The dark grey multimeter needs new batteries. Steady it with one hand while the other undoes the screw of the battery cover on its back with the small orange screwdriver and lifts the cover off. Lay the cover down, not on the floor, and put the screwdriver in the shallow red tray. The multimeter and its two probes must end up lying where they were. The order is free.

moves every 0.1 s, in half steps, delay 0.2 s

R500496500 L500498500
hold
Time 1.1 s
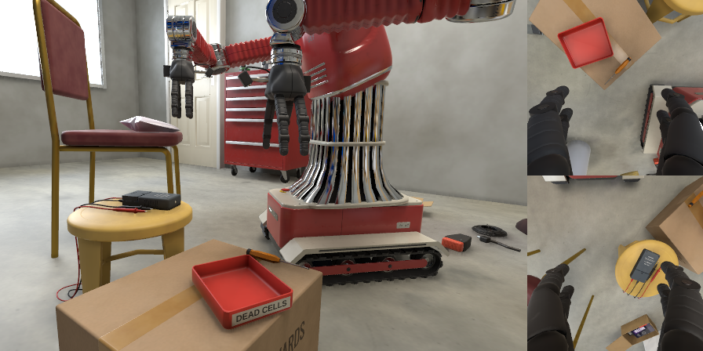C509 R441493475500600500522500402126t518426647i518574647m482574647r482426647e450436557 L512510397500600500479500598126t518574647i518426647m482426647r482574647e593441387

hold
R503498501
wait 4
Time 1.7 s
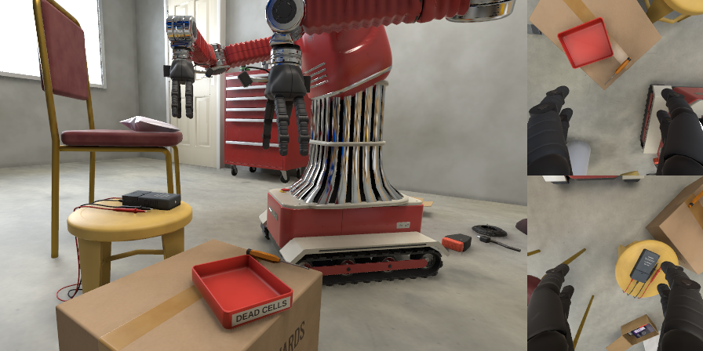C509 R441493475500600500522500402126t518426647i518574647m482574647r482426647e450436557 L512510397500600500479500598126t518574647i518426647m482426647r482574647e593441387

hold
hold
R501498497499504498500t500504500i500496500m500496500r500504500 L503502501500502500500t500496500i500504500m500504500r500496500
R501502493500510494500t500507500i500493500m500493500r500507500 L503506501500504500500t500493500i500508500m500508500r500492500
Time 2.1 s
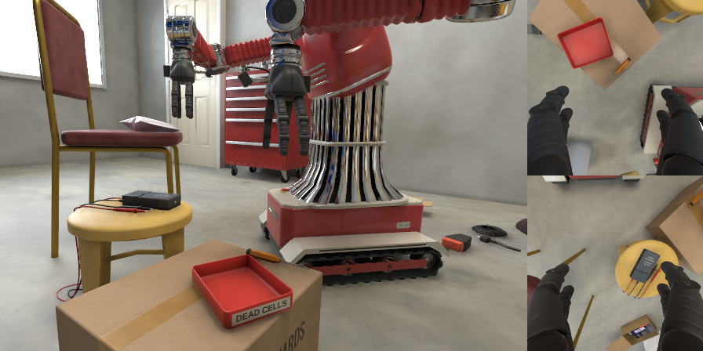C509 R441493475500600500522500402126t518426647i518574647m482574647r482426647e450436557 L512510397500600500479500598126t518574647i518426647m482426647r482574647e593441387

R502508488498518490500t500510500i500490500m500490500r500510500 L500508500500504500500t500490500i500510500m500510500r500490500
R501512482497526486500t500510500i500490500m500490500r500510500 L500510500500506500500t500490500i500510500m500510500r500490500
R500516478497534482500t500509500i500490500m500490500r500510500 L501516502500508500500t500491500i500510500m500510500r500490500
R500518474497542477500t500507500i500490500m500490500r500511500 L501522502500510500500t500493500i500511500m500511500r500489500
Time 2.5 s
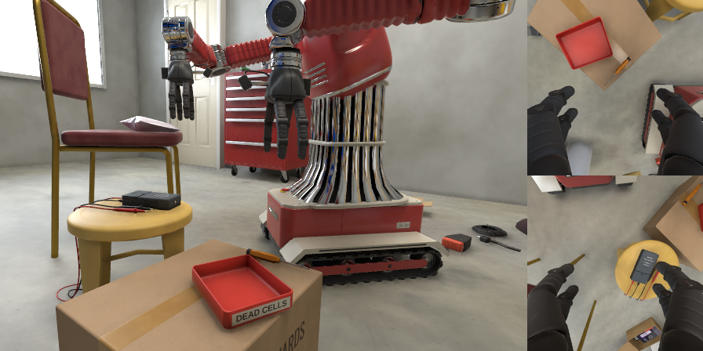C509 R441494473506600499512498401114t518435647i518565647m482565647r482435647e451438555 L512512397500600500481500598114t518565647i518435647m482435647r482565647e592440386

R500522472497548475500t500505500i500489500m500489500r500511500 L499530503499512498500t500495500i500511500m500511500r500489500
R499524470494550474500t500505500i500489500m500489500r500511500 L499534503499514498500t500495500i500511500m500511500r500489500
R499526470491550473500t500506500i500489500m500489500r500511500 L499536503500516500500t500494500i500511498m500511498r500489498
R497528471491554471500t500507500i500489500m500489500r500511500 L499540503500518500500t500493500i500511493m500511493r500489493
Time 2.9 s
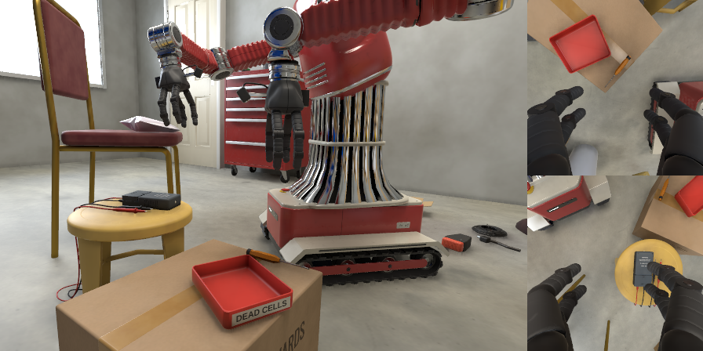C509 R441499468521598493481497402092t518444647i518552647m482552647r482448647e454442550 L512518398502600500489501599092t518556647i518448647m482448647r482552647e590440385

R498526473488552475500t500508500i500489500m500489500r500511500 L499544503499520498500t500492500i500511489m500511489r500489489
R498528475485552478500t500509500i500489500m500489500r500511500e509538522 L497550503499522498500t500491497i500511486m500511486r500489486
R497528475481552480500t500509500i500488500m500488500r500512500e510544535 L497552503500522500500t500491494i500510490m500510490r500490490
R497528477477552481500t500509500i500488500m500488500r500512500e514552540 L497552503500522500500t500491490i500510494m500510494r500490494
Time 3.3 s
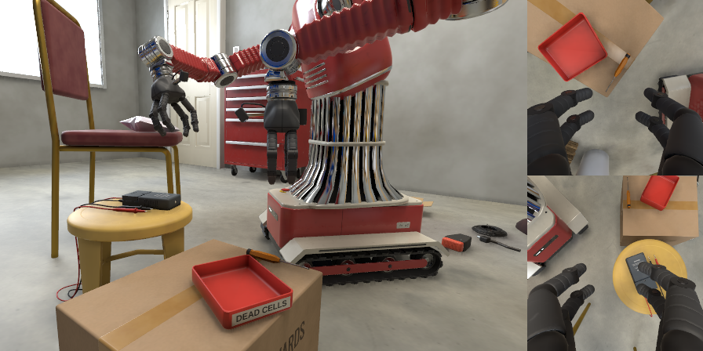C509 R441505461534591475445497417070t518453647i518539647m482539647r482461647e458448549 L511527398503600499503501600068t518547647i518463639m482463639r482537639e586439383

R499530477475554482500t500509500i500488500m500488500r500512500e521560546 L500552504499522498500t500491488i500510498m500510498r500490498
R500528478476552484500t500509500i500494500m500494500r500506500 L497552503499522498500t500491490i500506500m500506500r500494500
R500528478474552484500t500510500i500494500m500494500r500506500 L498552505499522498500t500491494i500505500m500505500r500495500
R501528480473552487500t500511500 L497552503500522500500t500492497i500502500m500502500r500498500
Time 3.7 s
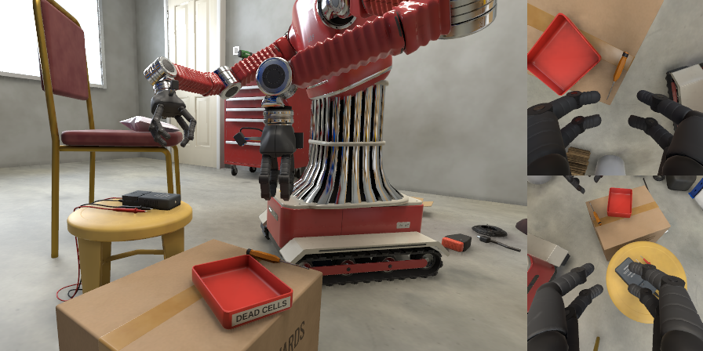C509 R440512455531580449417496444045t518464647i518526647m482526647r482475647e460458556 L511539399504600498519501598044t518535635i518475631m482475631r482525631e583446385

R503532481472554490500t500505499i500498499m500498499r500502499 L497550503500520500500t500493499
R504530479472554494500t500509497i500486495m500486495r500514495 L497544503499518498500t500494500
R505530481471554499500t500502500i500499500m500499500r500501500 L497540503499518498500t500496500
R507530480470552501500t500501500i500498500m500498500r500502500 L499538503500516500500
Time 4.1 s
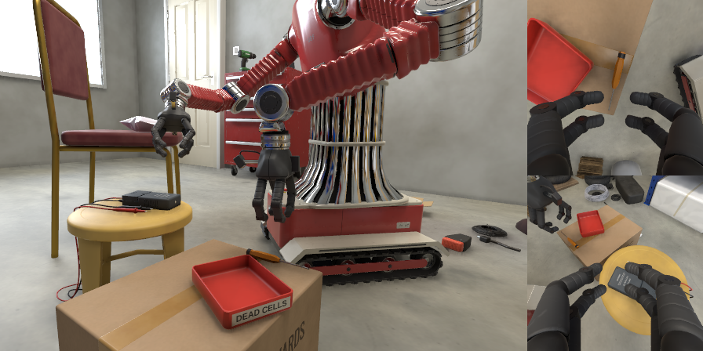C509 R440518450514566426402497480031t518475647i518522647m482522647r482479647e468472565 L510550400505600498533500594031t518525631i518478631m482478631r482522631e581454388

R510530481471550503500t500508498i500491497m500491497r500509497 L499534503500514500500
R510526481473546502500t500502501i500503501m500503501r500496501 L498528501500514500500
R508522482477540503500t500500501 L499522503500510500500
R505520485480536504500 L499516503500508500500
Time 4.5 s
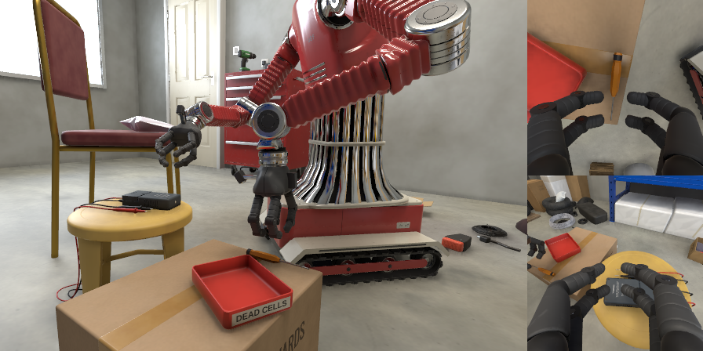C509 R440524446484550415401497517016t518481645i518513644m482513644r482487644e483485570 L510558400506600497544500590028t518522631i518478631m482478631r482522631e578460391

R504514490486526502500i500504501m500504501 L501512502500506500500
R504510494492518501500 L500510500500504500500
R503504497496510501500
L500500500500502500500
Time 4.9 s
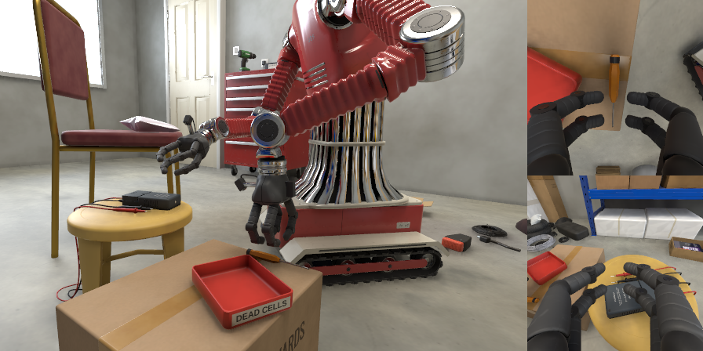C509 R440528443465539415408500538025t518479647i518520647m482520647r482479647e501493564 L509562400506600497549500587028t518522631i518478631m482478631r482522631e577462393

hold
hold
hold
hold
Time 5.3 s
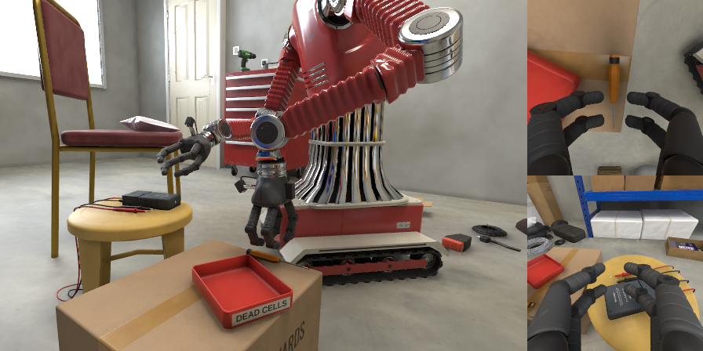C509 R441528443462538416409500541025t518479647i518521647m482521647r482479647e505494562 L509563400506600497550500587028t518522631i518478631m482478631r482522631e577463393

R500494500 L500496500
L500494500
hold
R502496499
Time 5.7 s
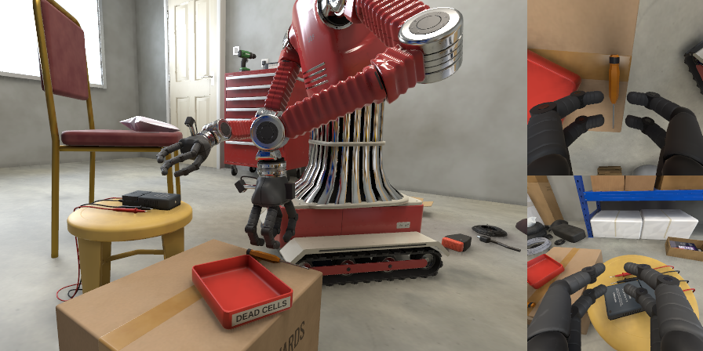C509 R441528443462538416409500541025t518479647i518521647m482521647r482479647e505494562 L509563400506600497550500587028t518522631i518478631m482478631r482522631e577463393

hold
hold
R499506496 L506506498i500501500m500501500r500499500
R496518491 L510516494t500498499i500505498m500505498r500495498
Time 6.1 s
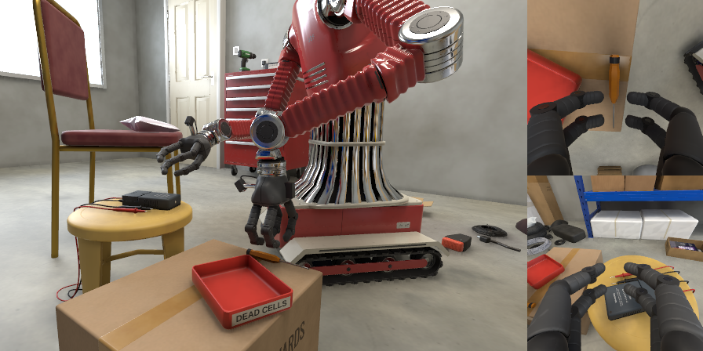C509 R441528443462538416409500541025t518479647i518521647m482521647r482479647e506494562 L509562400506600497550500587028t518522631i518478631m482478631r482522631e577463393

R493530483498500501500 L511526491t500499500i500501500m500501500r500499500e503516514
R492540480 L511532491t500498499i500503499m500503499r500497499
R494538485 L507530495t500495498i500507497m500507497r500493497
R498534494 L504526499497500499500t500500501i500500501m500500501r500500501
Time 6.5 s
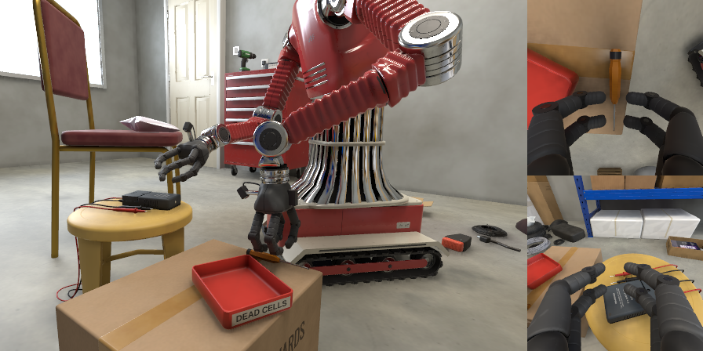C509 R440533440462537415409500541026t518479647i518521647m482521647r482479647e503493560 L511567399506600497550500587025t518521630i518480630m482480630r482520630e577464394

R500524500 L500518500t500501501i500498501m500498501r500502501
R500514500 L500512500
R500506500
hold
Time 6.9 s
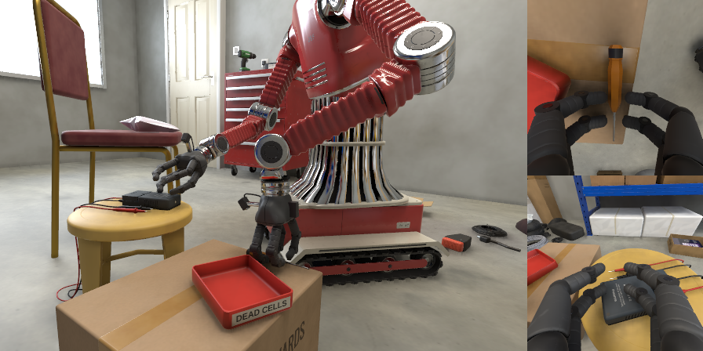C509 R439540439462537415409500541026t518479647i518521647m482521647r482479647e498490557 L512572398507600496550500587023t518520630i518481630m482481630r482519630e576468397

hold
hold
hold
R501498502 L500500500
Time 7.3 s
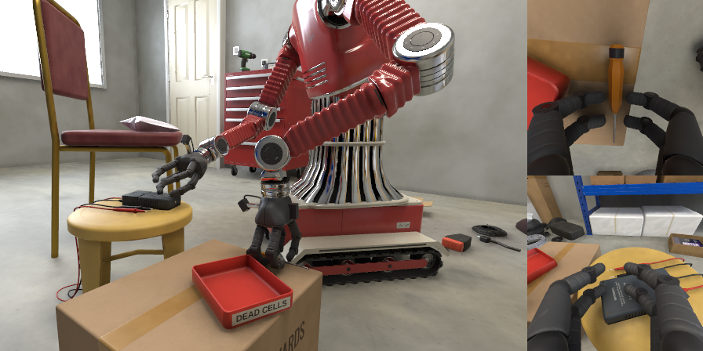C509 R439541439462537415409500541026t518479647i518521647m482521647r482479647e498490556 L512573398507600496550500587024t518520630i518480630m482480630r482520630e576468397

R501500502
R500502500 L501502502
R500502500
Li500499501
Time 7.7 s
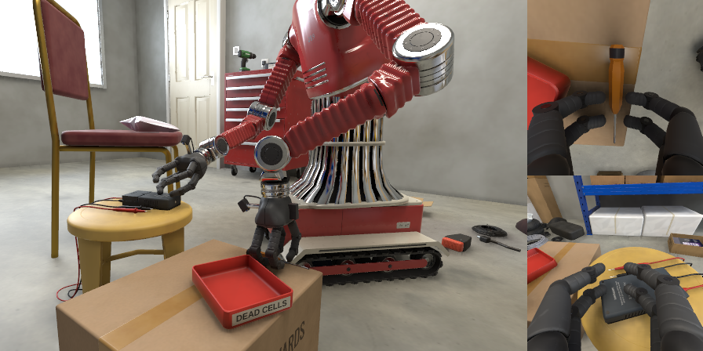C509 R439541439462537415409500541026t518479647i518521647m482520647r482479647e498490557 L512573398506600496550500587024t518520630i518480630m482480630r482520630e576468397

Rm500501500
Lt500501501
hold
hold
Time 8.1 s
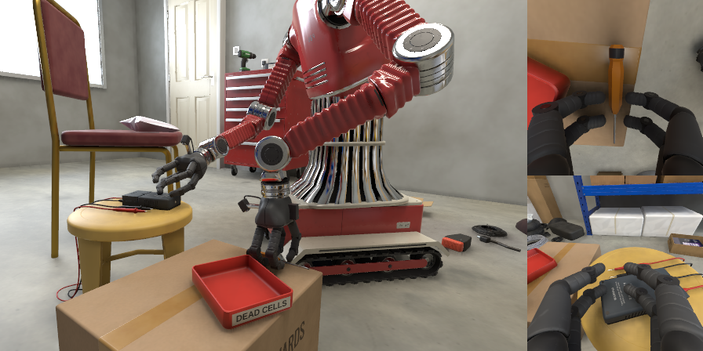C509 R439541439462537415409500541026t518479647i518521647m482520646r482479647e497489556 L512573398506600496550500587024t518520630i518480630m482480630r482520630e576468397

Lt500497501i500503501m500503500r500497500
Lt500495501i500504501m500505501r500495501
hold
L502500499t500497500i500505500m500505500r500495500
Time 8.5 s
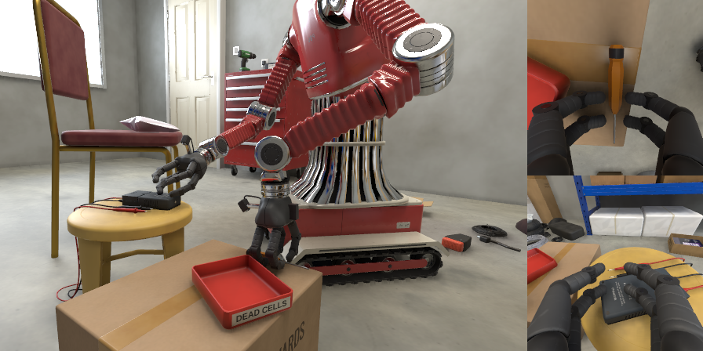C509 R439541439462537415409500541026t518479647i518521647m482521646r482479647e497489556 L511573398506600496550500587022t518519630i518481630m482481630r482519630e576468397

Lt500498500i500505500m500506499r500494499
Lt500502500i500500501
R501500502m500501501 Li500499500m500505500r500495500
Lm500505500r500495500
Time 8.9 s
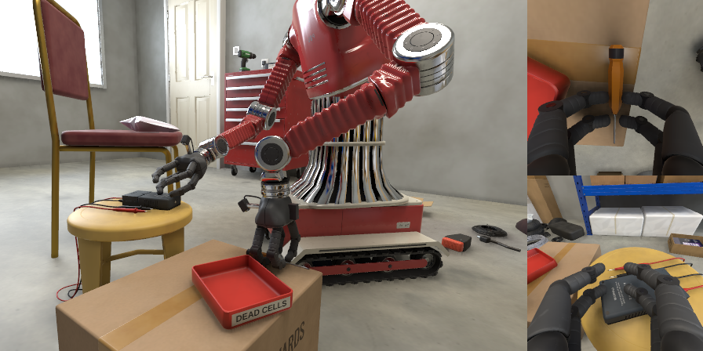C509 R439541439462537415409500541026t518479647i518521647m482521646r482479647e497489556 L512573398506600496550500587014t518515630i518485630m482488630r482512630e576468397

hold
Rm500502500 Lm500505500r500495500
Lt500498500i500502500m500502499r500498499
Lt500496499i500505498m500505497r500495497
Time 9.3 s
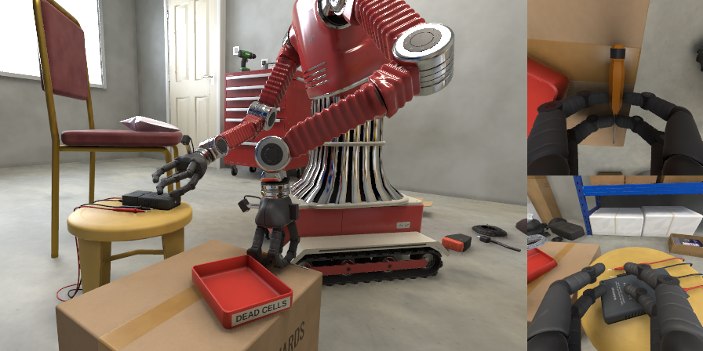C509 R439541439462537415409500541026t518479647i518521647m482520647r482479647e497490556 L512573398506600496550500587016t518516630i518484630m482492631r482508631e576468397

L500502500t500494498i500508497m500507495r500493495
Rr500499500 Lm500507495r500493495
L501500502
hold
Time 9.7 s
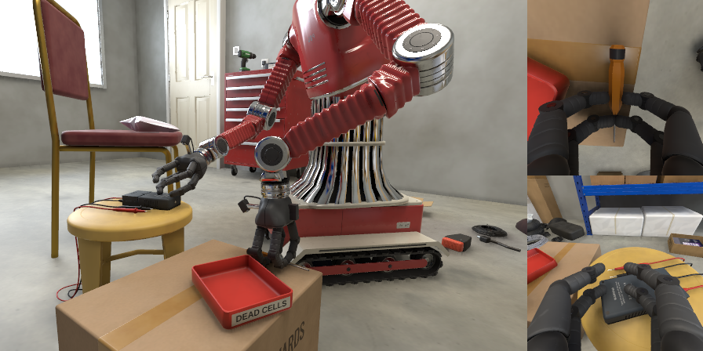C509 R439541439462537415409500541026t518479647i518521647m482521646r482479647e497490556 L512573398506600496550500587013t518514629i518486629m482493630r482507630e576468397

Li500507497m500506497r500494497
hold
Rm500501501
hold
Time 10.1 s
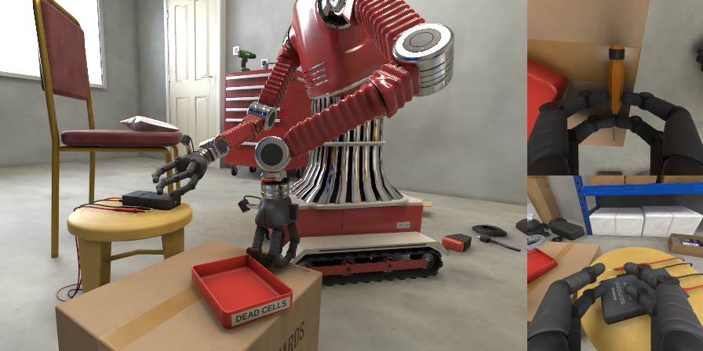C509 R439541439462537415409500541026t518479647i518521647m482521646r482479646e497489556 L512573398506600496550500587013t518514629i518486630m482493630r482507630e576468397

hold
R502502499 L500494500
L500488500
L500476500500498500500
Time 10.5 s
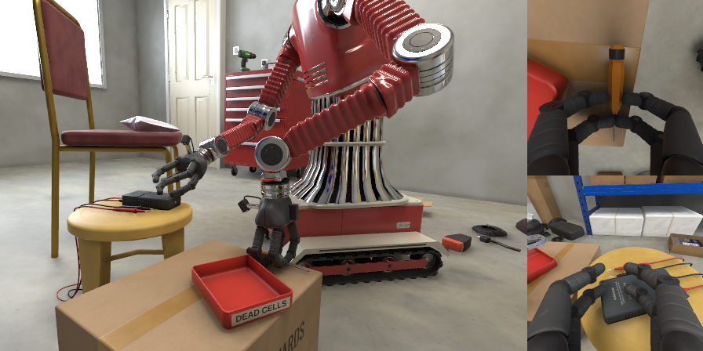C509 R439541439462537415409500541026t518479647i518521647m482521647r482479646e497490556 L512573398506600496550500587013t518514629i518486630m482493630r482507630e576468397

R501500502 L500464496500496500500
L496454484500488500500
L491452471503476501500
Rm500501500 L483460453503458501500
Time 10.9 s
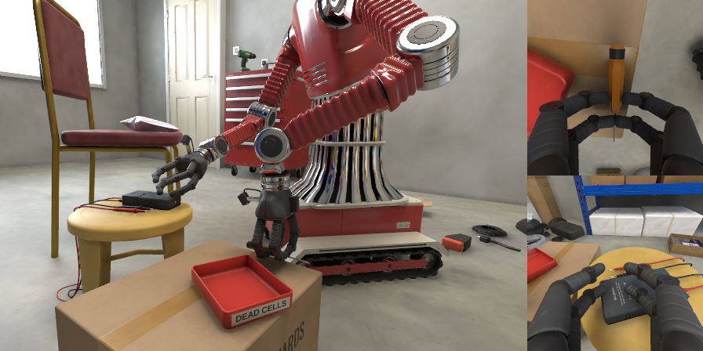C509 R439541439462537415409500541026t518479647i518521647m482521647r482479646e497490556 L512568398507600496548500588013t518514630i518486630m482493630r482507630e577466395

L478468435500444500500
L473478427500434500500e483512505
L470484419500426500500e474522510
Rr500500501 L469490418500426500500
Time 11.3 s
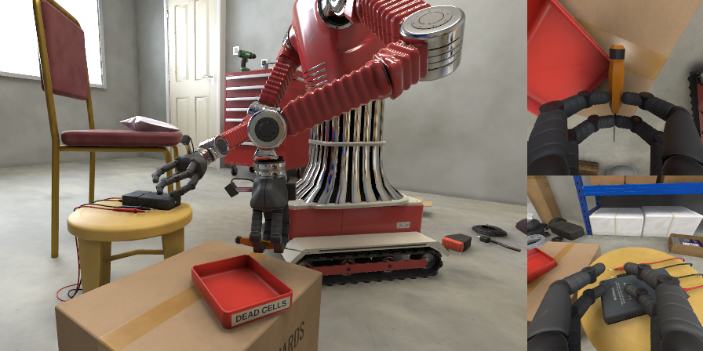C509 R439541439462537415409500541026t518479647i518521647m482521647r482479646e497489556 L508560387507600499518500598013t518514630i518486630m482493630r482507630e576462392

L468492420498430501500
L470498432498440501500t500495497i500508496m500505498r500495498
L476508445498452501500
L486520465500468500500
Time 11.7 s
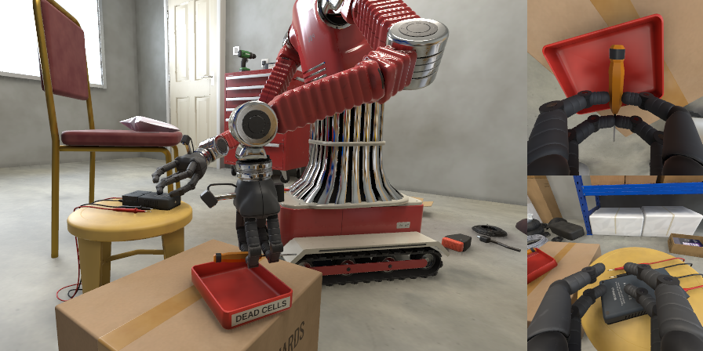C509 R439541439462537415409500541026t518479647i518521647m482521647r482479647e497489556 L501559371506600503466499594013t518514630i518486630m482493630r482507630e569466394

L493526481498482501500
L498524494
L499518498
Rr500500499 L500510500
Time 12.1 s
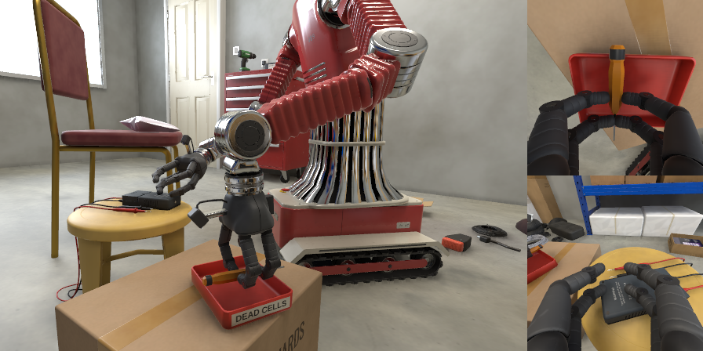C509 R439541439462537415409500541026t518479647i518521647m482521647r482479647e497489556 L498564364506600504447499585012t518514630i518486630m482493630r482507630e561470396

L500506500
hold
L500500500500500500500
Rm500500499
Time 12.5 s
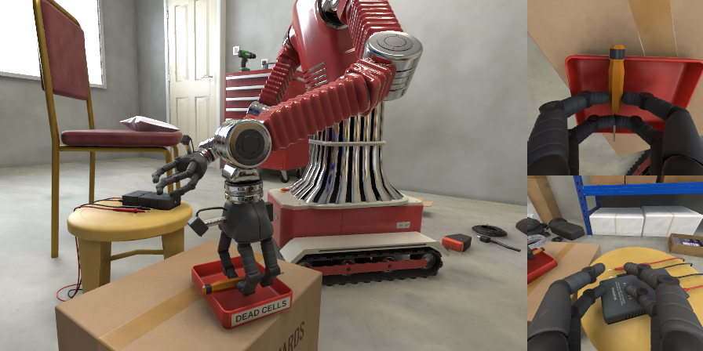C509 R439541439462537415409500541026t518479647i518521647m482521647r482479646e497489556 L498566364506600504447500585012t518514630i518486630m482494630r482507630e560471397

Rm500499500
Rm500500501
Rm500500501r500500501 L500496500
L498492501
L495492504
L491494506
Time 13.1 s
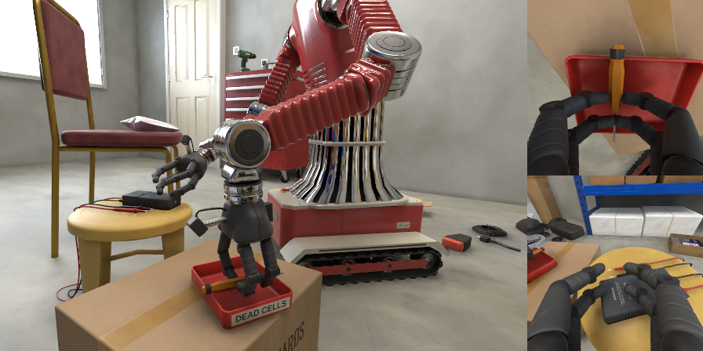C509 R439541439462537415409500541026t518479647i518521647m482521647r482479646e497489556 L498566364506600504447500585012t518514630i518486630m482493630r482506630e559471397

L490498506
L489500504
L494502502
L498502501
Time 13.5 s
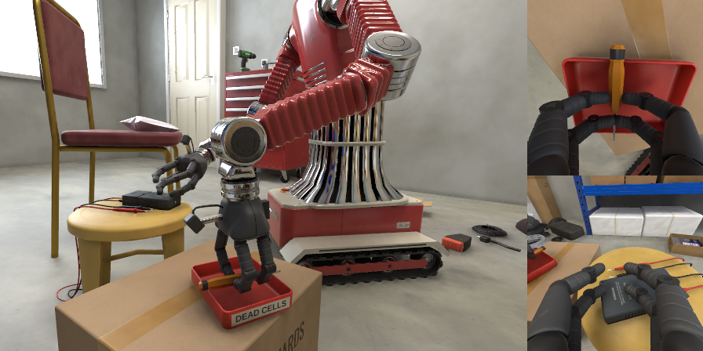C509 R439541439462537415409500541026t518479647i518521647m482521647r482479647e497489556 L496565365506600504447500585012t518514630i518486630m482493630r482507630e559471397

Rm500500499r500499500 L500502500
Lt500495496i500508495m500504498r500496499
hold
Rr500499500
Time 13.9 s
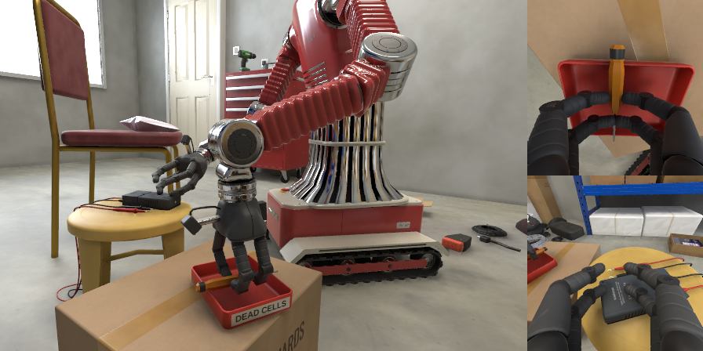C509 R439541439462537415409500541026t518479647i518521647m482521647r482479647e497489556 L495566365506600504447500585012t518514630i518486630m482493630r482506630e557472398

Lt500496497i500506496m500503499r500497499
Rm500500501 Lt500499499i500502499m500501500r500499500
Lt500501500i500500501m500499500r500501500
Li500499500
Lt500501500m500499500r500501500
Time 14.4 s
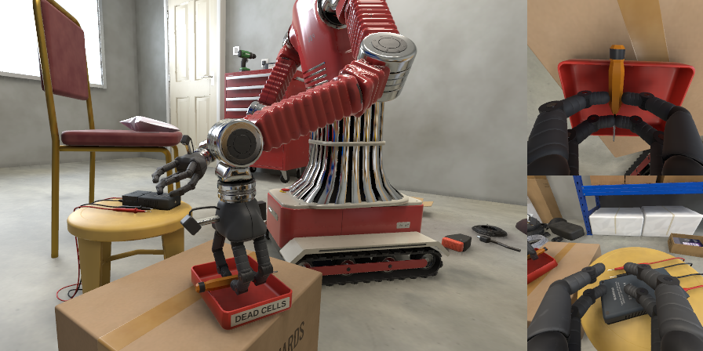C509 R439541439462537415409500541026t518479647i518521647m482521646r482479647e497489556 L495566365506600504447500585014t518515629i518485630m482493630r482507630e557472398

Lt500501500i500499499m500498500r500502500
Rm500501500 Lt500503500i500497500m500496500r500504500
Lt500507501i500493500m500490500r500510500
Li500492501m500488501r500513501
Lt500503501i500495501r500510501
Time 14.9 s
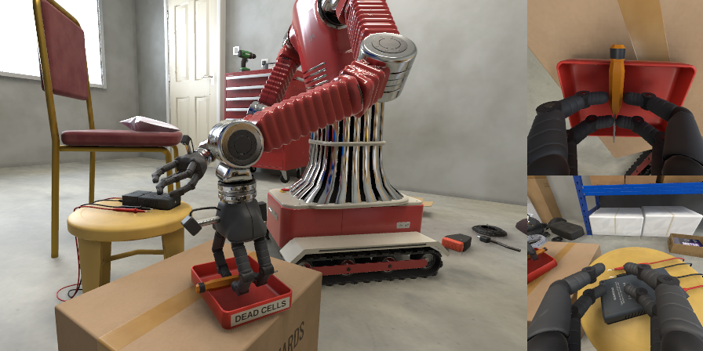C509 R439541439462537415409500541026t518479647i518521647m482521647r482479647e497489556 L495566365506600504447500585019t518518630i518483630m482490630r482510630e557472398

Lt500499501i500499501
Lt500499500i500501500
Lt500499500i500502500
hold
Rm500501501
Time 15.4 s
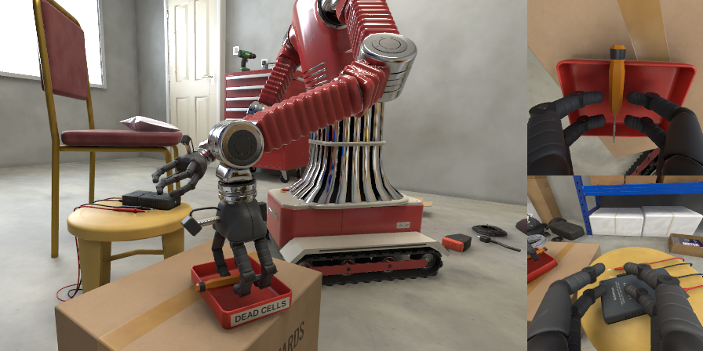C509 R439541439462537415409500541026t518479647i518521647m482521646r482479646e497489556 L495566365506600504447500585028t518521631i518478631m482479631r482521631e557472398

hold
L500496500499500498500
L500496500495500493500
Rm500502500 L501496502488498487500
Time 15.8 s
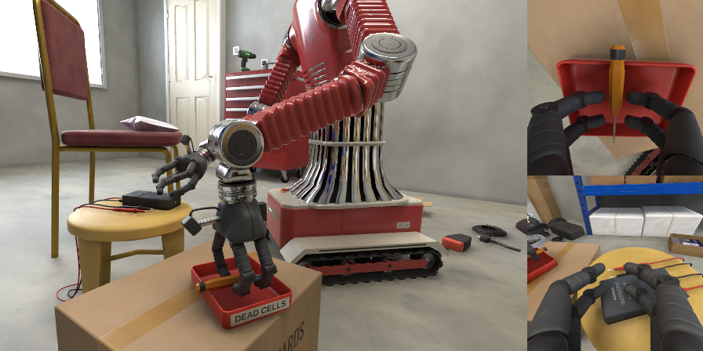C509 R439541439462537415409500541026t518479647i518521647m482521647r482479646e497489556 L495566365506600504447500585026t518521631i518479630m482479631r482521631e557472398

L500498504483498479500
L497496503479498474500e463514515
L499496503475498471500
L501496502475496471500
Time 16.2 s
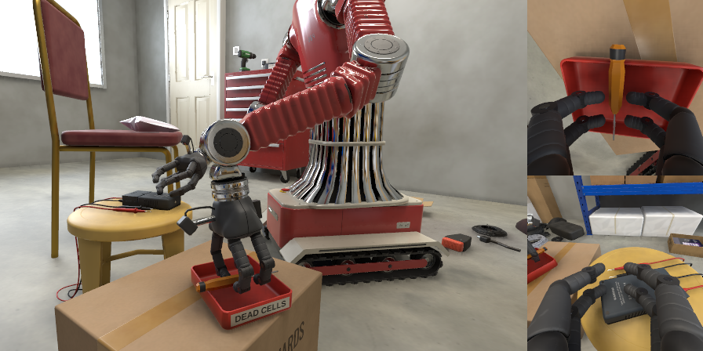C509 R439541439462537415409500541026t518479647i518521647m482521647r482479646e497489556 L496566365517598495447514584026t518521631i518479631m482479631r482521631e555472398

L498496501475496471500
L496496501476498473500e442498512
L499496503480498478500
Rr500499501 L498494501485498484500e458490504
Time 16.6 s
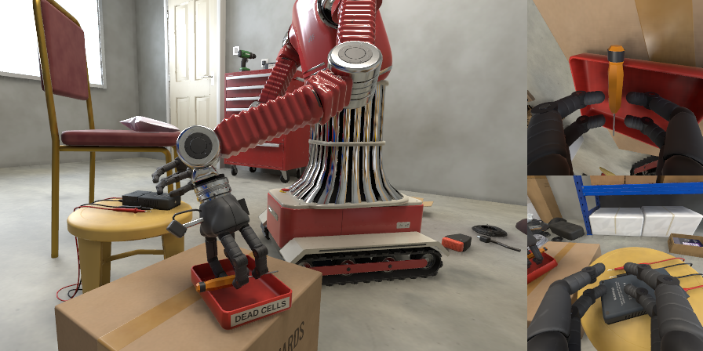C509 R439541439462537415409500541026t518479647i518521647m482521646r482479646e497490556 L496566365537591479450538578026t518521631i518479631m482479631r482521631e545475402

Rm500501501 L501496502492500490500
hold
hold
L500498500
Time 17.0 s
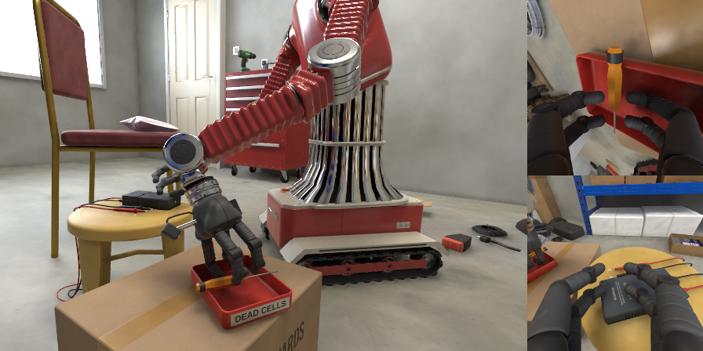C509 R439541439462537415409500541026t518479647i518521647m482521647r482479647e497489556 L496565365546584471455550574026t518521631i518479630m482479631r482521631e536473403

Lt500498500i500502500m500502500r500498500
Rr500499500 Lt500495500i500505500m500505500r500495500
Lm500505500
L500498500t500496500i500505500m500505500r500495500
Lt500497500i500505500m500505500r500495500
Li500505500m500505500r500495500
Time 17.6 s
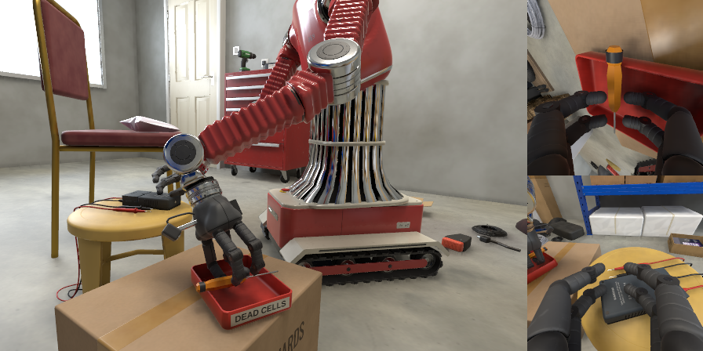C509 R439541439462537415409500541026t518479647i518521647m482521647r482479647e497489556 L496565365546584471455550574019t518517631i518482631m482483631r482518631e536473403

Lt500497500i500505500m500505500r500495500
Rm500502500 Lt500501500i500499500m500505500r500495500
Li500499500m500505500r500495500
Lm500505500r500495500
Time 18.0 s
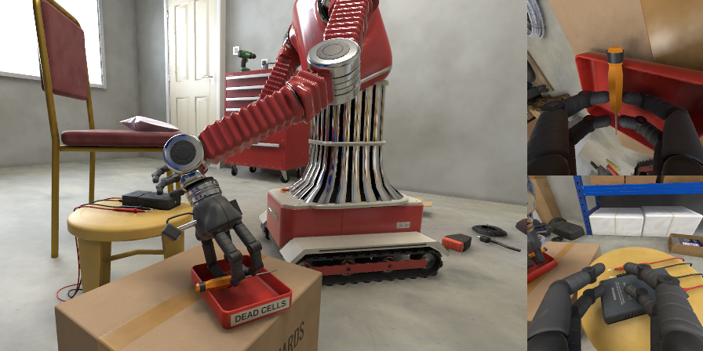C509 R439541439462537415409500541026t518479647i518521647m482521647r482479647e497489556 L496565365546584471455550574012t518515631i518487631m482488631r482512631e536473403

Rr500499500 Lm500505500r500495500
Lt500496499i500505498m500503498r500497498
Rm500501500 Lt500493497i500509495m500506495r500494495
Lt500492496i500512494m500509493r500491493
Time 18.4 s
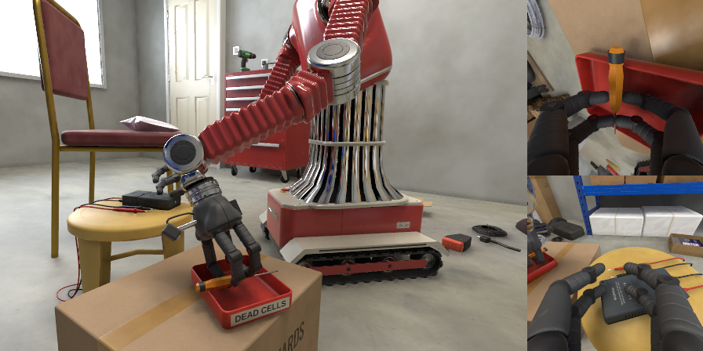C509 R439541439462537415409500541026t518479647i518521647m482521647r482479647e497489556 L496565365546584471455550574015t518516631i518485631m482493631r482507631e536473403

hold
Li500510495
hold
hold
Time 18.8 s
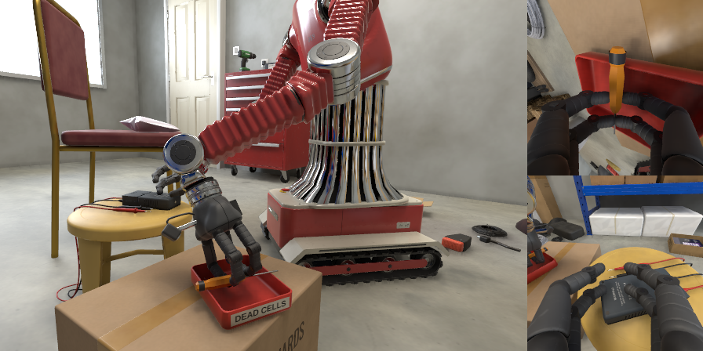C509 R439541439462537415409500541026t518479647i518521647m482521646r482479646e497489556 L496565365546584471455550574010t518513630i518487630m482493630r482507630e536473403

hold
Lt500497498i500505498m500505497r500495497
Lt500501500i500501500m500501500r500499500
Li500499500m500499500r500501500
hold
Lt500501500i500499500m500498500r500502500
Lm500498500r500502500
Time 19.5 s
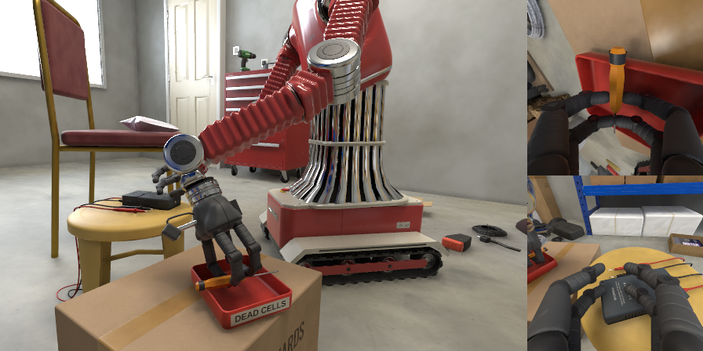C509 R439541439462537415409500541026t518479647i518521647m482521646r482479646e497489556 L496565365546584471455550574012t518515630i518487631m482493631r482507631e536473403

Rm500500501 Lt500505500i500495500m500494500r500505500
Lt500506500i500493500m500490500r500509500
Lt500504500i500494500
Lt500501500i500498500r500506500
Lt500498500i500501500
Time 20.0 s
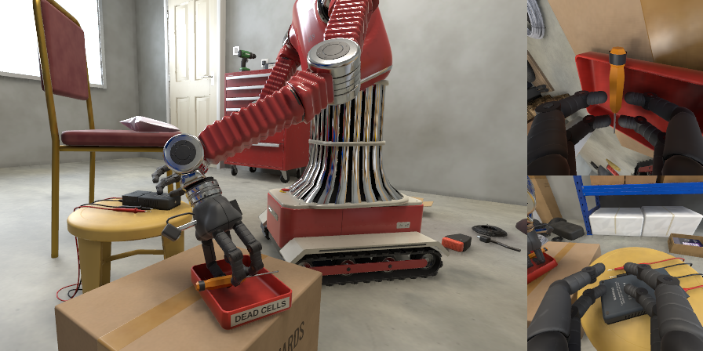C509 R439541439462537415409500541026t518479647i518521647m482521647r482479647e497489556 L496565365546584471455550574023t518520630i518481631m482486630r482514631e536473403

Li500502500
Rm500501500
hold
L500496500502498499500
L500494500503496497500
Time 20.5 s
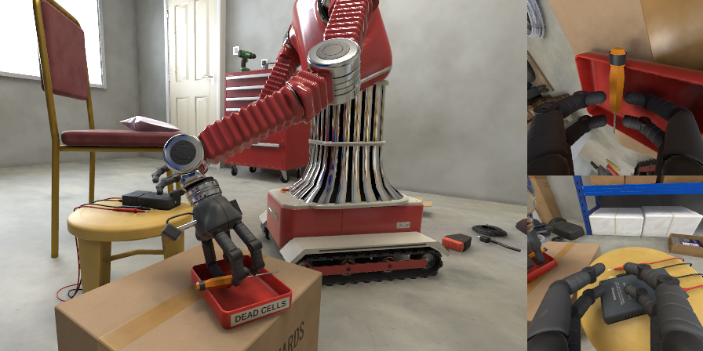C509 R439541439462537415409500541026t518479647i518521647m482521647r482479647e497489556 L496565365546584471455550574022t518519630i518481631m482482631r482518631e536473403

L498494501503496497500e484492498
Rm500501500r500500501 L499494503502496495500e481490497
L500494500
hold
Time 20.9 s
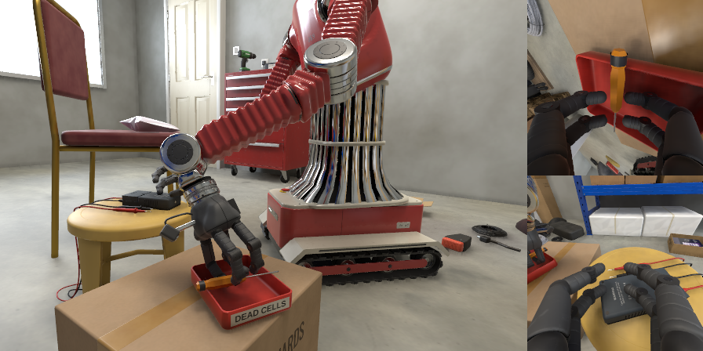C509 R439541439462537415409500541026t518479647i518521647m482521647r482479646e497489556 L496565365548584473454550574021t518518630i518481631m482482631r482518631e534473403

L500496500
hold
Rr500499500
Lt500497500i500503500m500504500r500496500
Lt500495500i500505500m500505500r500495500
Li500505500m500505500r500495500
Lt500496500i500505500m500505500r500495500
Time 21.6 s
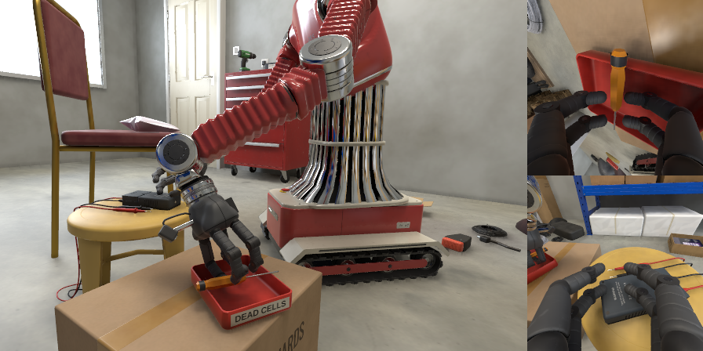C509 R439541439462537415409500541026t518479647i518521647m482521647r482479647e497490556 L496564365549583474454550573020t518518630i518482631m482482631r482518631e533472403

Rr500499500 Lt500502500i500501500m500505500r500495500
Lm500505500r500495500
Lm500505500r500495500
Lm500505500r500495500
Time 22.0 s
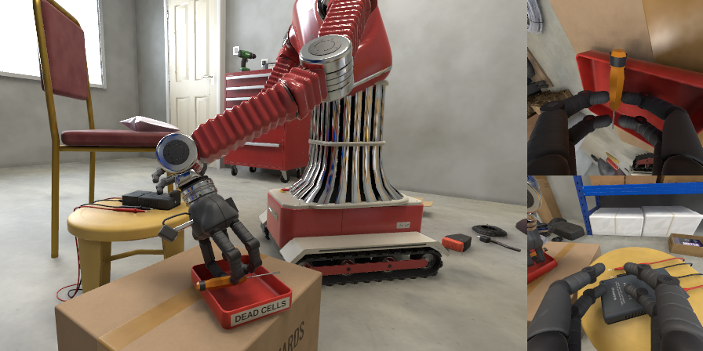C509 R439541439462537415409500541026t518479647i518521647m482521647r482479647e497490556 L496564365549583474454550573013t518514631i518486631m482488631r482512631e533472403

Lt500499500i500501500m500501500r500499500
Rm500500501 Lt500495498i500506497m500504497r500496497
Lt500492497i500510495m500508495r500492495
Lt500492496i500512494m500510493r500490493
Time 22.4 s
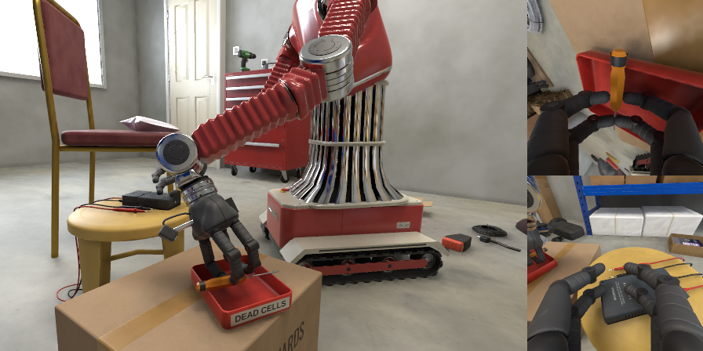C509 R439541439462537415409500541026t518479647i518521647m482521646r482479647e497490556 L496564365549583474454550573014t518516631i518486631m482493631r482507631e533472403

Lm500509495r500491495
Lt500493497m500509495r500491495
Rm500501500
hold
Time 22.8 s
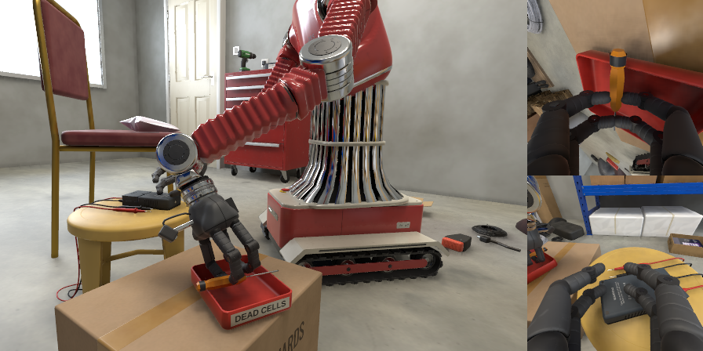C509 R439541439462537415409500541026t518479647i518521647m482521647r482479647e497490556 L496564365549583474454550573010t518514630i518488630m482494629r482506629e533472403

hold
L500492500
L502486499503500501500
L502476499509502507500
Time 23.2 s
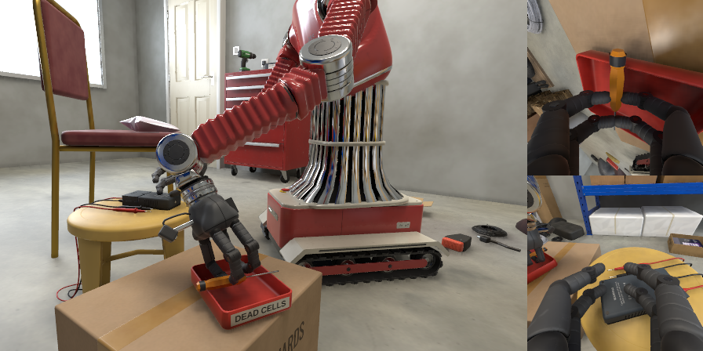C509 R439541439462537415409500541026t518479647i518521647m482521647r482479647e497490556 L496564365549583474454550573010t518513630i518488630m482494630r482506630e533472403

L502468499519506516500
Rm500501500 L503460497530512527500
L504458499538516536500
L503460507538518545500
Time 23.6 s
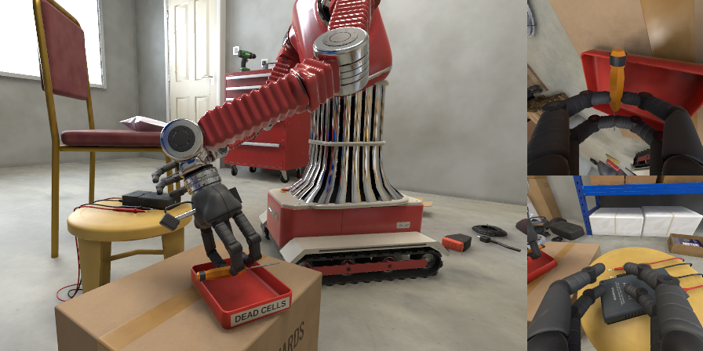C509 R439541439462537415409500541026t518479647i518521647m482521647r482479647e497490556 L496559365542589481453539579010t518513630i518488630m482494630r482506630e538469398

L500464517528518553500
L497468531511518558500
L496472543497514557500e601428468
Rr500500501 L493476552488512556500
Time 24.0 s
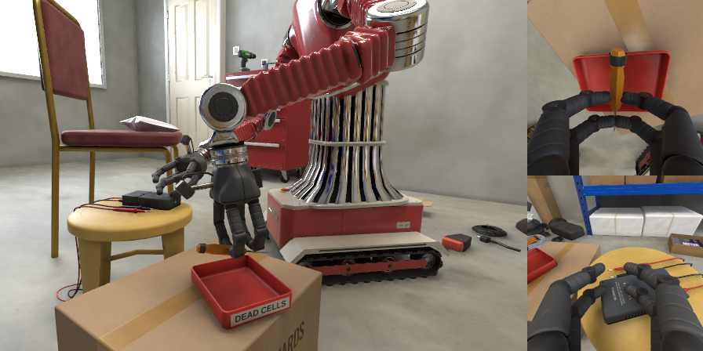C509 R439541439462537415409500541026t518479647i518521647m482521647r482479647e497489556 L495552368509600497457506590010t518513630i518488630m482494630r482506630e558460388

Rr500500501 L491478553485510554500
Rr500500501 L491480553484510552500
Rr500500499 L491486547486508546500
L493492537490506539500e562532535
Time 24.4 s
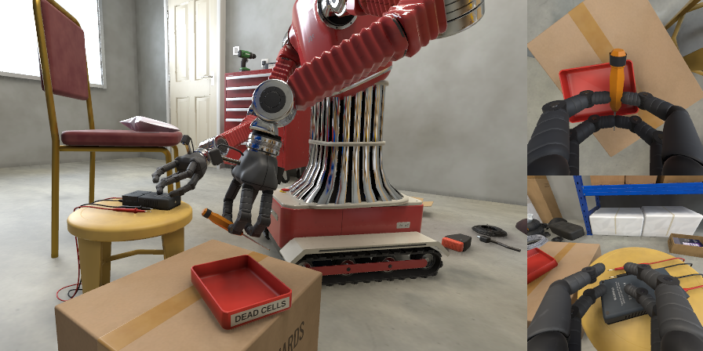C509 R439541439462537415409500541026t518479647i518521647m482521647r482479647e497490556 L492548378471595489464500593010t518513630i518488630m482494630r482506630e576446383

Rm500499500 L494496528489506532500e563550548
L496496523490506530500e558554554
L493498526490506530500e562570574
Rr500500501 L493500526491504532500e569592608
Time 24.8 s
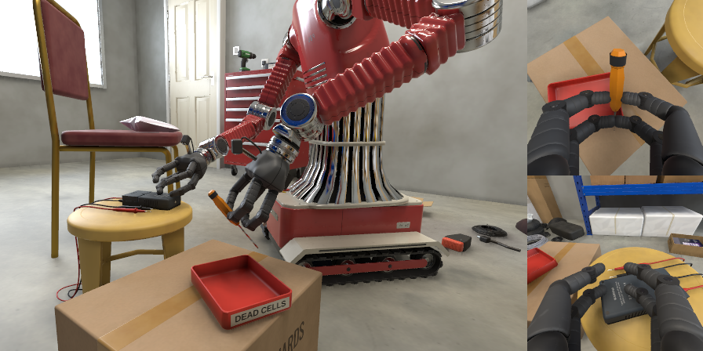C509 R439541439462537415409500541026t518479647i518521647m482521647r482479646e497489556 L490546385446583484470499595010t518513630i518488630m482494630r482506630e588450389

L493502526491506536500e561596624
L494506528488506539500e546582619
L494508528488506539500e526560597
L491510536488508546500
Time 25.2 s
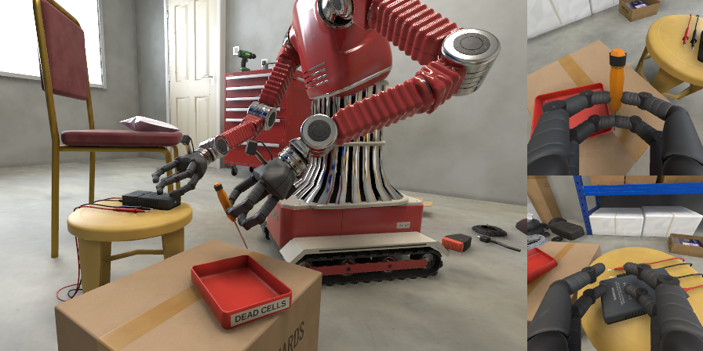C509 R439541439462537415409500541026t518479647i518521647m482521647r482479647e497490556 L488546390427567482474498597010t518513630i518488630m482494630r482506630e601466408

L486512540488510555500
Rr500499500 L486516540488510555500e474540536
L488518535489510548500e459532510
L492520523491506536500e456526498
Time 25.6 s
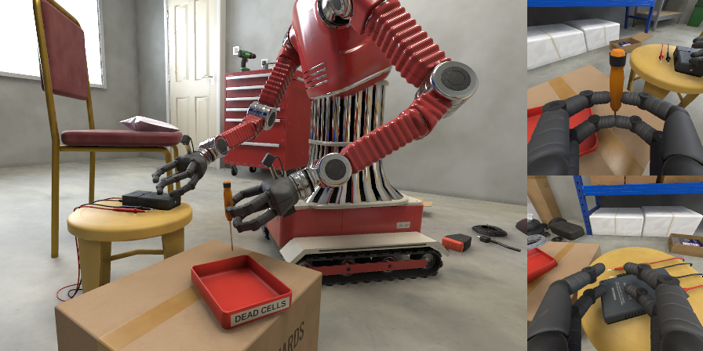C509 R439541439462537415409500541026t518479647i518521647m482521647r482479647e497489556 L485548398409537483481498598010t518513630i518488630m482494630r482506630e604478426

L496520512495504519500e464518497
L500520504e474510493
L499512503e484504492
L500506500500500500500e491502493
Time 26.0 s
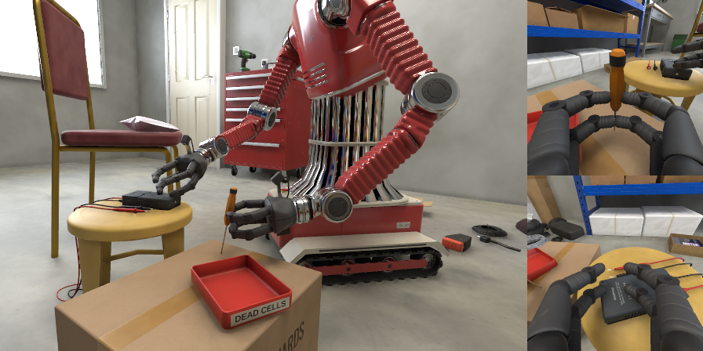C509 R439541439462537415409500541026t518479647i518521647m482521647r482479647e497490556 L483552402402516485485500599010t518513630i518488630m482494630r482506630e596483427

Le496502495
L500498500
hold
hold
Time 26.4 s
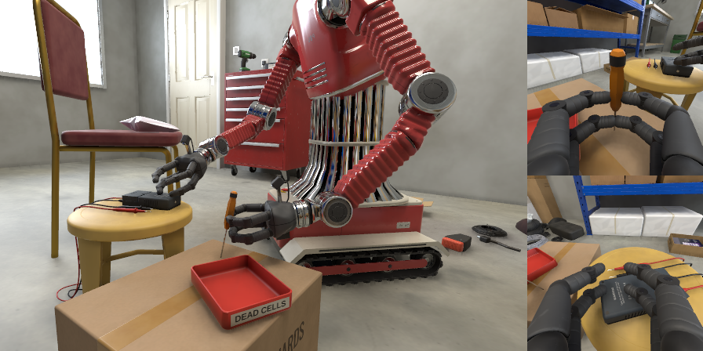C509 R439541439462537415409500541026t518479647i518521647m482521647r482479647e497489556 L483554402402515485485500599010t518513630i518488630m482494630r482506630e594484426

Rm500501500 L500500500
Rr500499500 L501502502e493500494
L505504502e494498490
L512504502e498496490
L523508504500500500500e504494490
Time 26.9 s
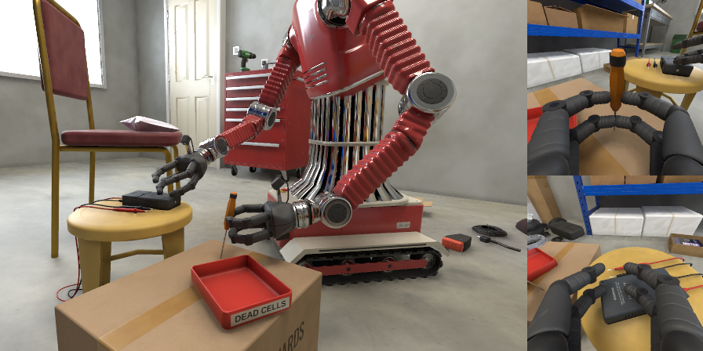C509 R439541439462537415409500541026t518479647i518521647m482521647r482479646e497489556 L483555402402515485485500599010t518513630i518488630m482494630r482506630e593484426

L532508504
L536510505500500496500
L529506503501500491500
L520502503503500481500
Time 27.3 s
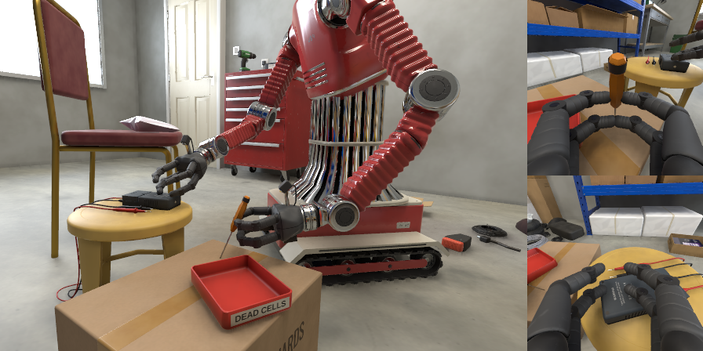C509 R439541439462537415409500541026t518479647i518521647m482521646r482479646e497490556 L488556403402516485485500599010t518513630i518488630m482494630r482506630e595482424

L512500502506500472500
L507496501505500465500
L504494500505500464500
L505494502507500463500
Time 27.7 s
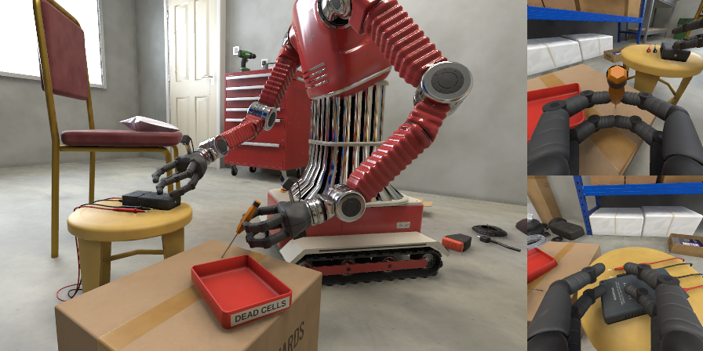C509 R439541439462537415409500541026t518479647i518521647m482521646r482479646e497490556 L492558403406531486485500599009t518513631i518488630m482494630r482506630e600479423

Rr500498501 L507494501507500463500
Rm500500501 L505494502507500463500
Rm500500501 L504494500505500464500
Rm500500501 L504494500507500463500
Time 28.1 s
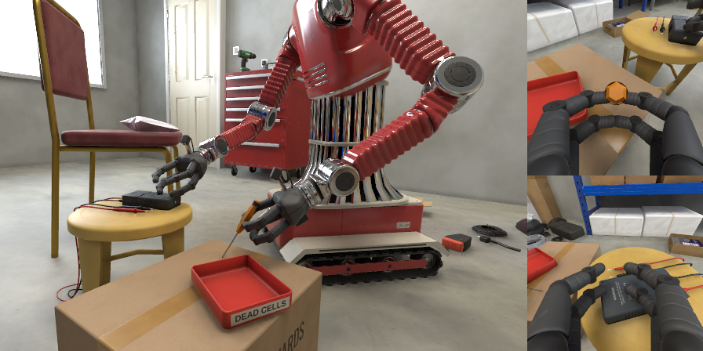C509 R439541439462537415409500541026t518479647i518521647m482521646r482479646e497490556 L494558404417555487485500599009t518513631i518488630m482494630r482506630e606475424

Rm500500499 L504496500507500463500
R502502499 L504494500507500463500
L504494500505500464500
R503500501r500499500 L502492499506500461500
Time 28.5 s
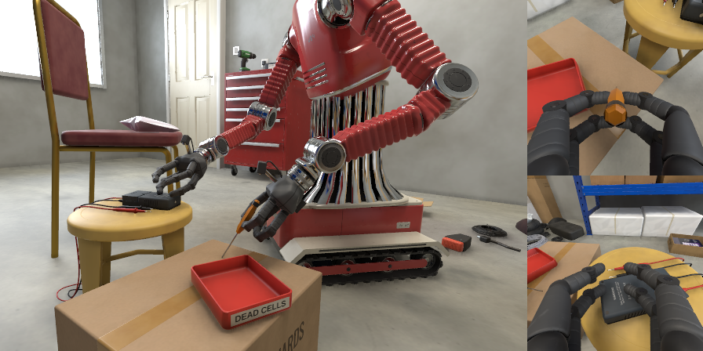C509 R439541439462537415409500541026t518479647i518521647m482521647r482479647e497490556 L495558404434575490485500599009t518513631i518488630m482494630r482506630e606478429

Rm500500501 L502492499507500463500
L502492499504500468500
L503494501504500477500
L503488501501500487500
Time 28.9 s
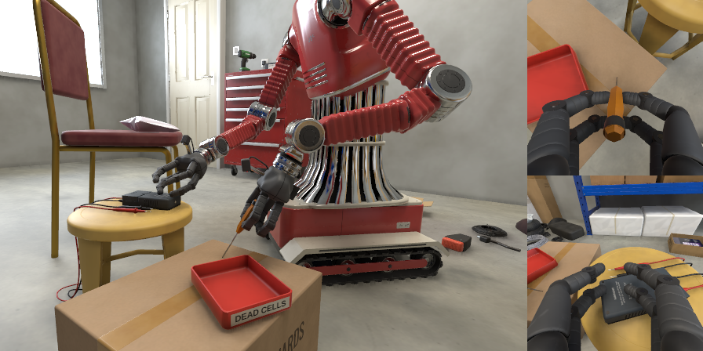C509 R439541439462537415409500541026t518479647i518521647m482521646r482479647e497490557 L496557404456590494485500599010t518513631i518488630m482494630r482506630e600480425

Rm500501500 L500476500502500488500t500493495i500510495
L500456500505500474500
L500440500508500456500
R500500500 L500440500508500449500
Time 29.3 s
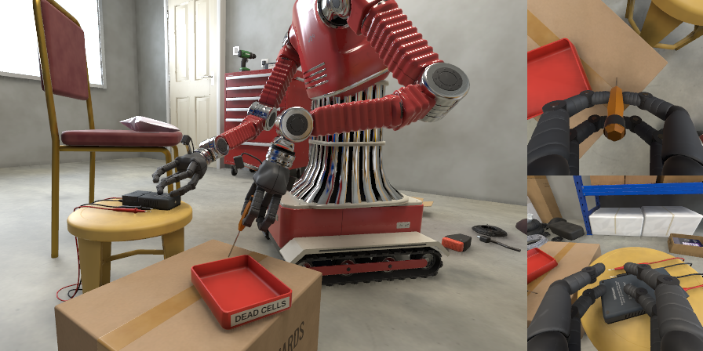C509 R439541439462537415409500541026t518479647i518521647m482521647r482479647e498490557 L497554404467594495485500599010t518513630i518488630m482494630r482506630e596480421

L500452500507502454500
Rr500500501 L500470500506502472500
hold
L503496501501500497500
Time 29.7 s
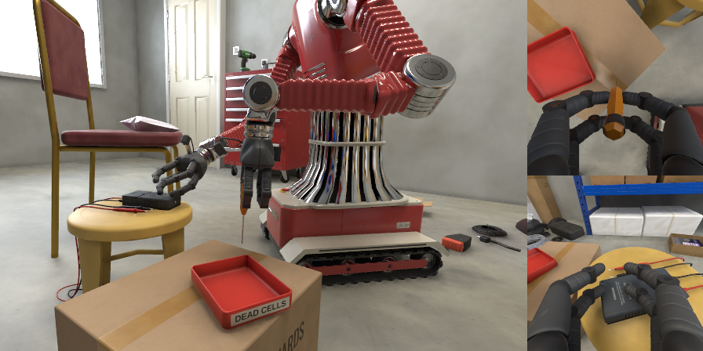C509 R439541439462537415409500541026t518479647i518521647m482521646r482479646e497490556 L498543404498600500485500599010t518513630i518488630m482494630r482506630e582478410

hold
hold
L490492502500504500500
Rm500501501 L476486505500512500500
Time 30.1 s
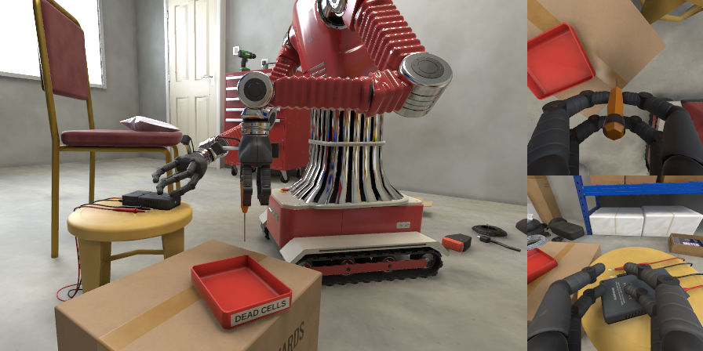C509 R439541439462537415409500541026t518479647i518521647m482521646r482479647e497490557 L498543404500600500485500599010t518513630i518488630m482494630r482506630e580478408

L453474512500526500500e455504490
L431462517501538502500e435504488
Rm500501500r500499500 L406452523501550502500e411500482
L392444526499558503500e391494481
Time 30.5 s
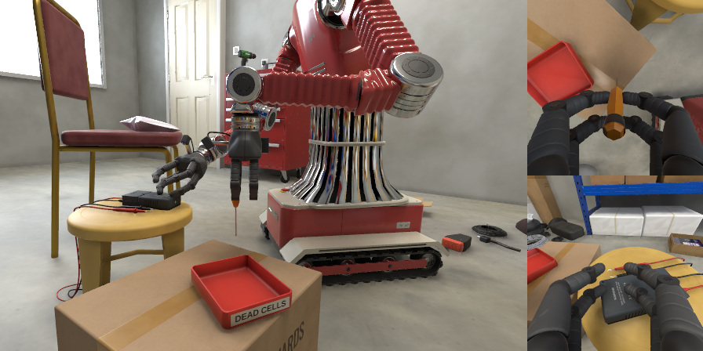C509 R439541439462537415409500541026t518479647i518521647m482521647r482479647e497490557 L491539406501600500498500600010t518513630i518488630m482494630r482506630e575478407

L385440529499562503500e383490489
L381438531501564504500e380486497
L379440532501564504500e379482506
Rr500500499 L380442533501564504500e378472508
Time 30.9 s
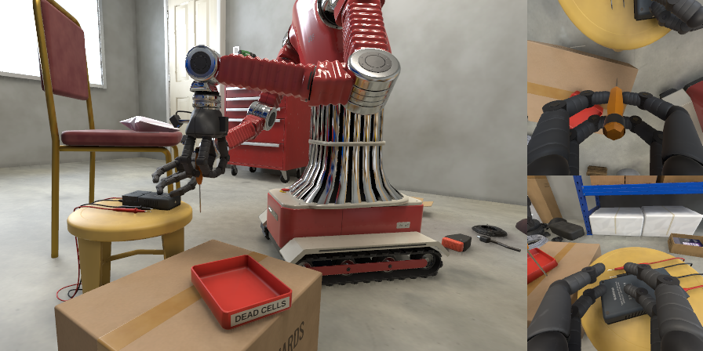C509 R439541439462537415409500541026t518479647i518521647m482521647r482479647e497490556 L468528412499600500540500592010t518513630i518488630m482494630r482506630e553477404

L385448540499564503500e384458506
L390458549500562504500e391458514
L396474563500562504500e399468534
Rm500502500 L410492575500560504500e412480549
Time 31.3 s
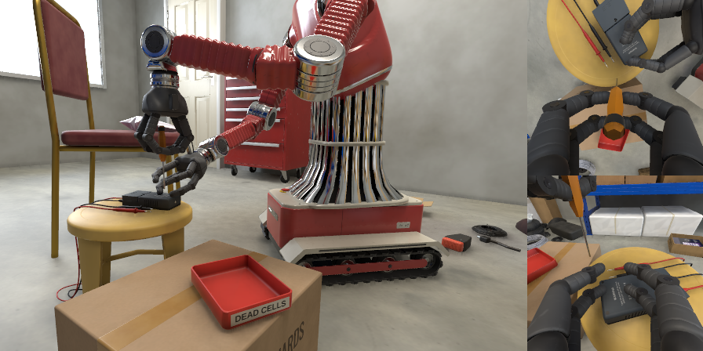C509 R439541439462537415409500541026t518479647i518521647m482521647r482479646e497490556 L443518420498600501577501564010t518513630i518488630m482494630r482506630e528471405

Rr500500501 L430508572499550503500e430484546
L449520560499538503500e447482530
L466524539501524502500e469488519
Rm500501501 L484522519501512502500
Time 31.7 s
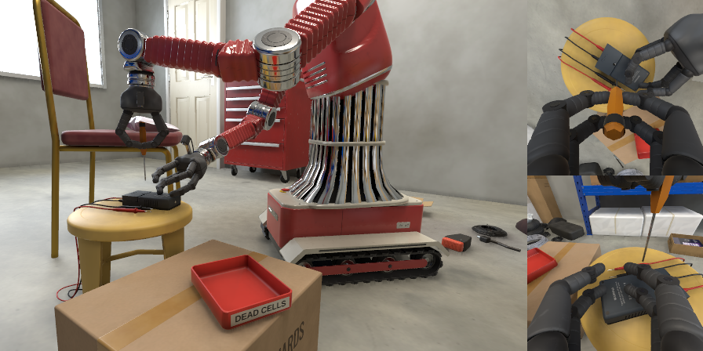C509 R439541439462537415409500541026t518479647i518521647m482521646r482479646e497489556 L426518434497600501595502530010t518513630i518488630m482494630r482506630e508466413

L495516509
L501512502
hold
hold
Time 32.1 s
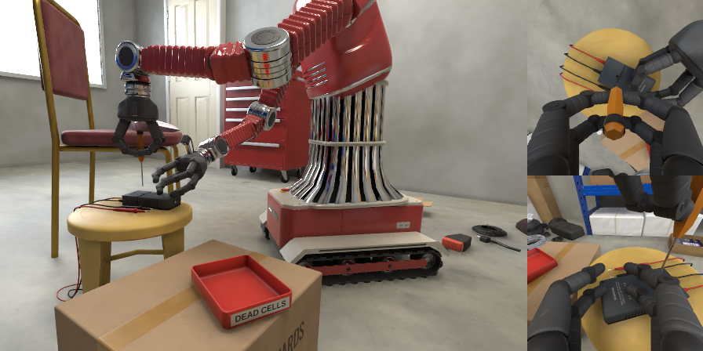C509 R439541439462537415409500541026t518479647i518521647m482521647r482479647e497490556 L422522438497600502598503522010t518513630i518488630m482494630r482506630e504464416

L500496500
hold
hold
L500500500
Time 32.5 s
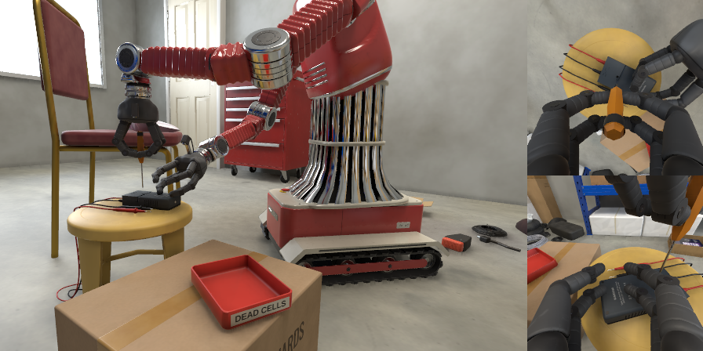C509 R439541439462537415409500541026t518479647i518521647m482521647r482479647e497490556 L423523438497600502598503522010t518513630i518488630m482494630r482506630e504465416

L500504500
L502508499
L502508499
L502508499
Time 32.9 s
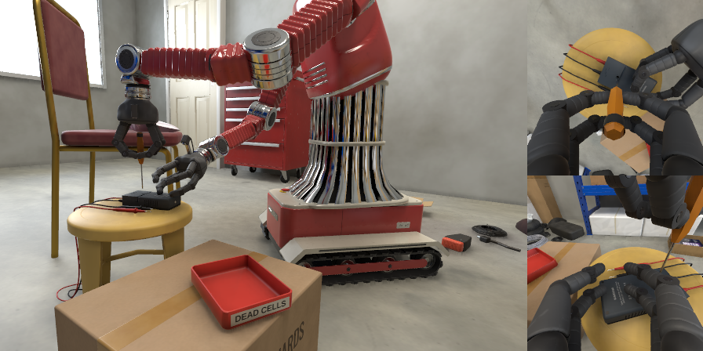C509 R439541439462537415409500541026t518479647i518521647m482521647r482479647e497490556 L422524438497600502598503522010t518513630i518488630m482494630r482506630e504465417

L501508502
L501508502
L500508500
L500506500
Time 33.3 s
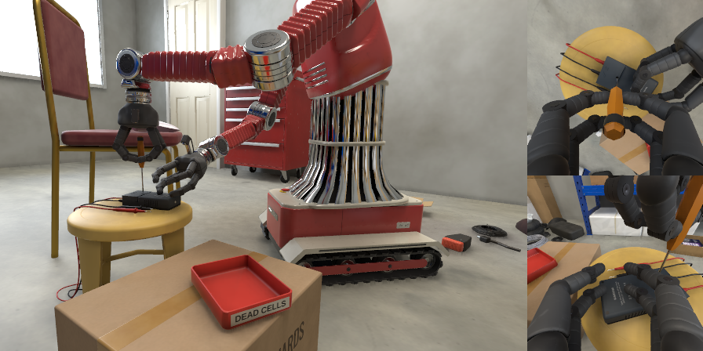C509 R439541439462537415409500541026t518479647i518521647m482521647r482479647e497490556 L423526438497600502598503522010t518513630i518488630m482494630r482506630e504465417

L500504500
hold
hold
L503498501
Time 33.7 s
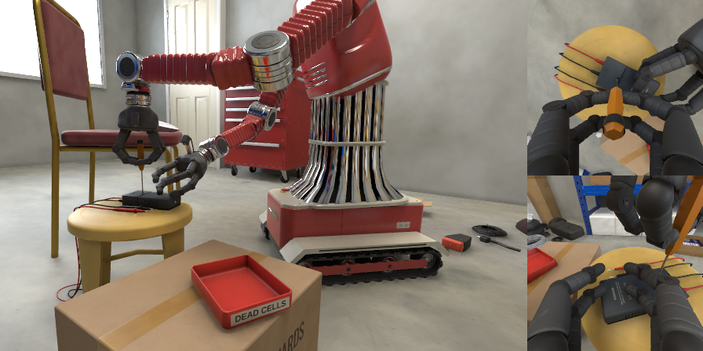C509 R439541439462537415409500541026t518479647i518521647m482521647r482479647e497490556 L422528438497600502598503522010t518513630i518488630m482494630r482506630e504466418

hold
hold
hold
L500498500
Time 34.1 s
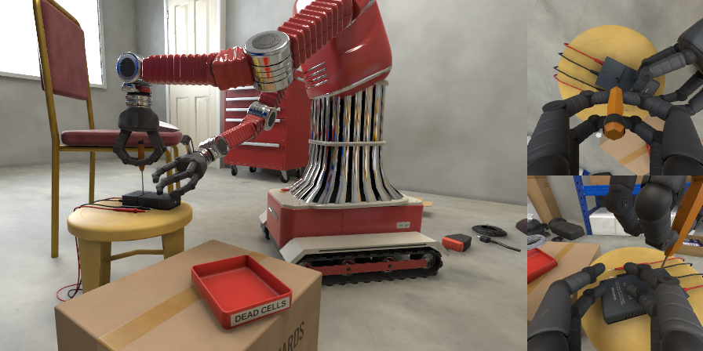C509 R439541439462537415409500541026t518479647i518521647m482521647r482479647e497490556 L423528438497600502598503522010t518513630i518488630m482494630r482506630e504466418

hold
Rr500500499 L500500500
hold
hold
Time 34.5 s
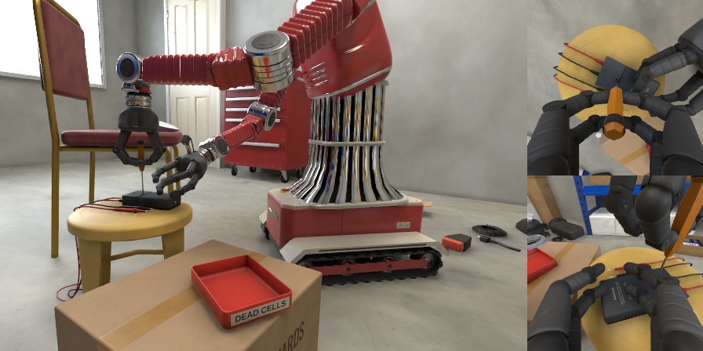C509 R439541439462537415409500541026t518479647i518521647m482521647r482479647e497490556 L423528438497600502598503522010t518513630i518488630m482494630r482506630e504466418

hold
Rm500501500r500500501 L507500501500456500500
L513500506500410500500
L519500510500386500500e519532520
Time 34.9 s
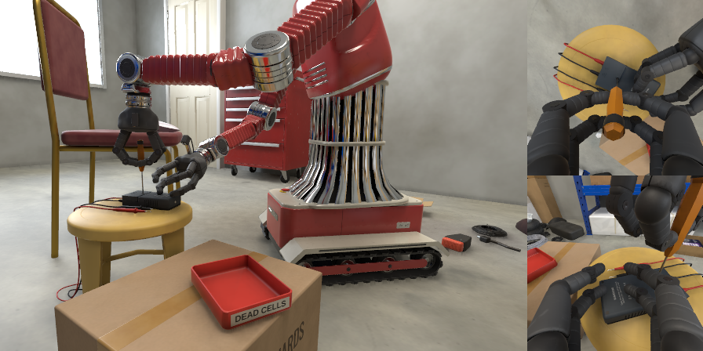C509 R439541439462537415409500541026t518479647i518521647m482521647r482479646e497490556 L423528438497600502597503524010t518513630i518488630m482494630r482506630e504466418

L518500512498386501500e518536527
L518500517498386501500e513534533
L513502521500380500500e508532540
Rr500499500 L507502523499378498500e501530549
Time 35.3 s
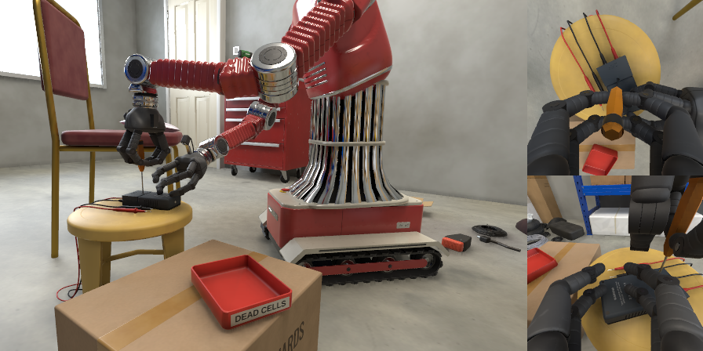C509 R439541439462537415409500541026t518479647i518521647m482521647r482480647e497489556 L426528440496600499552503586010t518513630i518488630m482494630r482506630e508471421

L501502523499380498500e495526556
L494502524499382498500e489520558
Rm500500501 L489502522499380498500e483514561
L485502517499382498500e481508559
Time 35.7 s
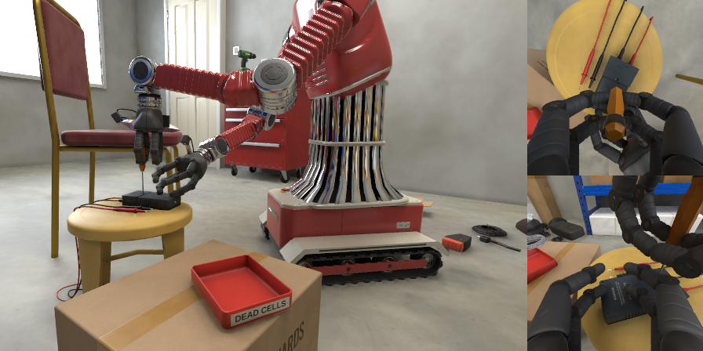C509 R439541439462537415409500541026t518479647i518521647m482521646r482479646e497490556 L427529444498600497468503595010t518513630i518488630m482494630r482506630e508477430

L486502512500380500500
L486502508500384500500
L483502507499384498500
L482502503499386498500
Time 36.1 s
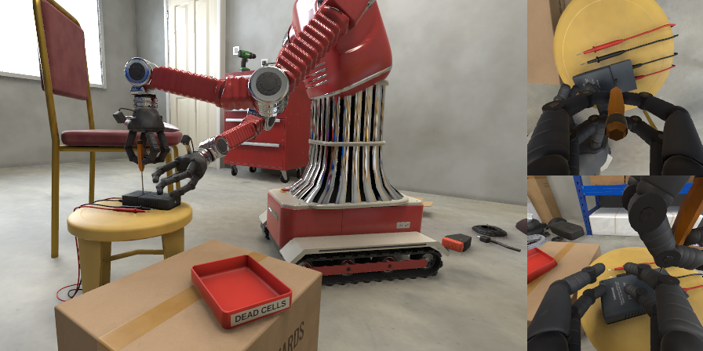C509 R439541439462537415409500541026t518479647i518521647m482521647r482479646e497490556 L424529447502600497408502538010t518513630i518488630m482494630r482506630e504479442

Rm500501500 L481500497500382500500
L482500492500382500500
L483500490500380500500
Rm500501500 L484500487500380500500
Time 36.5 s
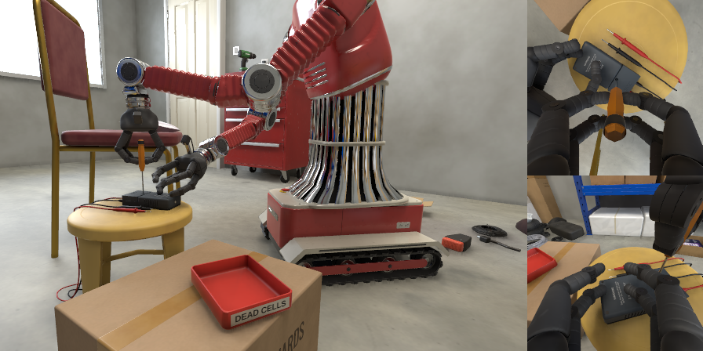C509 R439541439462537415409500541026t518479647i518521647m482521647r482479646e497490556 L420529448504600500409503458010t518513630i518488630m482494630r482506630e500477446

L489502483500382500500
Rr500499501 L492500480500382500500
L497500477500382500500
L502500478500382500500
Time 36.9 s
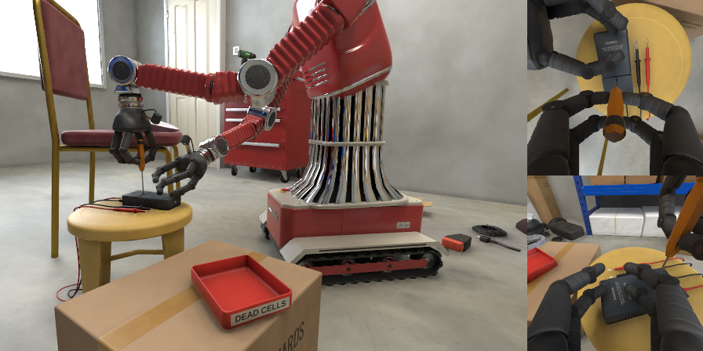C509 R439541439462537415409500541026t518479647i518521647m482521647r482479646e497490556 L417529445503600502473503404010t518513630i518488630m482494630r482506630e497474446

L506500478500382500500
L510500481498384501500
L513500484498386501500
L513500488501416502500
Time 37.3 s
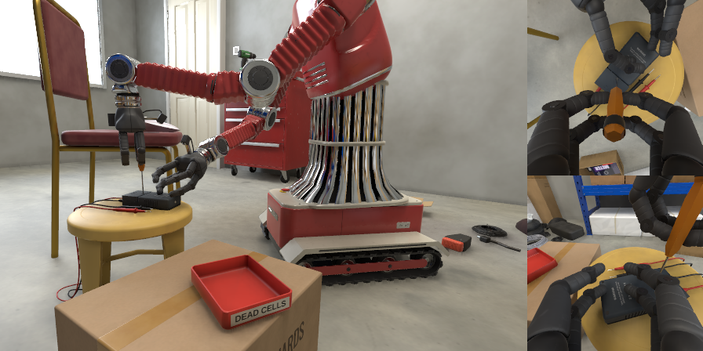C509 R439541439462537415409500541026t518479647i518521647m482521647r482479647e497490556 L417528440501600504555503417010t518513630i518488630m482494630r482506630e498474444

L509500494501458502500
Rr500499500
hold
hold
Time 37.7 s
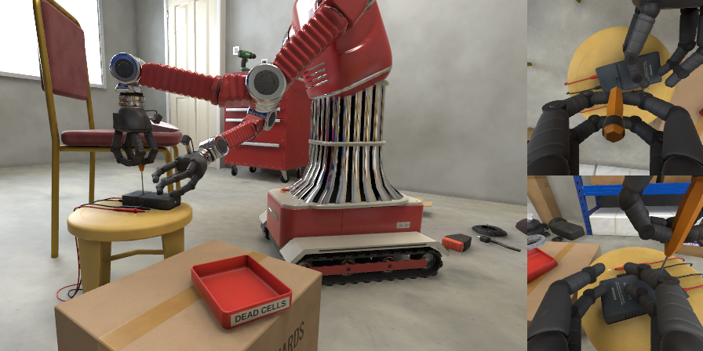C509 R439541439462537415409500541026t518479647i518521647m482521647r482479647e497490556 L419528439498600504588504453010t518513630i518488630m482494630r482506630e502477443

L500498500e500496489
L500494500e500494485
L496494501500530500500e496486474
L490494508500574500500
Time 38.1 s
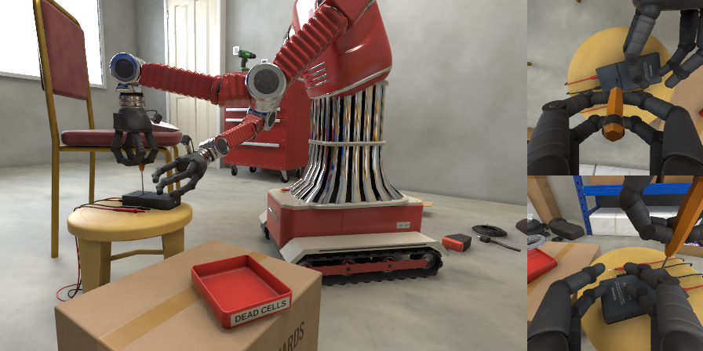C509 R439541439462537415409500541026t518479647i518521647m482521647r482479647e497490556 L419528439498600504588503453010t518513630i518488630m482494630r482506630e502477442

L487496512500602500500
L490496517500614500500
L492496518500618500500
L498496522500618500500
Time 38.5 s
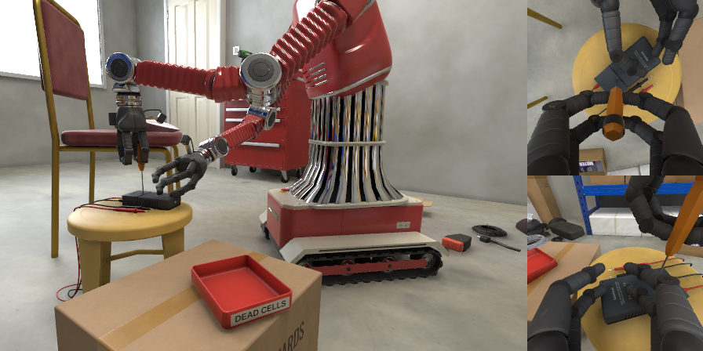C509 R439541439462537415409500541026t518479647i518521647m482521647r482479647e497489556 L417528441501600504551503414010t518513630i518488630m482494630r482506630e499473437

L503496523500618500500
Rm500500499 L506496519503616501500e497492488
L509496518502618499500e499494487
L514498514500616500500e503494481
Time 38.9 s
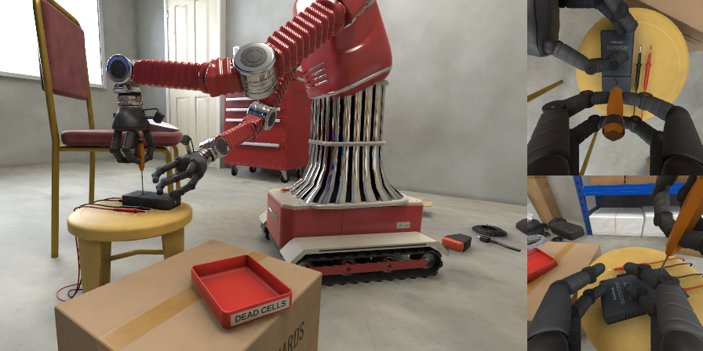C509 R439541439462537415409500541026t518479647i518521647m482521647r482479647e497489556 L417528445503600502468503405010t518513630i518488630m482494630r482506630e497468433

Rm500500501 L518496512500618500500e507494475
Rm500500501 L519496510502618499500e510494472
L521498504502618499500e511492470
L522498502500618500500e514490466
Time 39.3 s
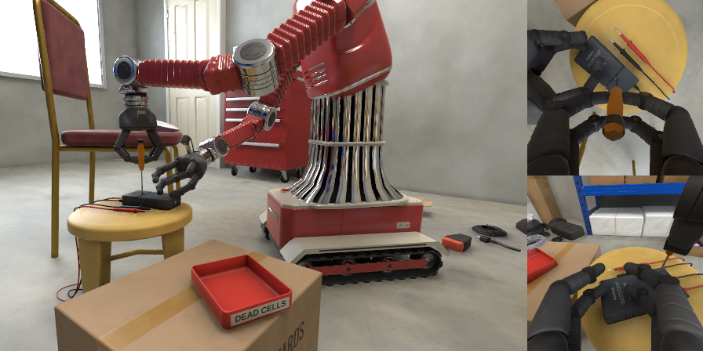C509 R439541439462537415409500541026t518479647i518521647m482521646r482479647e497490556 L420528448504600499408503461010t518513630i518488630m482494630r482506630e497467430

L521496498500618500500e515488464
L520498492500618500500e515486462
L517496484502618499500e515484462
L515496483502616499500
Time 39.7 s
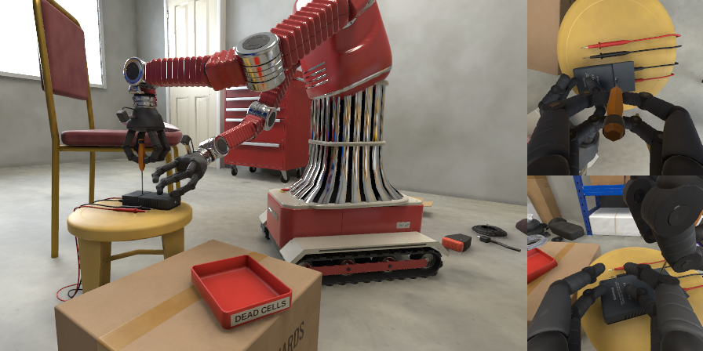C509 R439541439462537415409500541026t518479647i518521647m482521646r482479647e497490556 L424528448502600496410503544010t518513630i518488630m482494630r482506630e500465423

L510498481502618499500
L506498483500616500500
L501496482500614500500
L499496481500612500500
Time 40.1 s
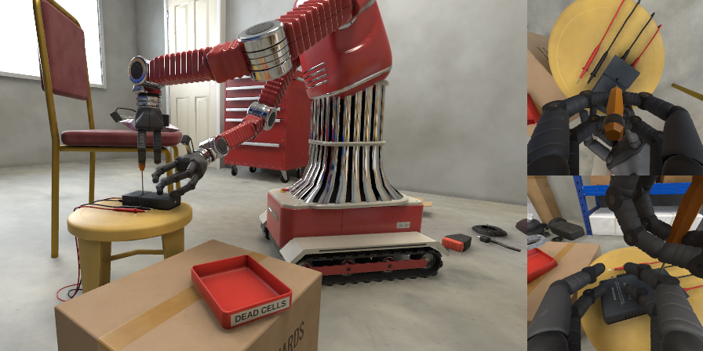C509 R439541439462537415409500541026t518479647i518521647m482521646r482479647e497490556 L426528444499600496473503596010t518513630i518488630m482494630r482506630e502461415

L494496479502610499500
Rm500501500 L492496480502612499500
L490498485501610502500
L487496490501608502500e483464490
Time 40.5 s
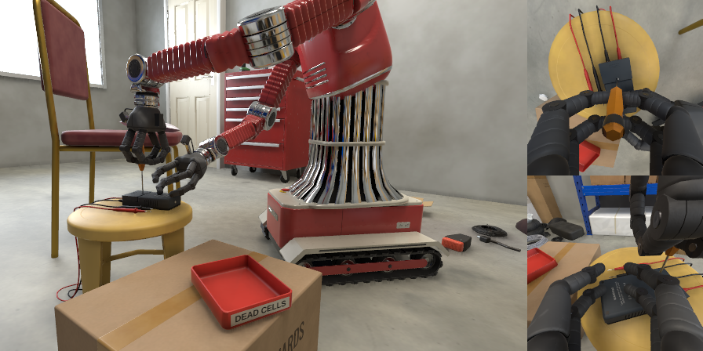C509 R439541439462537415409500541026t518479647i518521647m482521646r482479647e497490556 L426528440497600499551503586010t518513630i518488630m482494630r482506630e502456410

Rm500501501 L484498493500602500500e470442490
L487494494500570500500e474450493
Le488476498
hold
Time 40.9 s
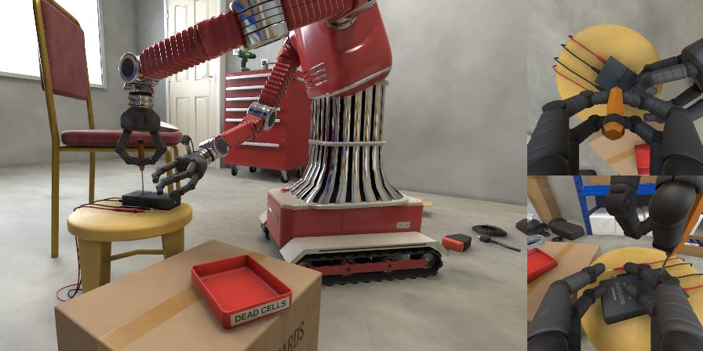C509 R439541439462537415409500541026t518479647i518521647m482521647r482479647e497490556 L423528438496600501596503529010t518513630i518488630m482494630r482506630e499448407

hold
L501504502500500500500
L502506499500494500500
Rr500500501 L507504501500460500500e509518501
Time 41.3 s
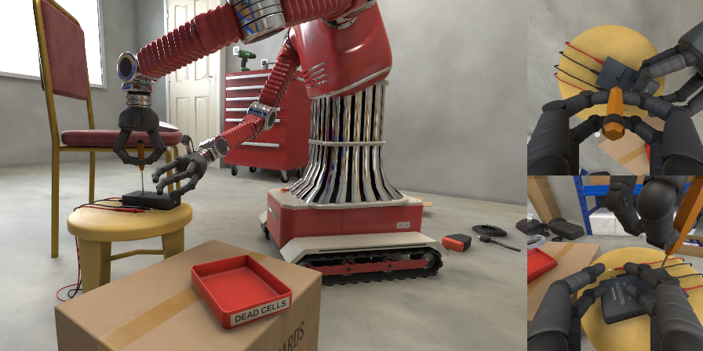C509 R439541439462537415409500541026t518479647i518521647m482521647r482479647e497489556 L423528438497600502597503524010t518513630i518488630m482494630r482506630e497445407

Rr500500501 L512502504500420500500
Rr500501500 L516502508500400500500
Rm500501500r500500499 L517502510500396500500
L516502513499394498500
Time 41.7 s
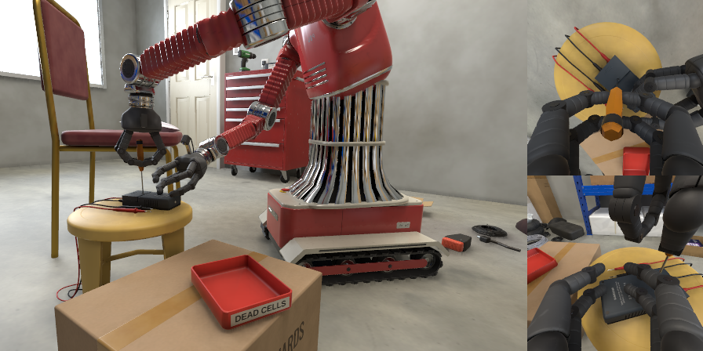C509 R439541439462537415409500541026t518479647i518521647m482521647r482479647e497490556 L424528439496600501582503558010t518513629i518488630m482494630r482506630e499447407

L515504516499390498500
L510504520499388498500
L505504522499390498500
L499504524499390498500
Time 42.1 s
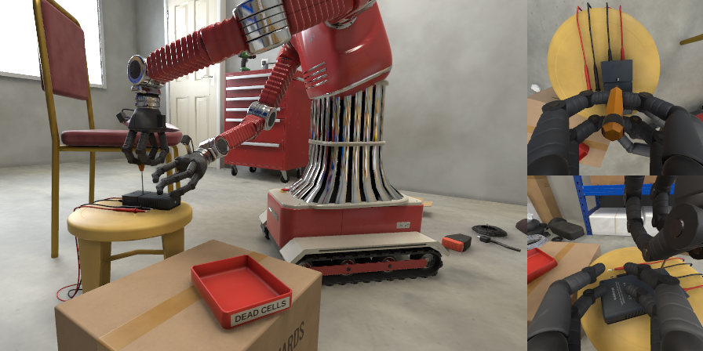C509 R439541439462537415409500541026t518479647i518521647m482521647r482479646e497490556 L427529441497600498519503598010t518513629i518488630m482494630r482506630e500451408

L494504522497386499500
L490504519499386498500
L488504513500384500500
L487502510500384500500
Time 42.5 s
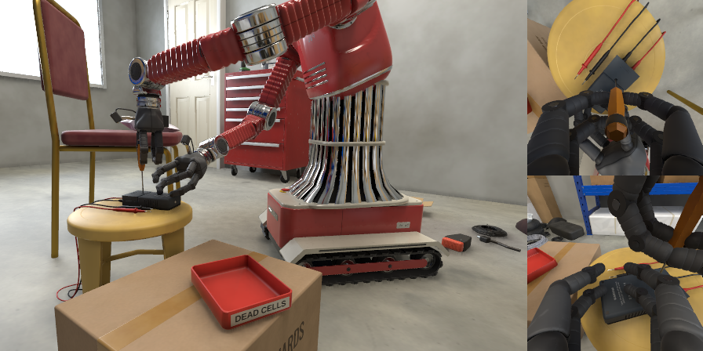C509 R439541439462537415409500541026t518479647i518521647m482521647r482479646e497490556 L426529446500600496443503582010t518513629i518488630m482494630r482506630e499454412

L486502508500384500500
L485502506500384500500
Rr500500501 L484502502500384500500
L481502497502384499500
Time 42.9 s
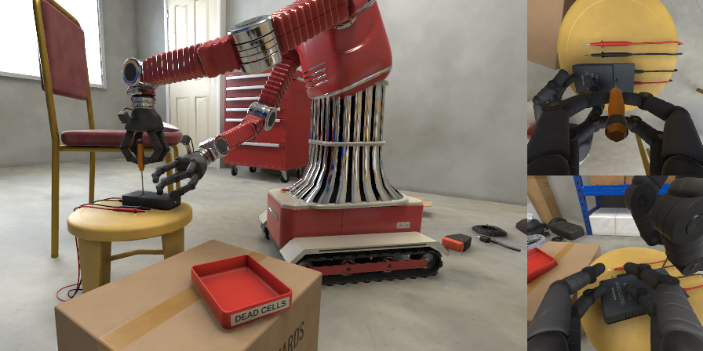C509 R439541439462537415409500541026t518479647i518521647m482521647r482479646e497490556 L422529448502600497401503514010t518513629i518488630m482494630r482506630e497458418

L483502490502382499500
L487502488500384500500e499516524
Rm500501500r500499500 L488502486500382500500e500518522
L491502482500384500500
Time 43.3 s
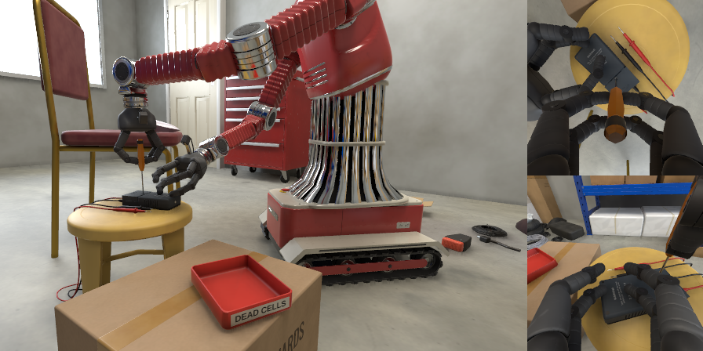C509 R439541439462537415409500541026t518479647i518521647m482521647r482480647e497490556 L419528447504600501423503437010t518513629i518488630m482494630r482506630e495460423

L495502478500382500500
L500502478500386500500
Rm500501500 L503502480500384500500
L507502480500382500500
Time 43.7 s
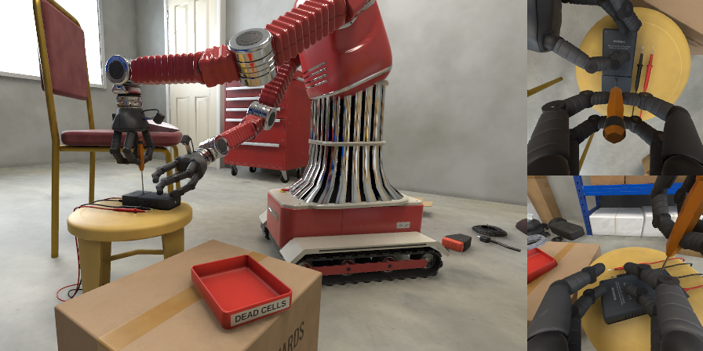C509 R439541439462537415409500541026t518479647i518521647m482521647r482479647e497489556 L417528444502600503493503400010t518513629i518488630m482494630r482506630e495462426

L511502480500382500500
Rr500499500 L513502484500404500500
L508502493500448500500
hold
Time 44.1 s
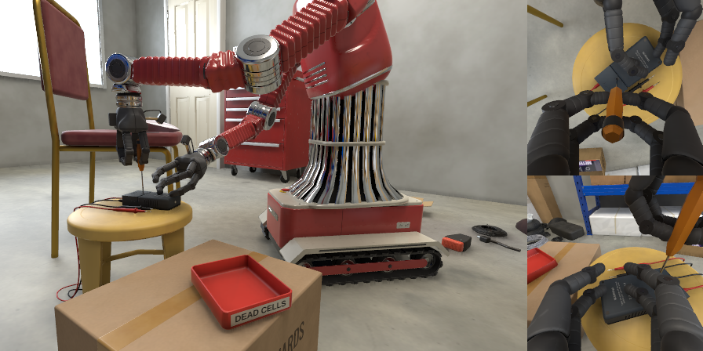C509 R439541439462537415409500541026t518479647i518521647m482521646r482479646e497489556 L418528440499600505568504427010t518513629i518488630m482494630r482506630e499466426

hold
hold
L504498499
L503494501498508501500
Rr500498501 L497494508498548501500
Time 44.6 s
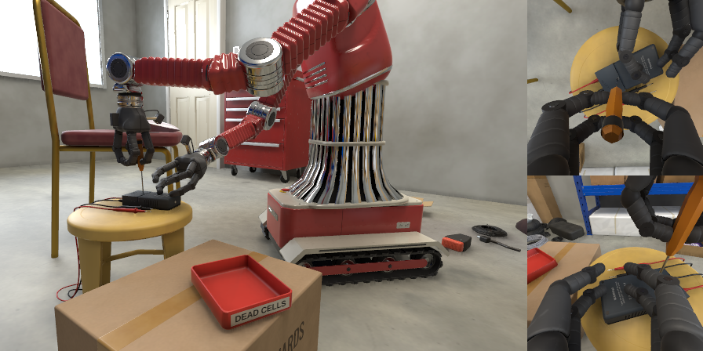C509 R439541439462537415409500541026t518479647i518521647m482521646r482479646e497489556 L418528439499600504578504437010t518513629i518488630m482494630r482506630e500468426

L490494513500590500500
L490496517500614500500
L495496519500618500500
Rm500501501 L498496522500618500500e484486504
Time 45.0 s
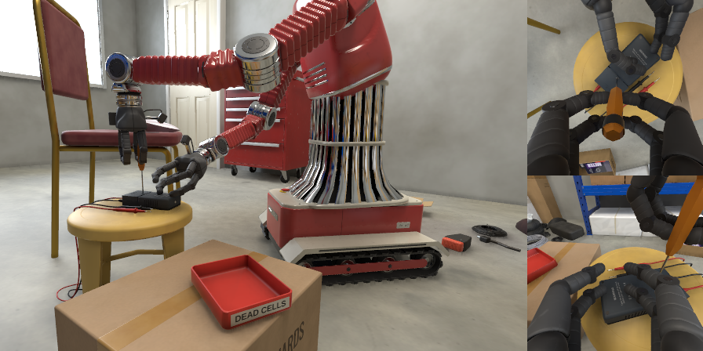C509 R439541439462537415409500541026t518479647i518521647m482521646r482479647e497489556 L417528441501600504544503410010t518513630i518488630m482494630r482506630e498465425

L502496521500620500500e488488503
L508498520500620500500e495490498
L511496517500618500500
L517496515500618500500
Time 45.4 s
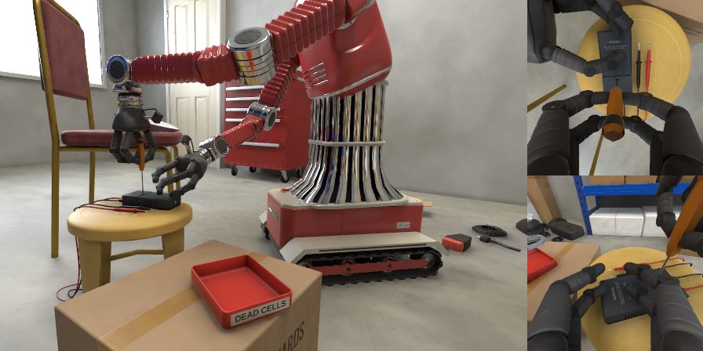C509 R439541439462537415409500541026t518479647i518521647m482521647r482479647e497490556 L417528445503600502460503408010t518513630i518488630m482494630r482506630e495462426

L520498511500620500500
L520498507502620499500
Rm500501500 L520496503502620499500
Rr500499500 L523498499500618500500
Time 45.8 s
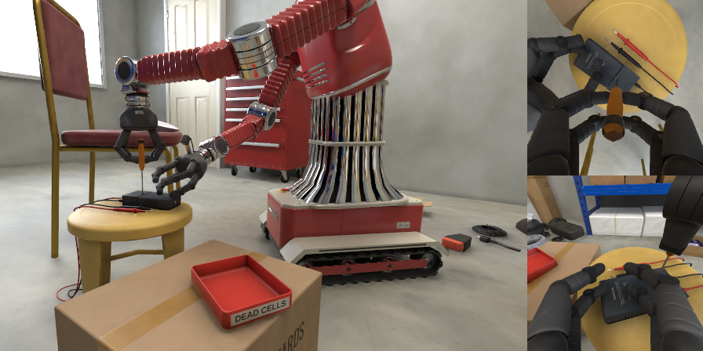C509 R439541439462537415409500541026t518479647i518521647m482521647r482479647e497489556 L420528448504600498405503470010t518513630i518488630m482494630r482506630e495459423

L523498493500620500500
L520498490500622500500
L516498485502618499500
L512496482502616499500
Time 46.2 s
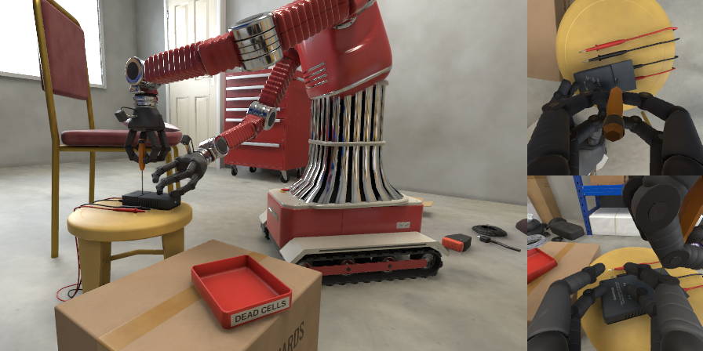C509 R439541439462537415409500541026t518479647i518521647m482521647r482479647e497489556 L425528447501600496416503553010t518513630i518488630m482494630r482506630e497456416

L510496481500616500500
L504498483500612500500
L501498480502608499500
L498496479500610500500
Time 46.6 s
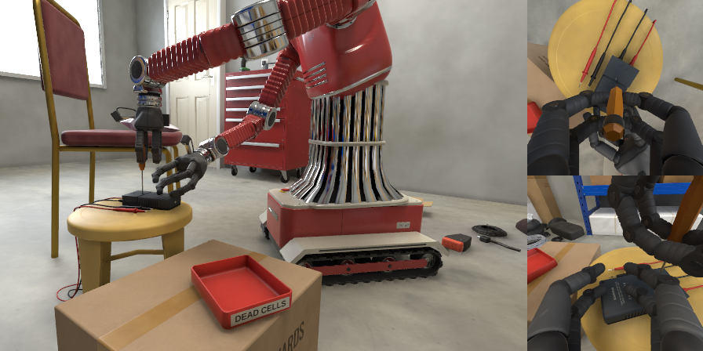C509 R439541439462537415409500541026t518479647i518521647m482521647r482479647e497489556 L427528444498600496482503598010t518513630i518488630m482494630r482506630e499452410

L495498483500608500500
L490496485500608500500
L488496486500606500500
Rm500500501 L485498489502604499500e484470498
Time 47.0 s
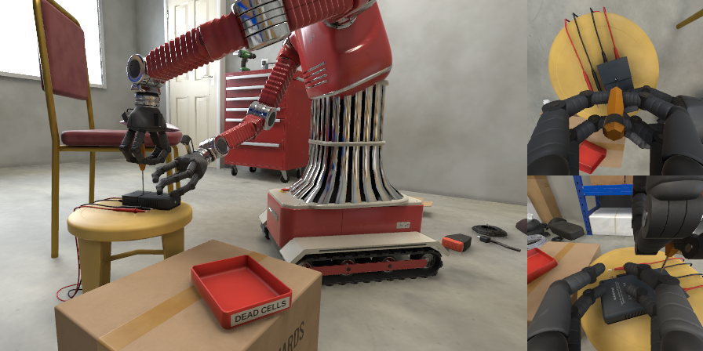C509 R439541439462537415409500541026t518479647i518521647m482521647r482479647e497489556 L426528440497600498558503582010t518513630i518488630m482494630r482506630e500449407

L482498492500604500500e475462503
L483496494501600502500e473456507
L490496497501568502500e481468506
Rm500501500 L496496500500528500500e491486504
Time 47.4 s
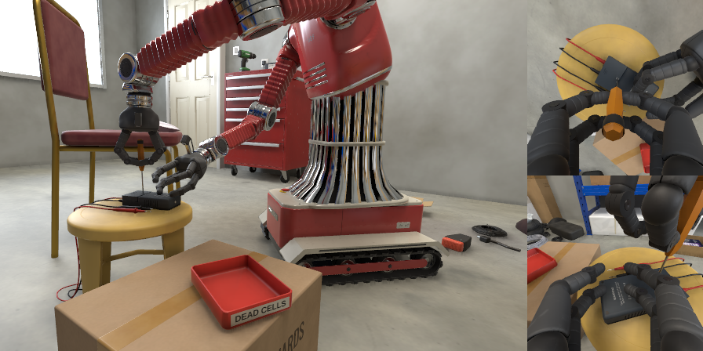C509 R439541439462537415409500541026t518479647i518521647m482521647r482479647e497490556 L423528438497600501598503521010t518513630i518488630m482494630r482506630e497443407

hold
hold
Rr500500501 L501498497
L501502497500494500500
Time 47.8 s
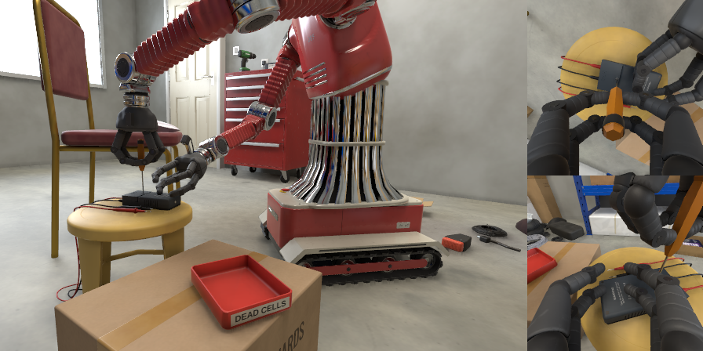C509 R439541439462537415409500541026t518479647i518521647m482521647r482479647e497489556 L422528438497600502600503500010t518513630i518488630m482494630r482506630e494439408

L506502500500458500500e509516496
L514500503500420500500e521534494
L519500503500402500500
Rr500499500 L519500505500398500500
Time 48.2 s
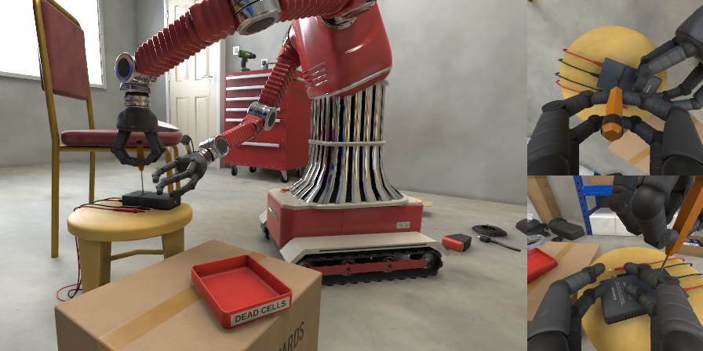C509 R439541439462537415409500541026t518479647i518521647m482521647r482479647e497490556 L422528438497600502598503520010t518513629i518488630m482494630r482506630e495440407

L518502508500394500500
L516502513500394500500
L514502518499394498500
L509502522499394498500
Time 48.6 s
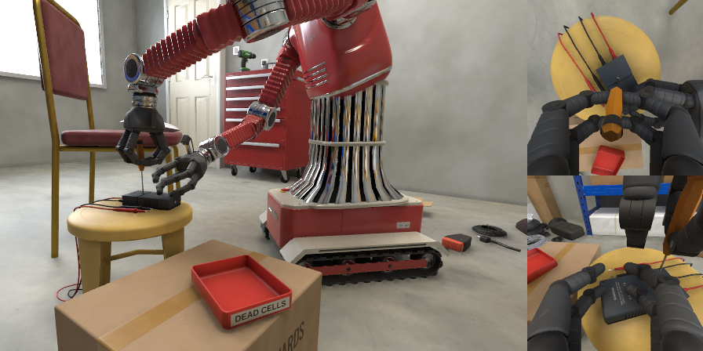C509 R439541439462537415409500541026t518479647i518521647m482521647r482479647e497490556 L426528439496600499559503581010t518513629i518488630m482494630r482506630e499444406

Rr500499500 L505502524499390498500
Rm500500499 L499502524497388499500
L493502520499386498500
L490502517500386500500t500493498
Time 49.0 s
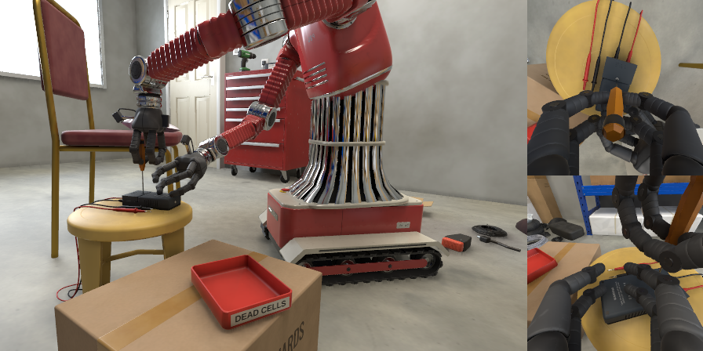C509 R439541439462537415409500541026t518479647i518521647m482521647r482479647e497490556 L427528443498600497486503599010t518513629i518488630m482494630r482506630e498448408

L489502515500380500500
Rm500500501r500499500 L486502514500378500500
L485502510499380498500
L483502507499378498500
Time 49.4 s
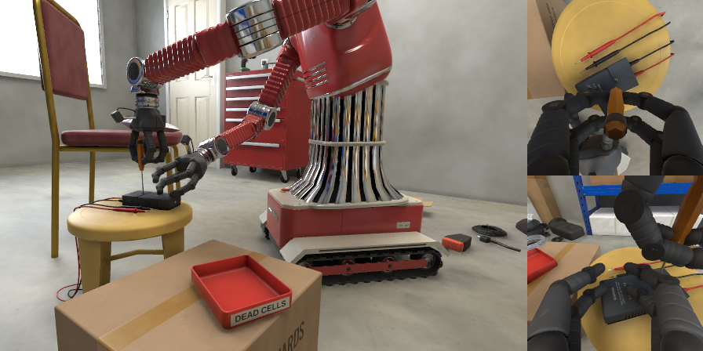C509 R439541439462537415409500541026t518479647i518521647m482521646r482479647e497490556 L424528447501600497418503557010t518513630i518488630m482494630r482506630e496451413

L482502503500378500500
L481502497500380500500
L482502492500380500500
L485502489500380500500
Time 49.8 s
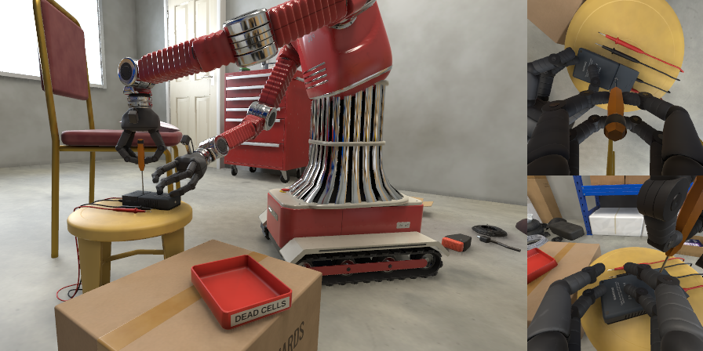C509 R439541439462537415409500541026t518479647i518521647m482521647r482479647e497490556 L421528448503600499404503474010t518513630i518488630m482494630r482506630e494454418

Rr500500499 L488502486500382500500
L491502482500380500500
L494502479500378500500
Rr500500501 L500502478500380500500
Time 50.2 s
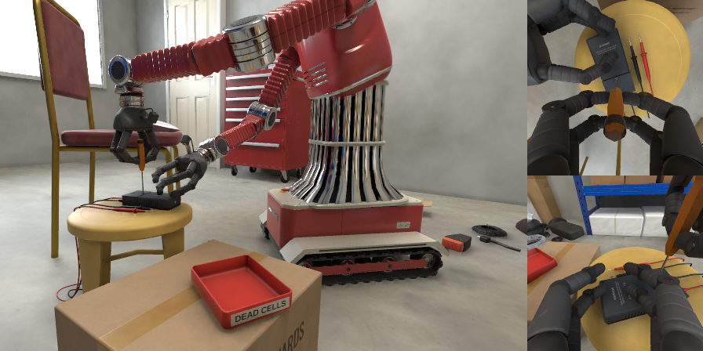C509 R439541439462537415409500541026t518479647i518521647m482521647r482479646e497490556 L417528445504600502456503410010t518513630i518488630m482494630r482506630e493456422

L504502479500380500500
L507502480500384500500e525528497
Rm500501500 L511502480500388500500e528534500
L511502489498418501500
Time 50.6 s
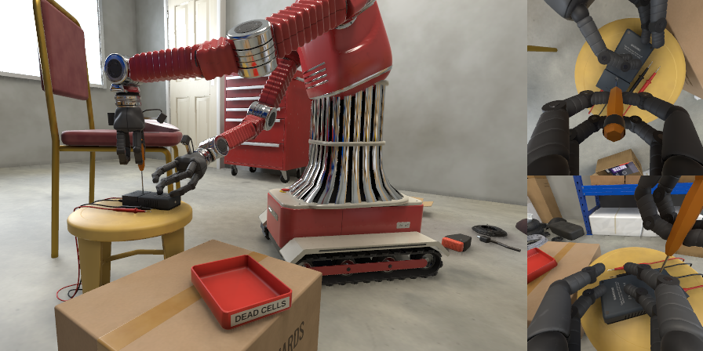C509 R439541439462537415409500541026t518479647i518521647m482521647r482479647e497490556 L417528441501600504541503409010t518513630i518488630m482494630r482506630e495459421

L507502495498458501500
hold
hold
hold
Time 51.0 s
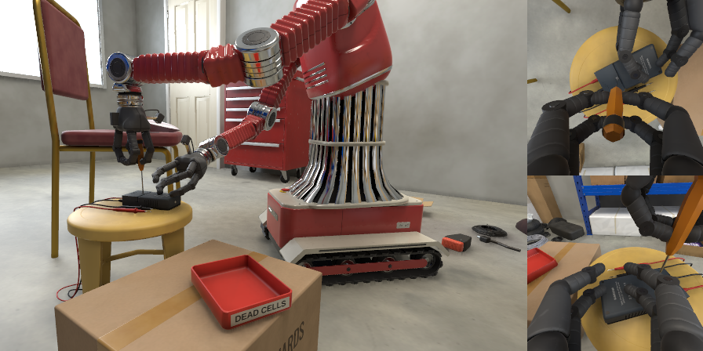C509 R439541439462537415409500541026t518479647i518521647m482521647r482479647e497490556 L418528439499600504578503437010t518513630i518488630m482494630r482506630e499463421

L502496499
L501494502500508500500
L494494507500546500500
L492494512501588502500
L492494518501614502500
L496496521500618500500
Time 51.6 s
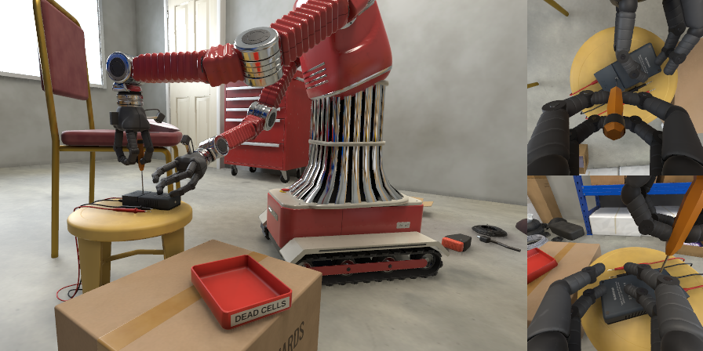C509 R439541439462537415409500541026t518479647i518521647m482521646r482479647e497490556 L418528440500600504569503428010t518513631i518488631m482494630r482506630e498463421

L498496522500620500500
L503496523500622500500
L509498518500618500500
L512498519500620500500
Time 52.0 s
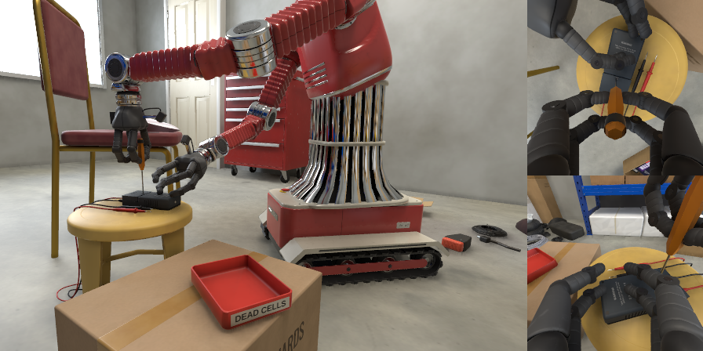C509 R439541439462537415409500541026t518479647i518521647m482521646r482479647e497490556 L417527444503600503492503400010t518513631i518488631m482494630r482506630e494458422

L517498515500622500500
L520496511500620500500
L522496506500620500500
L522496502502622499500
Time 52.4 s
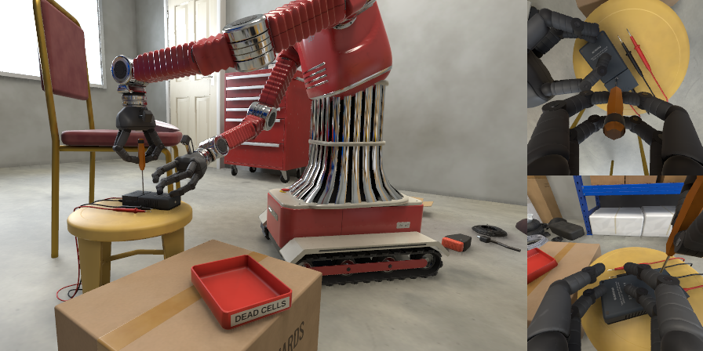C509 R439541439462537415409500541026t518479647i518521647m482521646r482479647e497490556 L419528447504600500419503441010t518513631i518488631m482494630r482506630e493456421

Rm500500501 L523498497502622499500
L520496492500620500500t500493496
L519496488500622500500
L516498485502620499500
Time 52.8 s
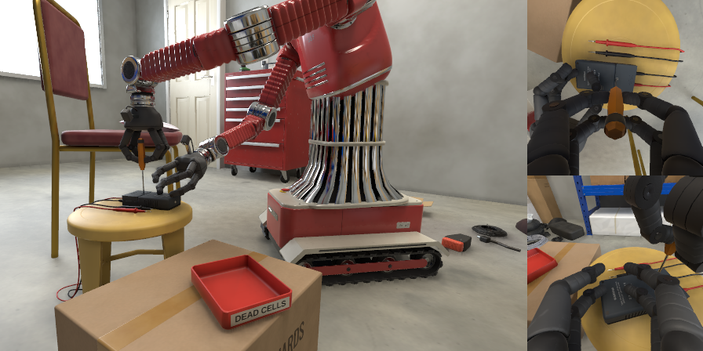C509 R439541439462537415409500541026t518479647i518521647m482521647r482479647e497490556 L423527448503600497403503524010t518513631i518488631m482494630r482506630e495453416

L512498482502618499500
Rm500501500 L507496480500618500500
L503498481500612500500
L501498480500610500500
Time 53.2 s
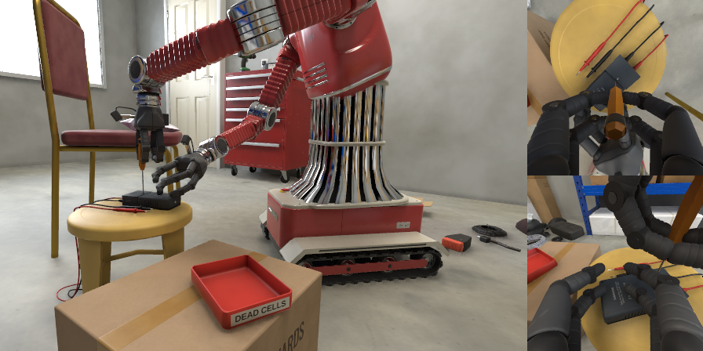C509 R439541439462537415409500541026t518479647i518521647m482521647r482479647e497490556 L427527445500600496456503590010t518513631i518488631m482494630r482506630e498449410

L496496480501610502500e500476485
L493496483500608500500
L489496483500606500500
Rr500500499 L488498487500604500500
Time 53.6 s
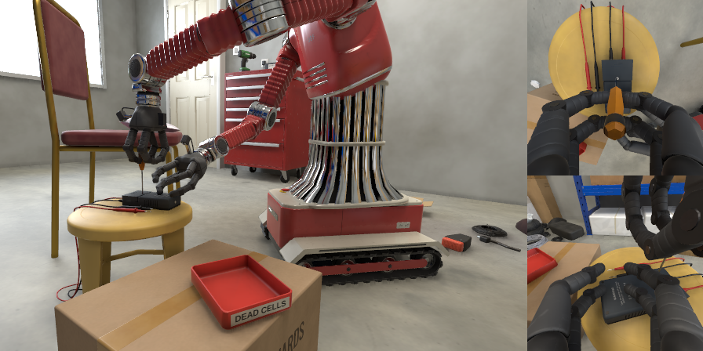C509 R439541439462537415409500541026t518479647i518521647m482521647r482479647e497490556 L427527441497600498534503594010t518513631i518487631m482494630r482506630e499445406

Rm500501500 L485496491500604500500
L483498494500604500500e482482509
L482498499500604500500e475470512
Rr500500501 L486496497500576500500e480476510
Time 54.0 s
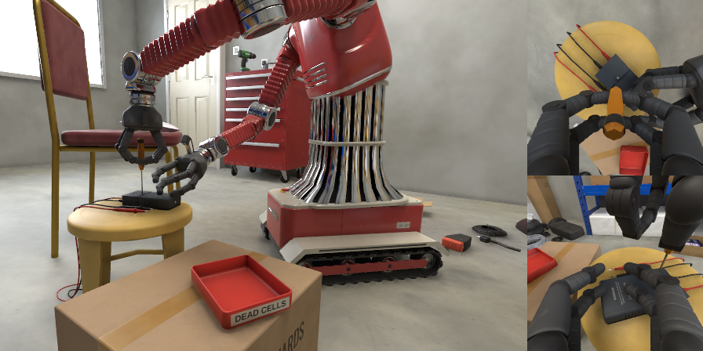C509 R439541439462537415409500541026t518479647i518521647m482521647r482479646e497490556 L424527438496600500589503545010t518513631i518487631m482494630r482506630e497442406

L496496500500534500500e491492506
L500498500
hold
hold
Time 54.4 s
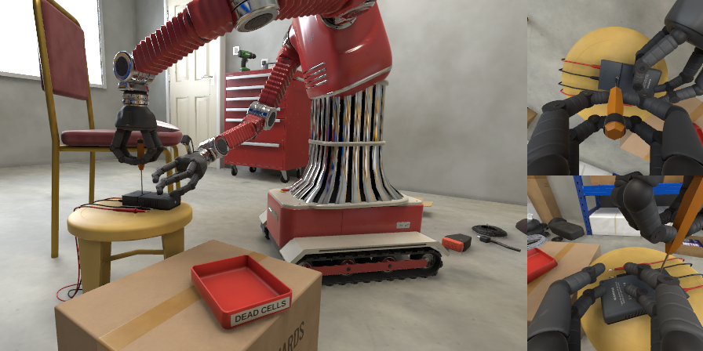C509 R439541439462537415409500541026t518479647i518521647m482521647r482479646e497489556 L421527438497600502600503494010t518513631i518487631m482494630r482506630e494438408

L500500500
L500504500
L506506500500470500500
Rr500499500 L513504501500430500500e514518492
L519504503500402500500e527546493
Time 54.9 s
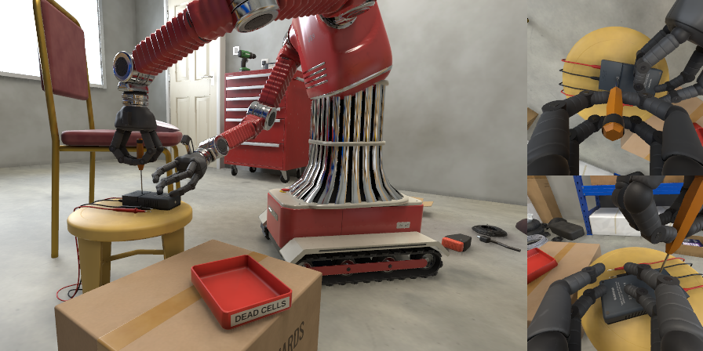C509 R439541439462537415409500541026t518479647i518521647m482521647r482479647e497489556 L421528438497600502600503495010t518513630i518487630m482494630r482506630e494438408

L521504504500394500500e528550495
L522504506500392500500e521536498
L519504510499392498500
L517504515499392498500
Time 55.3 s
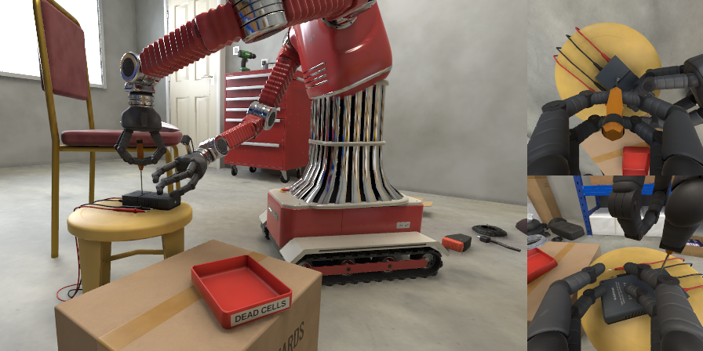C509 R439541439462537415409500541026t518479647i518521647m482521647r482479646e497489556 L424528438496600501581503558010t518513630i518487630m482494630r482506630e498445406

L512504519499392498500
L509506522497390499500
L503506525497388499500
L498504522499386498500
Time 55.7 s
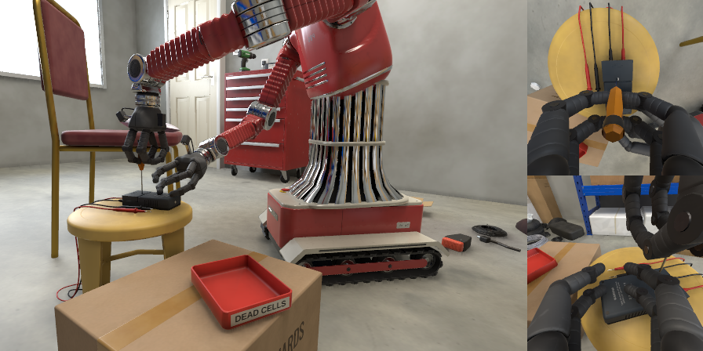C509 R439541439462537415409500541026t518479647i518521647m482521647r482479646e497489556 L427528442497600498517503598010t518513630i518487630m482494630r482506630e500448407

L495504519500380500500
L492504516500378500500
L486504512499378498500
Rm500500499 L485504510501376497500
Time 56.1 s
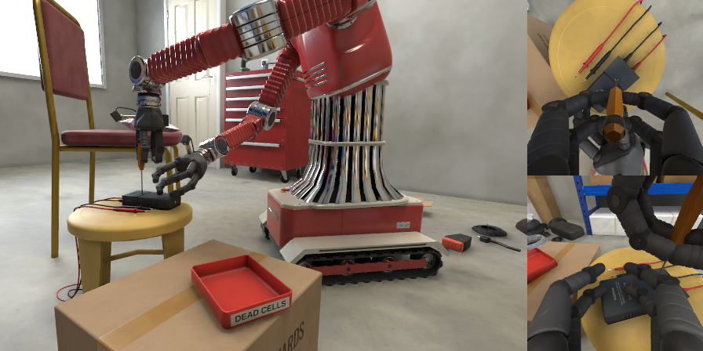C509 R439541439462537415409500541026t518479647i518521647m482521647r482479646e497489556 L426528446499600496440503580010t518513630i518487630m482494630r482506630e498452411

Rm500499500 L486504508502376499500
Rm500500501 L484504504500374500500
Rm500500501 L480504499499376498500
Rr500499501 L483504494499378498500
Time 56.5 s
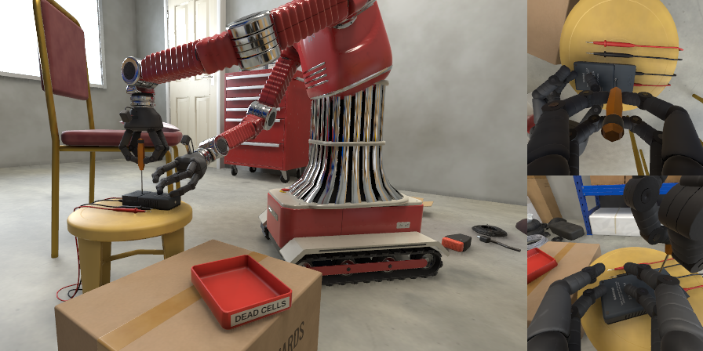C509 R439541439462537415409500541026t518479647i518521647m482521646r482479646e497489556 L422528448502600498400503505010t518513630i518487630m482494630r482506630e496456417

L485504489502376499500
Rm500501500 L488504486500376500500
L491504482500374500500
Rr500499500 L494504481500376500500
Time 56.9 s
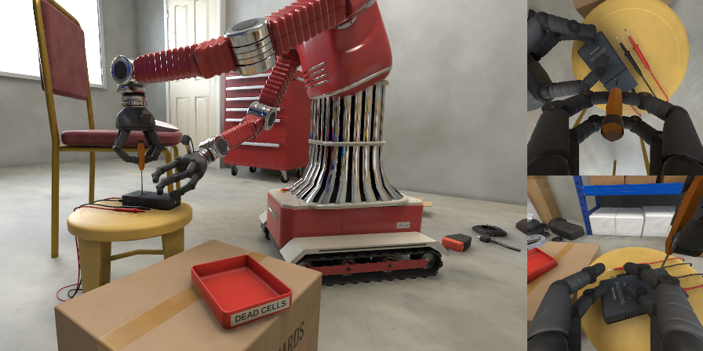C509 R439541439462537415409500541026t518479647i518521647m482521647r482479647e497489556 L418528446504600501432503427010t518513630i518487630m482494630r482506630e494458422

L498504479500376500500
L503504480500378500500
L509504479500376500500
L511504480500380500500e527532498
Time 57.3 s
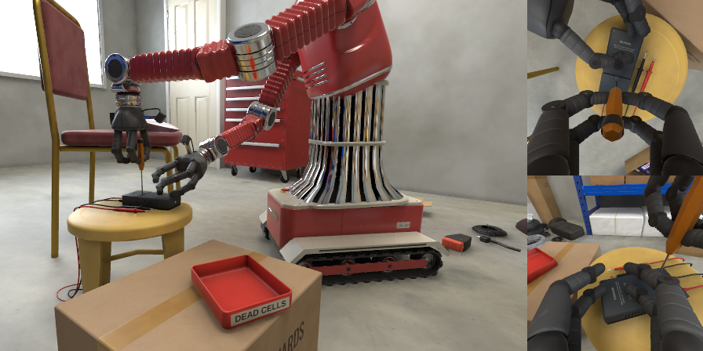C509 R439541439462537415409500541026t518479647i518521647m482521647r482479647e497489556 L416528443502600503512503401010t518513630i518487630m482494630r482506630e495460424

L511504485500404500500e524530501
L510504492500446500500e515518500
hold
hold
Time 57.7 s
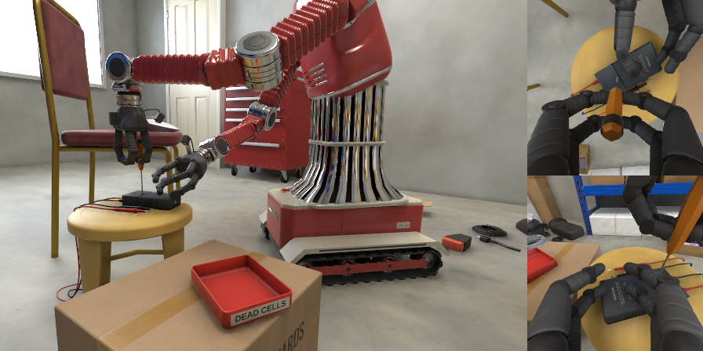C509 R439541439462537415409500541026t518479647i518521647m482521647r482479647e497490556 L418528439499600504576503435010t518513630i518487630m482494630r482506630e499465423

hold
L502498499
L501494502498506501500
L497494508498546501500
L492494512500588500500
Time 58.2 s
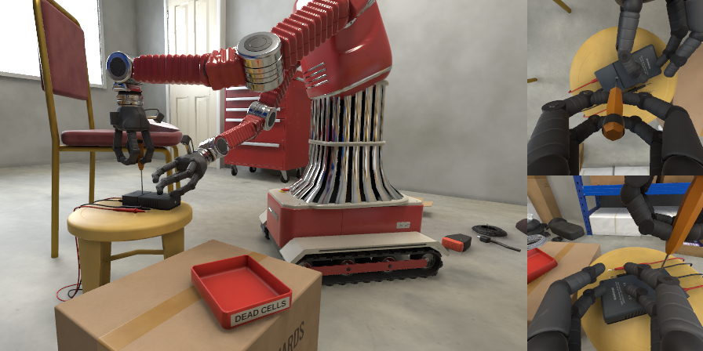C509 R439541439462537415409500541026t518479647i518521647m482521647r482479647e497490556 L418528439499600504578503437010t518513630i518487630m482494630r482506630e500465423

L490496517500612500500
Rm500501500 L494496522500614500500
L500496522500616500500
L504496520500614500500
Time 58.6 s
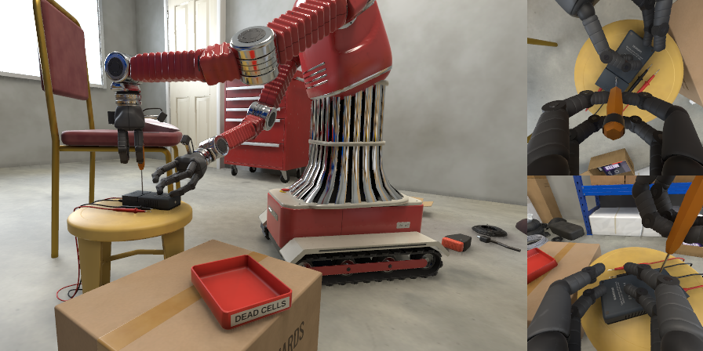C509 R439541439462537415409500541026t518479647i518521647m482521647r482479647e497490556 L417527442501600503526503403010t518513630i518487630m482494630r482506630e497462423

L507498519502616499500
L511496517502614499500
L517498515500616500500
L518498512500614500500
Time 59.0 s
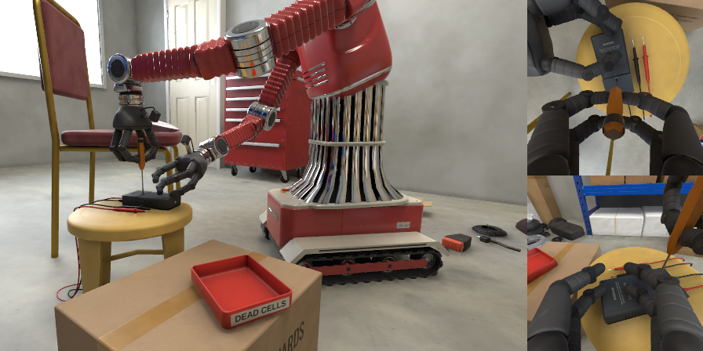C509 R439541439462537415409500541026t518479647i518521647m482521646r482479647e497490556 L418527446504600502446503416010t518513630i518487630m482494630r482506630e494458423

L519496510500616500500
L520496503502616499500
Rm500501501 L521496498502616499500
L522498495500616500500
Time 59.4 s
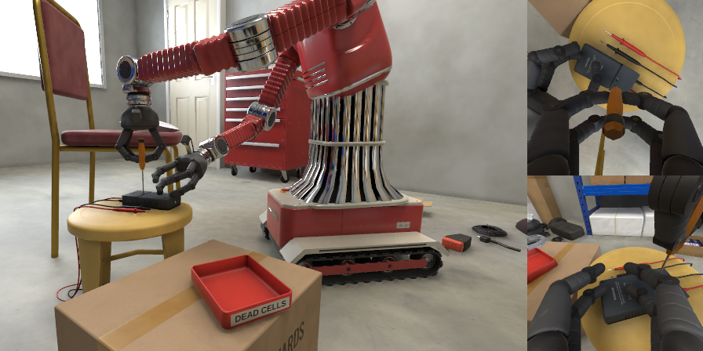C509 R439541439462537415409500541026t518479647i518521647m482521646r482479647e497490556 L421527448504600498402503483010t518513630i518487630m482494630r482506630e494456420

L520498492500618500500
L519498488500616500500
L513496484502614499500
L510496483502608499500
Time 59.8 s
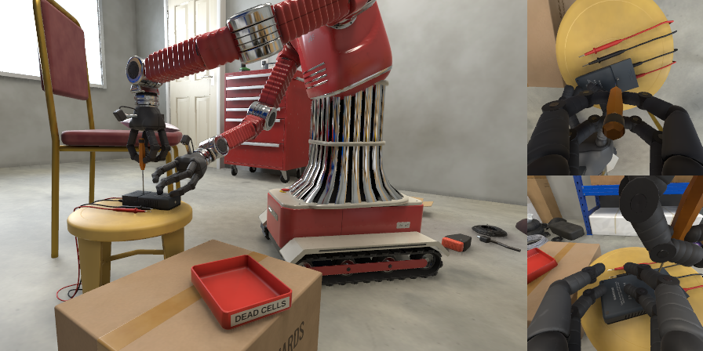C509 R439541439462537415409500541026t518479647i518521647m482521647r482479647e497490556 L425527447501600496421504562010t518513630i518487630m482494630r482506630e497453414

L504496490500568500500
L503498497500526500500
hold
hold
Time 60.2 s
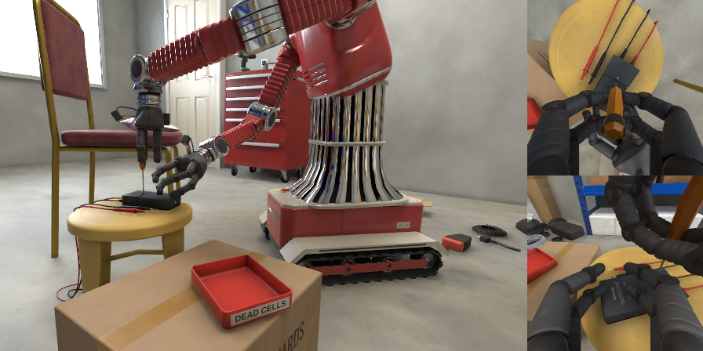C509 R439541439462537415409500541026t518479647i518521647m482521647r482479647e497490556 L427527444499600496472503596010t518513630i518487630m482494630r482506630e499450409

L498500501
Rm500502500 L496504501500492500500
L494502507500456500500
L493502514500414500500
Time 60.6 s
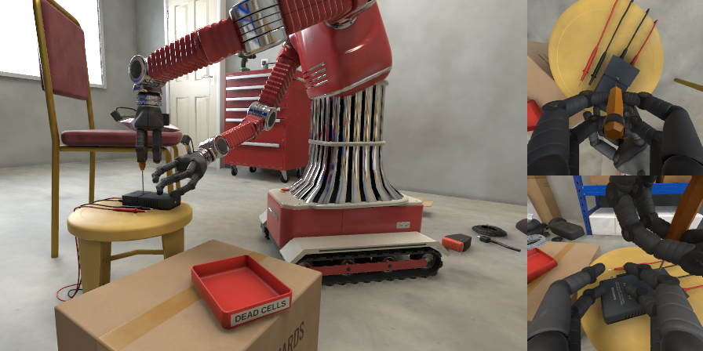C509 R439541439462537415409500541026t518479647i518521647m482521647r482479647e497490556 L427528444499600496471503596010t518513630i518487630m482494630r482506630e498450409

L491502515500392500500
L490502513500388500500
L489502511500386500500
L489502509500384500500
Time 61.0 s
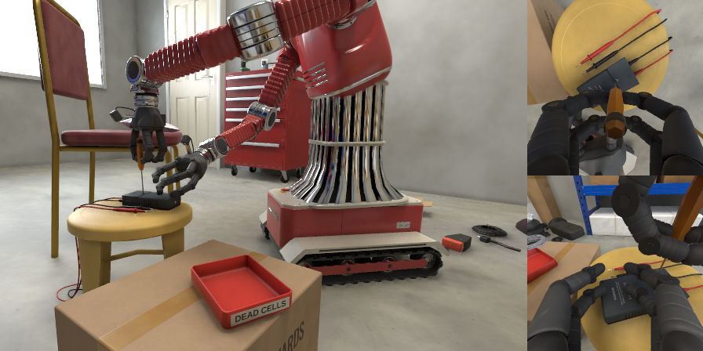C509 R439541439462537415409500541026t518479647i518521647m482521646r482479647e497490556 L425528446501600497423503563010t518513630i518487630m482494630r482506630e497452413

L486502508500386500500e493522531
L482504503499384498500
L480504499499386498500t500493495i501510496
L482502492500386500500
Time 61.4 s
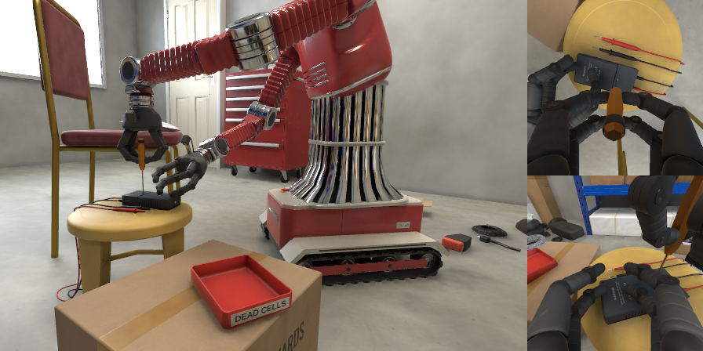C509 R439541439462537415409500541026t518479647i518521647m482521646r482479647e497489556 L421528448503600498401503486010t518513630i518487630m482494630r482506630e495456418

L484502487500386500500
Rm500501501 L487502484500386500500
L493502481500386500500
L498502479500386500500
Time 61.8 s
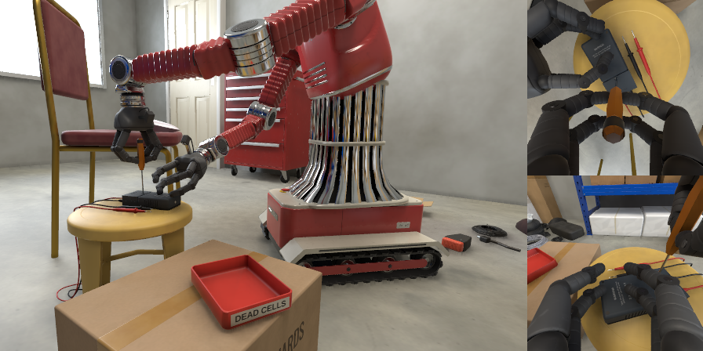C509 R439541439462537415409500541026t518479647i518521647m482521646r482479647e497489556 L417528446504600501442503419010t518513630i518487630m482494630r482506630e494458423

L503502480500384500500
Rm500501500 L505502481500386500500
L508502484500388500500
L511500485498394501500e523528499
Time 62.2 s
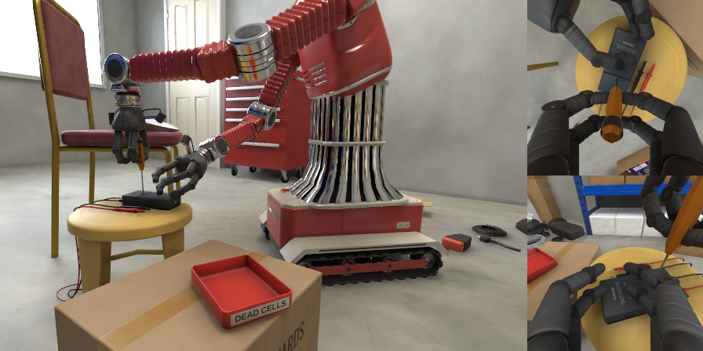C509 R439541439462537415409500541026t518479647i518521647m482521647r482479647e497489556 L417528442502600504520503402010t518513629i518487630m482494630r482506630e495460423

L509500490498432501500
L505502496500474500500
L502502499500494500500
hold
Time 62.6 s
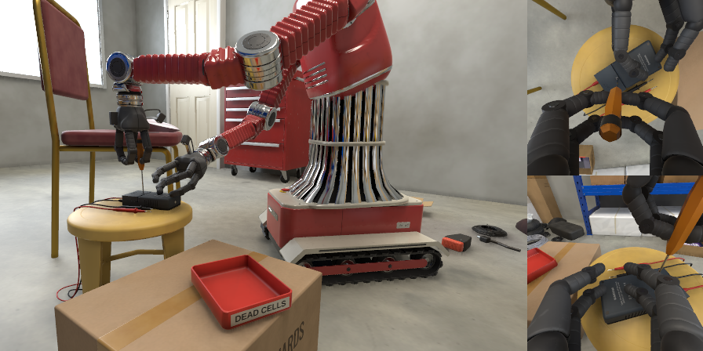C509 R439541439462537415409500541026t518479647i518521647m482521647r482479647e497490556 L418528440499600504571503430010t518513629i518487630m482494630r482506630e499465423

hold
L503496501
L503492501500508500500
L496492506500546500500
L491492515500588500500t500493497i501511495
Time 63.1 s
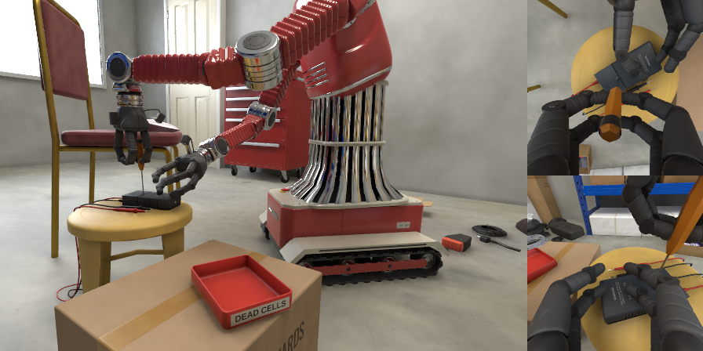C509 R439541439462537415409500541026t518479647i518521647m482521647r482479647e497489556 L418528440500600504572503431010t518513630i518487631m482494630r482506630e499465423

L493494520500610500500
L497494520500616500500
L502494521500614500500
L504494520500614500500
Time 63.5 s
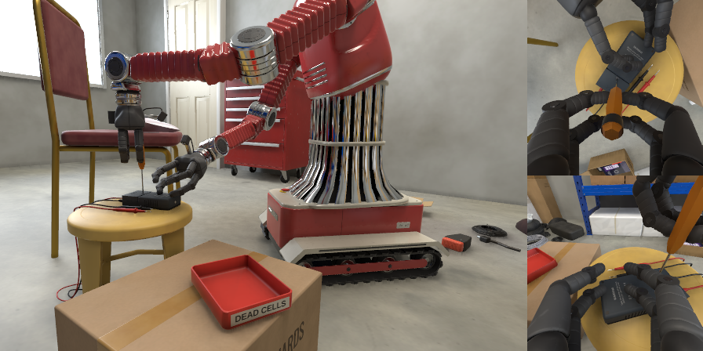C509 R439541439462537415409500541026t518479647i518521647m482521647r482479647e497490556 L417527442502600503527503404010t518513630i518487631m482494630r482506630e496461423

Rm500500501 L509494518500616500500
L513494516502616499500
L516494513502616499500
L517494510502616499500
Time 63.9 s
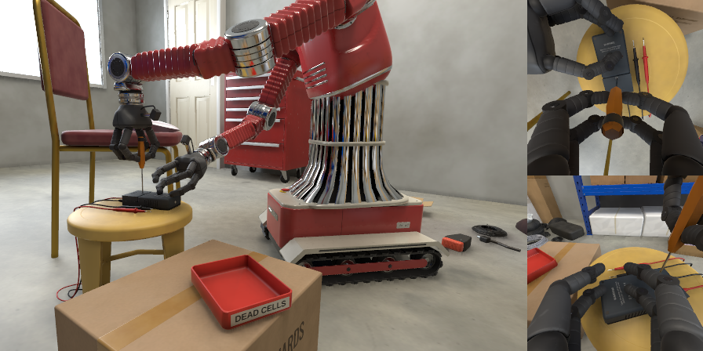C509 R439541439462537415409500541026t518479647i518521647m482521647r482479647e497490556 L418526446504600501448503415010t518513630i518487631m482494630r482506630e494458422

Rm500501500 L522496506500616500500
L522496502500616500500
Rr500501500 L522494500500616500500
L519494494502614499500
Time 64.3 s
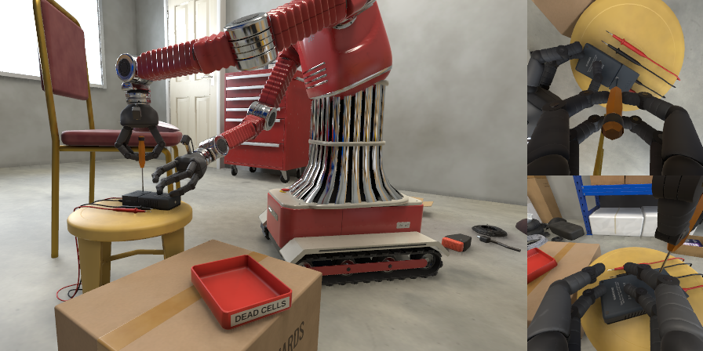C509 R439541439462537415409500541026t518479647i518521647m482521647r482478647e497490556 L421526448504600498402503481010t518513630i518487631m482494630r482506630e494455419

L520496490502616499500
L516496485502616499500
L512494482500616500500
L510494481501614502500
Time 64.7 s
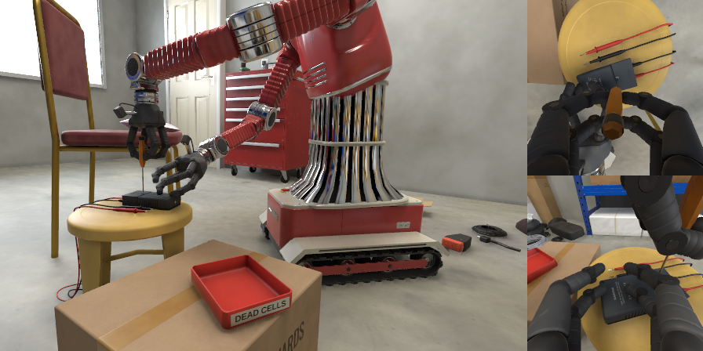C509 R439541439462537415409500541026t518479647i518521647m482521647r482479647e497490556 L425526447502600496420503560010t518513630i518487631m482494630r482506630e497452413

L505494481500612500500
L501494480500610500500
Rm500500499 L498496484500608500500
L495496483500606500500
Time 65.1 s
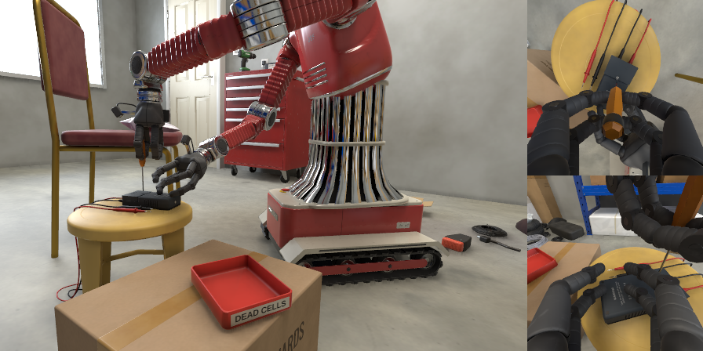C509 R439541439462537415409500541026t518479647i518521647m482521647r482479647e497490556 L427525443498600496489503599010t518513630i518487631m482494630r482506630e499448407

L489496483502606499500
L487494484502604499500
Rm500500501 L485494489500606500500
L484496493501606502500e482472503
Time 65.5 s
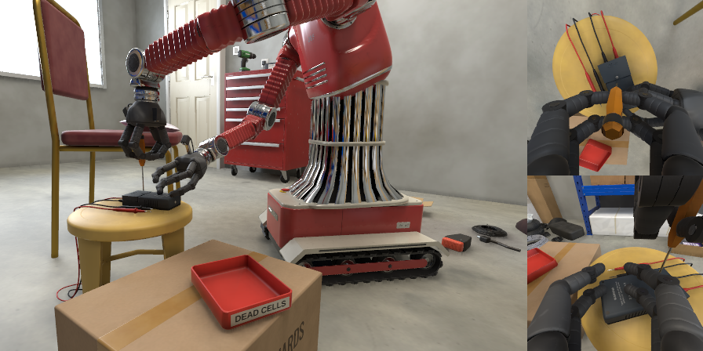C509 R439541439462537415409500541026t518479647i518521647m482521646r482479647e497490556 L426525440497600499562503579010t518513630i518487631m482494630r482506630e499445405

Rr500499500 L486496497501588502500e478462505
L490494497500552500500e484470502
Le494490502
L502498499500502500500
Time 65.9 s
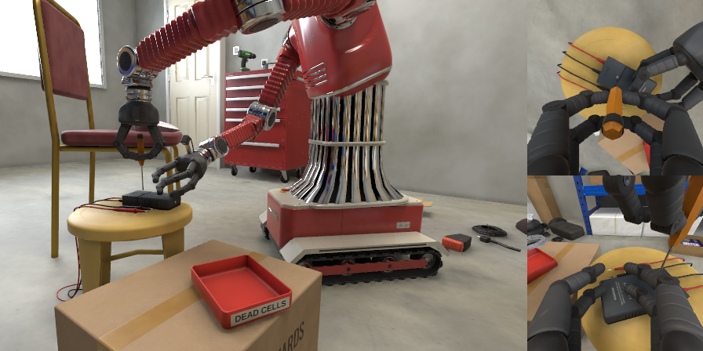C509 R439541439462537415409500541026t518479647i518521647m482521647r482479647e497489556 L422524438496600502598503518010t518513630i518487631m482494630r482506630e496439406

hold
R503498501 L502498499
L503502501499500503500
R502500499 L503504501
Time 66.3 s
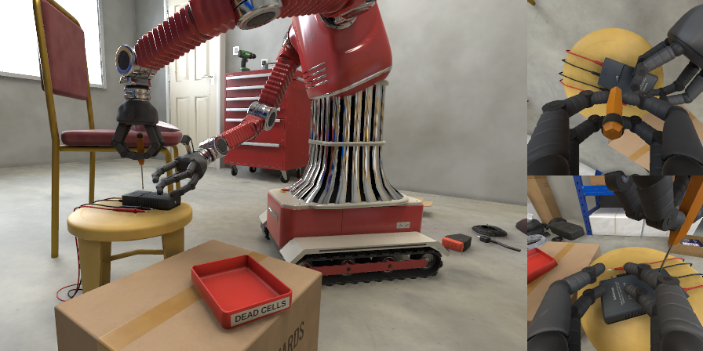C509 R439541439462537415409500541026t518479647i518521647m482521647r482479647e497490556 L422524438497600502599503511010t518513630i518487631m482494630r482506630e495438406

R500500500 L503506501499500503500
L503508501
Rr500501500 L504508499501500502500
Rm500501500 L502506499
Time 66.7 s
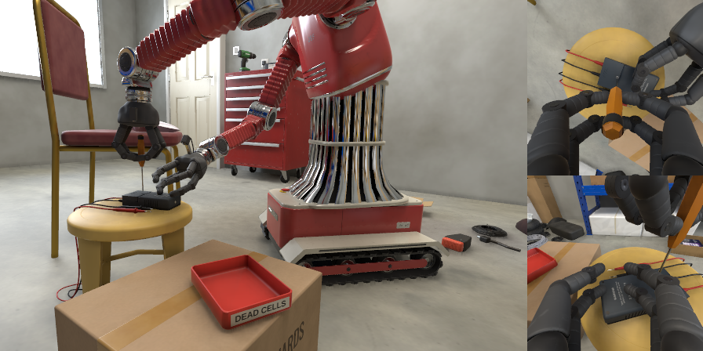C509 R439541439462537415409500541026t518479647i518521647m482521647r482479647e498490556 L422525438495600501599505511010t518513630i518487631m482494630r482506630e496438405

L500506500
hold
L502500499
hold
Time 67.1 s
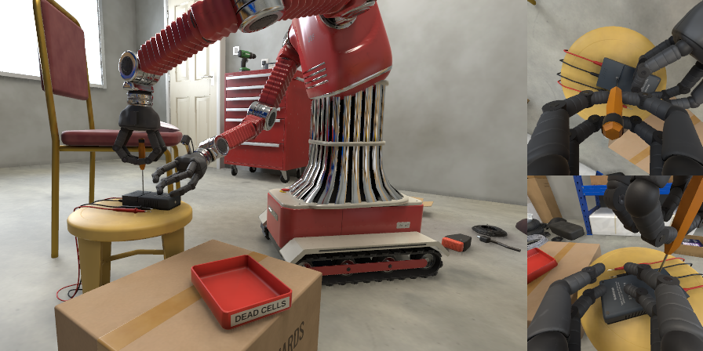C509 R439541439462537415409500541026t518479647i518521647m482521647r482479647e497490556 L423528438495600502599505511010t518513630i518487631m482494630r482506630e496439406

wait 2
L500498500
L500498500500494500500
L506498504500460500500e512528502
L513498506500422500500
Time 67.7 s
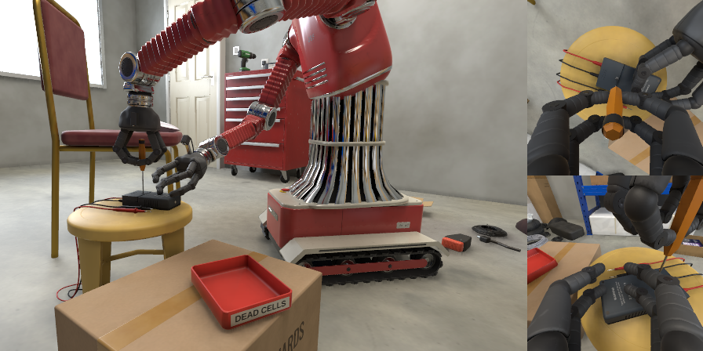C509 R439541439462537415409500541026t518479647i518521647m482521647r482479647e497490556 L423528438494600502599505511010t518513630i518487631m482494630r482506630e496440406

L518500508500400500500i501512494
L518500512498394501500
L514500514500396500500
L511500517500394500500
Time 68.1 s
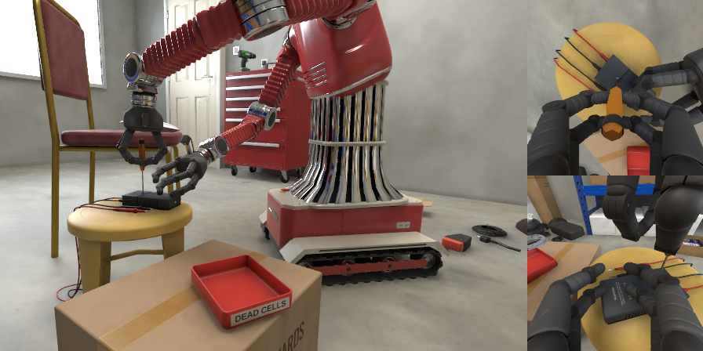C509 R439541439462537415409500541026t518479647i518521647m482521647r482479647e497490556 L425528439494600499584505554010t518513630i518487631m482494630r482506630e499444405

L506500519499392498500
L502502521499392498500
L499502520500390500500
L497502520500386500500
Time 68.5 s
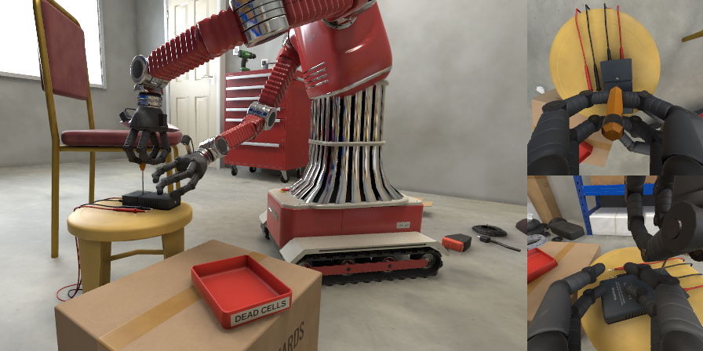C509 R439541439462537415409500541026t518479647i518521647m482521647r482479647e497489556 L427528442497600495523505597010t518513630i518488631m482494630r482506630e499447407

L494502517500386500500
L490502517499384498500
L486502514499382498500
L483502511500384500500
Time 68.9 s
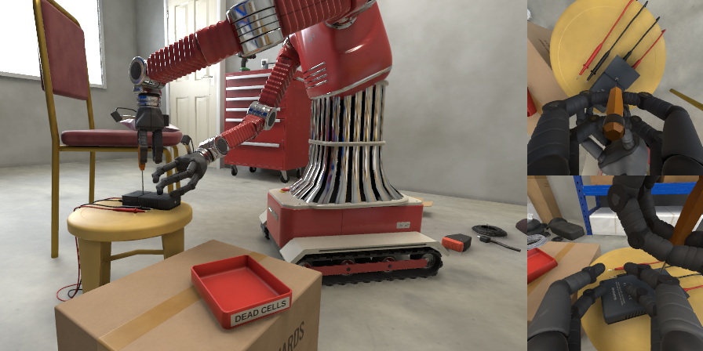C509 R439541439462537415409500541026t518479647i518521647m482521647r482479647e497489556 L426528446500600495446505584009t518513630i518488630m482494630r482506630e497451412

L481502506500384500500
L481502501500384500500e493520531
Rr500500501 L482502499500382500500
L484502492502384499500
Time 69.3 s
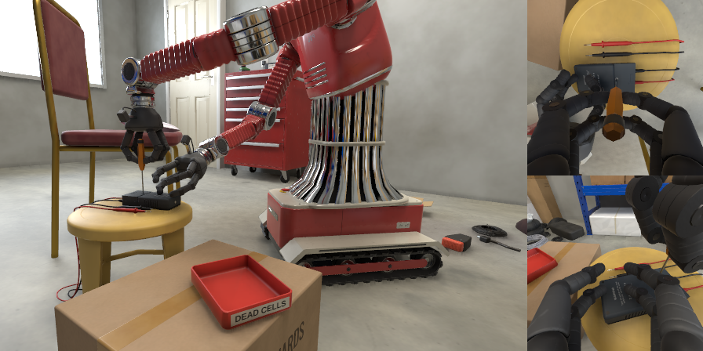C509 R439541439462537415409500541026t518479647i518521647m482521647r482479647e497489556 L423528448505600497401505516010t518513630i518488630m482494630r482506630e494454418

L482502488502384499500
L486502486500382500500
L490502485500382500500
Rr500499500 L494502481500384500500
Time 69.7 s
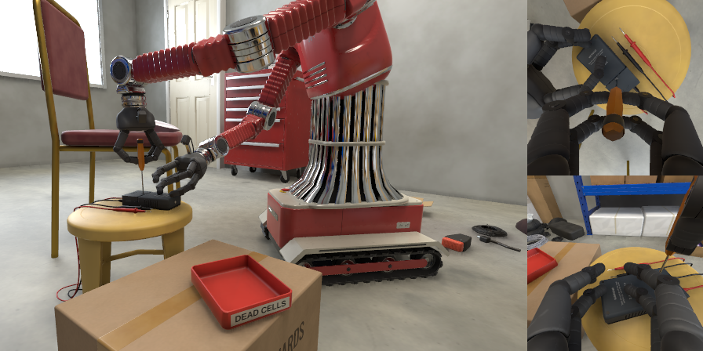C509 R439541439462537415409500541026t518479647i518521647m482521647r482479647e497489556 L419528447506600502423506437010t518513630i518488630m482494630r482506630e493457423

L495502478500382500500
L502502478500384500500
L507502480501382502500
Rr500499500 L510502483501386502500e530534494
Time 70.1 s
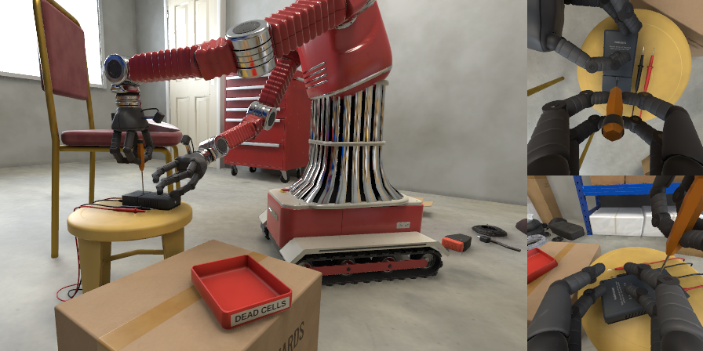C509 R439541439462537415409500541026t518479647i518521647m482521647r482479647e497489556 L417528443503600505495505400010t518513630i518488630m482494630r482506630e494459423

L511502485500400500500e529536501
L510502492500434500500e519524503
hold
Rr500499500
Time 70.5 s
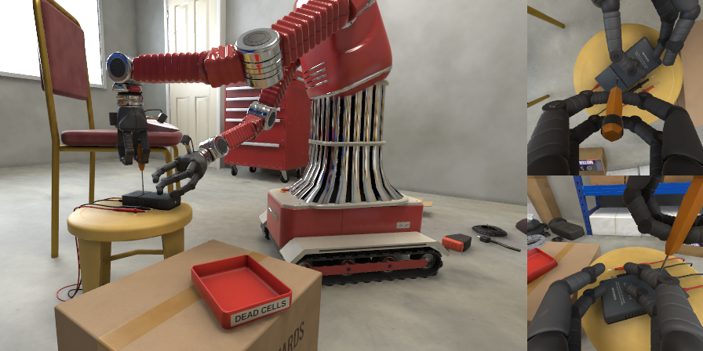C509 R439541439462537415409500541026t518479647i518521647m482521646r482479647e497490556 L418528440498600506567505426010t518513630i518488630m482494630r482506630e500464421

L500498500500500500500
hold
hold
L501498502
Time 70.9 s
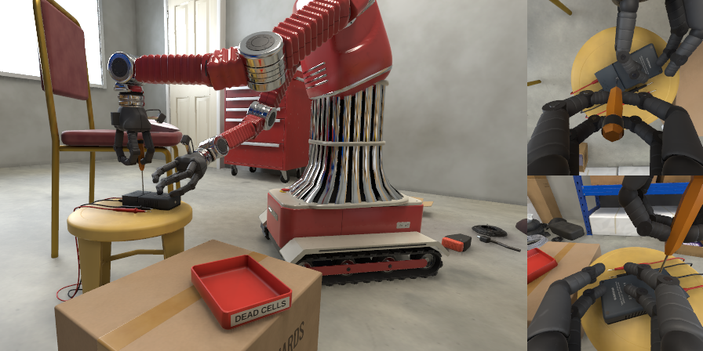C509 R439541439462537415409500541026t518479647i518521647m482521646r482479647e497489556 L419528439498600505576505435010t518513630i518488631m482494630r482506630e501465422

hold
hold
L502500499500494500500
L504500499500486500500
Rr500500499 L504500499500480500500
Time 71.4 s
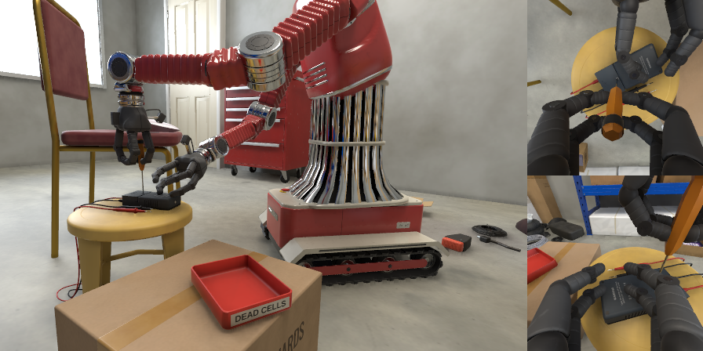C509 R439541439462537415409500541026t518479647i518521647m482521646r482479647e497489556 L418528439498600505576505435010t518513630i518488631m482494630r482506630e501465422

L504500499500476500500
Rm500501501 L505500496500474500500
Rr500500501 L505500496500476500500
Rr500500501 L504500499498484501500
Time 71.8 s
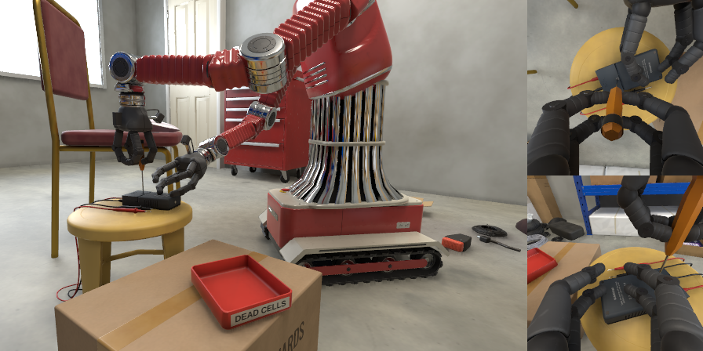C509 R439541439462537415409500541026t518479647i518521647m482521646r482479646e497489556 L419528439497600505585505447010t518513630i518488631m482494630r482506630e502466422

hold
hold
hold
L500496500
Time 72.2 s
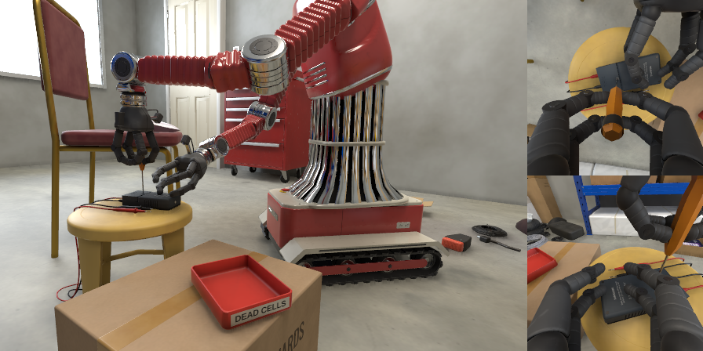C509 R439541439462537415409500541026t518479647i518521647m482521647r482479647e497490556 L420528439496600504589505455010t518513630i518488631m482494630r482506630e502467421

L500492500497500499500
L500484496495504498500
L504478488493510499500
L512474465490524502500
L522476443487538505500
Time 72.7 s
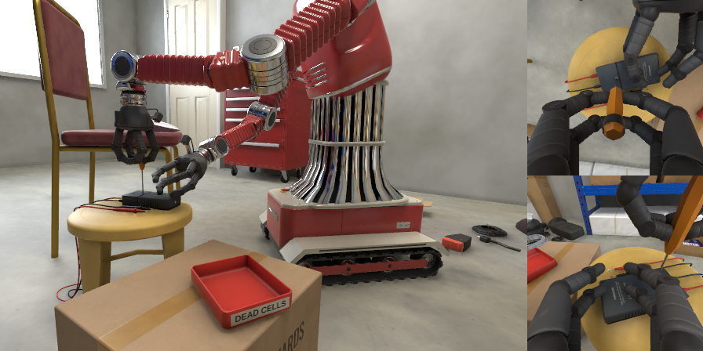C509 R439541439462537415409500541026t518479647i518521647m482521647r482479647e498490556 L420527438497600503589504454010t518513630i518488631m482494630r482506630e502467421

L538484424486550508500
L557494412486560512500
L576506411489564515500
L590514414490566517500
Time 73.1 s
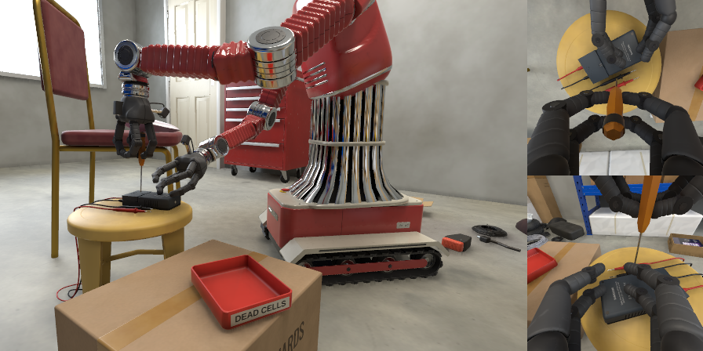C509 R439541439462537415409500541026t518479647i518521647m482521647r482479647e497490556 L424523427494600495574501433010t518513630i518488631m482494630r482506630e508464412

Rm500502500 L601520418492564518500
L608524420495566519500
L617528416496568521500
L613528418497566520500
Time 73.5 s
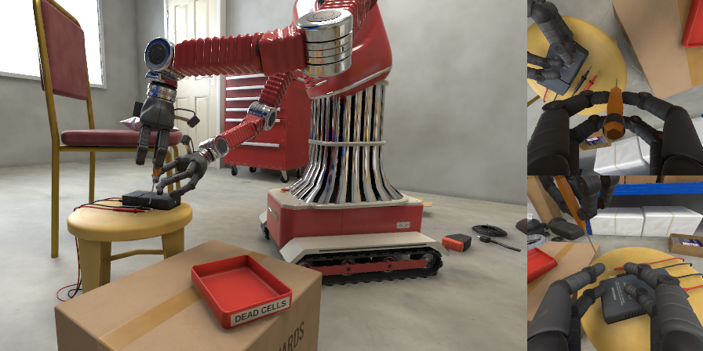C509 R439541439462537415409500541026t518479647i518521647m482521647r482479647e497490556 L441526410479597493536502407010t518513630i518488631m482494630r482506630e533461393

L594522428500554517500e588412456
Rm500501500 L574518438503544514500e553424470
L566516443503540512500
L561518447503536512500
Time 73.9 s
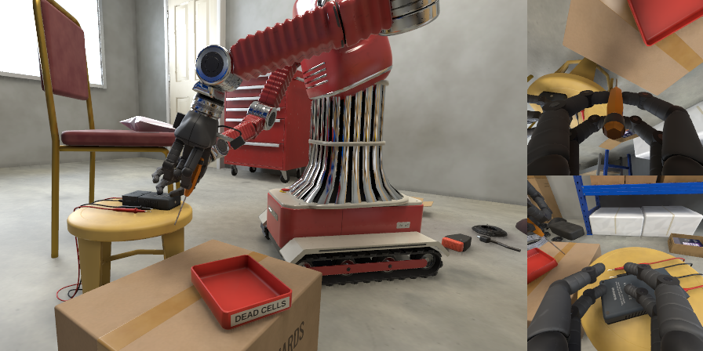C509 R439541439462537415409500541026t518479647i518521647m482521647r482479647e497489556 L463531393464593505491502400010t518513630i518488631m482494630r482506630e559445381

L555520450502534510500
L548520453504532509500
L543520457504532509500
L539528463502530510500
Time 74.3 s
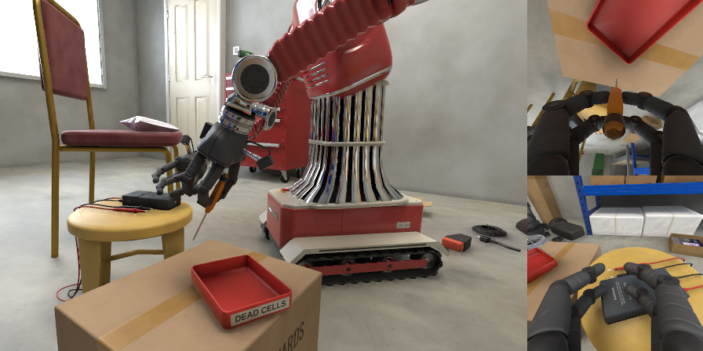C509 R439541439462537415409500541026t518479647i518521647m482521646r482479647e497489556 L476536382460590517465502406010t518513630i518488631m482494630r482506630e566435378

L528532474501524508500
L514530488501514504500
L501518497501506502500
Rm500500501 L498508501
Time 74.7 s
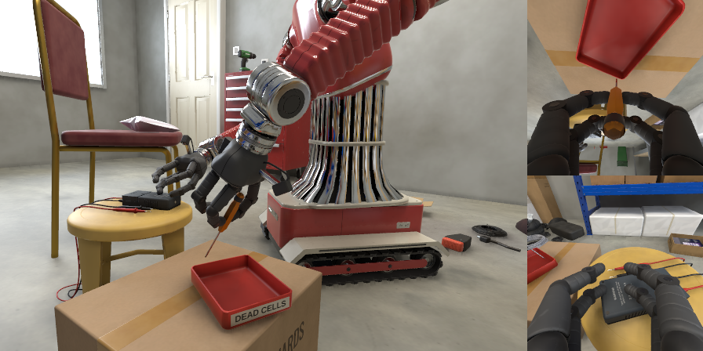C509 R439541439462537415409500541026t518479647i518521647m482521646r482479647e497489556 L484542375458587527447500415010t518513630i518488631m482494630r482506630e568438379

hold
hold
L501498502
L500506500
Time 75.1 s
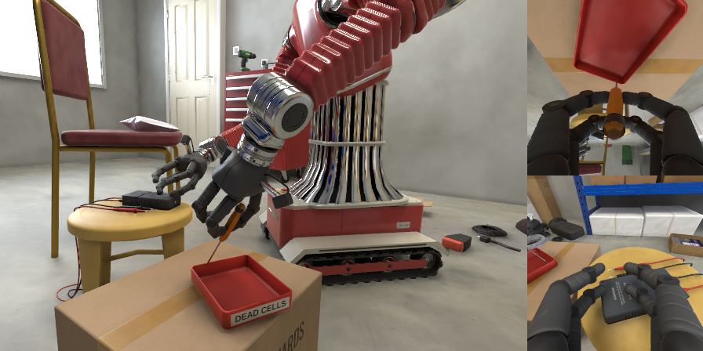C509 R439541439462537415409500541026t518479647i518521647m482521647r482479647e497489556 L484545374458586528445500417010t518513630i518488631m482494630r482506630e568441380

L500516500
L504530500497500499500
Rm500501500 L507538497496500495500
L517542489494500490500
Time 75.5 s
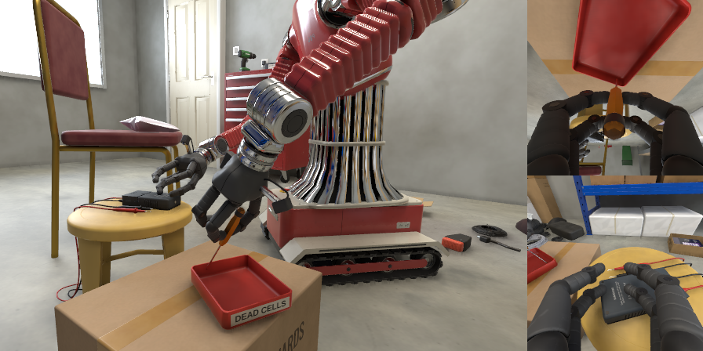C509 R439541439462537415409500541026t518479647i518521647m482521647r482479647e497490556 L484547374459587528445500417010t518513630i518488631m482494630r482506630e567443380

R503498501 L523542482489500483500
L529542480485500480500
L526544483485500480500
R500500500 L523544487485500480500
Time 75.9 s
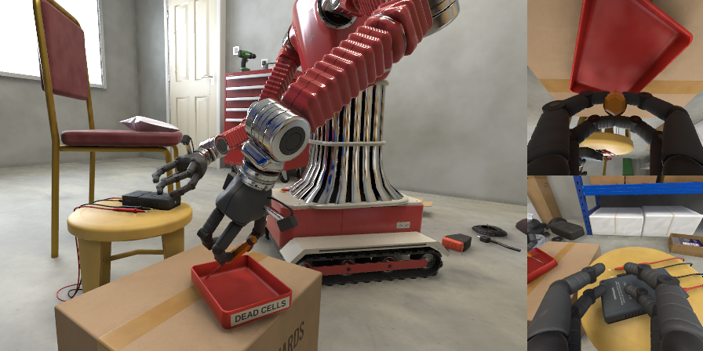C509 R439541439462537415409500541026t518479647i518521647m482521647r482479647e498490556 L488557372467591523444500417009t518513630i518488631m482494630r482506630e565448382

L519542488489500483500
L512536493491500489500
L509530496
L506520498
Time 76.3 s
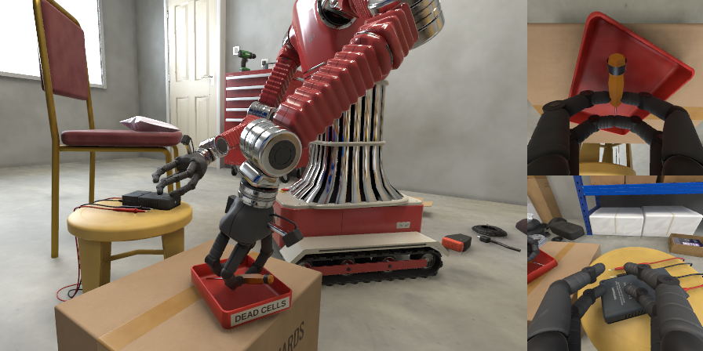C509 R439541439462537415409500541026t518479647i518521647m482521647r482479647e497490556 L492566368479597515444500417009t518513630i518488631m482494630r482506630e560452384

L504514499
hold
L502500499
hold
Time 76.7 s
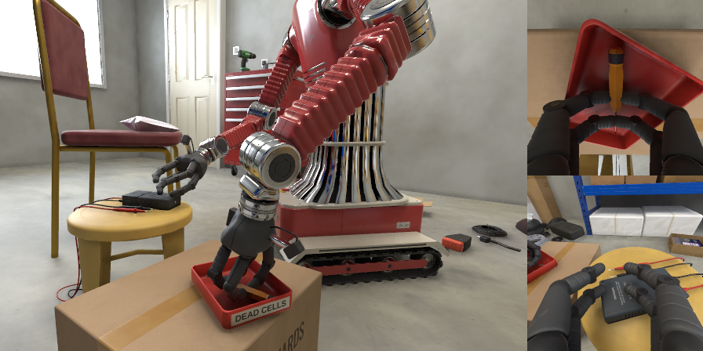C509 R439541439462537415409500541026t518479647i518521647m482521647r482479647e497490556 L493570368480597513444500417008t518513630i518488631m482494630r482506630e558456386

hold
Lt500496497i501508496m500507496r500493496
R500498500 Lt500499499i500503499m500503499r500497499
Lt500501500i500499500m500499500r500501500
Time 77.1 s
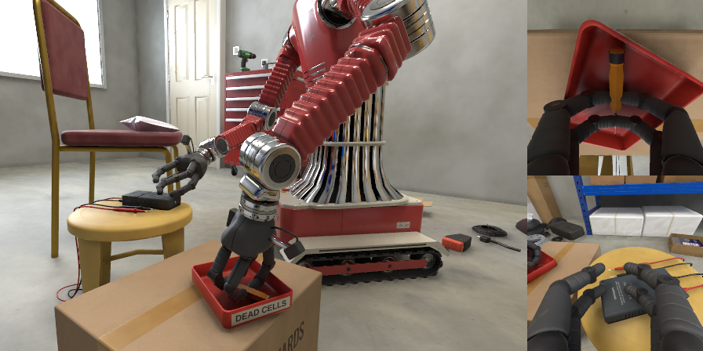C509 R439541439462537415409500541026t518479647i518521647m482521647r482479647e497490556 L493571368480597513444500417007t518512630i518489630m482494630r482506630e558456386

L500498500
Lt500501500i500499500
R500500500 Lt500501500i500499500m500499500r500501500
Lt500503500i500497500m500497500r500503500
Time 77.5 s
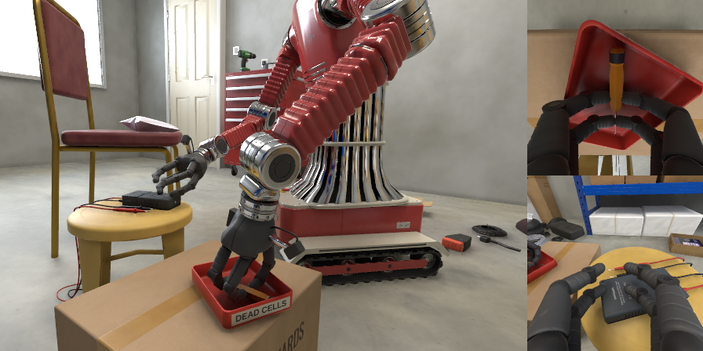C509 R439541439462537415409500541026t518479647i518521647m482521647r482479647e497490556 L493571368480597513444500417011t518514630i518487631m482493630r482507630e558456386

Lt500506500i500493500m500491500r500509500
Lt500511501i500488499m500487500r500513500
Lt500511500i500485499m500485500r500515500
Lt500512500i500483499m500486500r500514500
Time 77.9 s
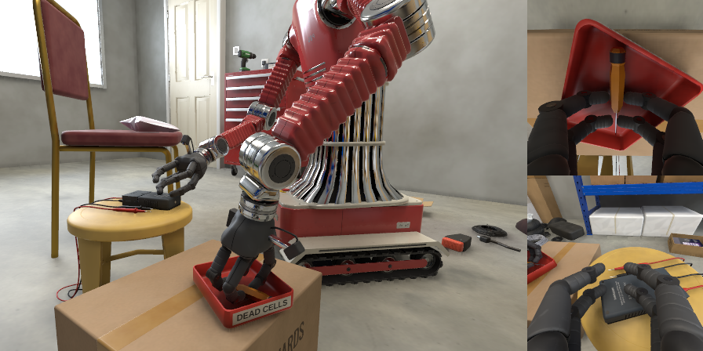C509 R439541439462537415409500541026t518479647i518521647m482521647r482479647e497490556 L493571368480597513444500417019t518519630i518484631m482488630r482512630e558456386

Lt500512503i500480501m500487501r500516501
Lt500510507i500475506m500488505r500523507
Lt500509511i500471511m500488510r500532513
Lt500510514i500464515m500491512r500536516
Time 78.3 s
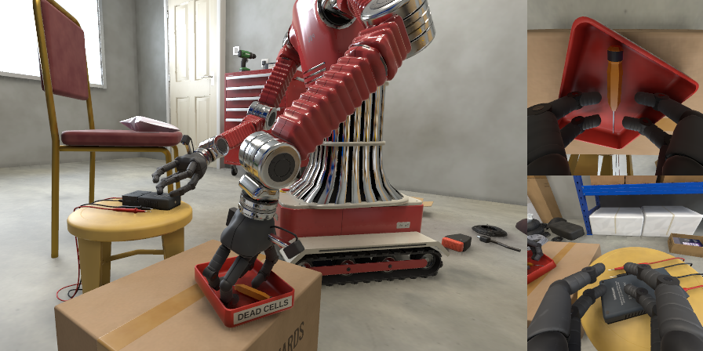C509 R439541439462537415409500541026t518479647i518521647m482521647r482479647e497489556 L493570368480597513444500417044t518534632i518474629m482471631r482518628e558456386

L503508503502500499500t500514511i500465511m500489511r500543514
Lt500514506i500466505m500491507r500540508
Lt500510502r500539503
Lt500514501i500477501r500529501
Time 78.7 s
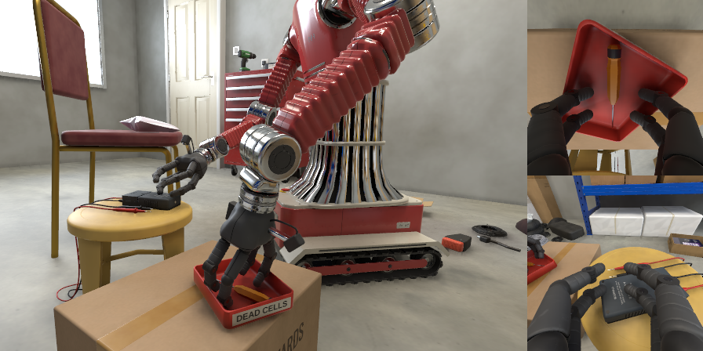C509 R439541439462537415409500541026t518479647i518521647m482521647r482479647e497489556 L493567367479597512445499417064t518542646i518462645m482457644r482531644e559454385

Lt500515499i500488500r500518499
R500502500 Lt500509499i500491500r500515499
Rr500501500 Lt500502499i500491500r500514499
Rm500500499 Lt500498499i500491500
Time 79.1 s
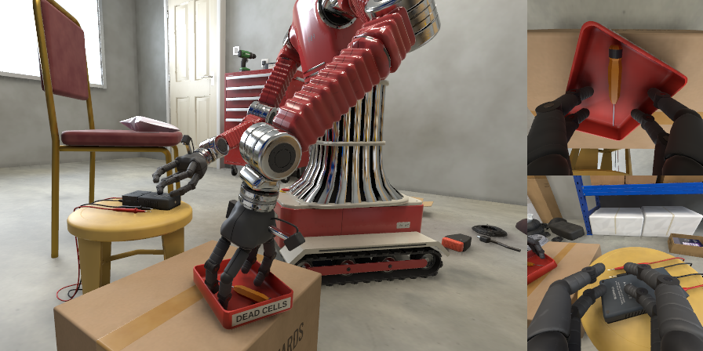C509 R439541439462537415409500541026t518479647i518521647m482521647r482479647e497489556 L493567367479597513445499417077t518555647i518462647m482453646r482533647e559454385

Lt500494499
Rm500499500 Li500494501m500503501r500513501
Lt500494500i500491500m500501500r500517500
Li500490500r500520500
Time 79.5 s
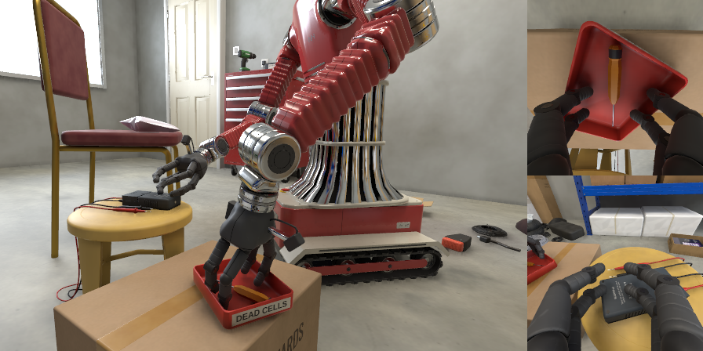C509 R439541439462537415409500541026t518479647i518521647m482521646r482479647e497489556 L493567367480597514445500417074t519551646i518461646m482453646r482531646e559454385

Li500488500r500523500
L503524507i500487501m500499500r500527500
L503518507i500485501r500530500
L503508507i500483500r500533499
L500490506i500481500r500535498
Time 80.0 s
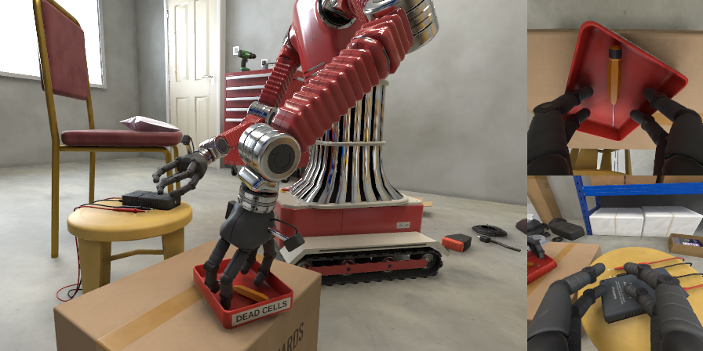C509 R439541439462537415409500541026t518479647i518521647m482521647r482479647e497489556 L493567367480597514445500417070t518547646i518461646m482454647r482531645e559454385

Rm500501500 L494468502i500477499r500535496
Rr500499500 L480444497498498501500i500475498r500535495
R500500500 L460430492497496499500i500478498r500529495
L433424490499494496500i500478498r500525495
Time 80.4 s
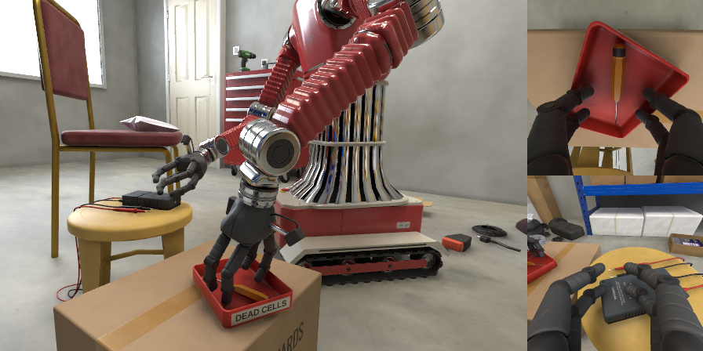C509 R439541439462537415409500541026t518479647i518521647m482520646r482479647e497490557 L493564368480597514445501417072t518547646i518459648m482453647r482544647e560451383

L414422485499492496500i500476497
Rm500501501 L397420485498492494500i500475497
L395422486496490495500i500474496r500524495
L392430498496490495500i500473496
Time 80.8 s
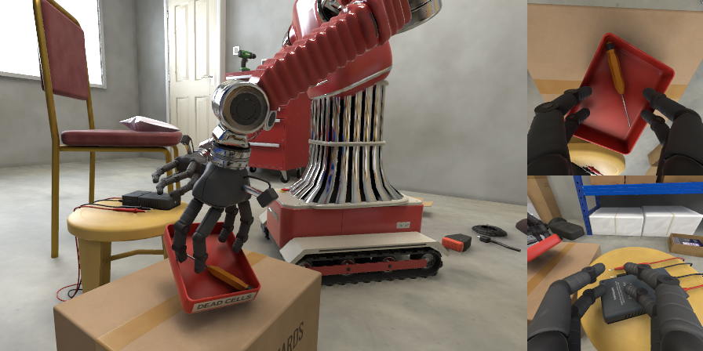C509 R439541439462537415409500541026t518479647i518521647m482521646r482479646e497490556 L480549366482598512448500415072t518547646i518459647m482453647r482549647e556446381

L394442515498490494500i500472496r500523496
Rr500501500 L399462543497490493500i500471496
Rm500502500 L400474566495490493500i500471495
L399486586496490495500i500470495r500523496
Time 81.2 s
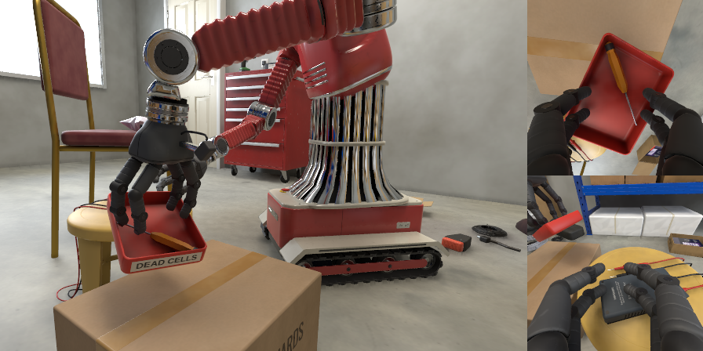C509 R439541439462537415409500541026t518479647i518521647m482520647r482479646e497490556 L458535365485598509454501411073t518547646i518458647m482453647r482548647e540448384

L400494594496488495500i500469495
L403498597498488494500i500469494
L401498602498490494500i500469494
L410498599498490494500i500469494
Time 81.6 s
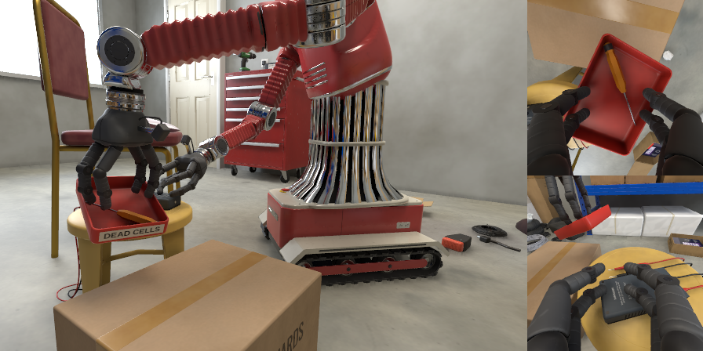C509 R439541439462537415409500541026t518479647i518521647m482521646r482479646e497490556 L438532381489599505461501408074t518547646i518456647m482453647r482546647e522452392

Rr500500501 L418500606496490495500i500469494
Rm500502501 L440504613495490493500i500469494r500527496
L464508620497490493500
Rm500501501 L492510624498490494500i500468493r500528495
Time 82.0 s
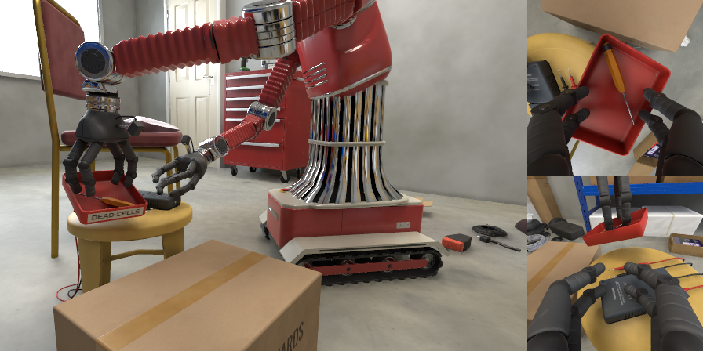C509 R439541439462537415409500541026t518479647i518521647m482521646r482479647e497490556 L418533402493600503468501405076t518547646i518455647m482453647r482545647e502453408

Rr500499500 L510514627498490494500
L517522618499490496500r500529495
L518532598500492496500
L512538566i500468494r500529495
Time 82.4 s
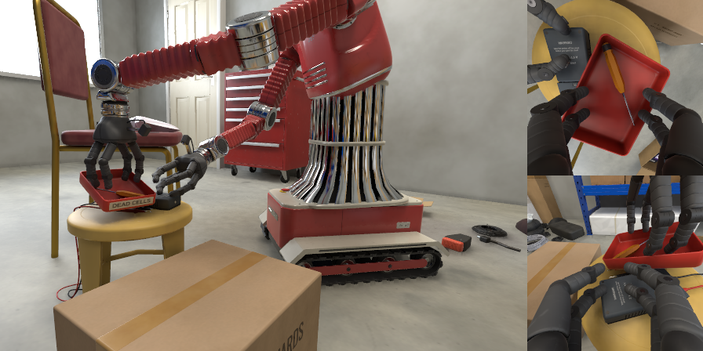C509 R439541439462537415409500541026t518479647i518521647m482522647r482480647e497490556 L415535428497600501476500403077t518547646i518454646m482453647r482545647e495456418

L509544537501498497500i500495499r500503499
Rm500501500 L504540516i500517504r500484503
L502532506i500525505r500479503
L506536500499500498500i500520503r500484502
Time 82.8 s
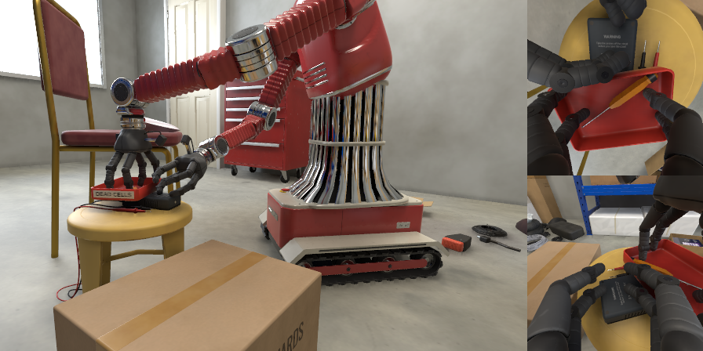C509 R439541439462537415409500541026t518479647i518520647m482521647r482479647e497490556 L417543443500600500480500402105t518547646i518426642m482453647r482570643e494461425

R499502498 L510540498t500498501r500491501
Lt500497501i500509501r500493501
Rr500499500 Li500507502
Rm500499500 Li500508502m500501502r500494502
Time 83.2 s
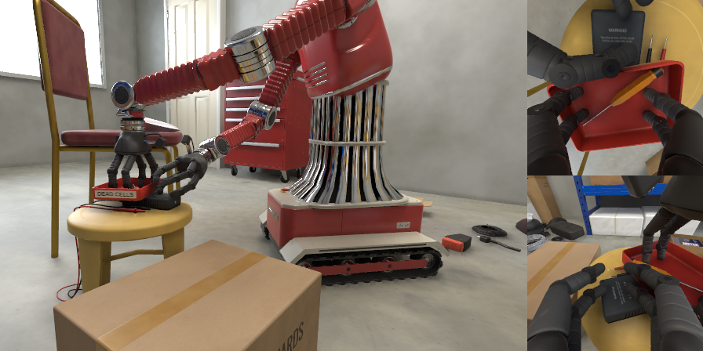C509 R439541439462537415409500541026t518479647i518520647m482522647r482479647e497489556 L416543445499600500480500402084t519548646i518448645m482452646r482550646e493461428

Li500509502m500502502r500493502
Rr500499500 L513538495r500492502
L513528495i500510502
R500502500 L513516495i500511502r500491502
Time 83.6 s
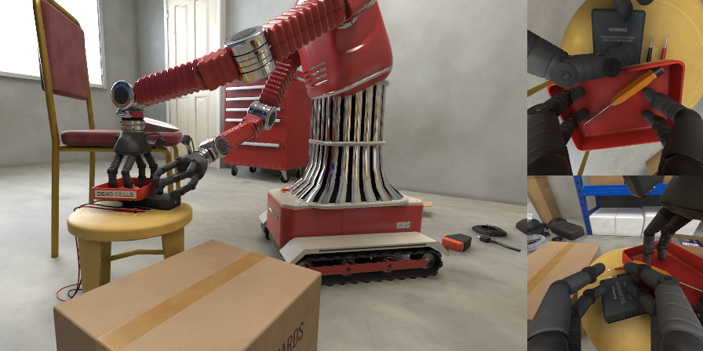C509 R439541439462537415409500541026t518479647i518520647m482522647r482479647e497489556 L416543445499600501480500402082t519547646i518449646m482452646r482550646e493461428

Rr500499500 L514502497i500512502
Rm500499500 L511492496499498498500t500500501i500511501m500502501r500491501
R500500500 L502492495499488498500t500502500r500493500
Rm500499500 L493492492500478500500i500503500m500500499r500497500
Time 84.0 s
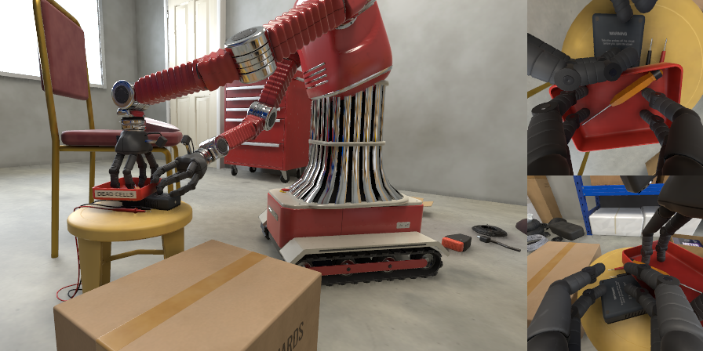C509 R439541439462537415409500541026t518479647i518520647m482521647r482479646e497490556 L417543444500600500480500402074t519545647i518456648m482453647r482546647e494461426

R502498499 L489494494500474500500i500495499m500499499r500504499
L491496493500474500500i500493499r500505500
Rr500501500 L495498498500484500500r500505499
R503500501
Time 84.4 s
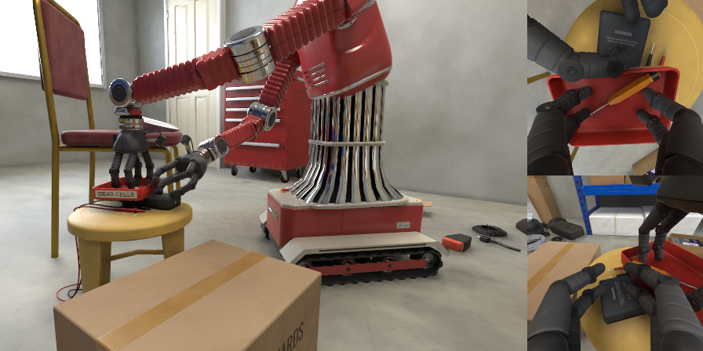C509 R439541439462537415409500541026t518479647i518520647m482521647r482478646e498490556 L416542443500600500495500400073t519547647i518458647m482454647r482543647e493461426

Li500498500
L502498499r500501500
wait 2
R500502500 Lt500503500i500496500m500497500r500504500
Lt500507500i500493500m500493500r500507500
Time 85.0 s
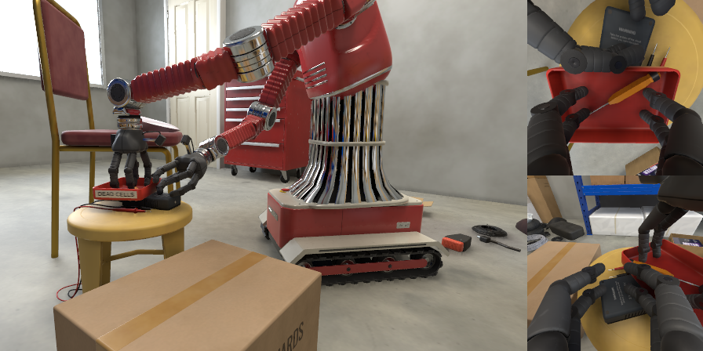C509 R439541439462537415409500541026t518479647i518520647m482521647r482479646e498490556 L415542443500600500500500400078t519547647i518453647m482453647r482547646e493460427

Rr500501501 Lt500510500i500490500m500490500r500510500
R503500501 Lt500511500i500489500m500489500r500511500
Rm500501500 Lt500511500i500489500m500488500r500511500
Lt500511500i500489500m500488500r500511500
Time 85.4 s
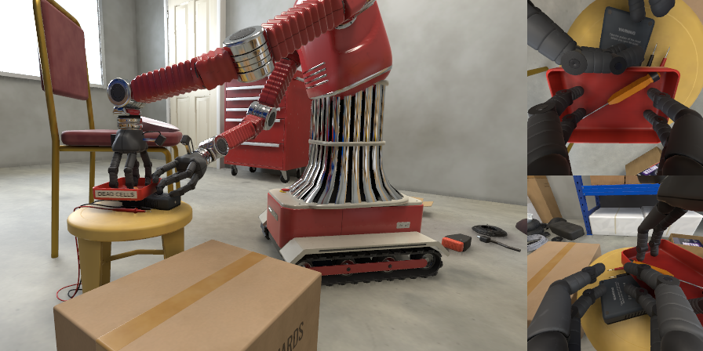C509 R439541439462537415409500541026t518479647i518520647m482520647r482479647e497489556 L415542443500600500500500400094t519555647i518445647m482446647r482555647e493460427

Lt500510500i500488500m500488500r500511500
Rr500499500 Lt500509500i500490500m500491500r500510500
hold
Lt500505499i500497499m500496499
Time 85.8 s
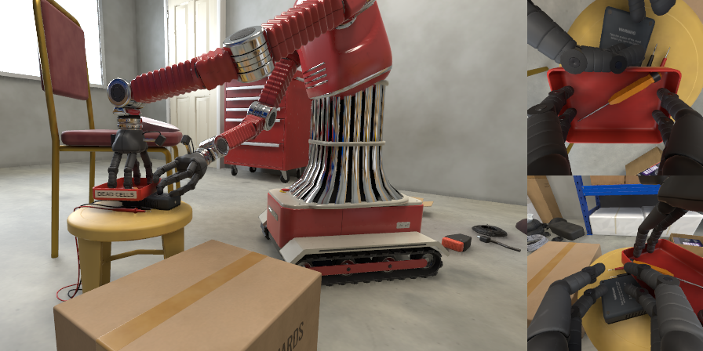C509 R439541439462537415409500541026t518479647i518520647m482521647r482480647e497490556 L415542443500600500500500400122t519568647i518431647m482431647r482569647e493460427

Lt500505498i500496498m500495498r500505498
Rr500499500 Lt500506498i500495498m500494498r500505498
Lt500507498i500494498m500493497r500506498
Rr500498500 Li500493498m500492497
Lt500508497i500492497m500491496r500507497
Lm500490496r500507497
Lt499509496i500491496m500489496r500508497
L498496501t499511495i500489495m500487495r500510496
L496490501i500488495m500486495
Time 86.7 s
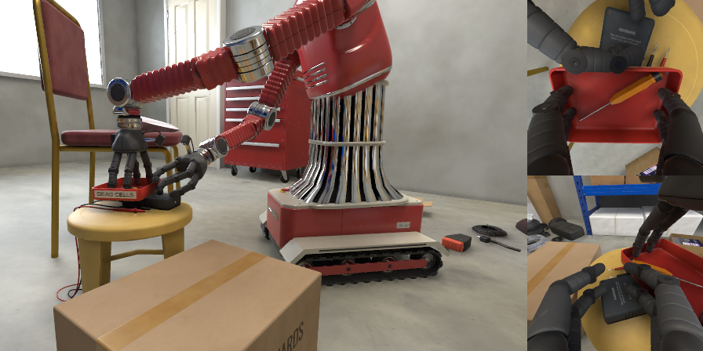C509 R439541439462537415409500541026t518479647i518520647m482521646r482479646e497490556 L415542443500600500500500400123t519570648i518431648m482431648r482570648e493460427

L494484502t500512495i500487495m500485494r500511496
L494482502i500486494m500484493r500512495
L494484500t500511496i500485494m500483492
Li500484493m500482492r500513494
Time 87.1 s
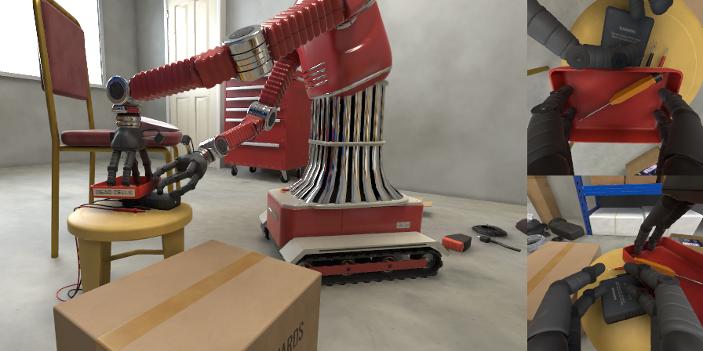C509 R439541439462537415409500541026t518479647i518520647m482521646r482479646e497490556 L414540443500600500500500400123t518570647i518431648m482431649r482570648e492460427

Lt500510496i500483493m500481491r500514494
Lm500481491r500515493
Lt500510496i500482492m500480490r500516493
L500496496r500518492
L498492486i500482491m500480490
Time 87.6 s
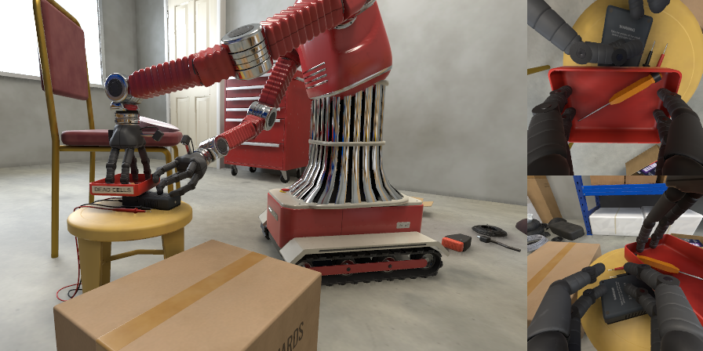C509 R439541439462537415409500541026t518479647i518520647m482521646r482479646e497490556 L414539443500600500500500400123t518568648i518430648m482430648r482569648e492459428

Rm500501501 L494486468t501511497i500482491m500479490r500520491
Rr500498501 L490480448i500481491r500521490
L486476434i500481490m500479489r500523489
L485474424t501511496i500481490m500478489r500524489
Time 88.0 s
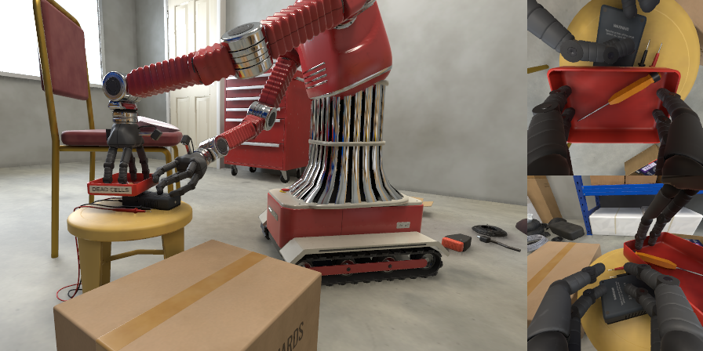C509 R439541439462537415409500541026t518479647i518520647m482521646r482479646e497490556 L413538440500600500500500400123t518567648i518429648m482429648r482568649e491458427

L486474424500498500500m500478488r500525487
L495476424t501512495i500480490r500526487
L515484431498494501500i500480490m500477488r500527486
L539496437498490501500t501513495i500479489m500477487r500529485
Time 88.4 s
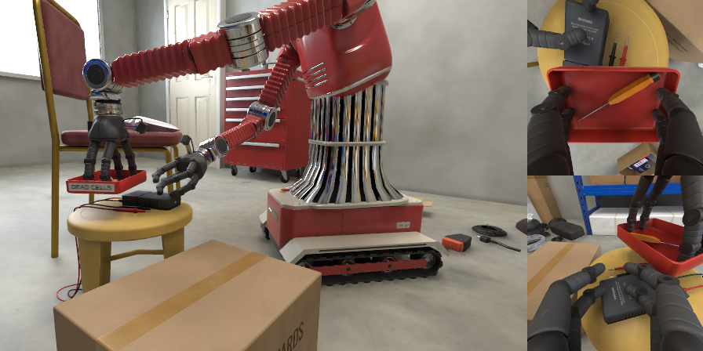C509 R439541439462537415409500541026t518479647i518520647m482521647r482479647e498490556 L410534425500600501500501400123t518567649i518428647m482429648r482568649e489453425

L563508447500486500500m500476487
L578514453500484500500r500531484
R502498499r500498500 L591516453500482500500t501514495i500478489m500475487r500532483
L590516455500482500500i500477488m500474486r500532482
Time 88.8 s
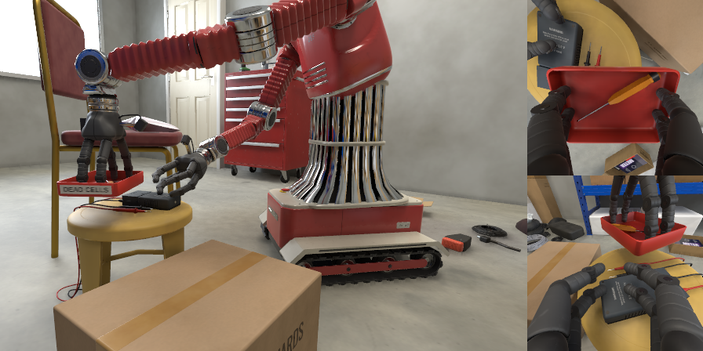C509 R439541439462537415409500541026t518479647i518520647m482521647r482479647e498490556 L417533412500600500506500400123t518567648i518428647m482429647r482568649e496454414

L590518455502480499500r500533480
L588518456502480499500t500513494i500476487m500473485r500533479
R501500502 L588516456500482500500i500475486m500472484r500534477
L590518455500482500500t500514494m500471484r500535476
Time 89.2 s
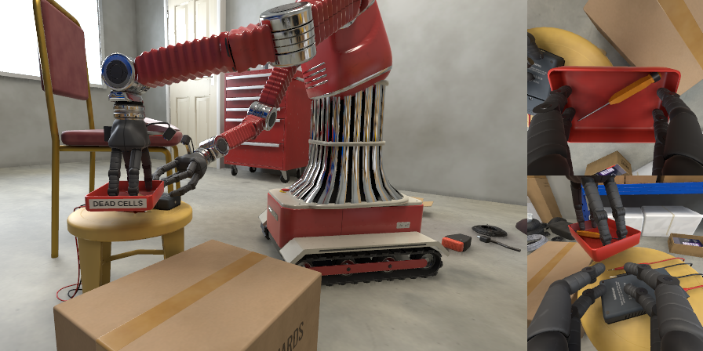C509 R439541439462537415409500541026t518479647i518520647m482521647r482478647e498490556 L436537402500600500520500402123t519568648i518429648m482430648r482569650e515457400

L592518454500482500500i500474485m500470483r500533477
Rm500502500r500500501 L589518453502482499500t500513495i500473485r500531479
L589518453502482499500m500469482r500529480
Rr500501500 L590518455500482500500t500512496i500472485r500527482
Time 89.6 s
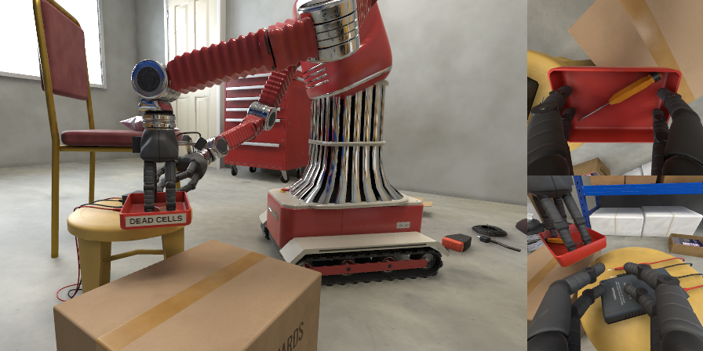C509 R439541439462537415409500541026t518479647i518520647m482521647r482478647e497490556 L454541393499600500533500406123t519568648i518430648m482430648r482569650e532456391

L586518457500482500500i500472485m500469481r500525482
R500498500 L583520456500484500500i500473485m500470481
R500500500 L577524456500488500500m500471482r500529485
L568528460500492500500r500532485
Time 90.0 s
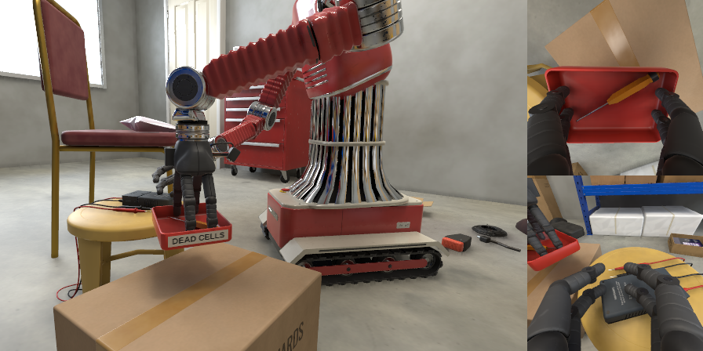C509 R439541439462537415409500541026t518479647i518520647m482522647r482478647e497490556 L472546384500600500545500411123t518565649i518426647m482427647r482565647e547452385

Rm500500499r500501500 L560534463r500534485
Rm500500499 L553536466t500517494r500536484
R501498502m500499500 L546538469r500537483
L539540474r500538481
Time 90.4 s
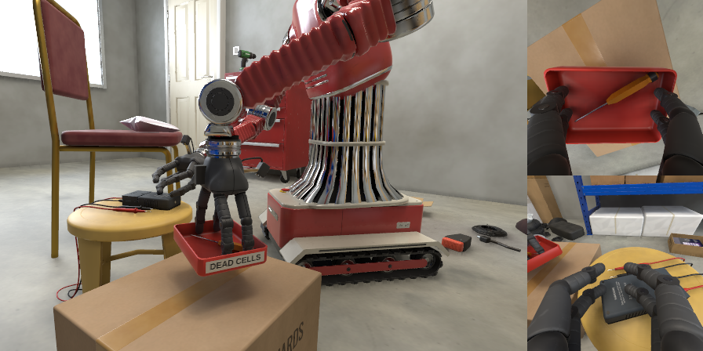C509 R439541439462537415409500541026t518479647i518520647m482522646r482478647e497490556 L487552375499600500551500414123t518565649i518426647m482426646r482564647e556448382

L526538483500498500500t500517494r500539480
R500500500 L513532490t500517493r500540478
Rr500501499 L505526496500500500500t500517493m500470482r500541476
L503520501t500517493r500541474
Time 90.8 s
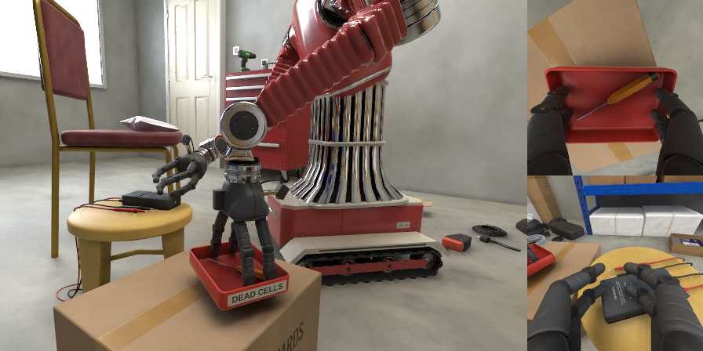C509 R439541439462537415409500541026t518479647i518520647m482521646r482478647e498490557 L495561369500600500551500414123t518565649i518426647m482427647r482566649e558451383

Rr500502499 L500512500r500542474
R501498502 L500506500i500473484m500469481r500543473
Li500473483m500468480r500543472
Rr500500501 Lt500516494i500472483r500544471
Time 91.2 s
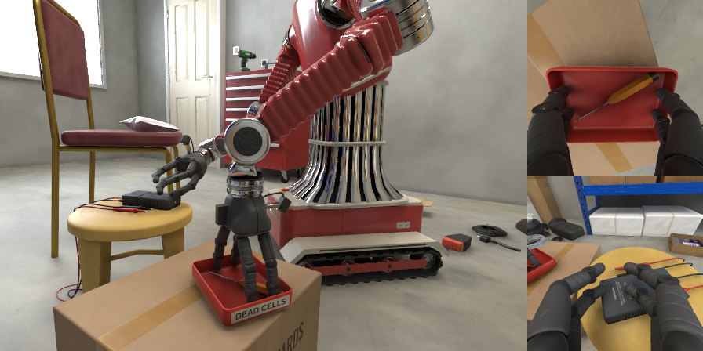C509 R439541439462537415409500541026t518479647i518520647m482521646r482479646e498490556 L496566369500600500551501414123t518566648i518428648m482428648r482567649e557454385

R500500500 Lm500467479
Lt500515495i500471483m500466479
Rr500499500 Lt500514495i500470482
Rm500500501 Lt500501498i500494496m500491495r500514492
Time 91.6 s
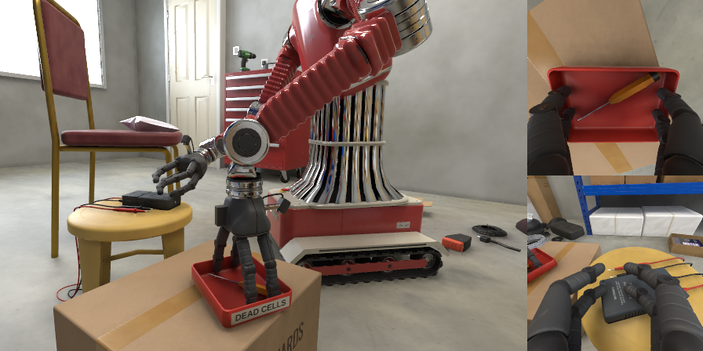C509 R439541439462537415409500541026t518479647i518520647m482521646r482480646e498490556 L495566369500600500551500414123t518568648i518429647m482429648r482568649e556454385

Rr500498500 Lt500496499i500503499m500501498r500502497
R500498500 Lt500492499i500508500m500506498r500496497
Lt500489500i500512500m500510499r500492498
Rm500502500 Lt500492500i500513501m500511500r500489500
Lt500494500i500512500m500511500r500489500
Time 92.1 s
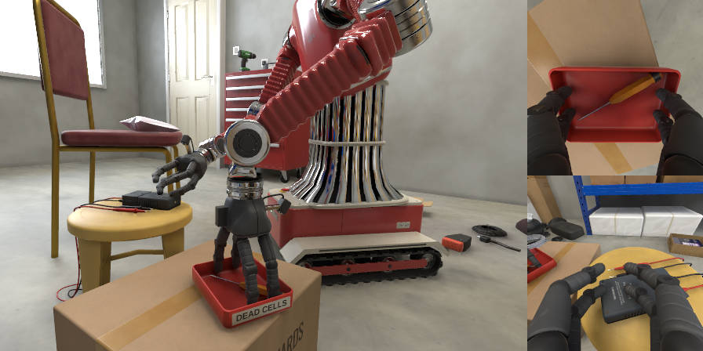C509 R439541439462537415409500541026t518479647i518520647m482520647r482479646e498490556 L496566369500600500551500414116t518564647i518432646m482431647r482568647e557454385

Li500511500m500510500r500489500
Rr500499501 Lt500496500i500504500m500510500r500490500
Rm500502501 Lt500495500i500504500m500504500r500495500
Li500501500m500501500r500499500
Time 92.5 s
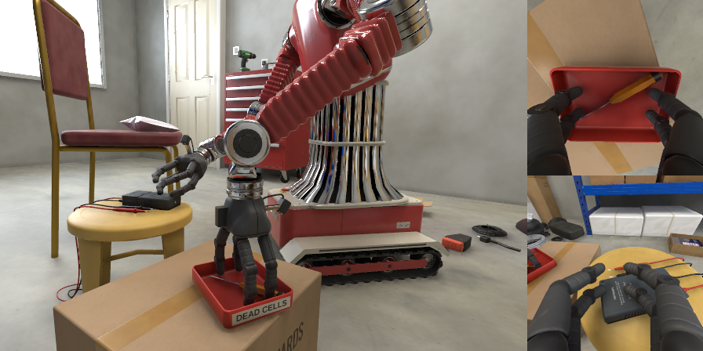C509 R439541439462537415409500541026t518479647i518520647m482520646r482479646e498490556 L495566369500600500551500414092t518555647i518447647m482445647r482555647e557454385

Lt500500501i500510500m500507500r500492500
Lt500503500i500501500m500501500r500498500
Rm500502500 Lt500499500i500501500m500502500
Li500501500m500502500r500499500
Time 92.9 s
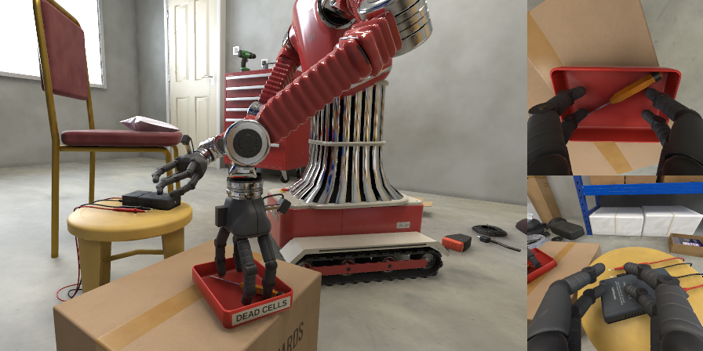C509 R439541439462537415409500541026t518479647i518520647m482521647r482479647e497490556 L495566369500600500551500414083t518551647i518451647m482450647r482549647e557454385

Lt500496500i500499500m500499500r500501500
Lm500499500r500501500
Rr500499500
hold
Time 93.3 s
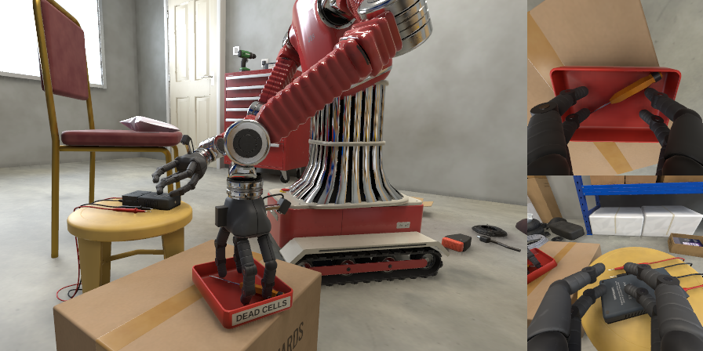C509 R439541439462537415409500541026t518479647i518520647m482522647r482479647e497490556 L495566369500600500551500414080t518549647i518453647m482453647r482547647e557454385

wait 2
L500494500
Rm500501501 L500488500
L500478500
L500468500
L500462500
Rm500501500 L502462499
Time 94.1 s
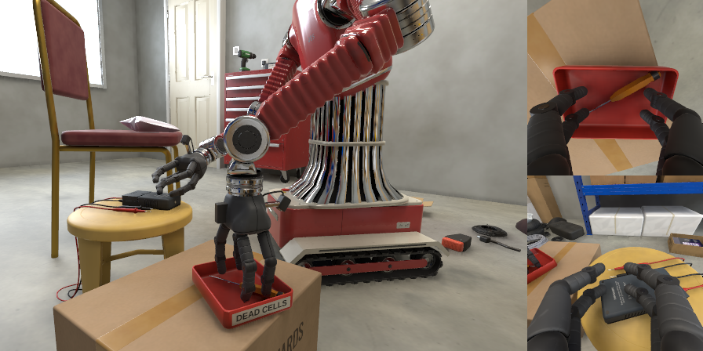C509 R439541439462537415409500541026t518479647i518520647m482521647r482479647e497490556 L495564369500600500551500414080t518548647i518452647m482452647r482547647e557453384

L503466501
L501474502
L500482500
hold
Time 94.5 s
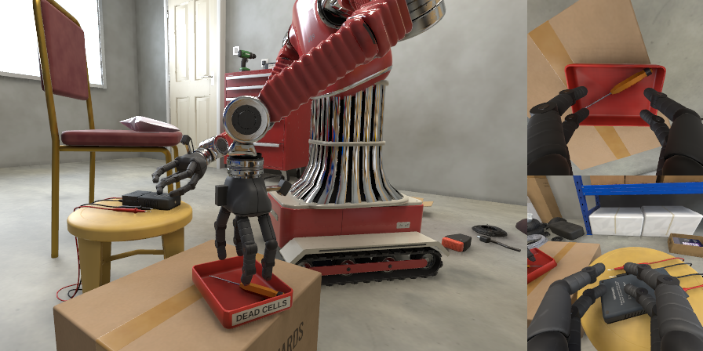C509 R439541439462537415409500541026t518479647i518520647m482521647r482479647e498490556 L495557369500600500551500414080t518548647i518452647m482452647r482547647e560448382

Rm500500501
Rm500500501
Rm500499500
Rm500500499 L499494503t500499500i500502500m500502500r500498500
L496488506t500495500i500508500m500508500r500492500
L485474506t500499500i500502500m500501500r500498500
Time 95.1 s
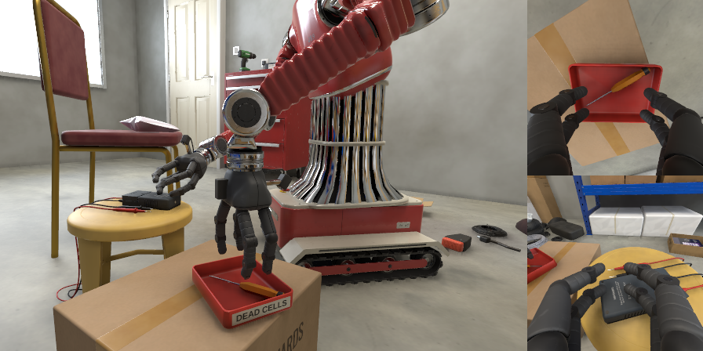C509 R439541439462537415409500541026t518479647i518520647m482521647r482479647e498490556 L495555369500600500551500414080t518548647i518452647m482452647r482547647e560446381

L471456508500504500500i500499500r500502500
L450436505500508500500i500496500r500504500
L431422500499510498500
Rm500500501 L417412492499514498500
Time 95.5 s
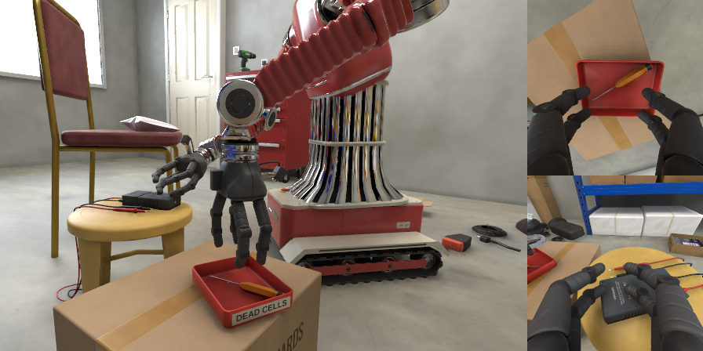C509 R439541439462537415409500541026t518479647i518520647m482521646r482479647e497490556 L492551370500600500550500414075t518546647i518456647m482455647r482544647e560445381

L408406485500518500500
R503500501 L407410484500518500500
L404410487500518500500
L405422500500518500500
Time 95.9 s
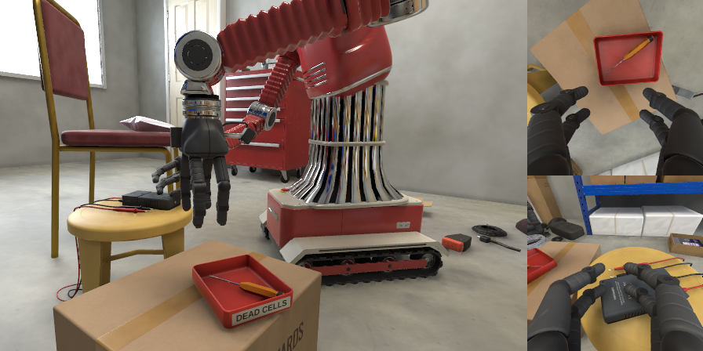C509 R439541439462537415409500541026t518479647i518520647m482521647r482479647e497490556 L476533369500600500541500409078t518547647i518453647m482453647r482547647e551444381

R502498499 L402436520500518500500
L405460547498518501500
R500500500 L403478569498518501500
L403490585498520501500
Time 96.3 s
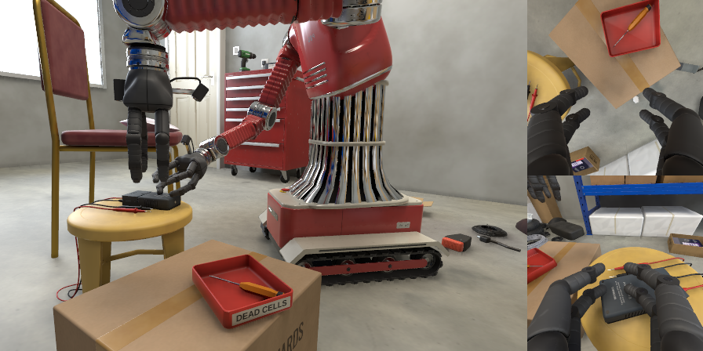C509 R439541439462537415409500541026t518479647i518520647m482521647r482479647e498490556 L456517369500600501529501404078t518547647i518453647m482453647r482547647e535445384

R502498499r500500501 L400494594500520500500
Rr500501500 L401498598500518500500
L404498595500518500500
L412502598498518501500
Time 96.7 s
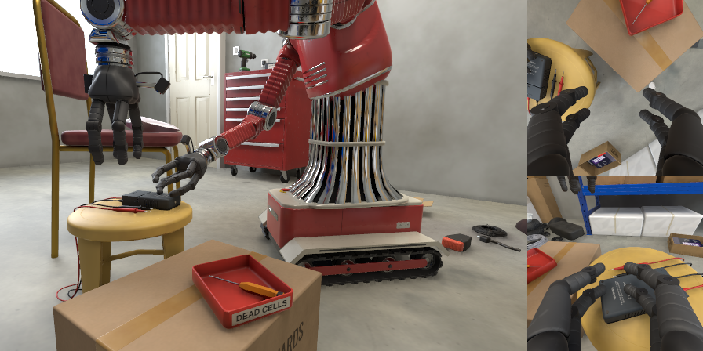C509 R439541439462537415409500541026t518479647i518520647m482521647r482479647e498490556 L435515385500600500515500401078t518547647i518453647m482453647r482547647e516448393

Rm500500499 L426512601499518503500
L452528601499518503500
L479542603500520500500
L498556613500520500500
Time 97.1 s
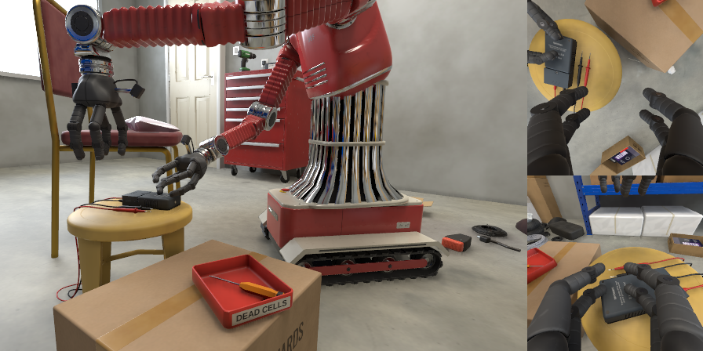C509 R439541439462537415409500541026t518479647i518520647m482521647r482479647e498490556 L417516406500600500502500400078t518547647i518453647m482453647r482547647e498448408

L511564614501518502500
L516566604501516502500
Rm500500501r500499500 L516568588500514500500
L512564568500510500500
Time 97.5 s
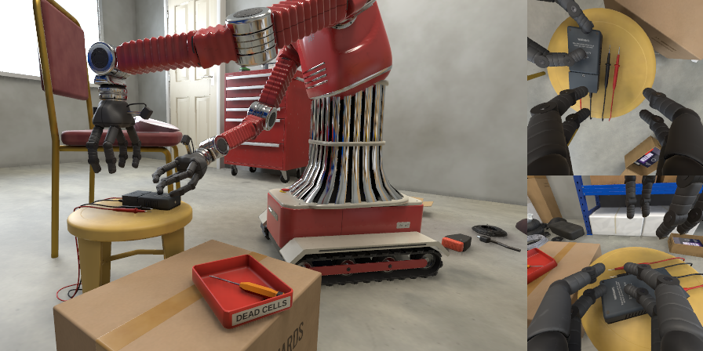C509 R439541439462537415409500541026t518479647i518520647m482521646r482479647e498490556 L415528428500600500489500401078t518547647i518453647m482453647r482547647e495455418

R500500500 L508558542500506500500
L504548520501504502500
R501498502 L503538507
L503526501
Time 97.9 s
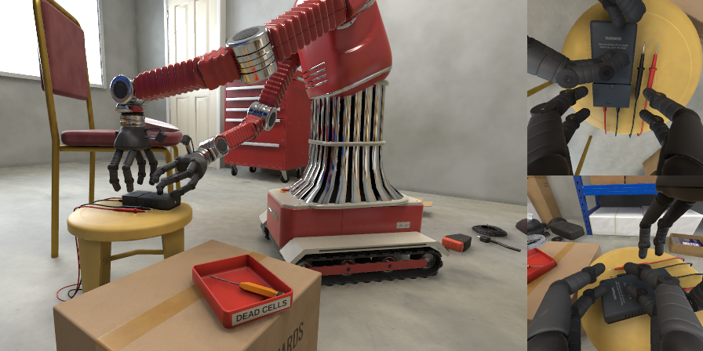C509 R439541439462537415409500541026t518479647i518520647m482521647r482479646e498490556 L417541443500600500481500402078t518547647i518453647m482453647r482547647e495461426

L500514500500500500500
hold
hold
R502500499m500501500 L500496500
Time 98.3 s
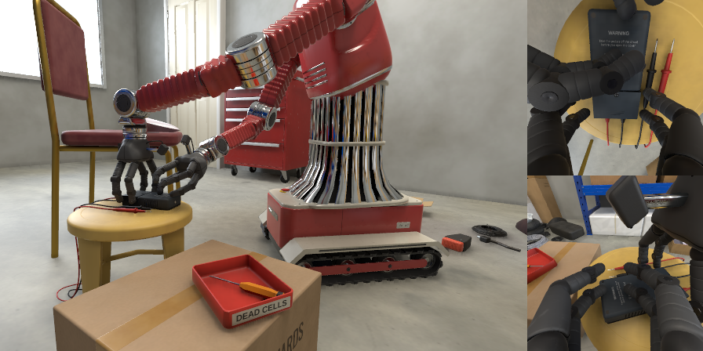C509 R439541439462537415409500541026t518479647i518520647m482521647r482479646e498490557 L418548444500600500480500402078t518547647i518453647m482453647r482547647e494463429

hold
hold
R500498500 L498498501t500497499i500503499m500503499r500496499
Lt500495497i500505497m500505497r500495497
Rr500500501 L498496501t500495497i500505496m500505496r500495496
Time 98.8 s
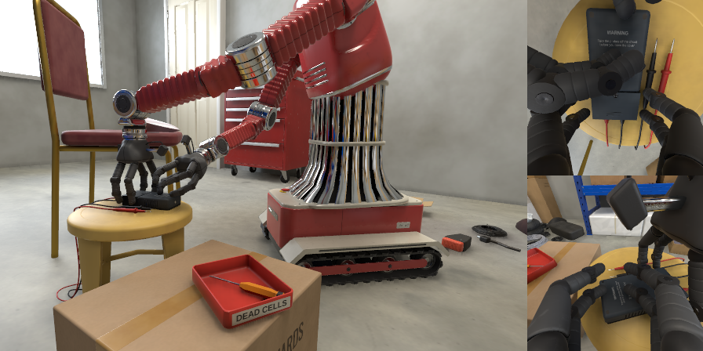C509 R439541439462537415409500541026t518479647i518520647m482521647r482479646e498490556 L418548444500600500480500402078t518547647i518453647m482453647r482547647e494463429

Rm500501500 Lt500495494i500506493m500505493r500495493
Lt500495494i500504494m500504494r500496494
L500498500t500497500i500503500m500503500r500496500
Lt500494502i500509502m500509502r500491502
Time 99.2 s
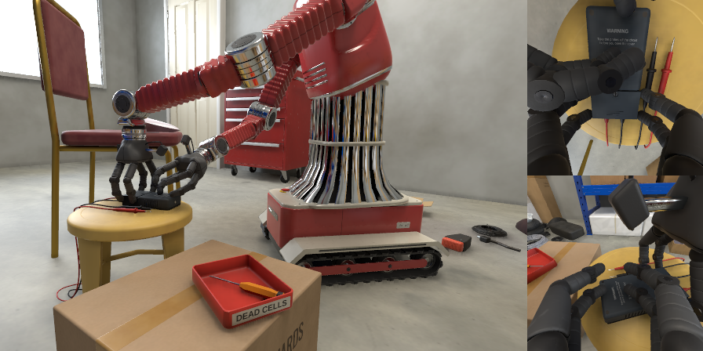C509 R439541439462537415409500541026t518479647i518520647m482521647r482479647e498490556 L417548444500600500480500402066t518541643i518460642m482460643r482540642e494463430

Lt500491502i500515501m500515501r500485501
Rr500500499 Lt500490499i500516498m500516498r500484498
Rm500499500
Lt500490498
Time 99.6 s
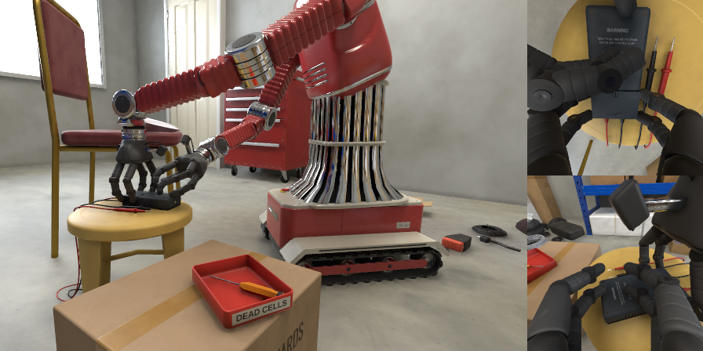C509 R439541439462537415409500541026t518479647i518520647m482521646r482479647e497490556 L417548444500600500480500402062t518539643i518461642m482461643r482539642e494463430

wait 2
L500492500
L500488500
L500484500
L502484499
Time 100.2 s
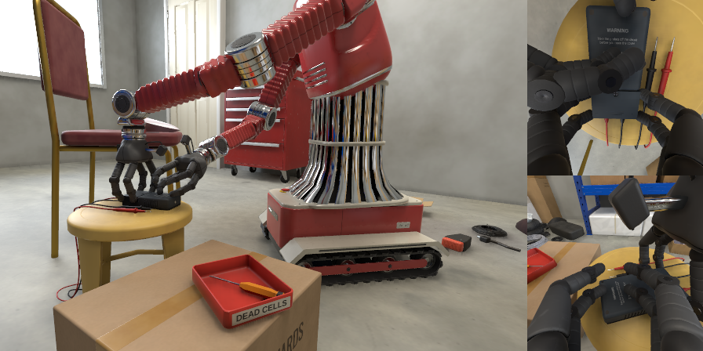C509 R439541439462537415409500541026t518479647i518520647m482521646r482479646e497490556 L417548444500600500480500402061t518539643i518462642m482462642r482539642e494463430

Rr500501501 L502484499
Rm500500501 L502486499
hold
R502500499
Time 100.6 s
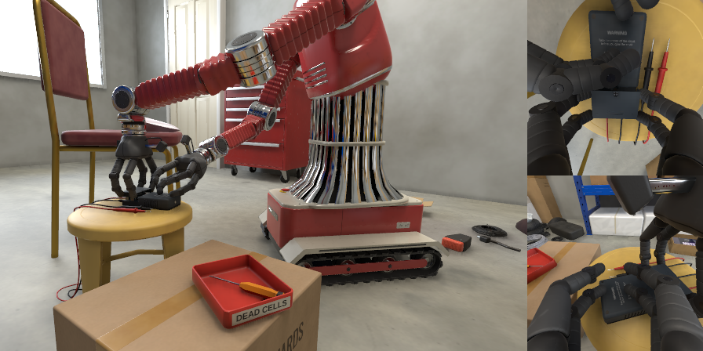C509 R439541439462537415409500541026t518479647i518520647m482521646r482479646e498490556 L417546444500600500480500402061t518539643i518462642m482462642r482539642e494462428

hold
R502498499
L500496500
Rm500500499r500499499
hold
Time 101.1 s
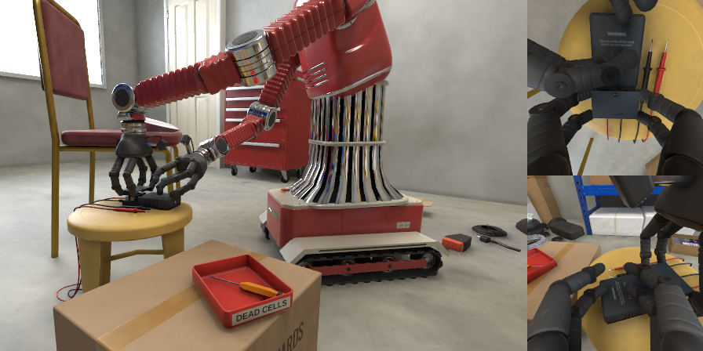C509 R439541439462537415409500541026t518479647i518520647m482521647r482480647e498490556 L417545444500600500480500402061t518539643i518462642m482462642r482539642e494462428

hold
L500494500
L497488499500502500500
L489480494500512500500
R501500502r500499501 L480474487500524500500
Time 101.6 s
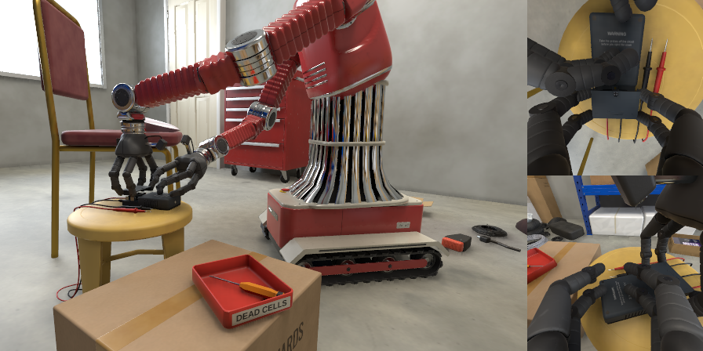C509 R439541439462537415409500541026t518479647i518520647m482521646r482479646e498490556 L417544444500600500480500402061t518539643i518462642m482462642r482539642e494462428

L464470476500540500500
L453468465500552500500
L457474457500558500500
L466480453501560502500
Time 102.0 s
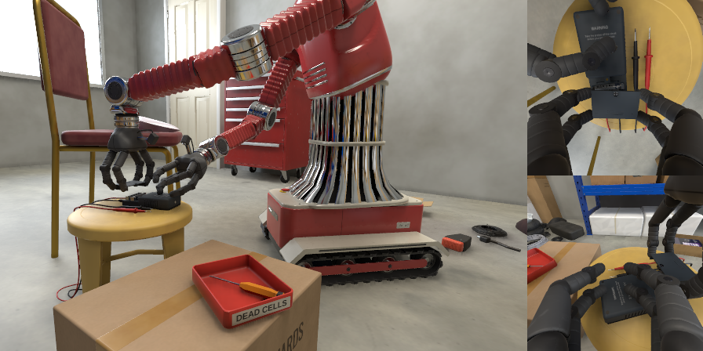C509 R439541439462537415409500541026t518479647i518520647m482521646r482479646e497490556 L413540441500600500464500407061t518539643i518462642m482462642r482539642e490458429

L479486444501564502500
Rm500500501 L493492434498568501500
L508498430498570501500
L524506432498574501500
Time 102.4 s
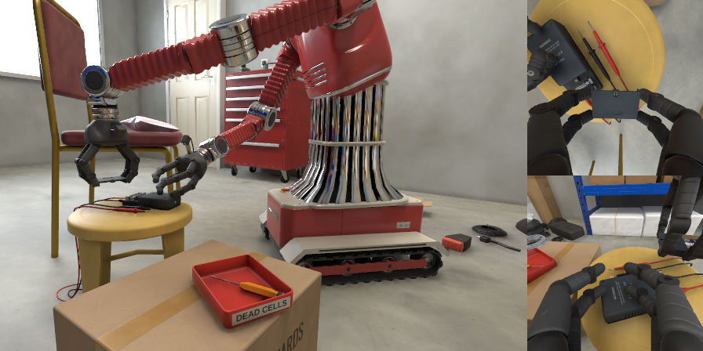C509 R439541439462537415409500541026t518479647i518520647m482521646r482479647e497490557 L405536431500600501428501431061t518539643i518462642m482462642r482539642e483450436

R502498499 L541514442500574500500
R502500499 L554524459500572500500
L560532472500564500500
R502498499 L555538482500554500500
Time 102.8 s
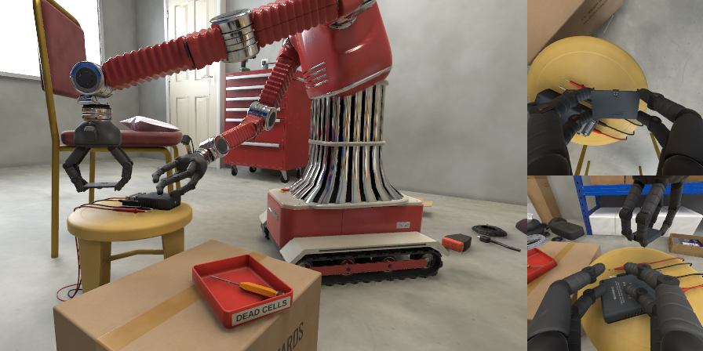C509 R439541439462537415409500541026t518479647i518520647m482521647r482479647e498490557 L409538418500600500403500476061t518539643i518462642m482462642r482539642e486450429

L541540490501540502500
L526538494501522502500
Rm500501500 L512532497502510499500
L504524500
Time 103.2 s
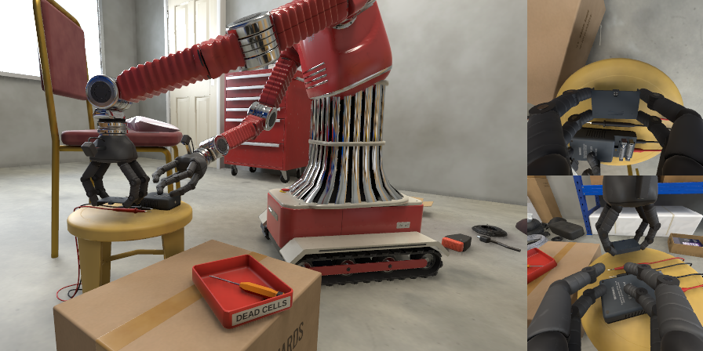C509 R439541439462537415409500541026t518479647i518520647m482521647r482479647e498490556 L420546413500600500401500515061t518539643i518462642m482462642r482539642e497456417

L500514500
L500508500
hold
R500500500
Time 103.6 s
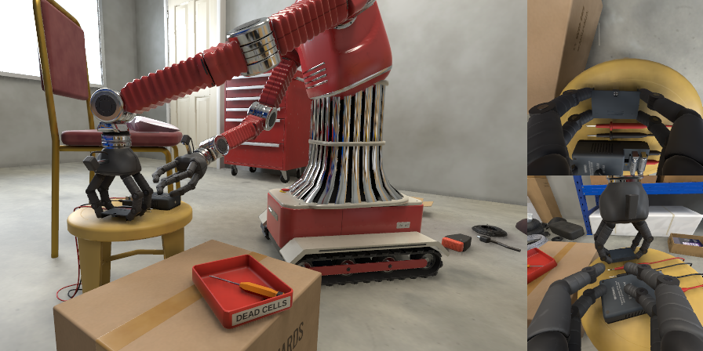C509 R439541439462537415409500541026t518479647i518520647m482521647r482479647e498490556 L422552413500600501402500520061t518539643i518462642m482462642r482539642e496458420

L502498499
hold
hold
R500494500 Lt500495499i500507499m500508499r500492499
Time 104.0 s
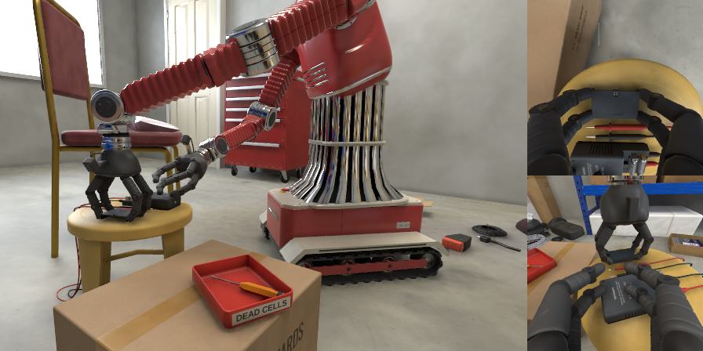C509 R439541439462537415409500541026t518479647i518520647m482521647r482479647e498490556 L421552413500600500402500520061t518539643i518462642m482462642r482539642e495458421

R500486500 Lt500499500i500500501m500501500r500499500
R503472501 L502494499t500501501m500500501r500500501
R504458505 L502488499t500501502i500500502m500499502r500501502
R509448516r500501500 L501478502t500501503i500500503m500500503r500501503
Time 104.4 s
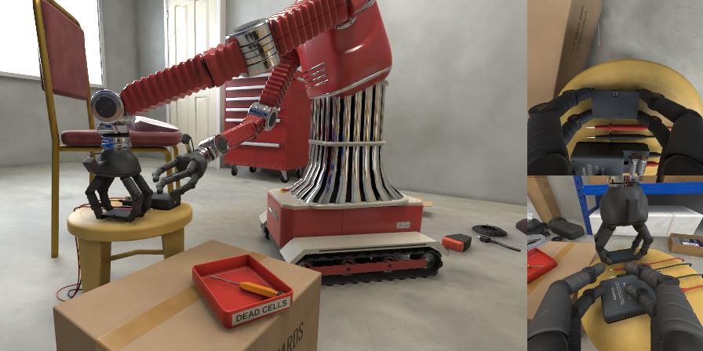C509 R439540439462537415409500541026t518479647i518520647m482521647r482479647e498490557 L421552413500600500402500520063t518539643i518461643m482461643r482539643e496458420

R512442525 L501468502t500501503i500499503m500499503r500501503
R513440533 L505452502t500504502i500495502m500496502r500504502
R514442535m500499500 L510436504t500508500i500491501m500492501r500508501
R513454527 L523422508m500492501r500508501
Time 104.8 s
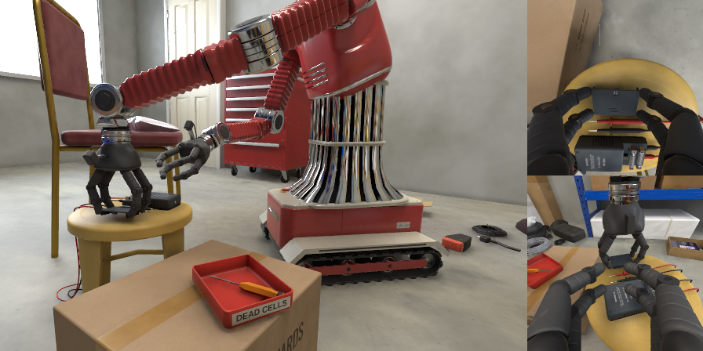C509 R441529443462537415409500541026t518479647i518521647m482521647r482479647e505494561 L422548413500600500402500520067t518542647i518459646m482459646r482542646e497458417

R509468518 L532418511t500505500i500494500m500494500
R506482509 L530428510t500503500r500503500
L523446508
L513470506m500499500
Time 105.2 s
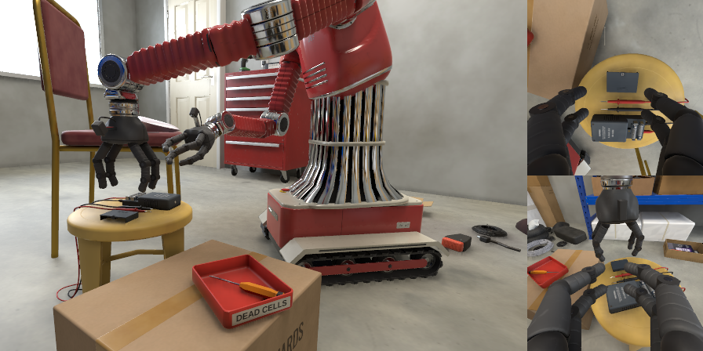C509 R443521448462537415409500541026t518479647i518521647m482521647r482479647e511496566 L426533414500600500402500520083t518549647i518451647m482451647r482549647e504453405

hold
hold
hold
hold
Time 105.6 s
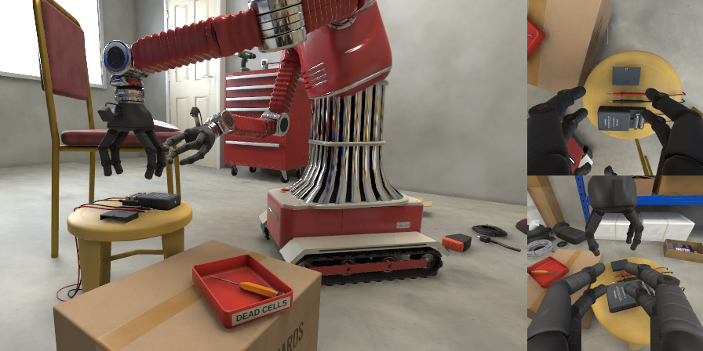C509 R443521448462537415409500541026t518479647i518521647m482521647r482479647e511497566 L429528415500600500402500520085t518550647i518450647m482450647r482550647e508451401

hold
hold
hold
hold
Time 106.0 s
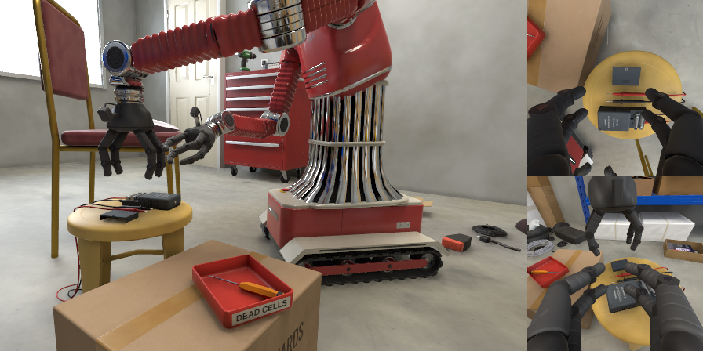C509 R443521448462537415409500541026t518479647i518521647m482521647r482479647e511497566 L429528415500600500402500520085t518551647i518450647m482450647r482550647e508451401

hold
hold
hold
hold
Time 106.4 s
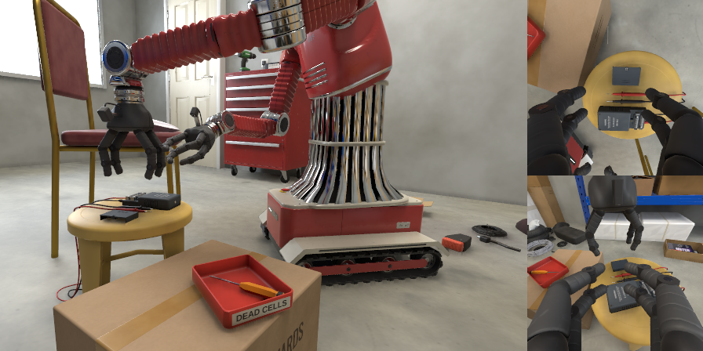C509 R443521448462537415409500541026t518479647i518521647m482521647r482479647e511497566 L429528415500600500402500520085t518551647i518450647m482450647r482550647e508451401

done
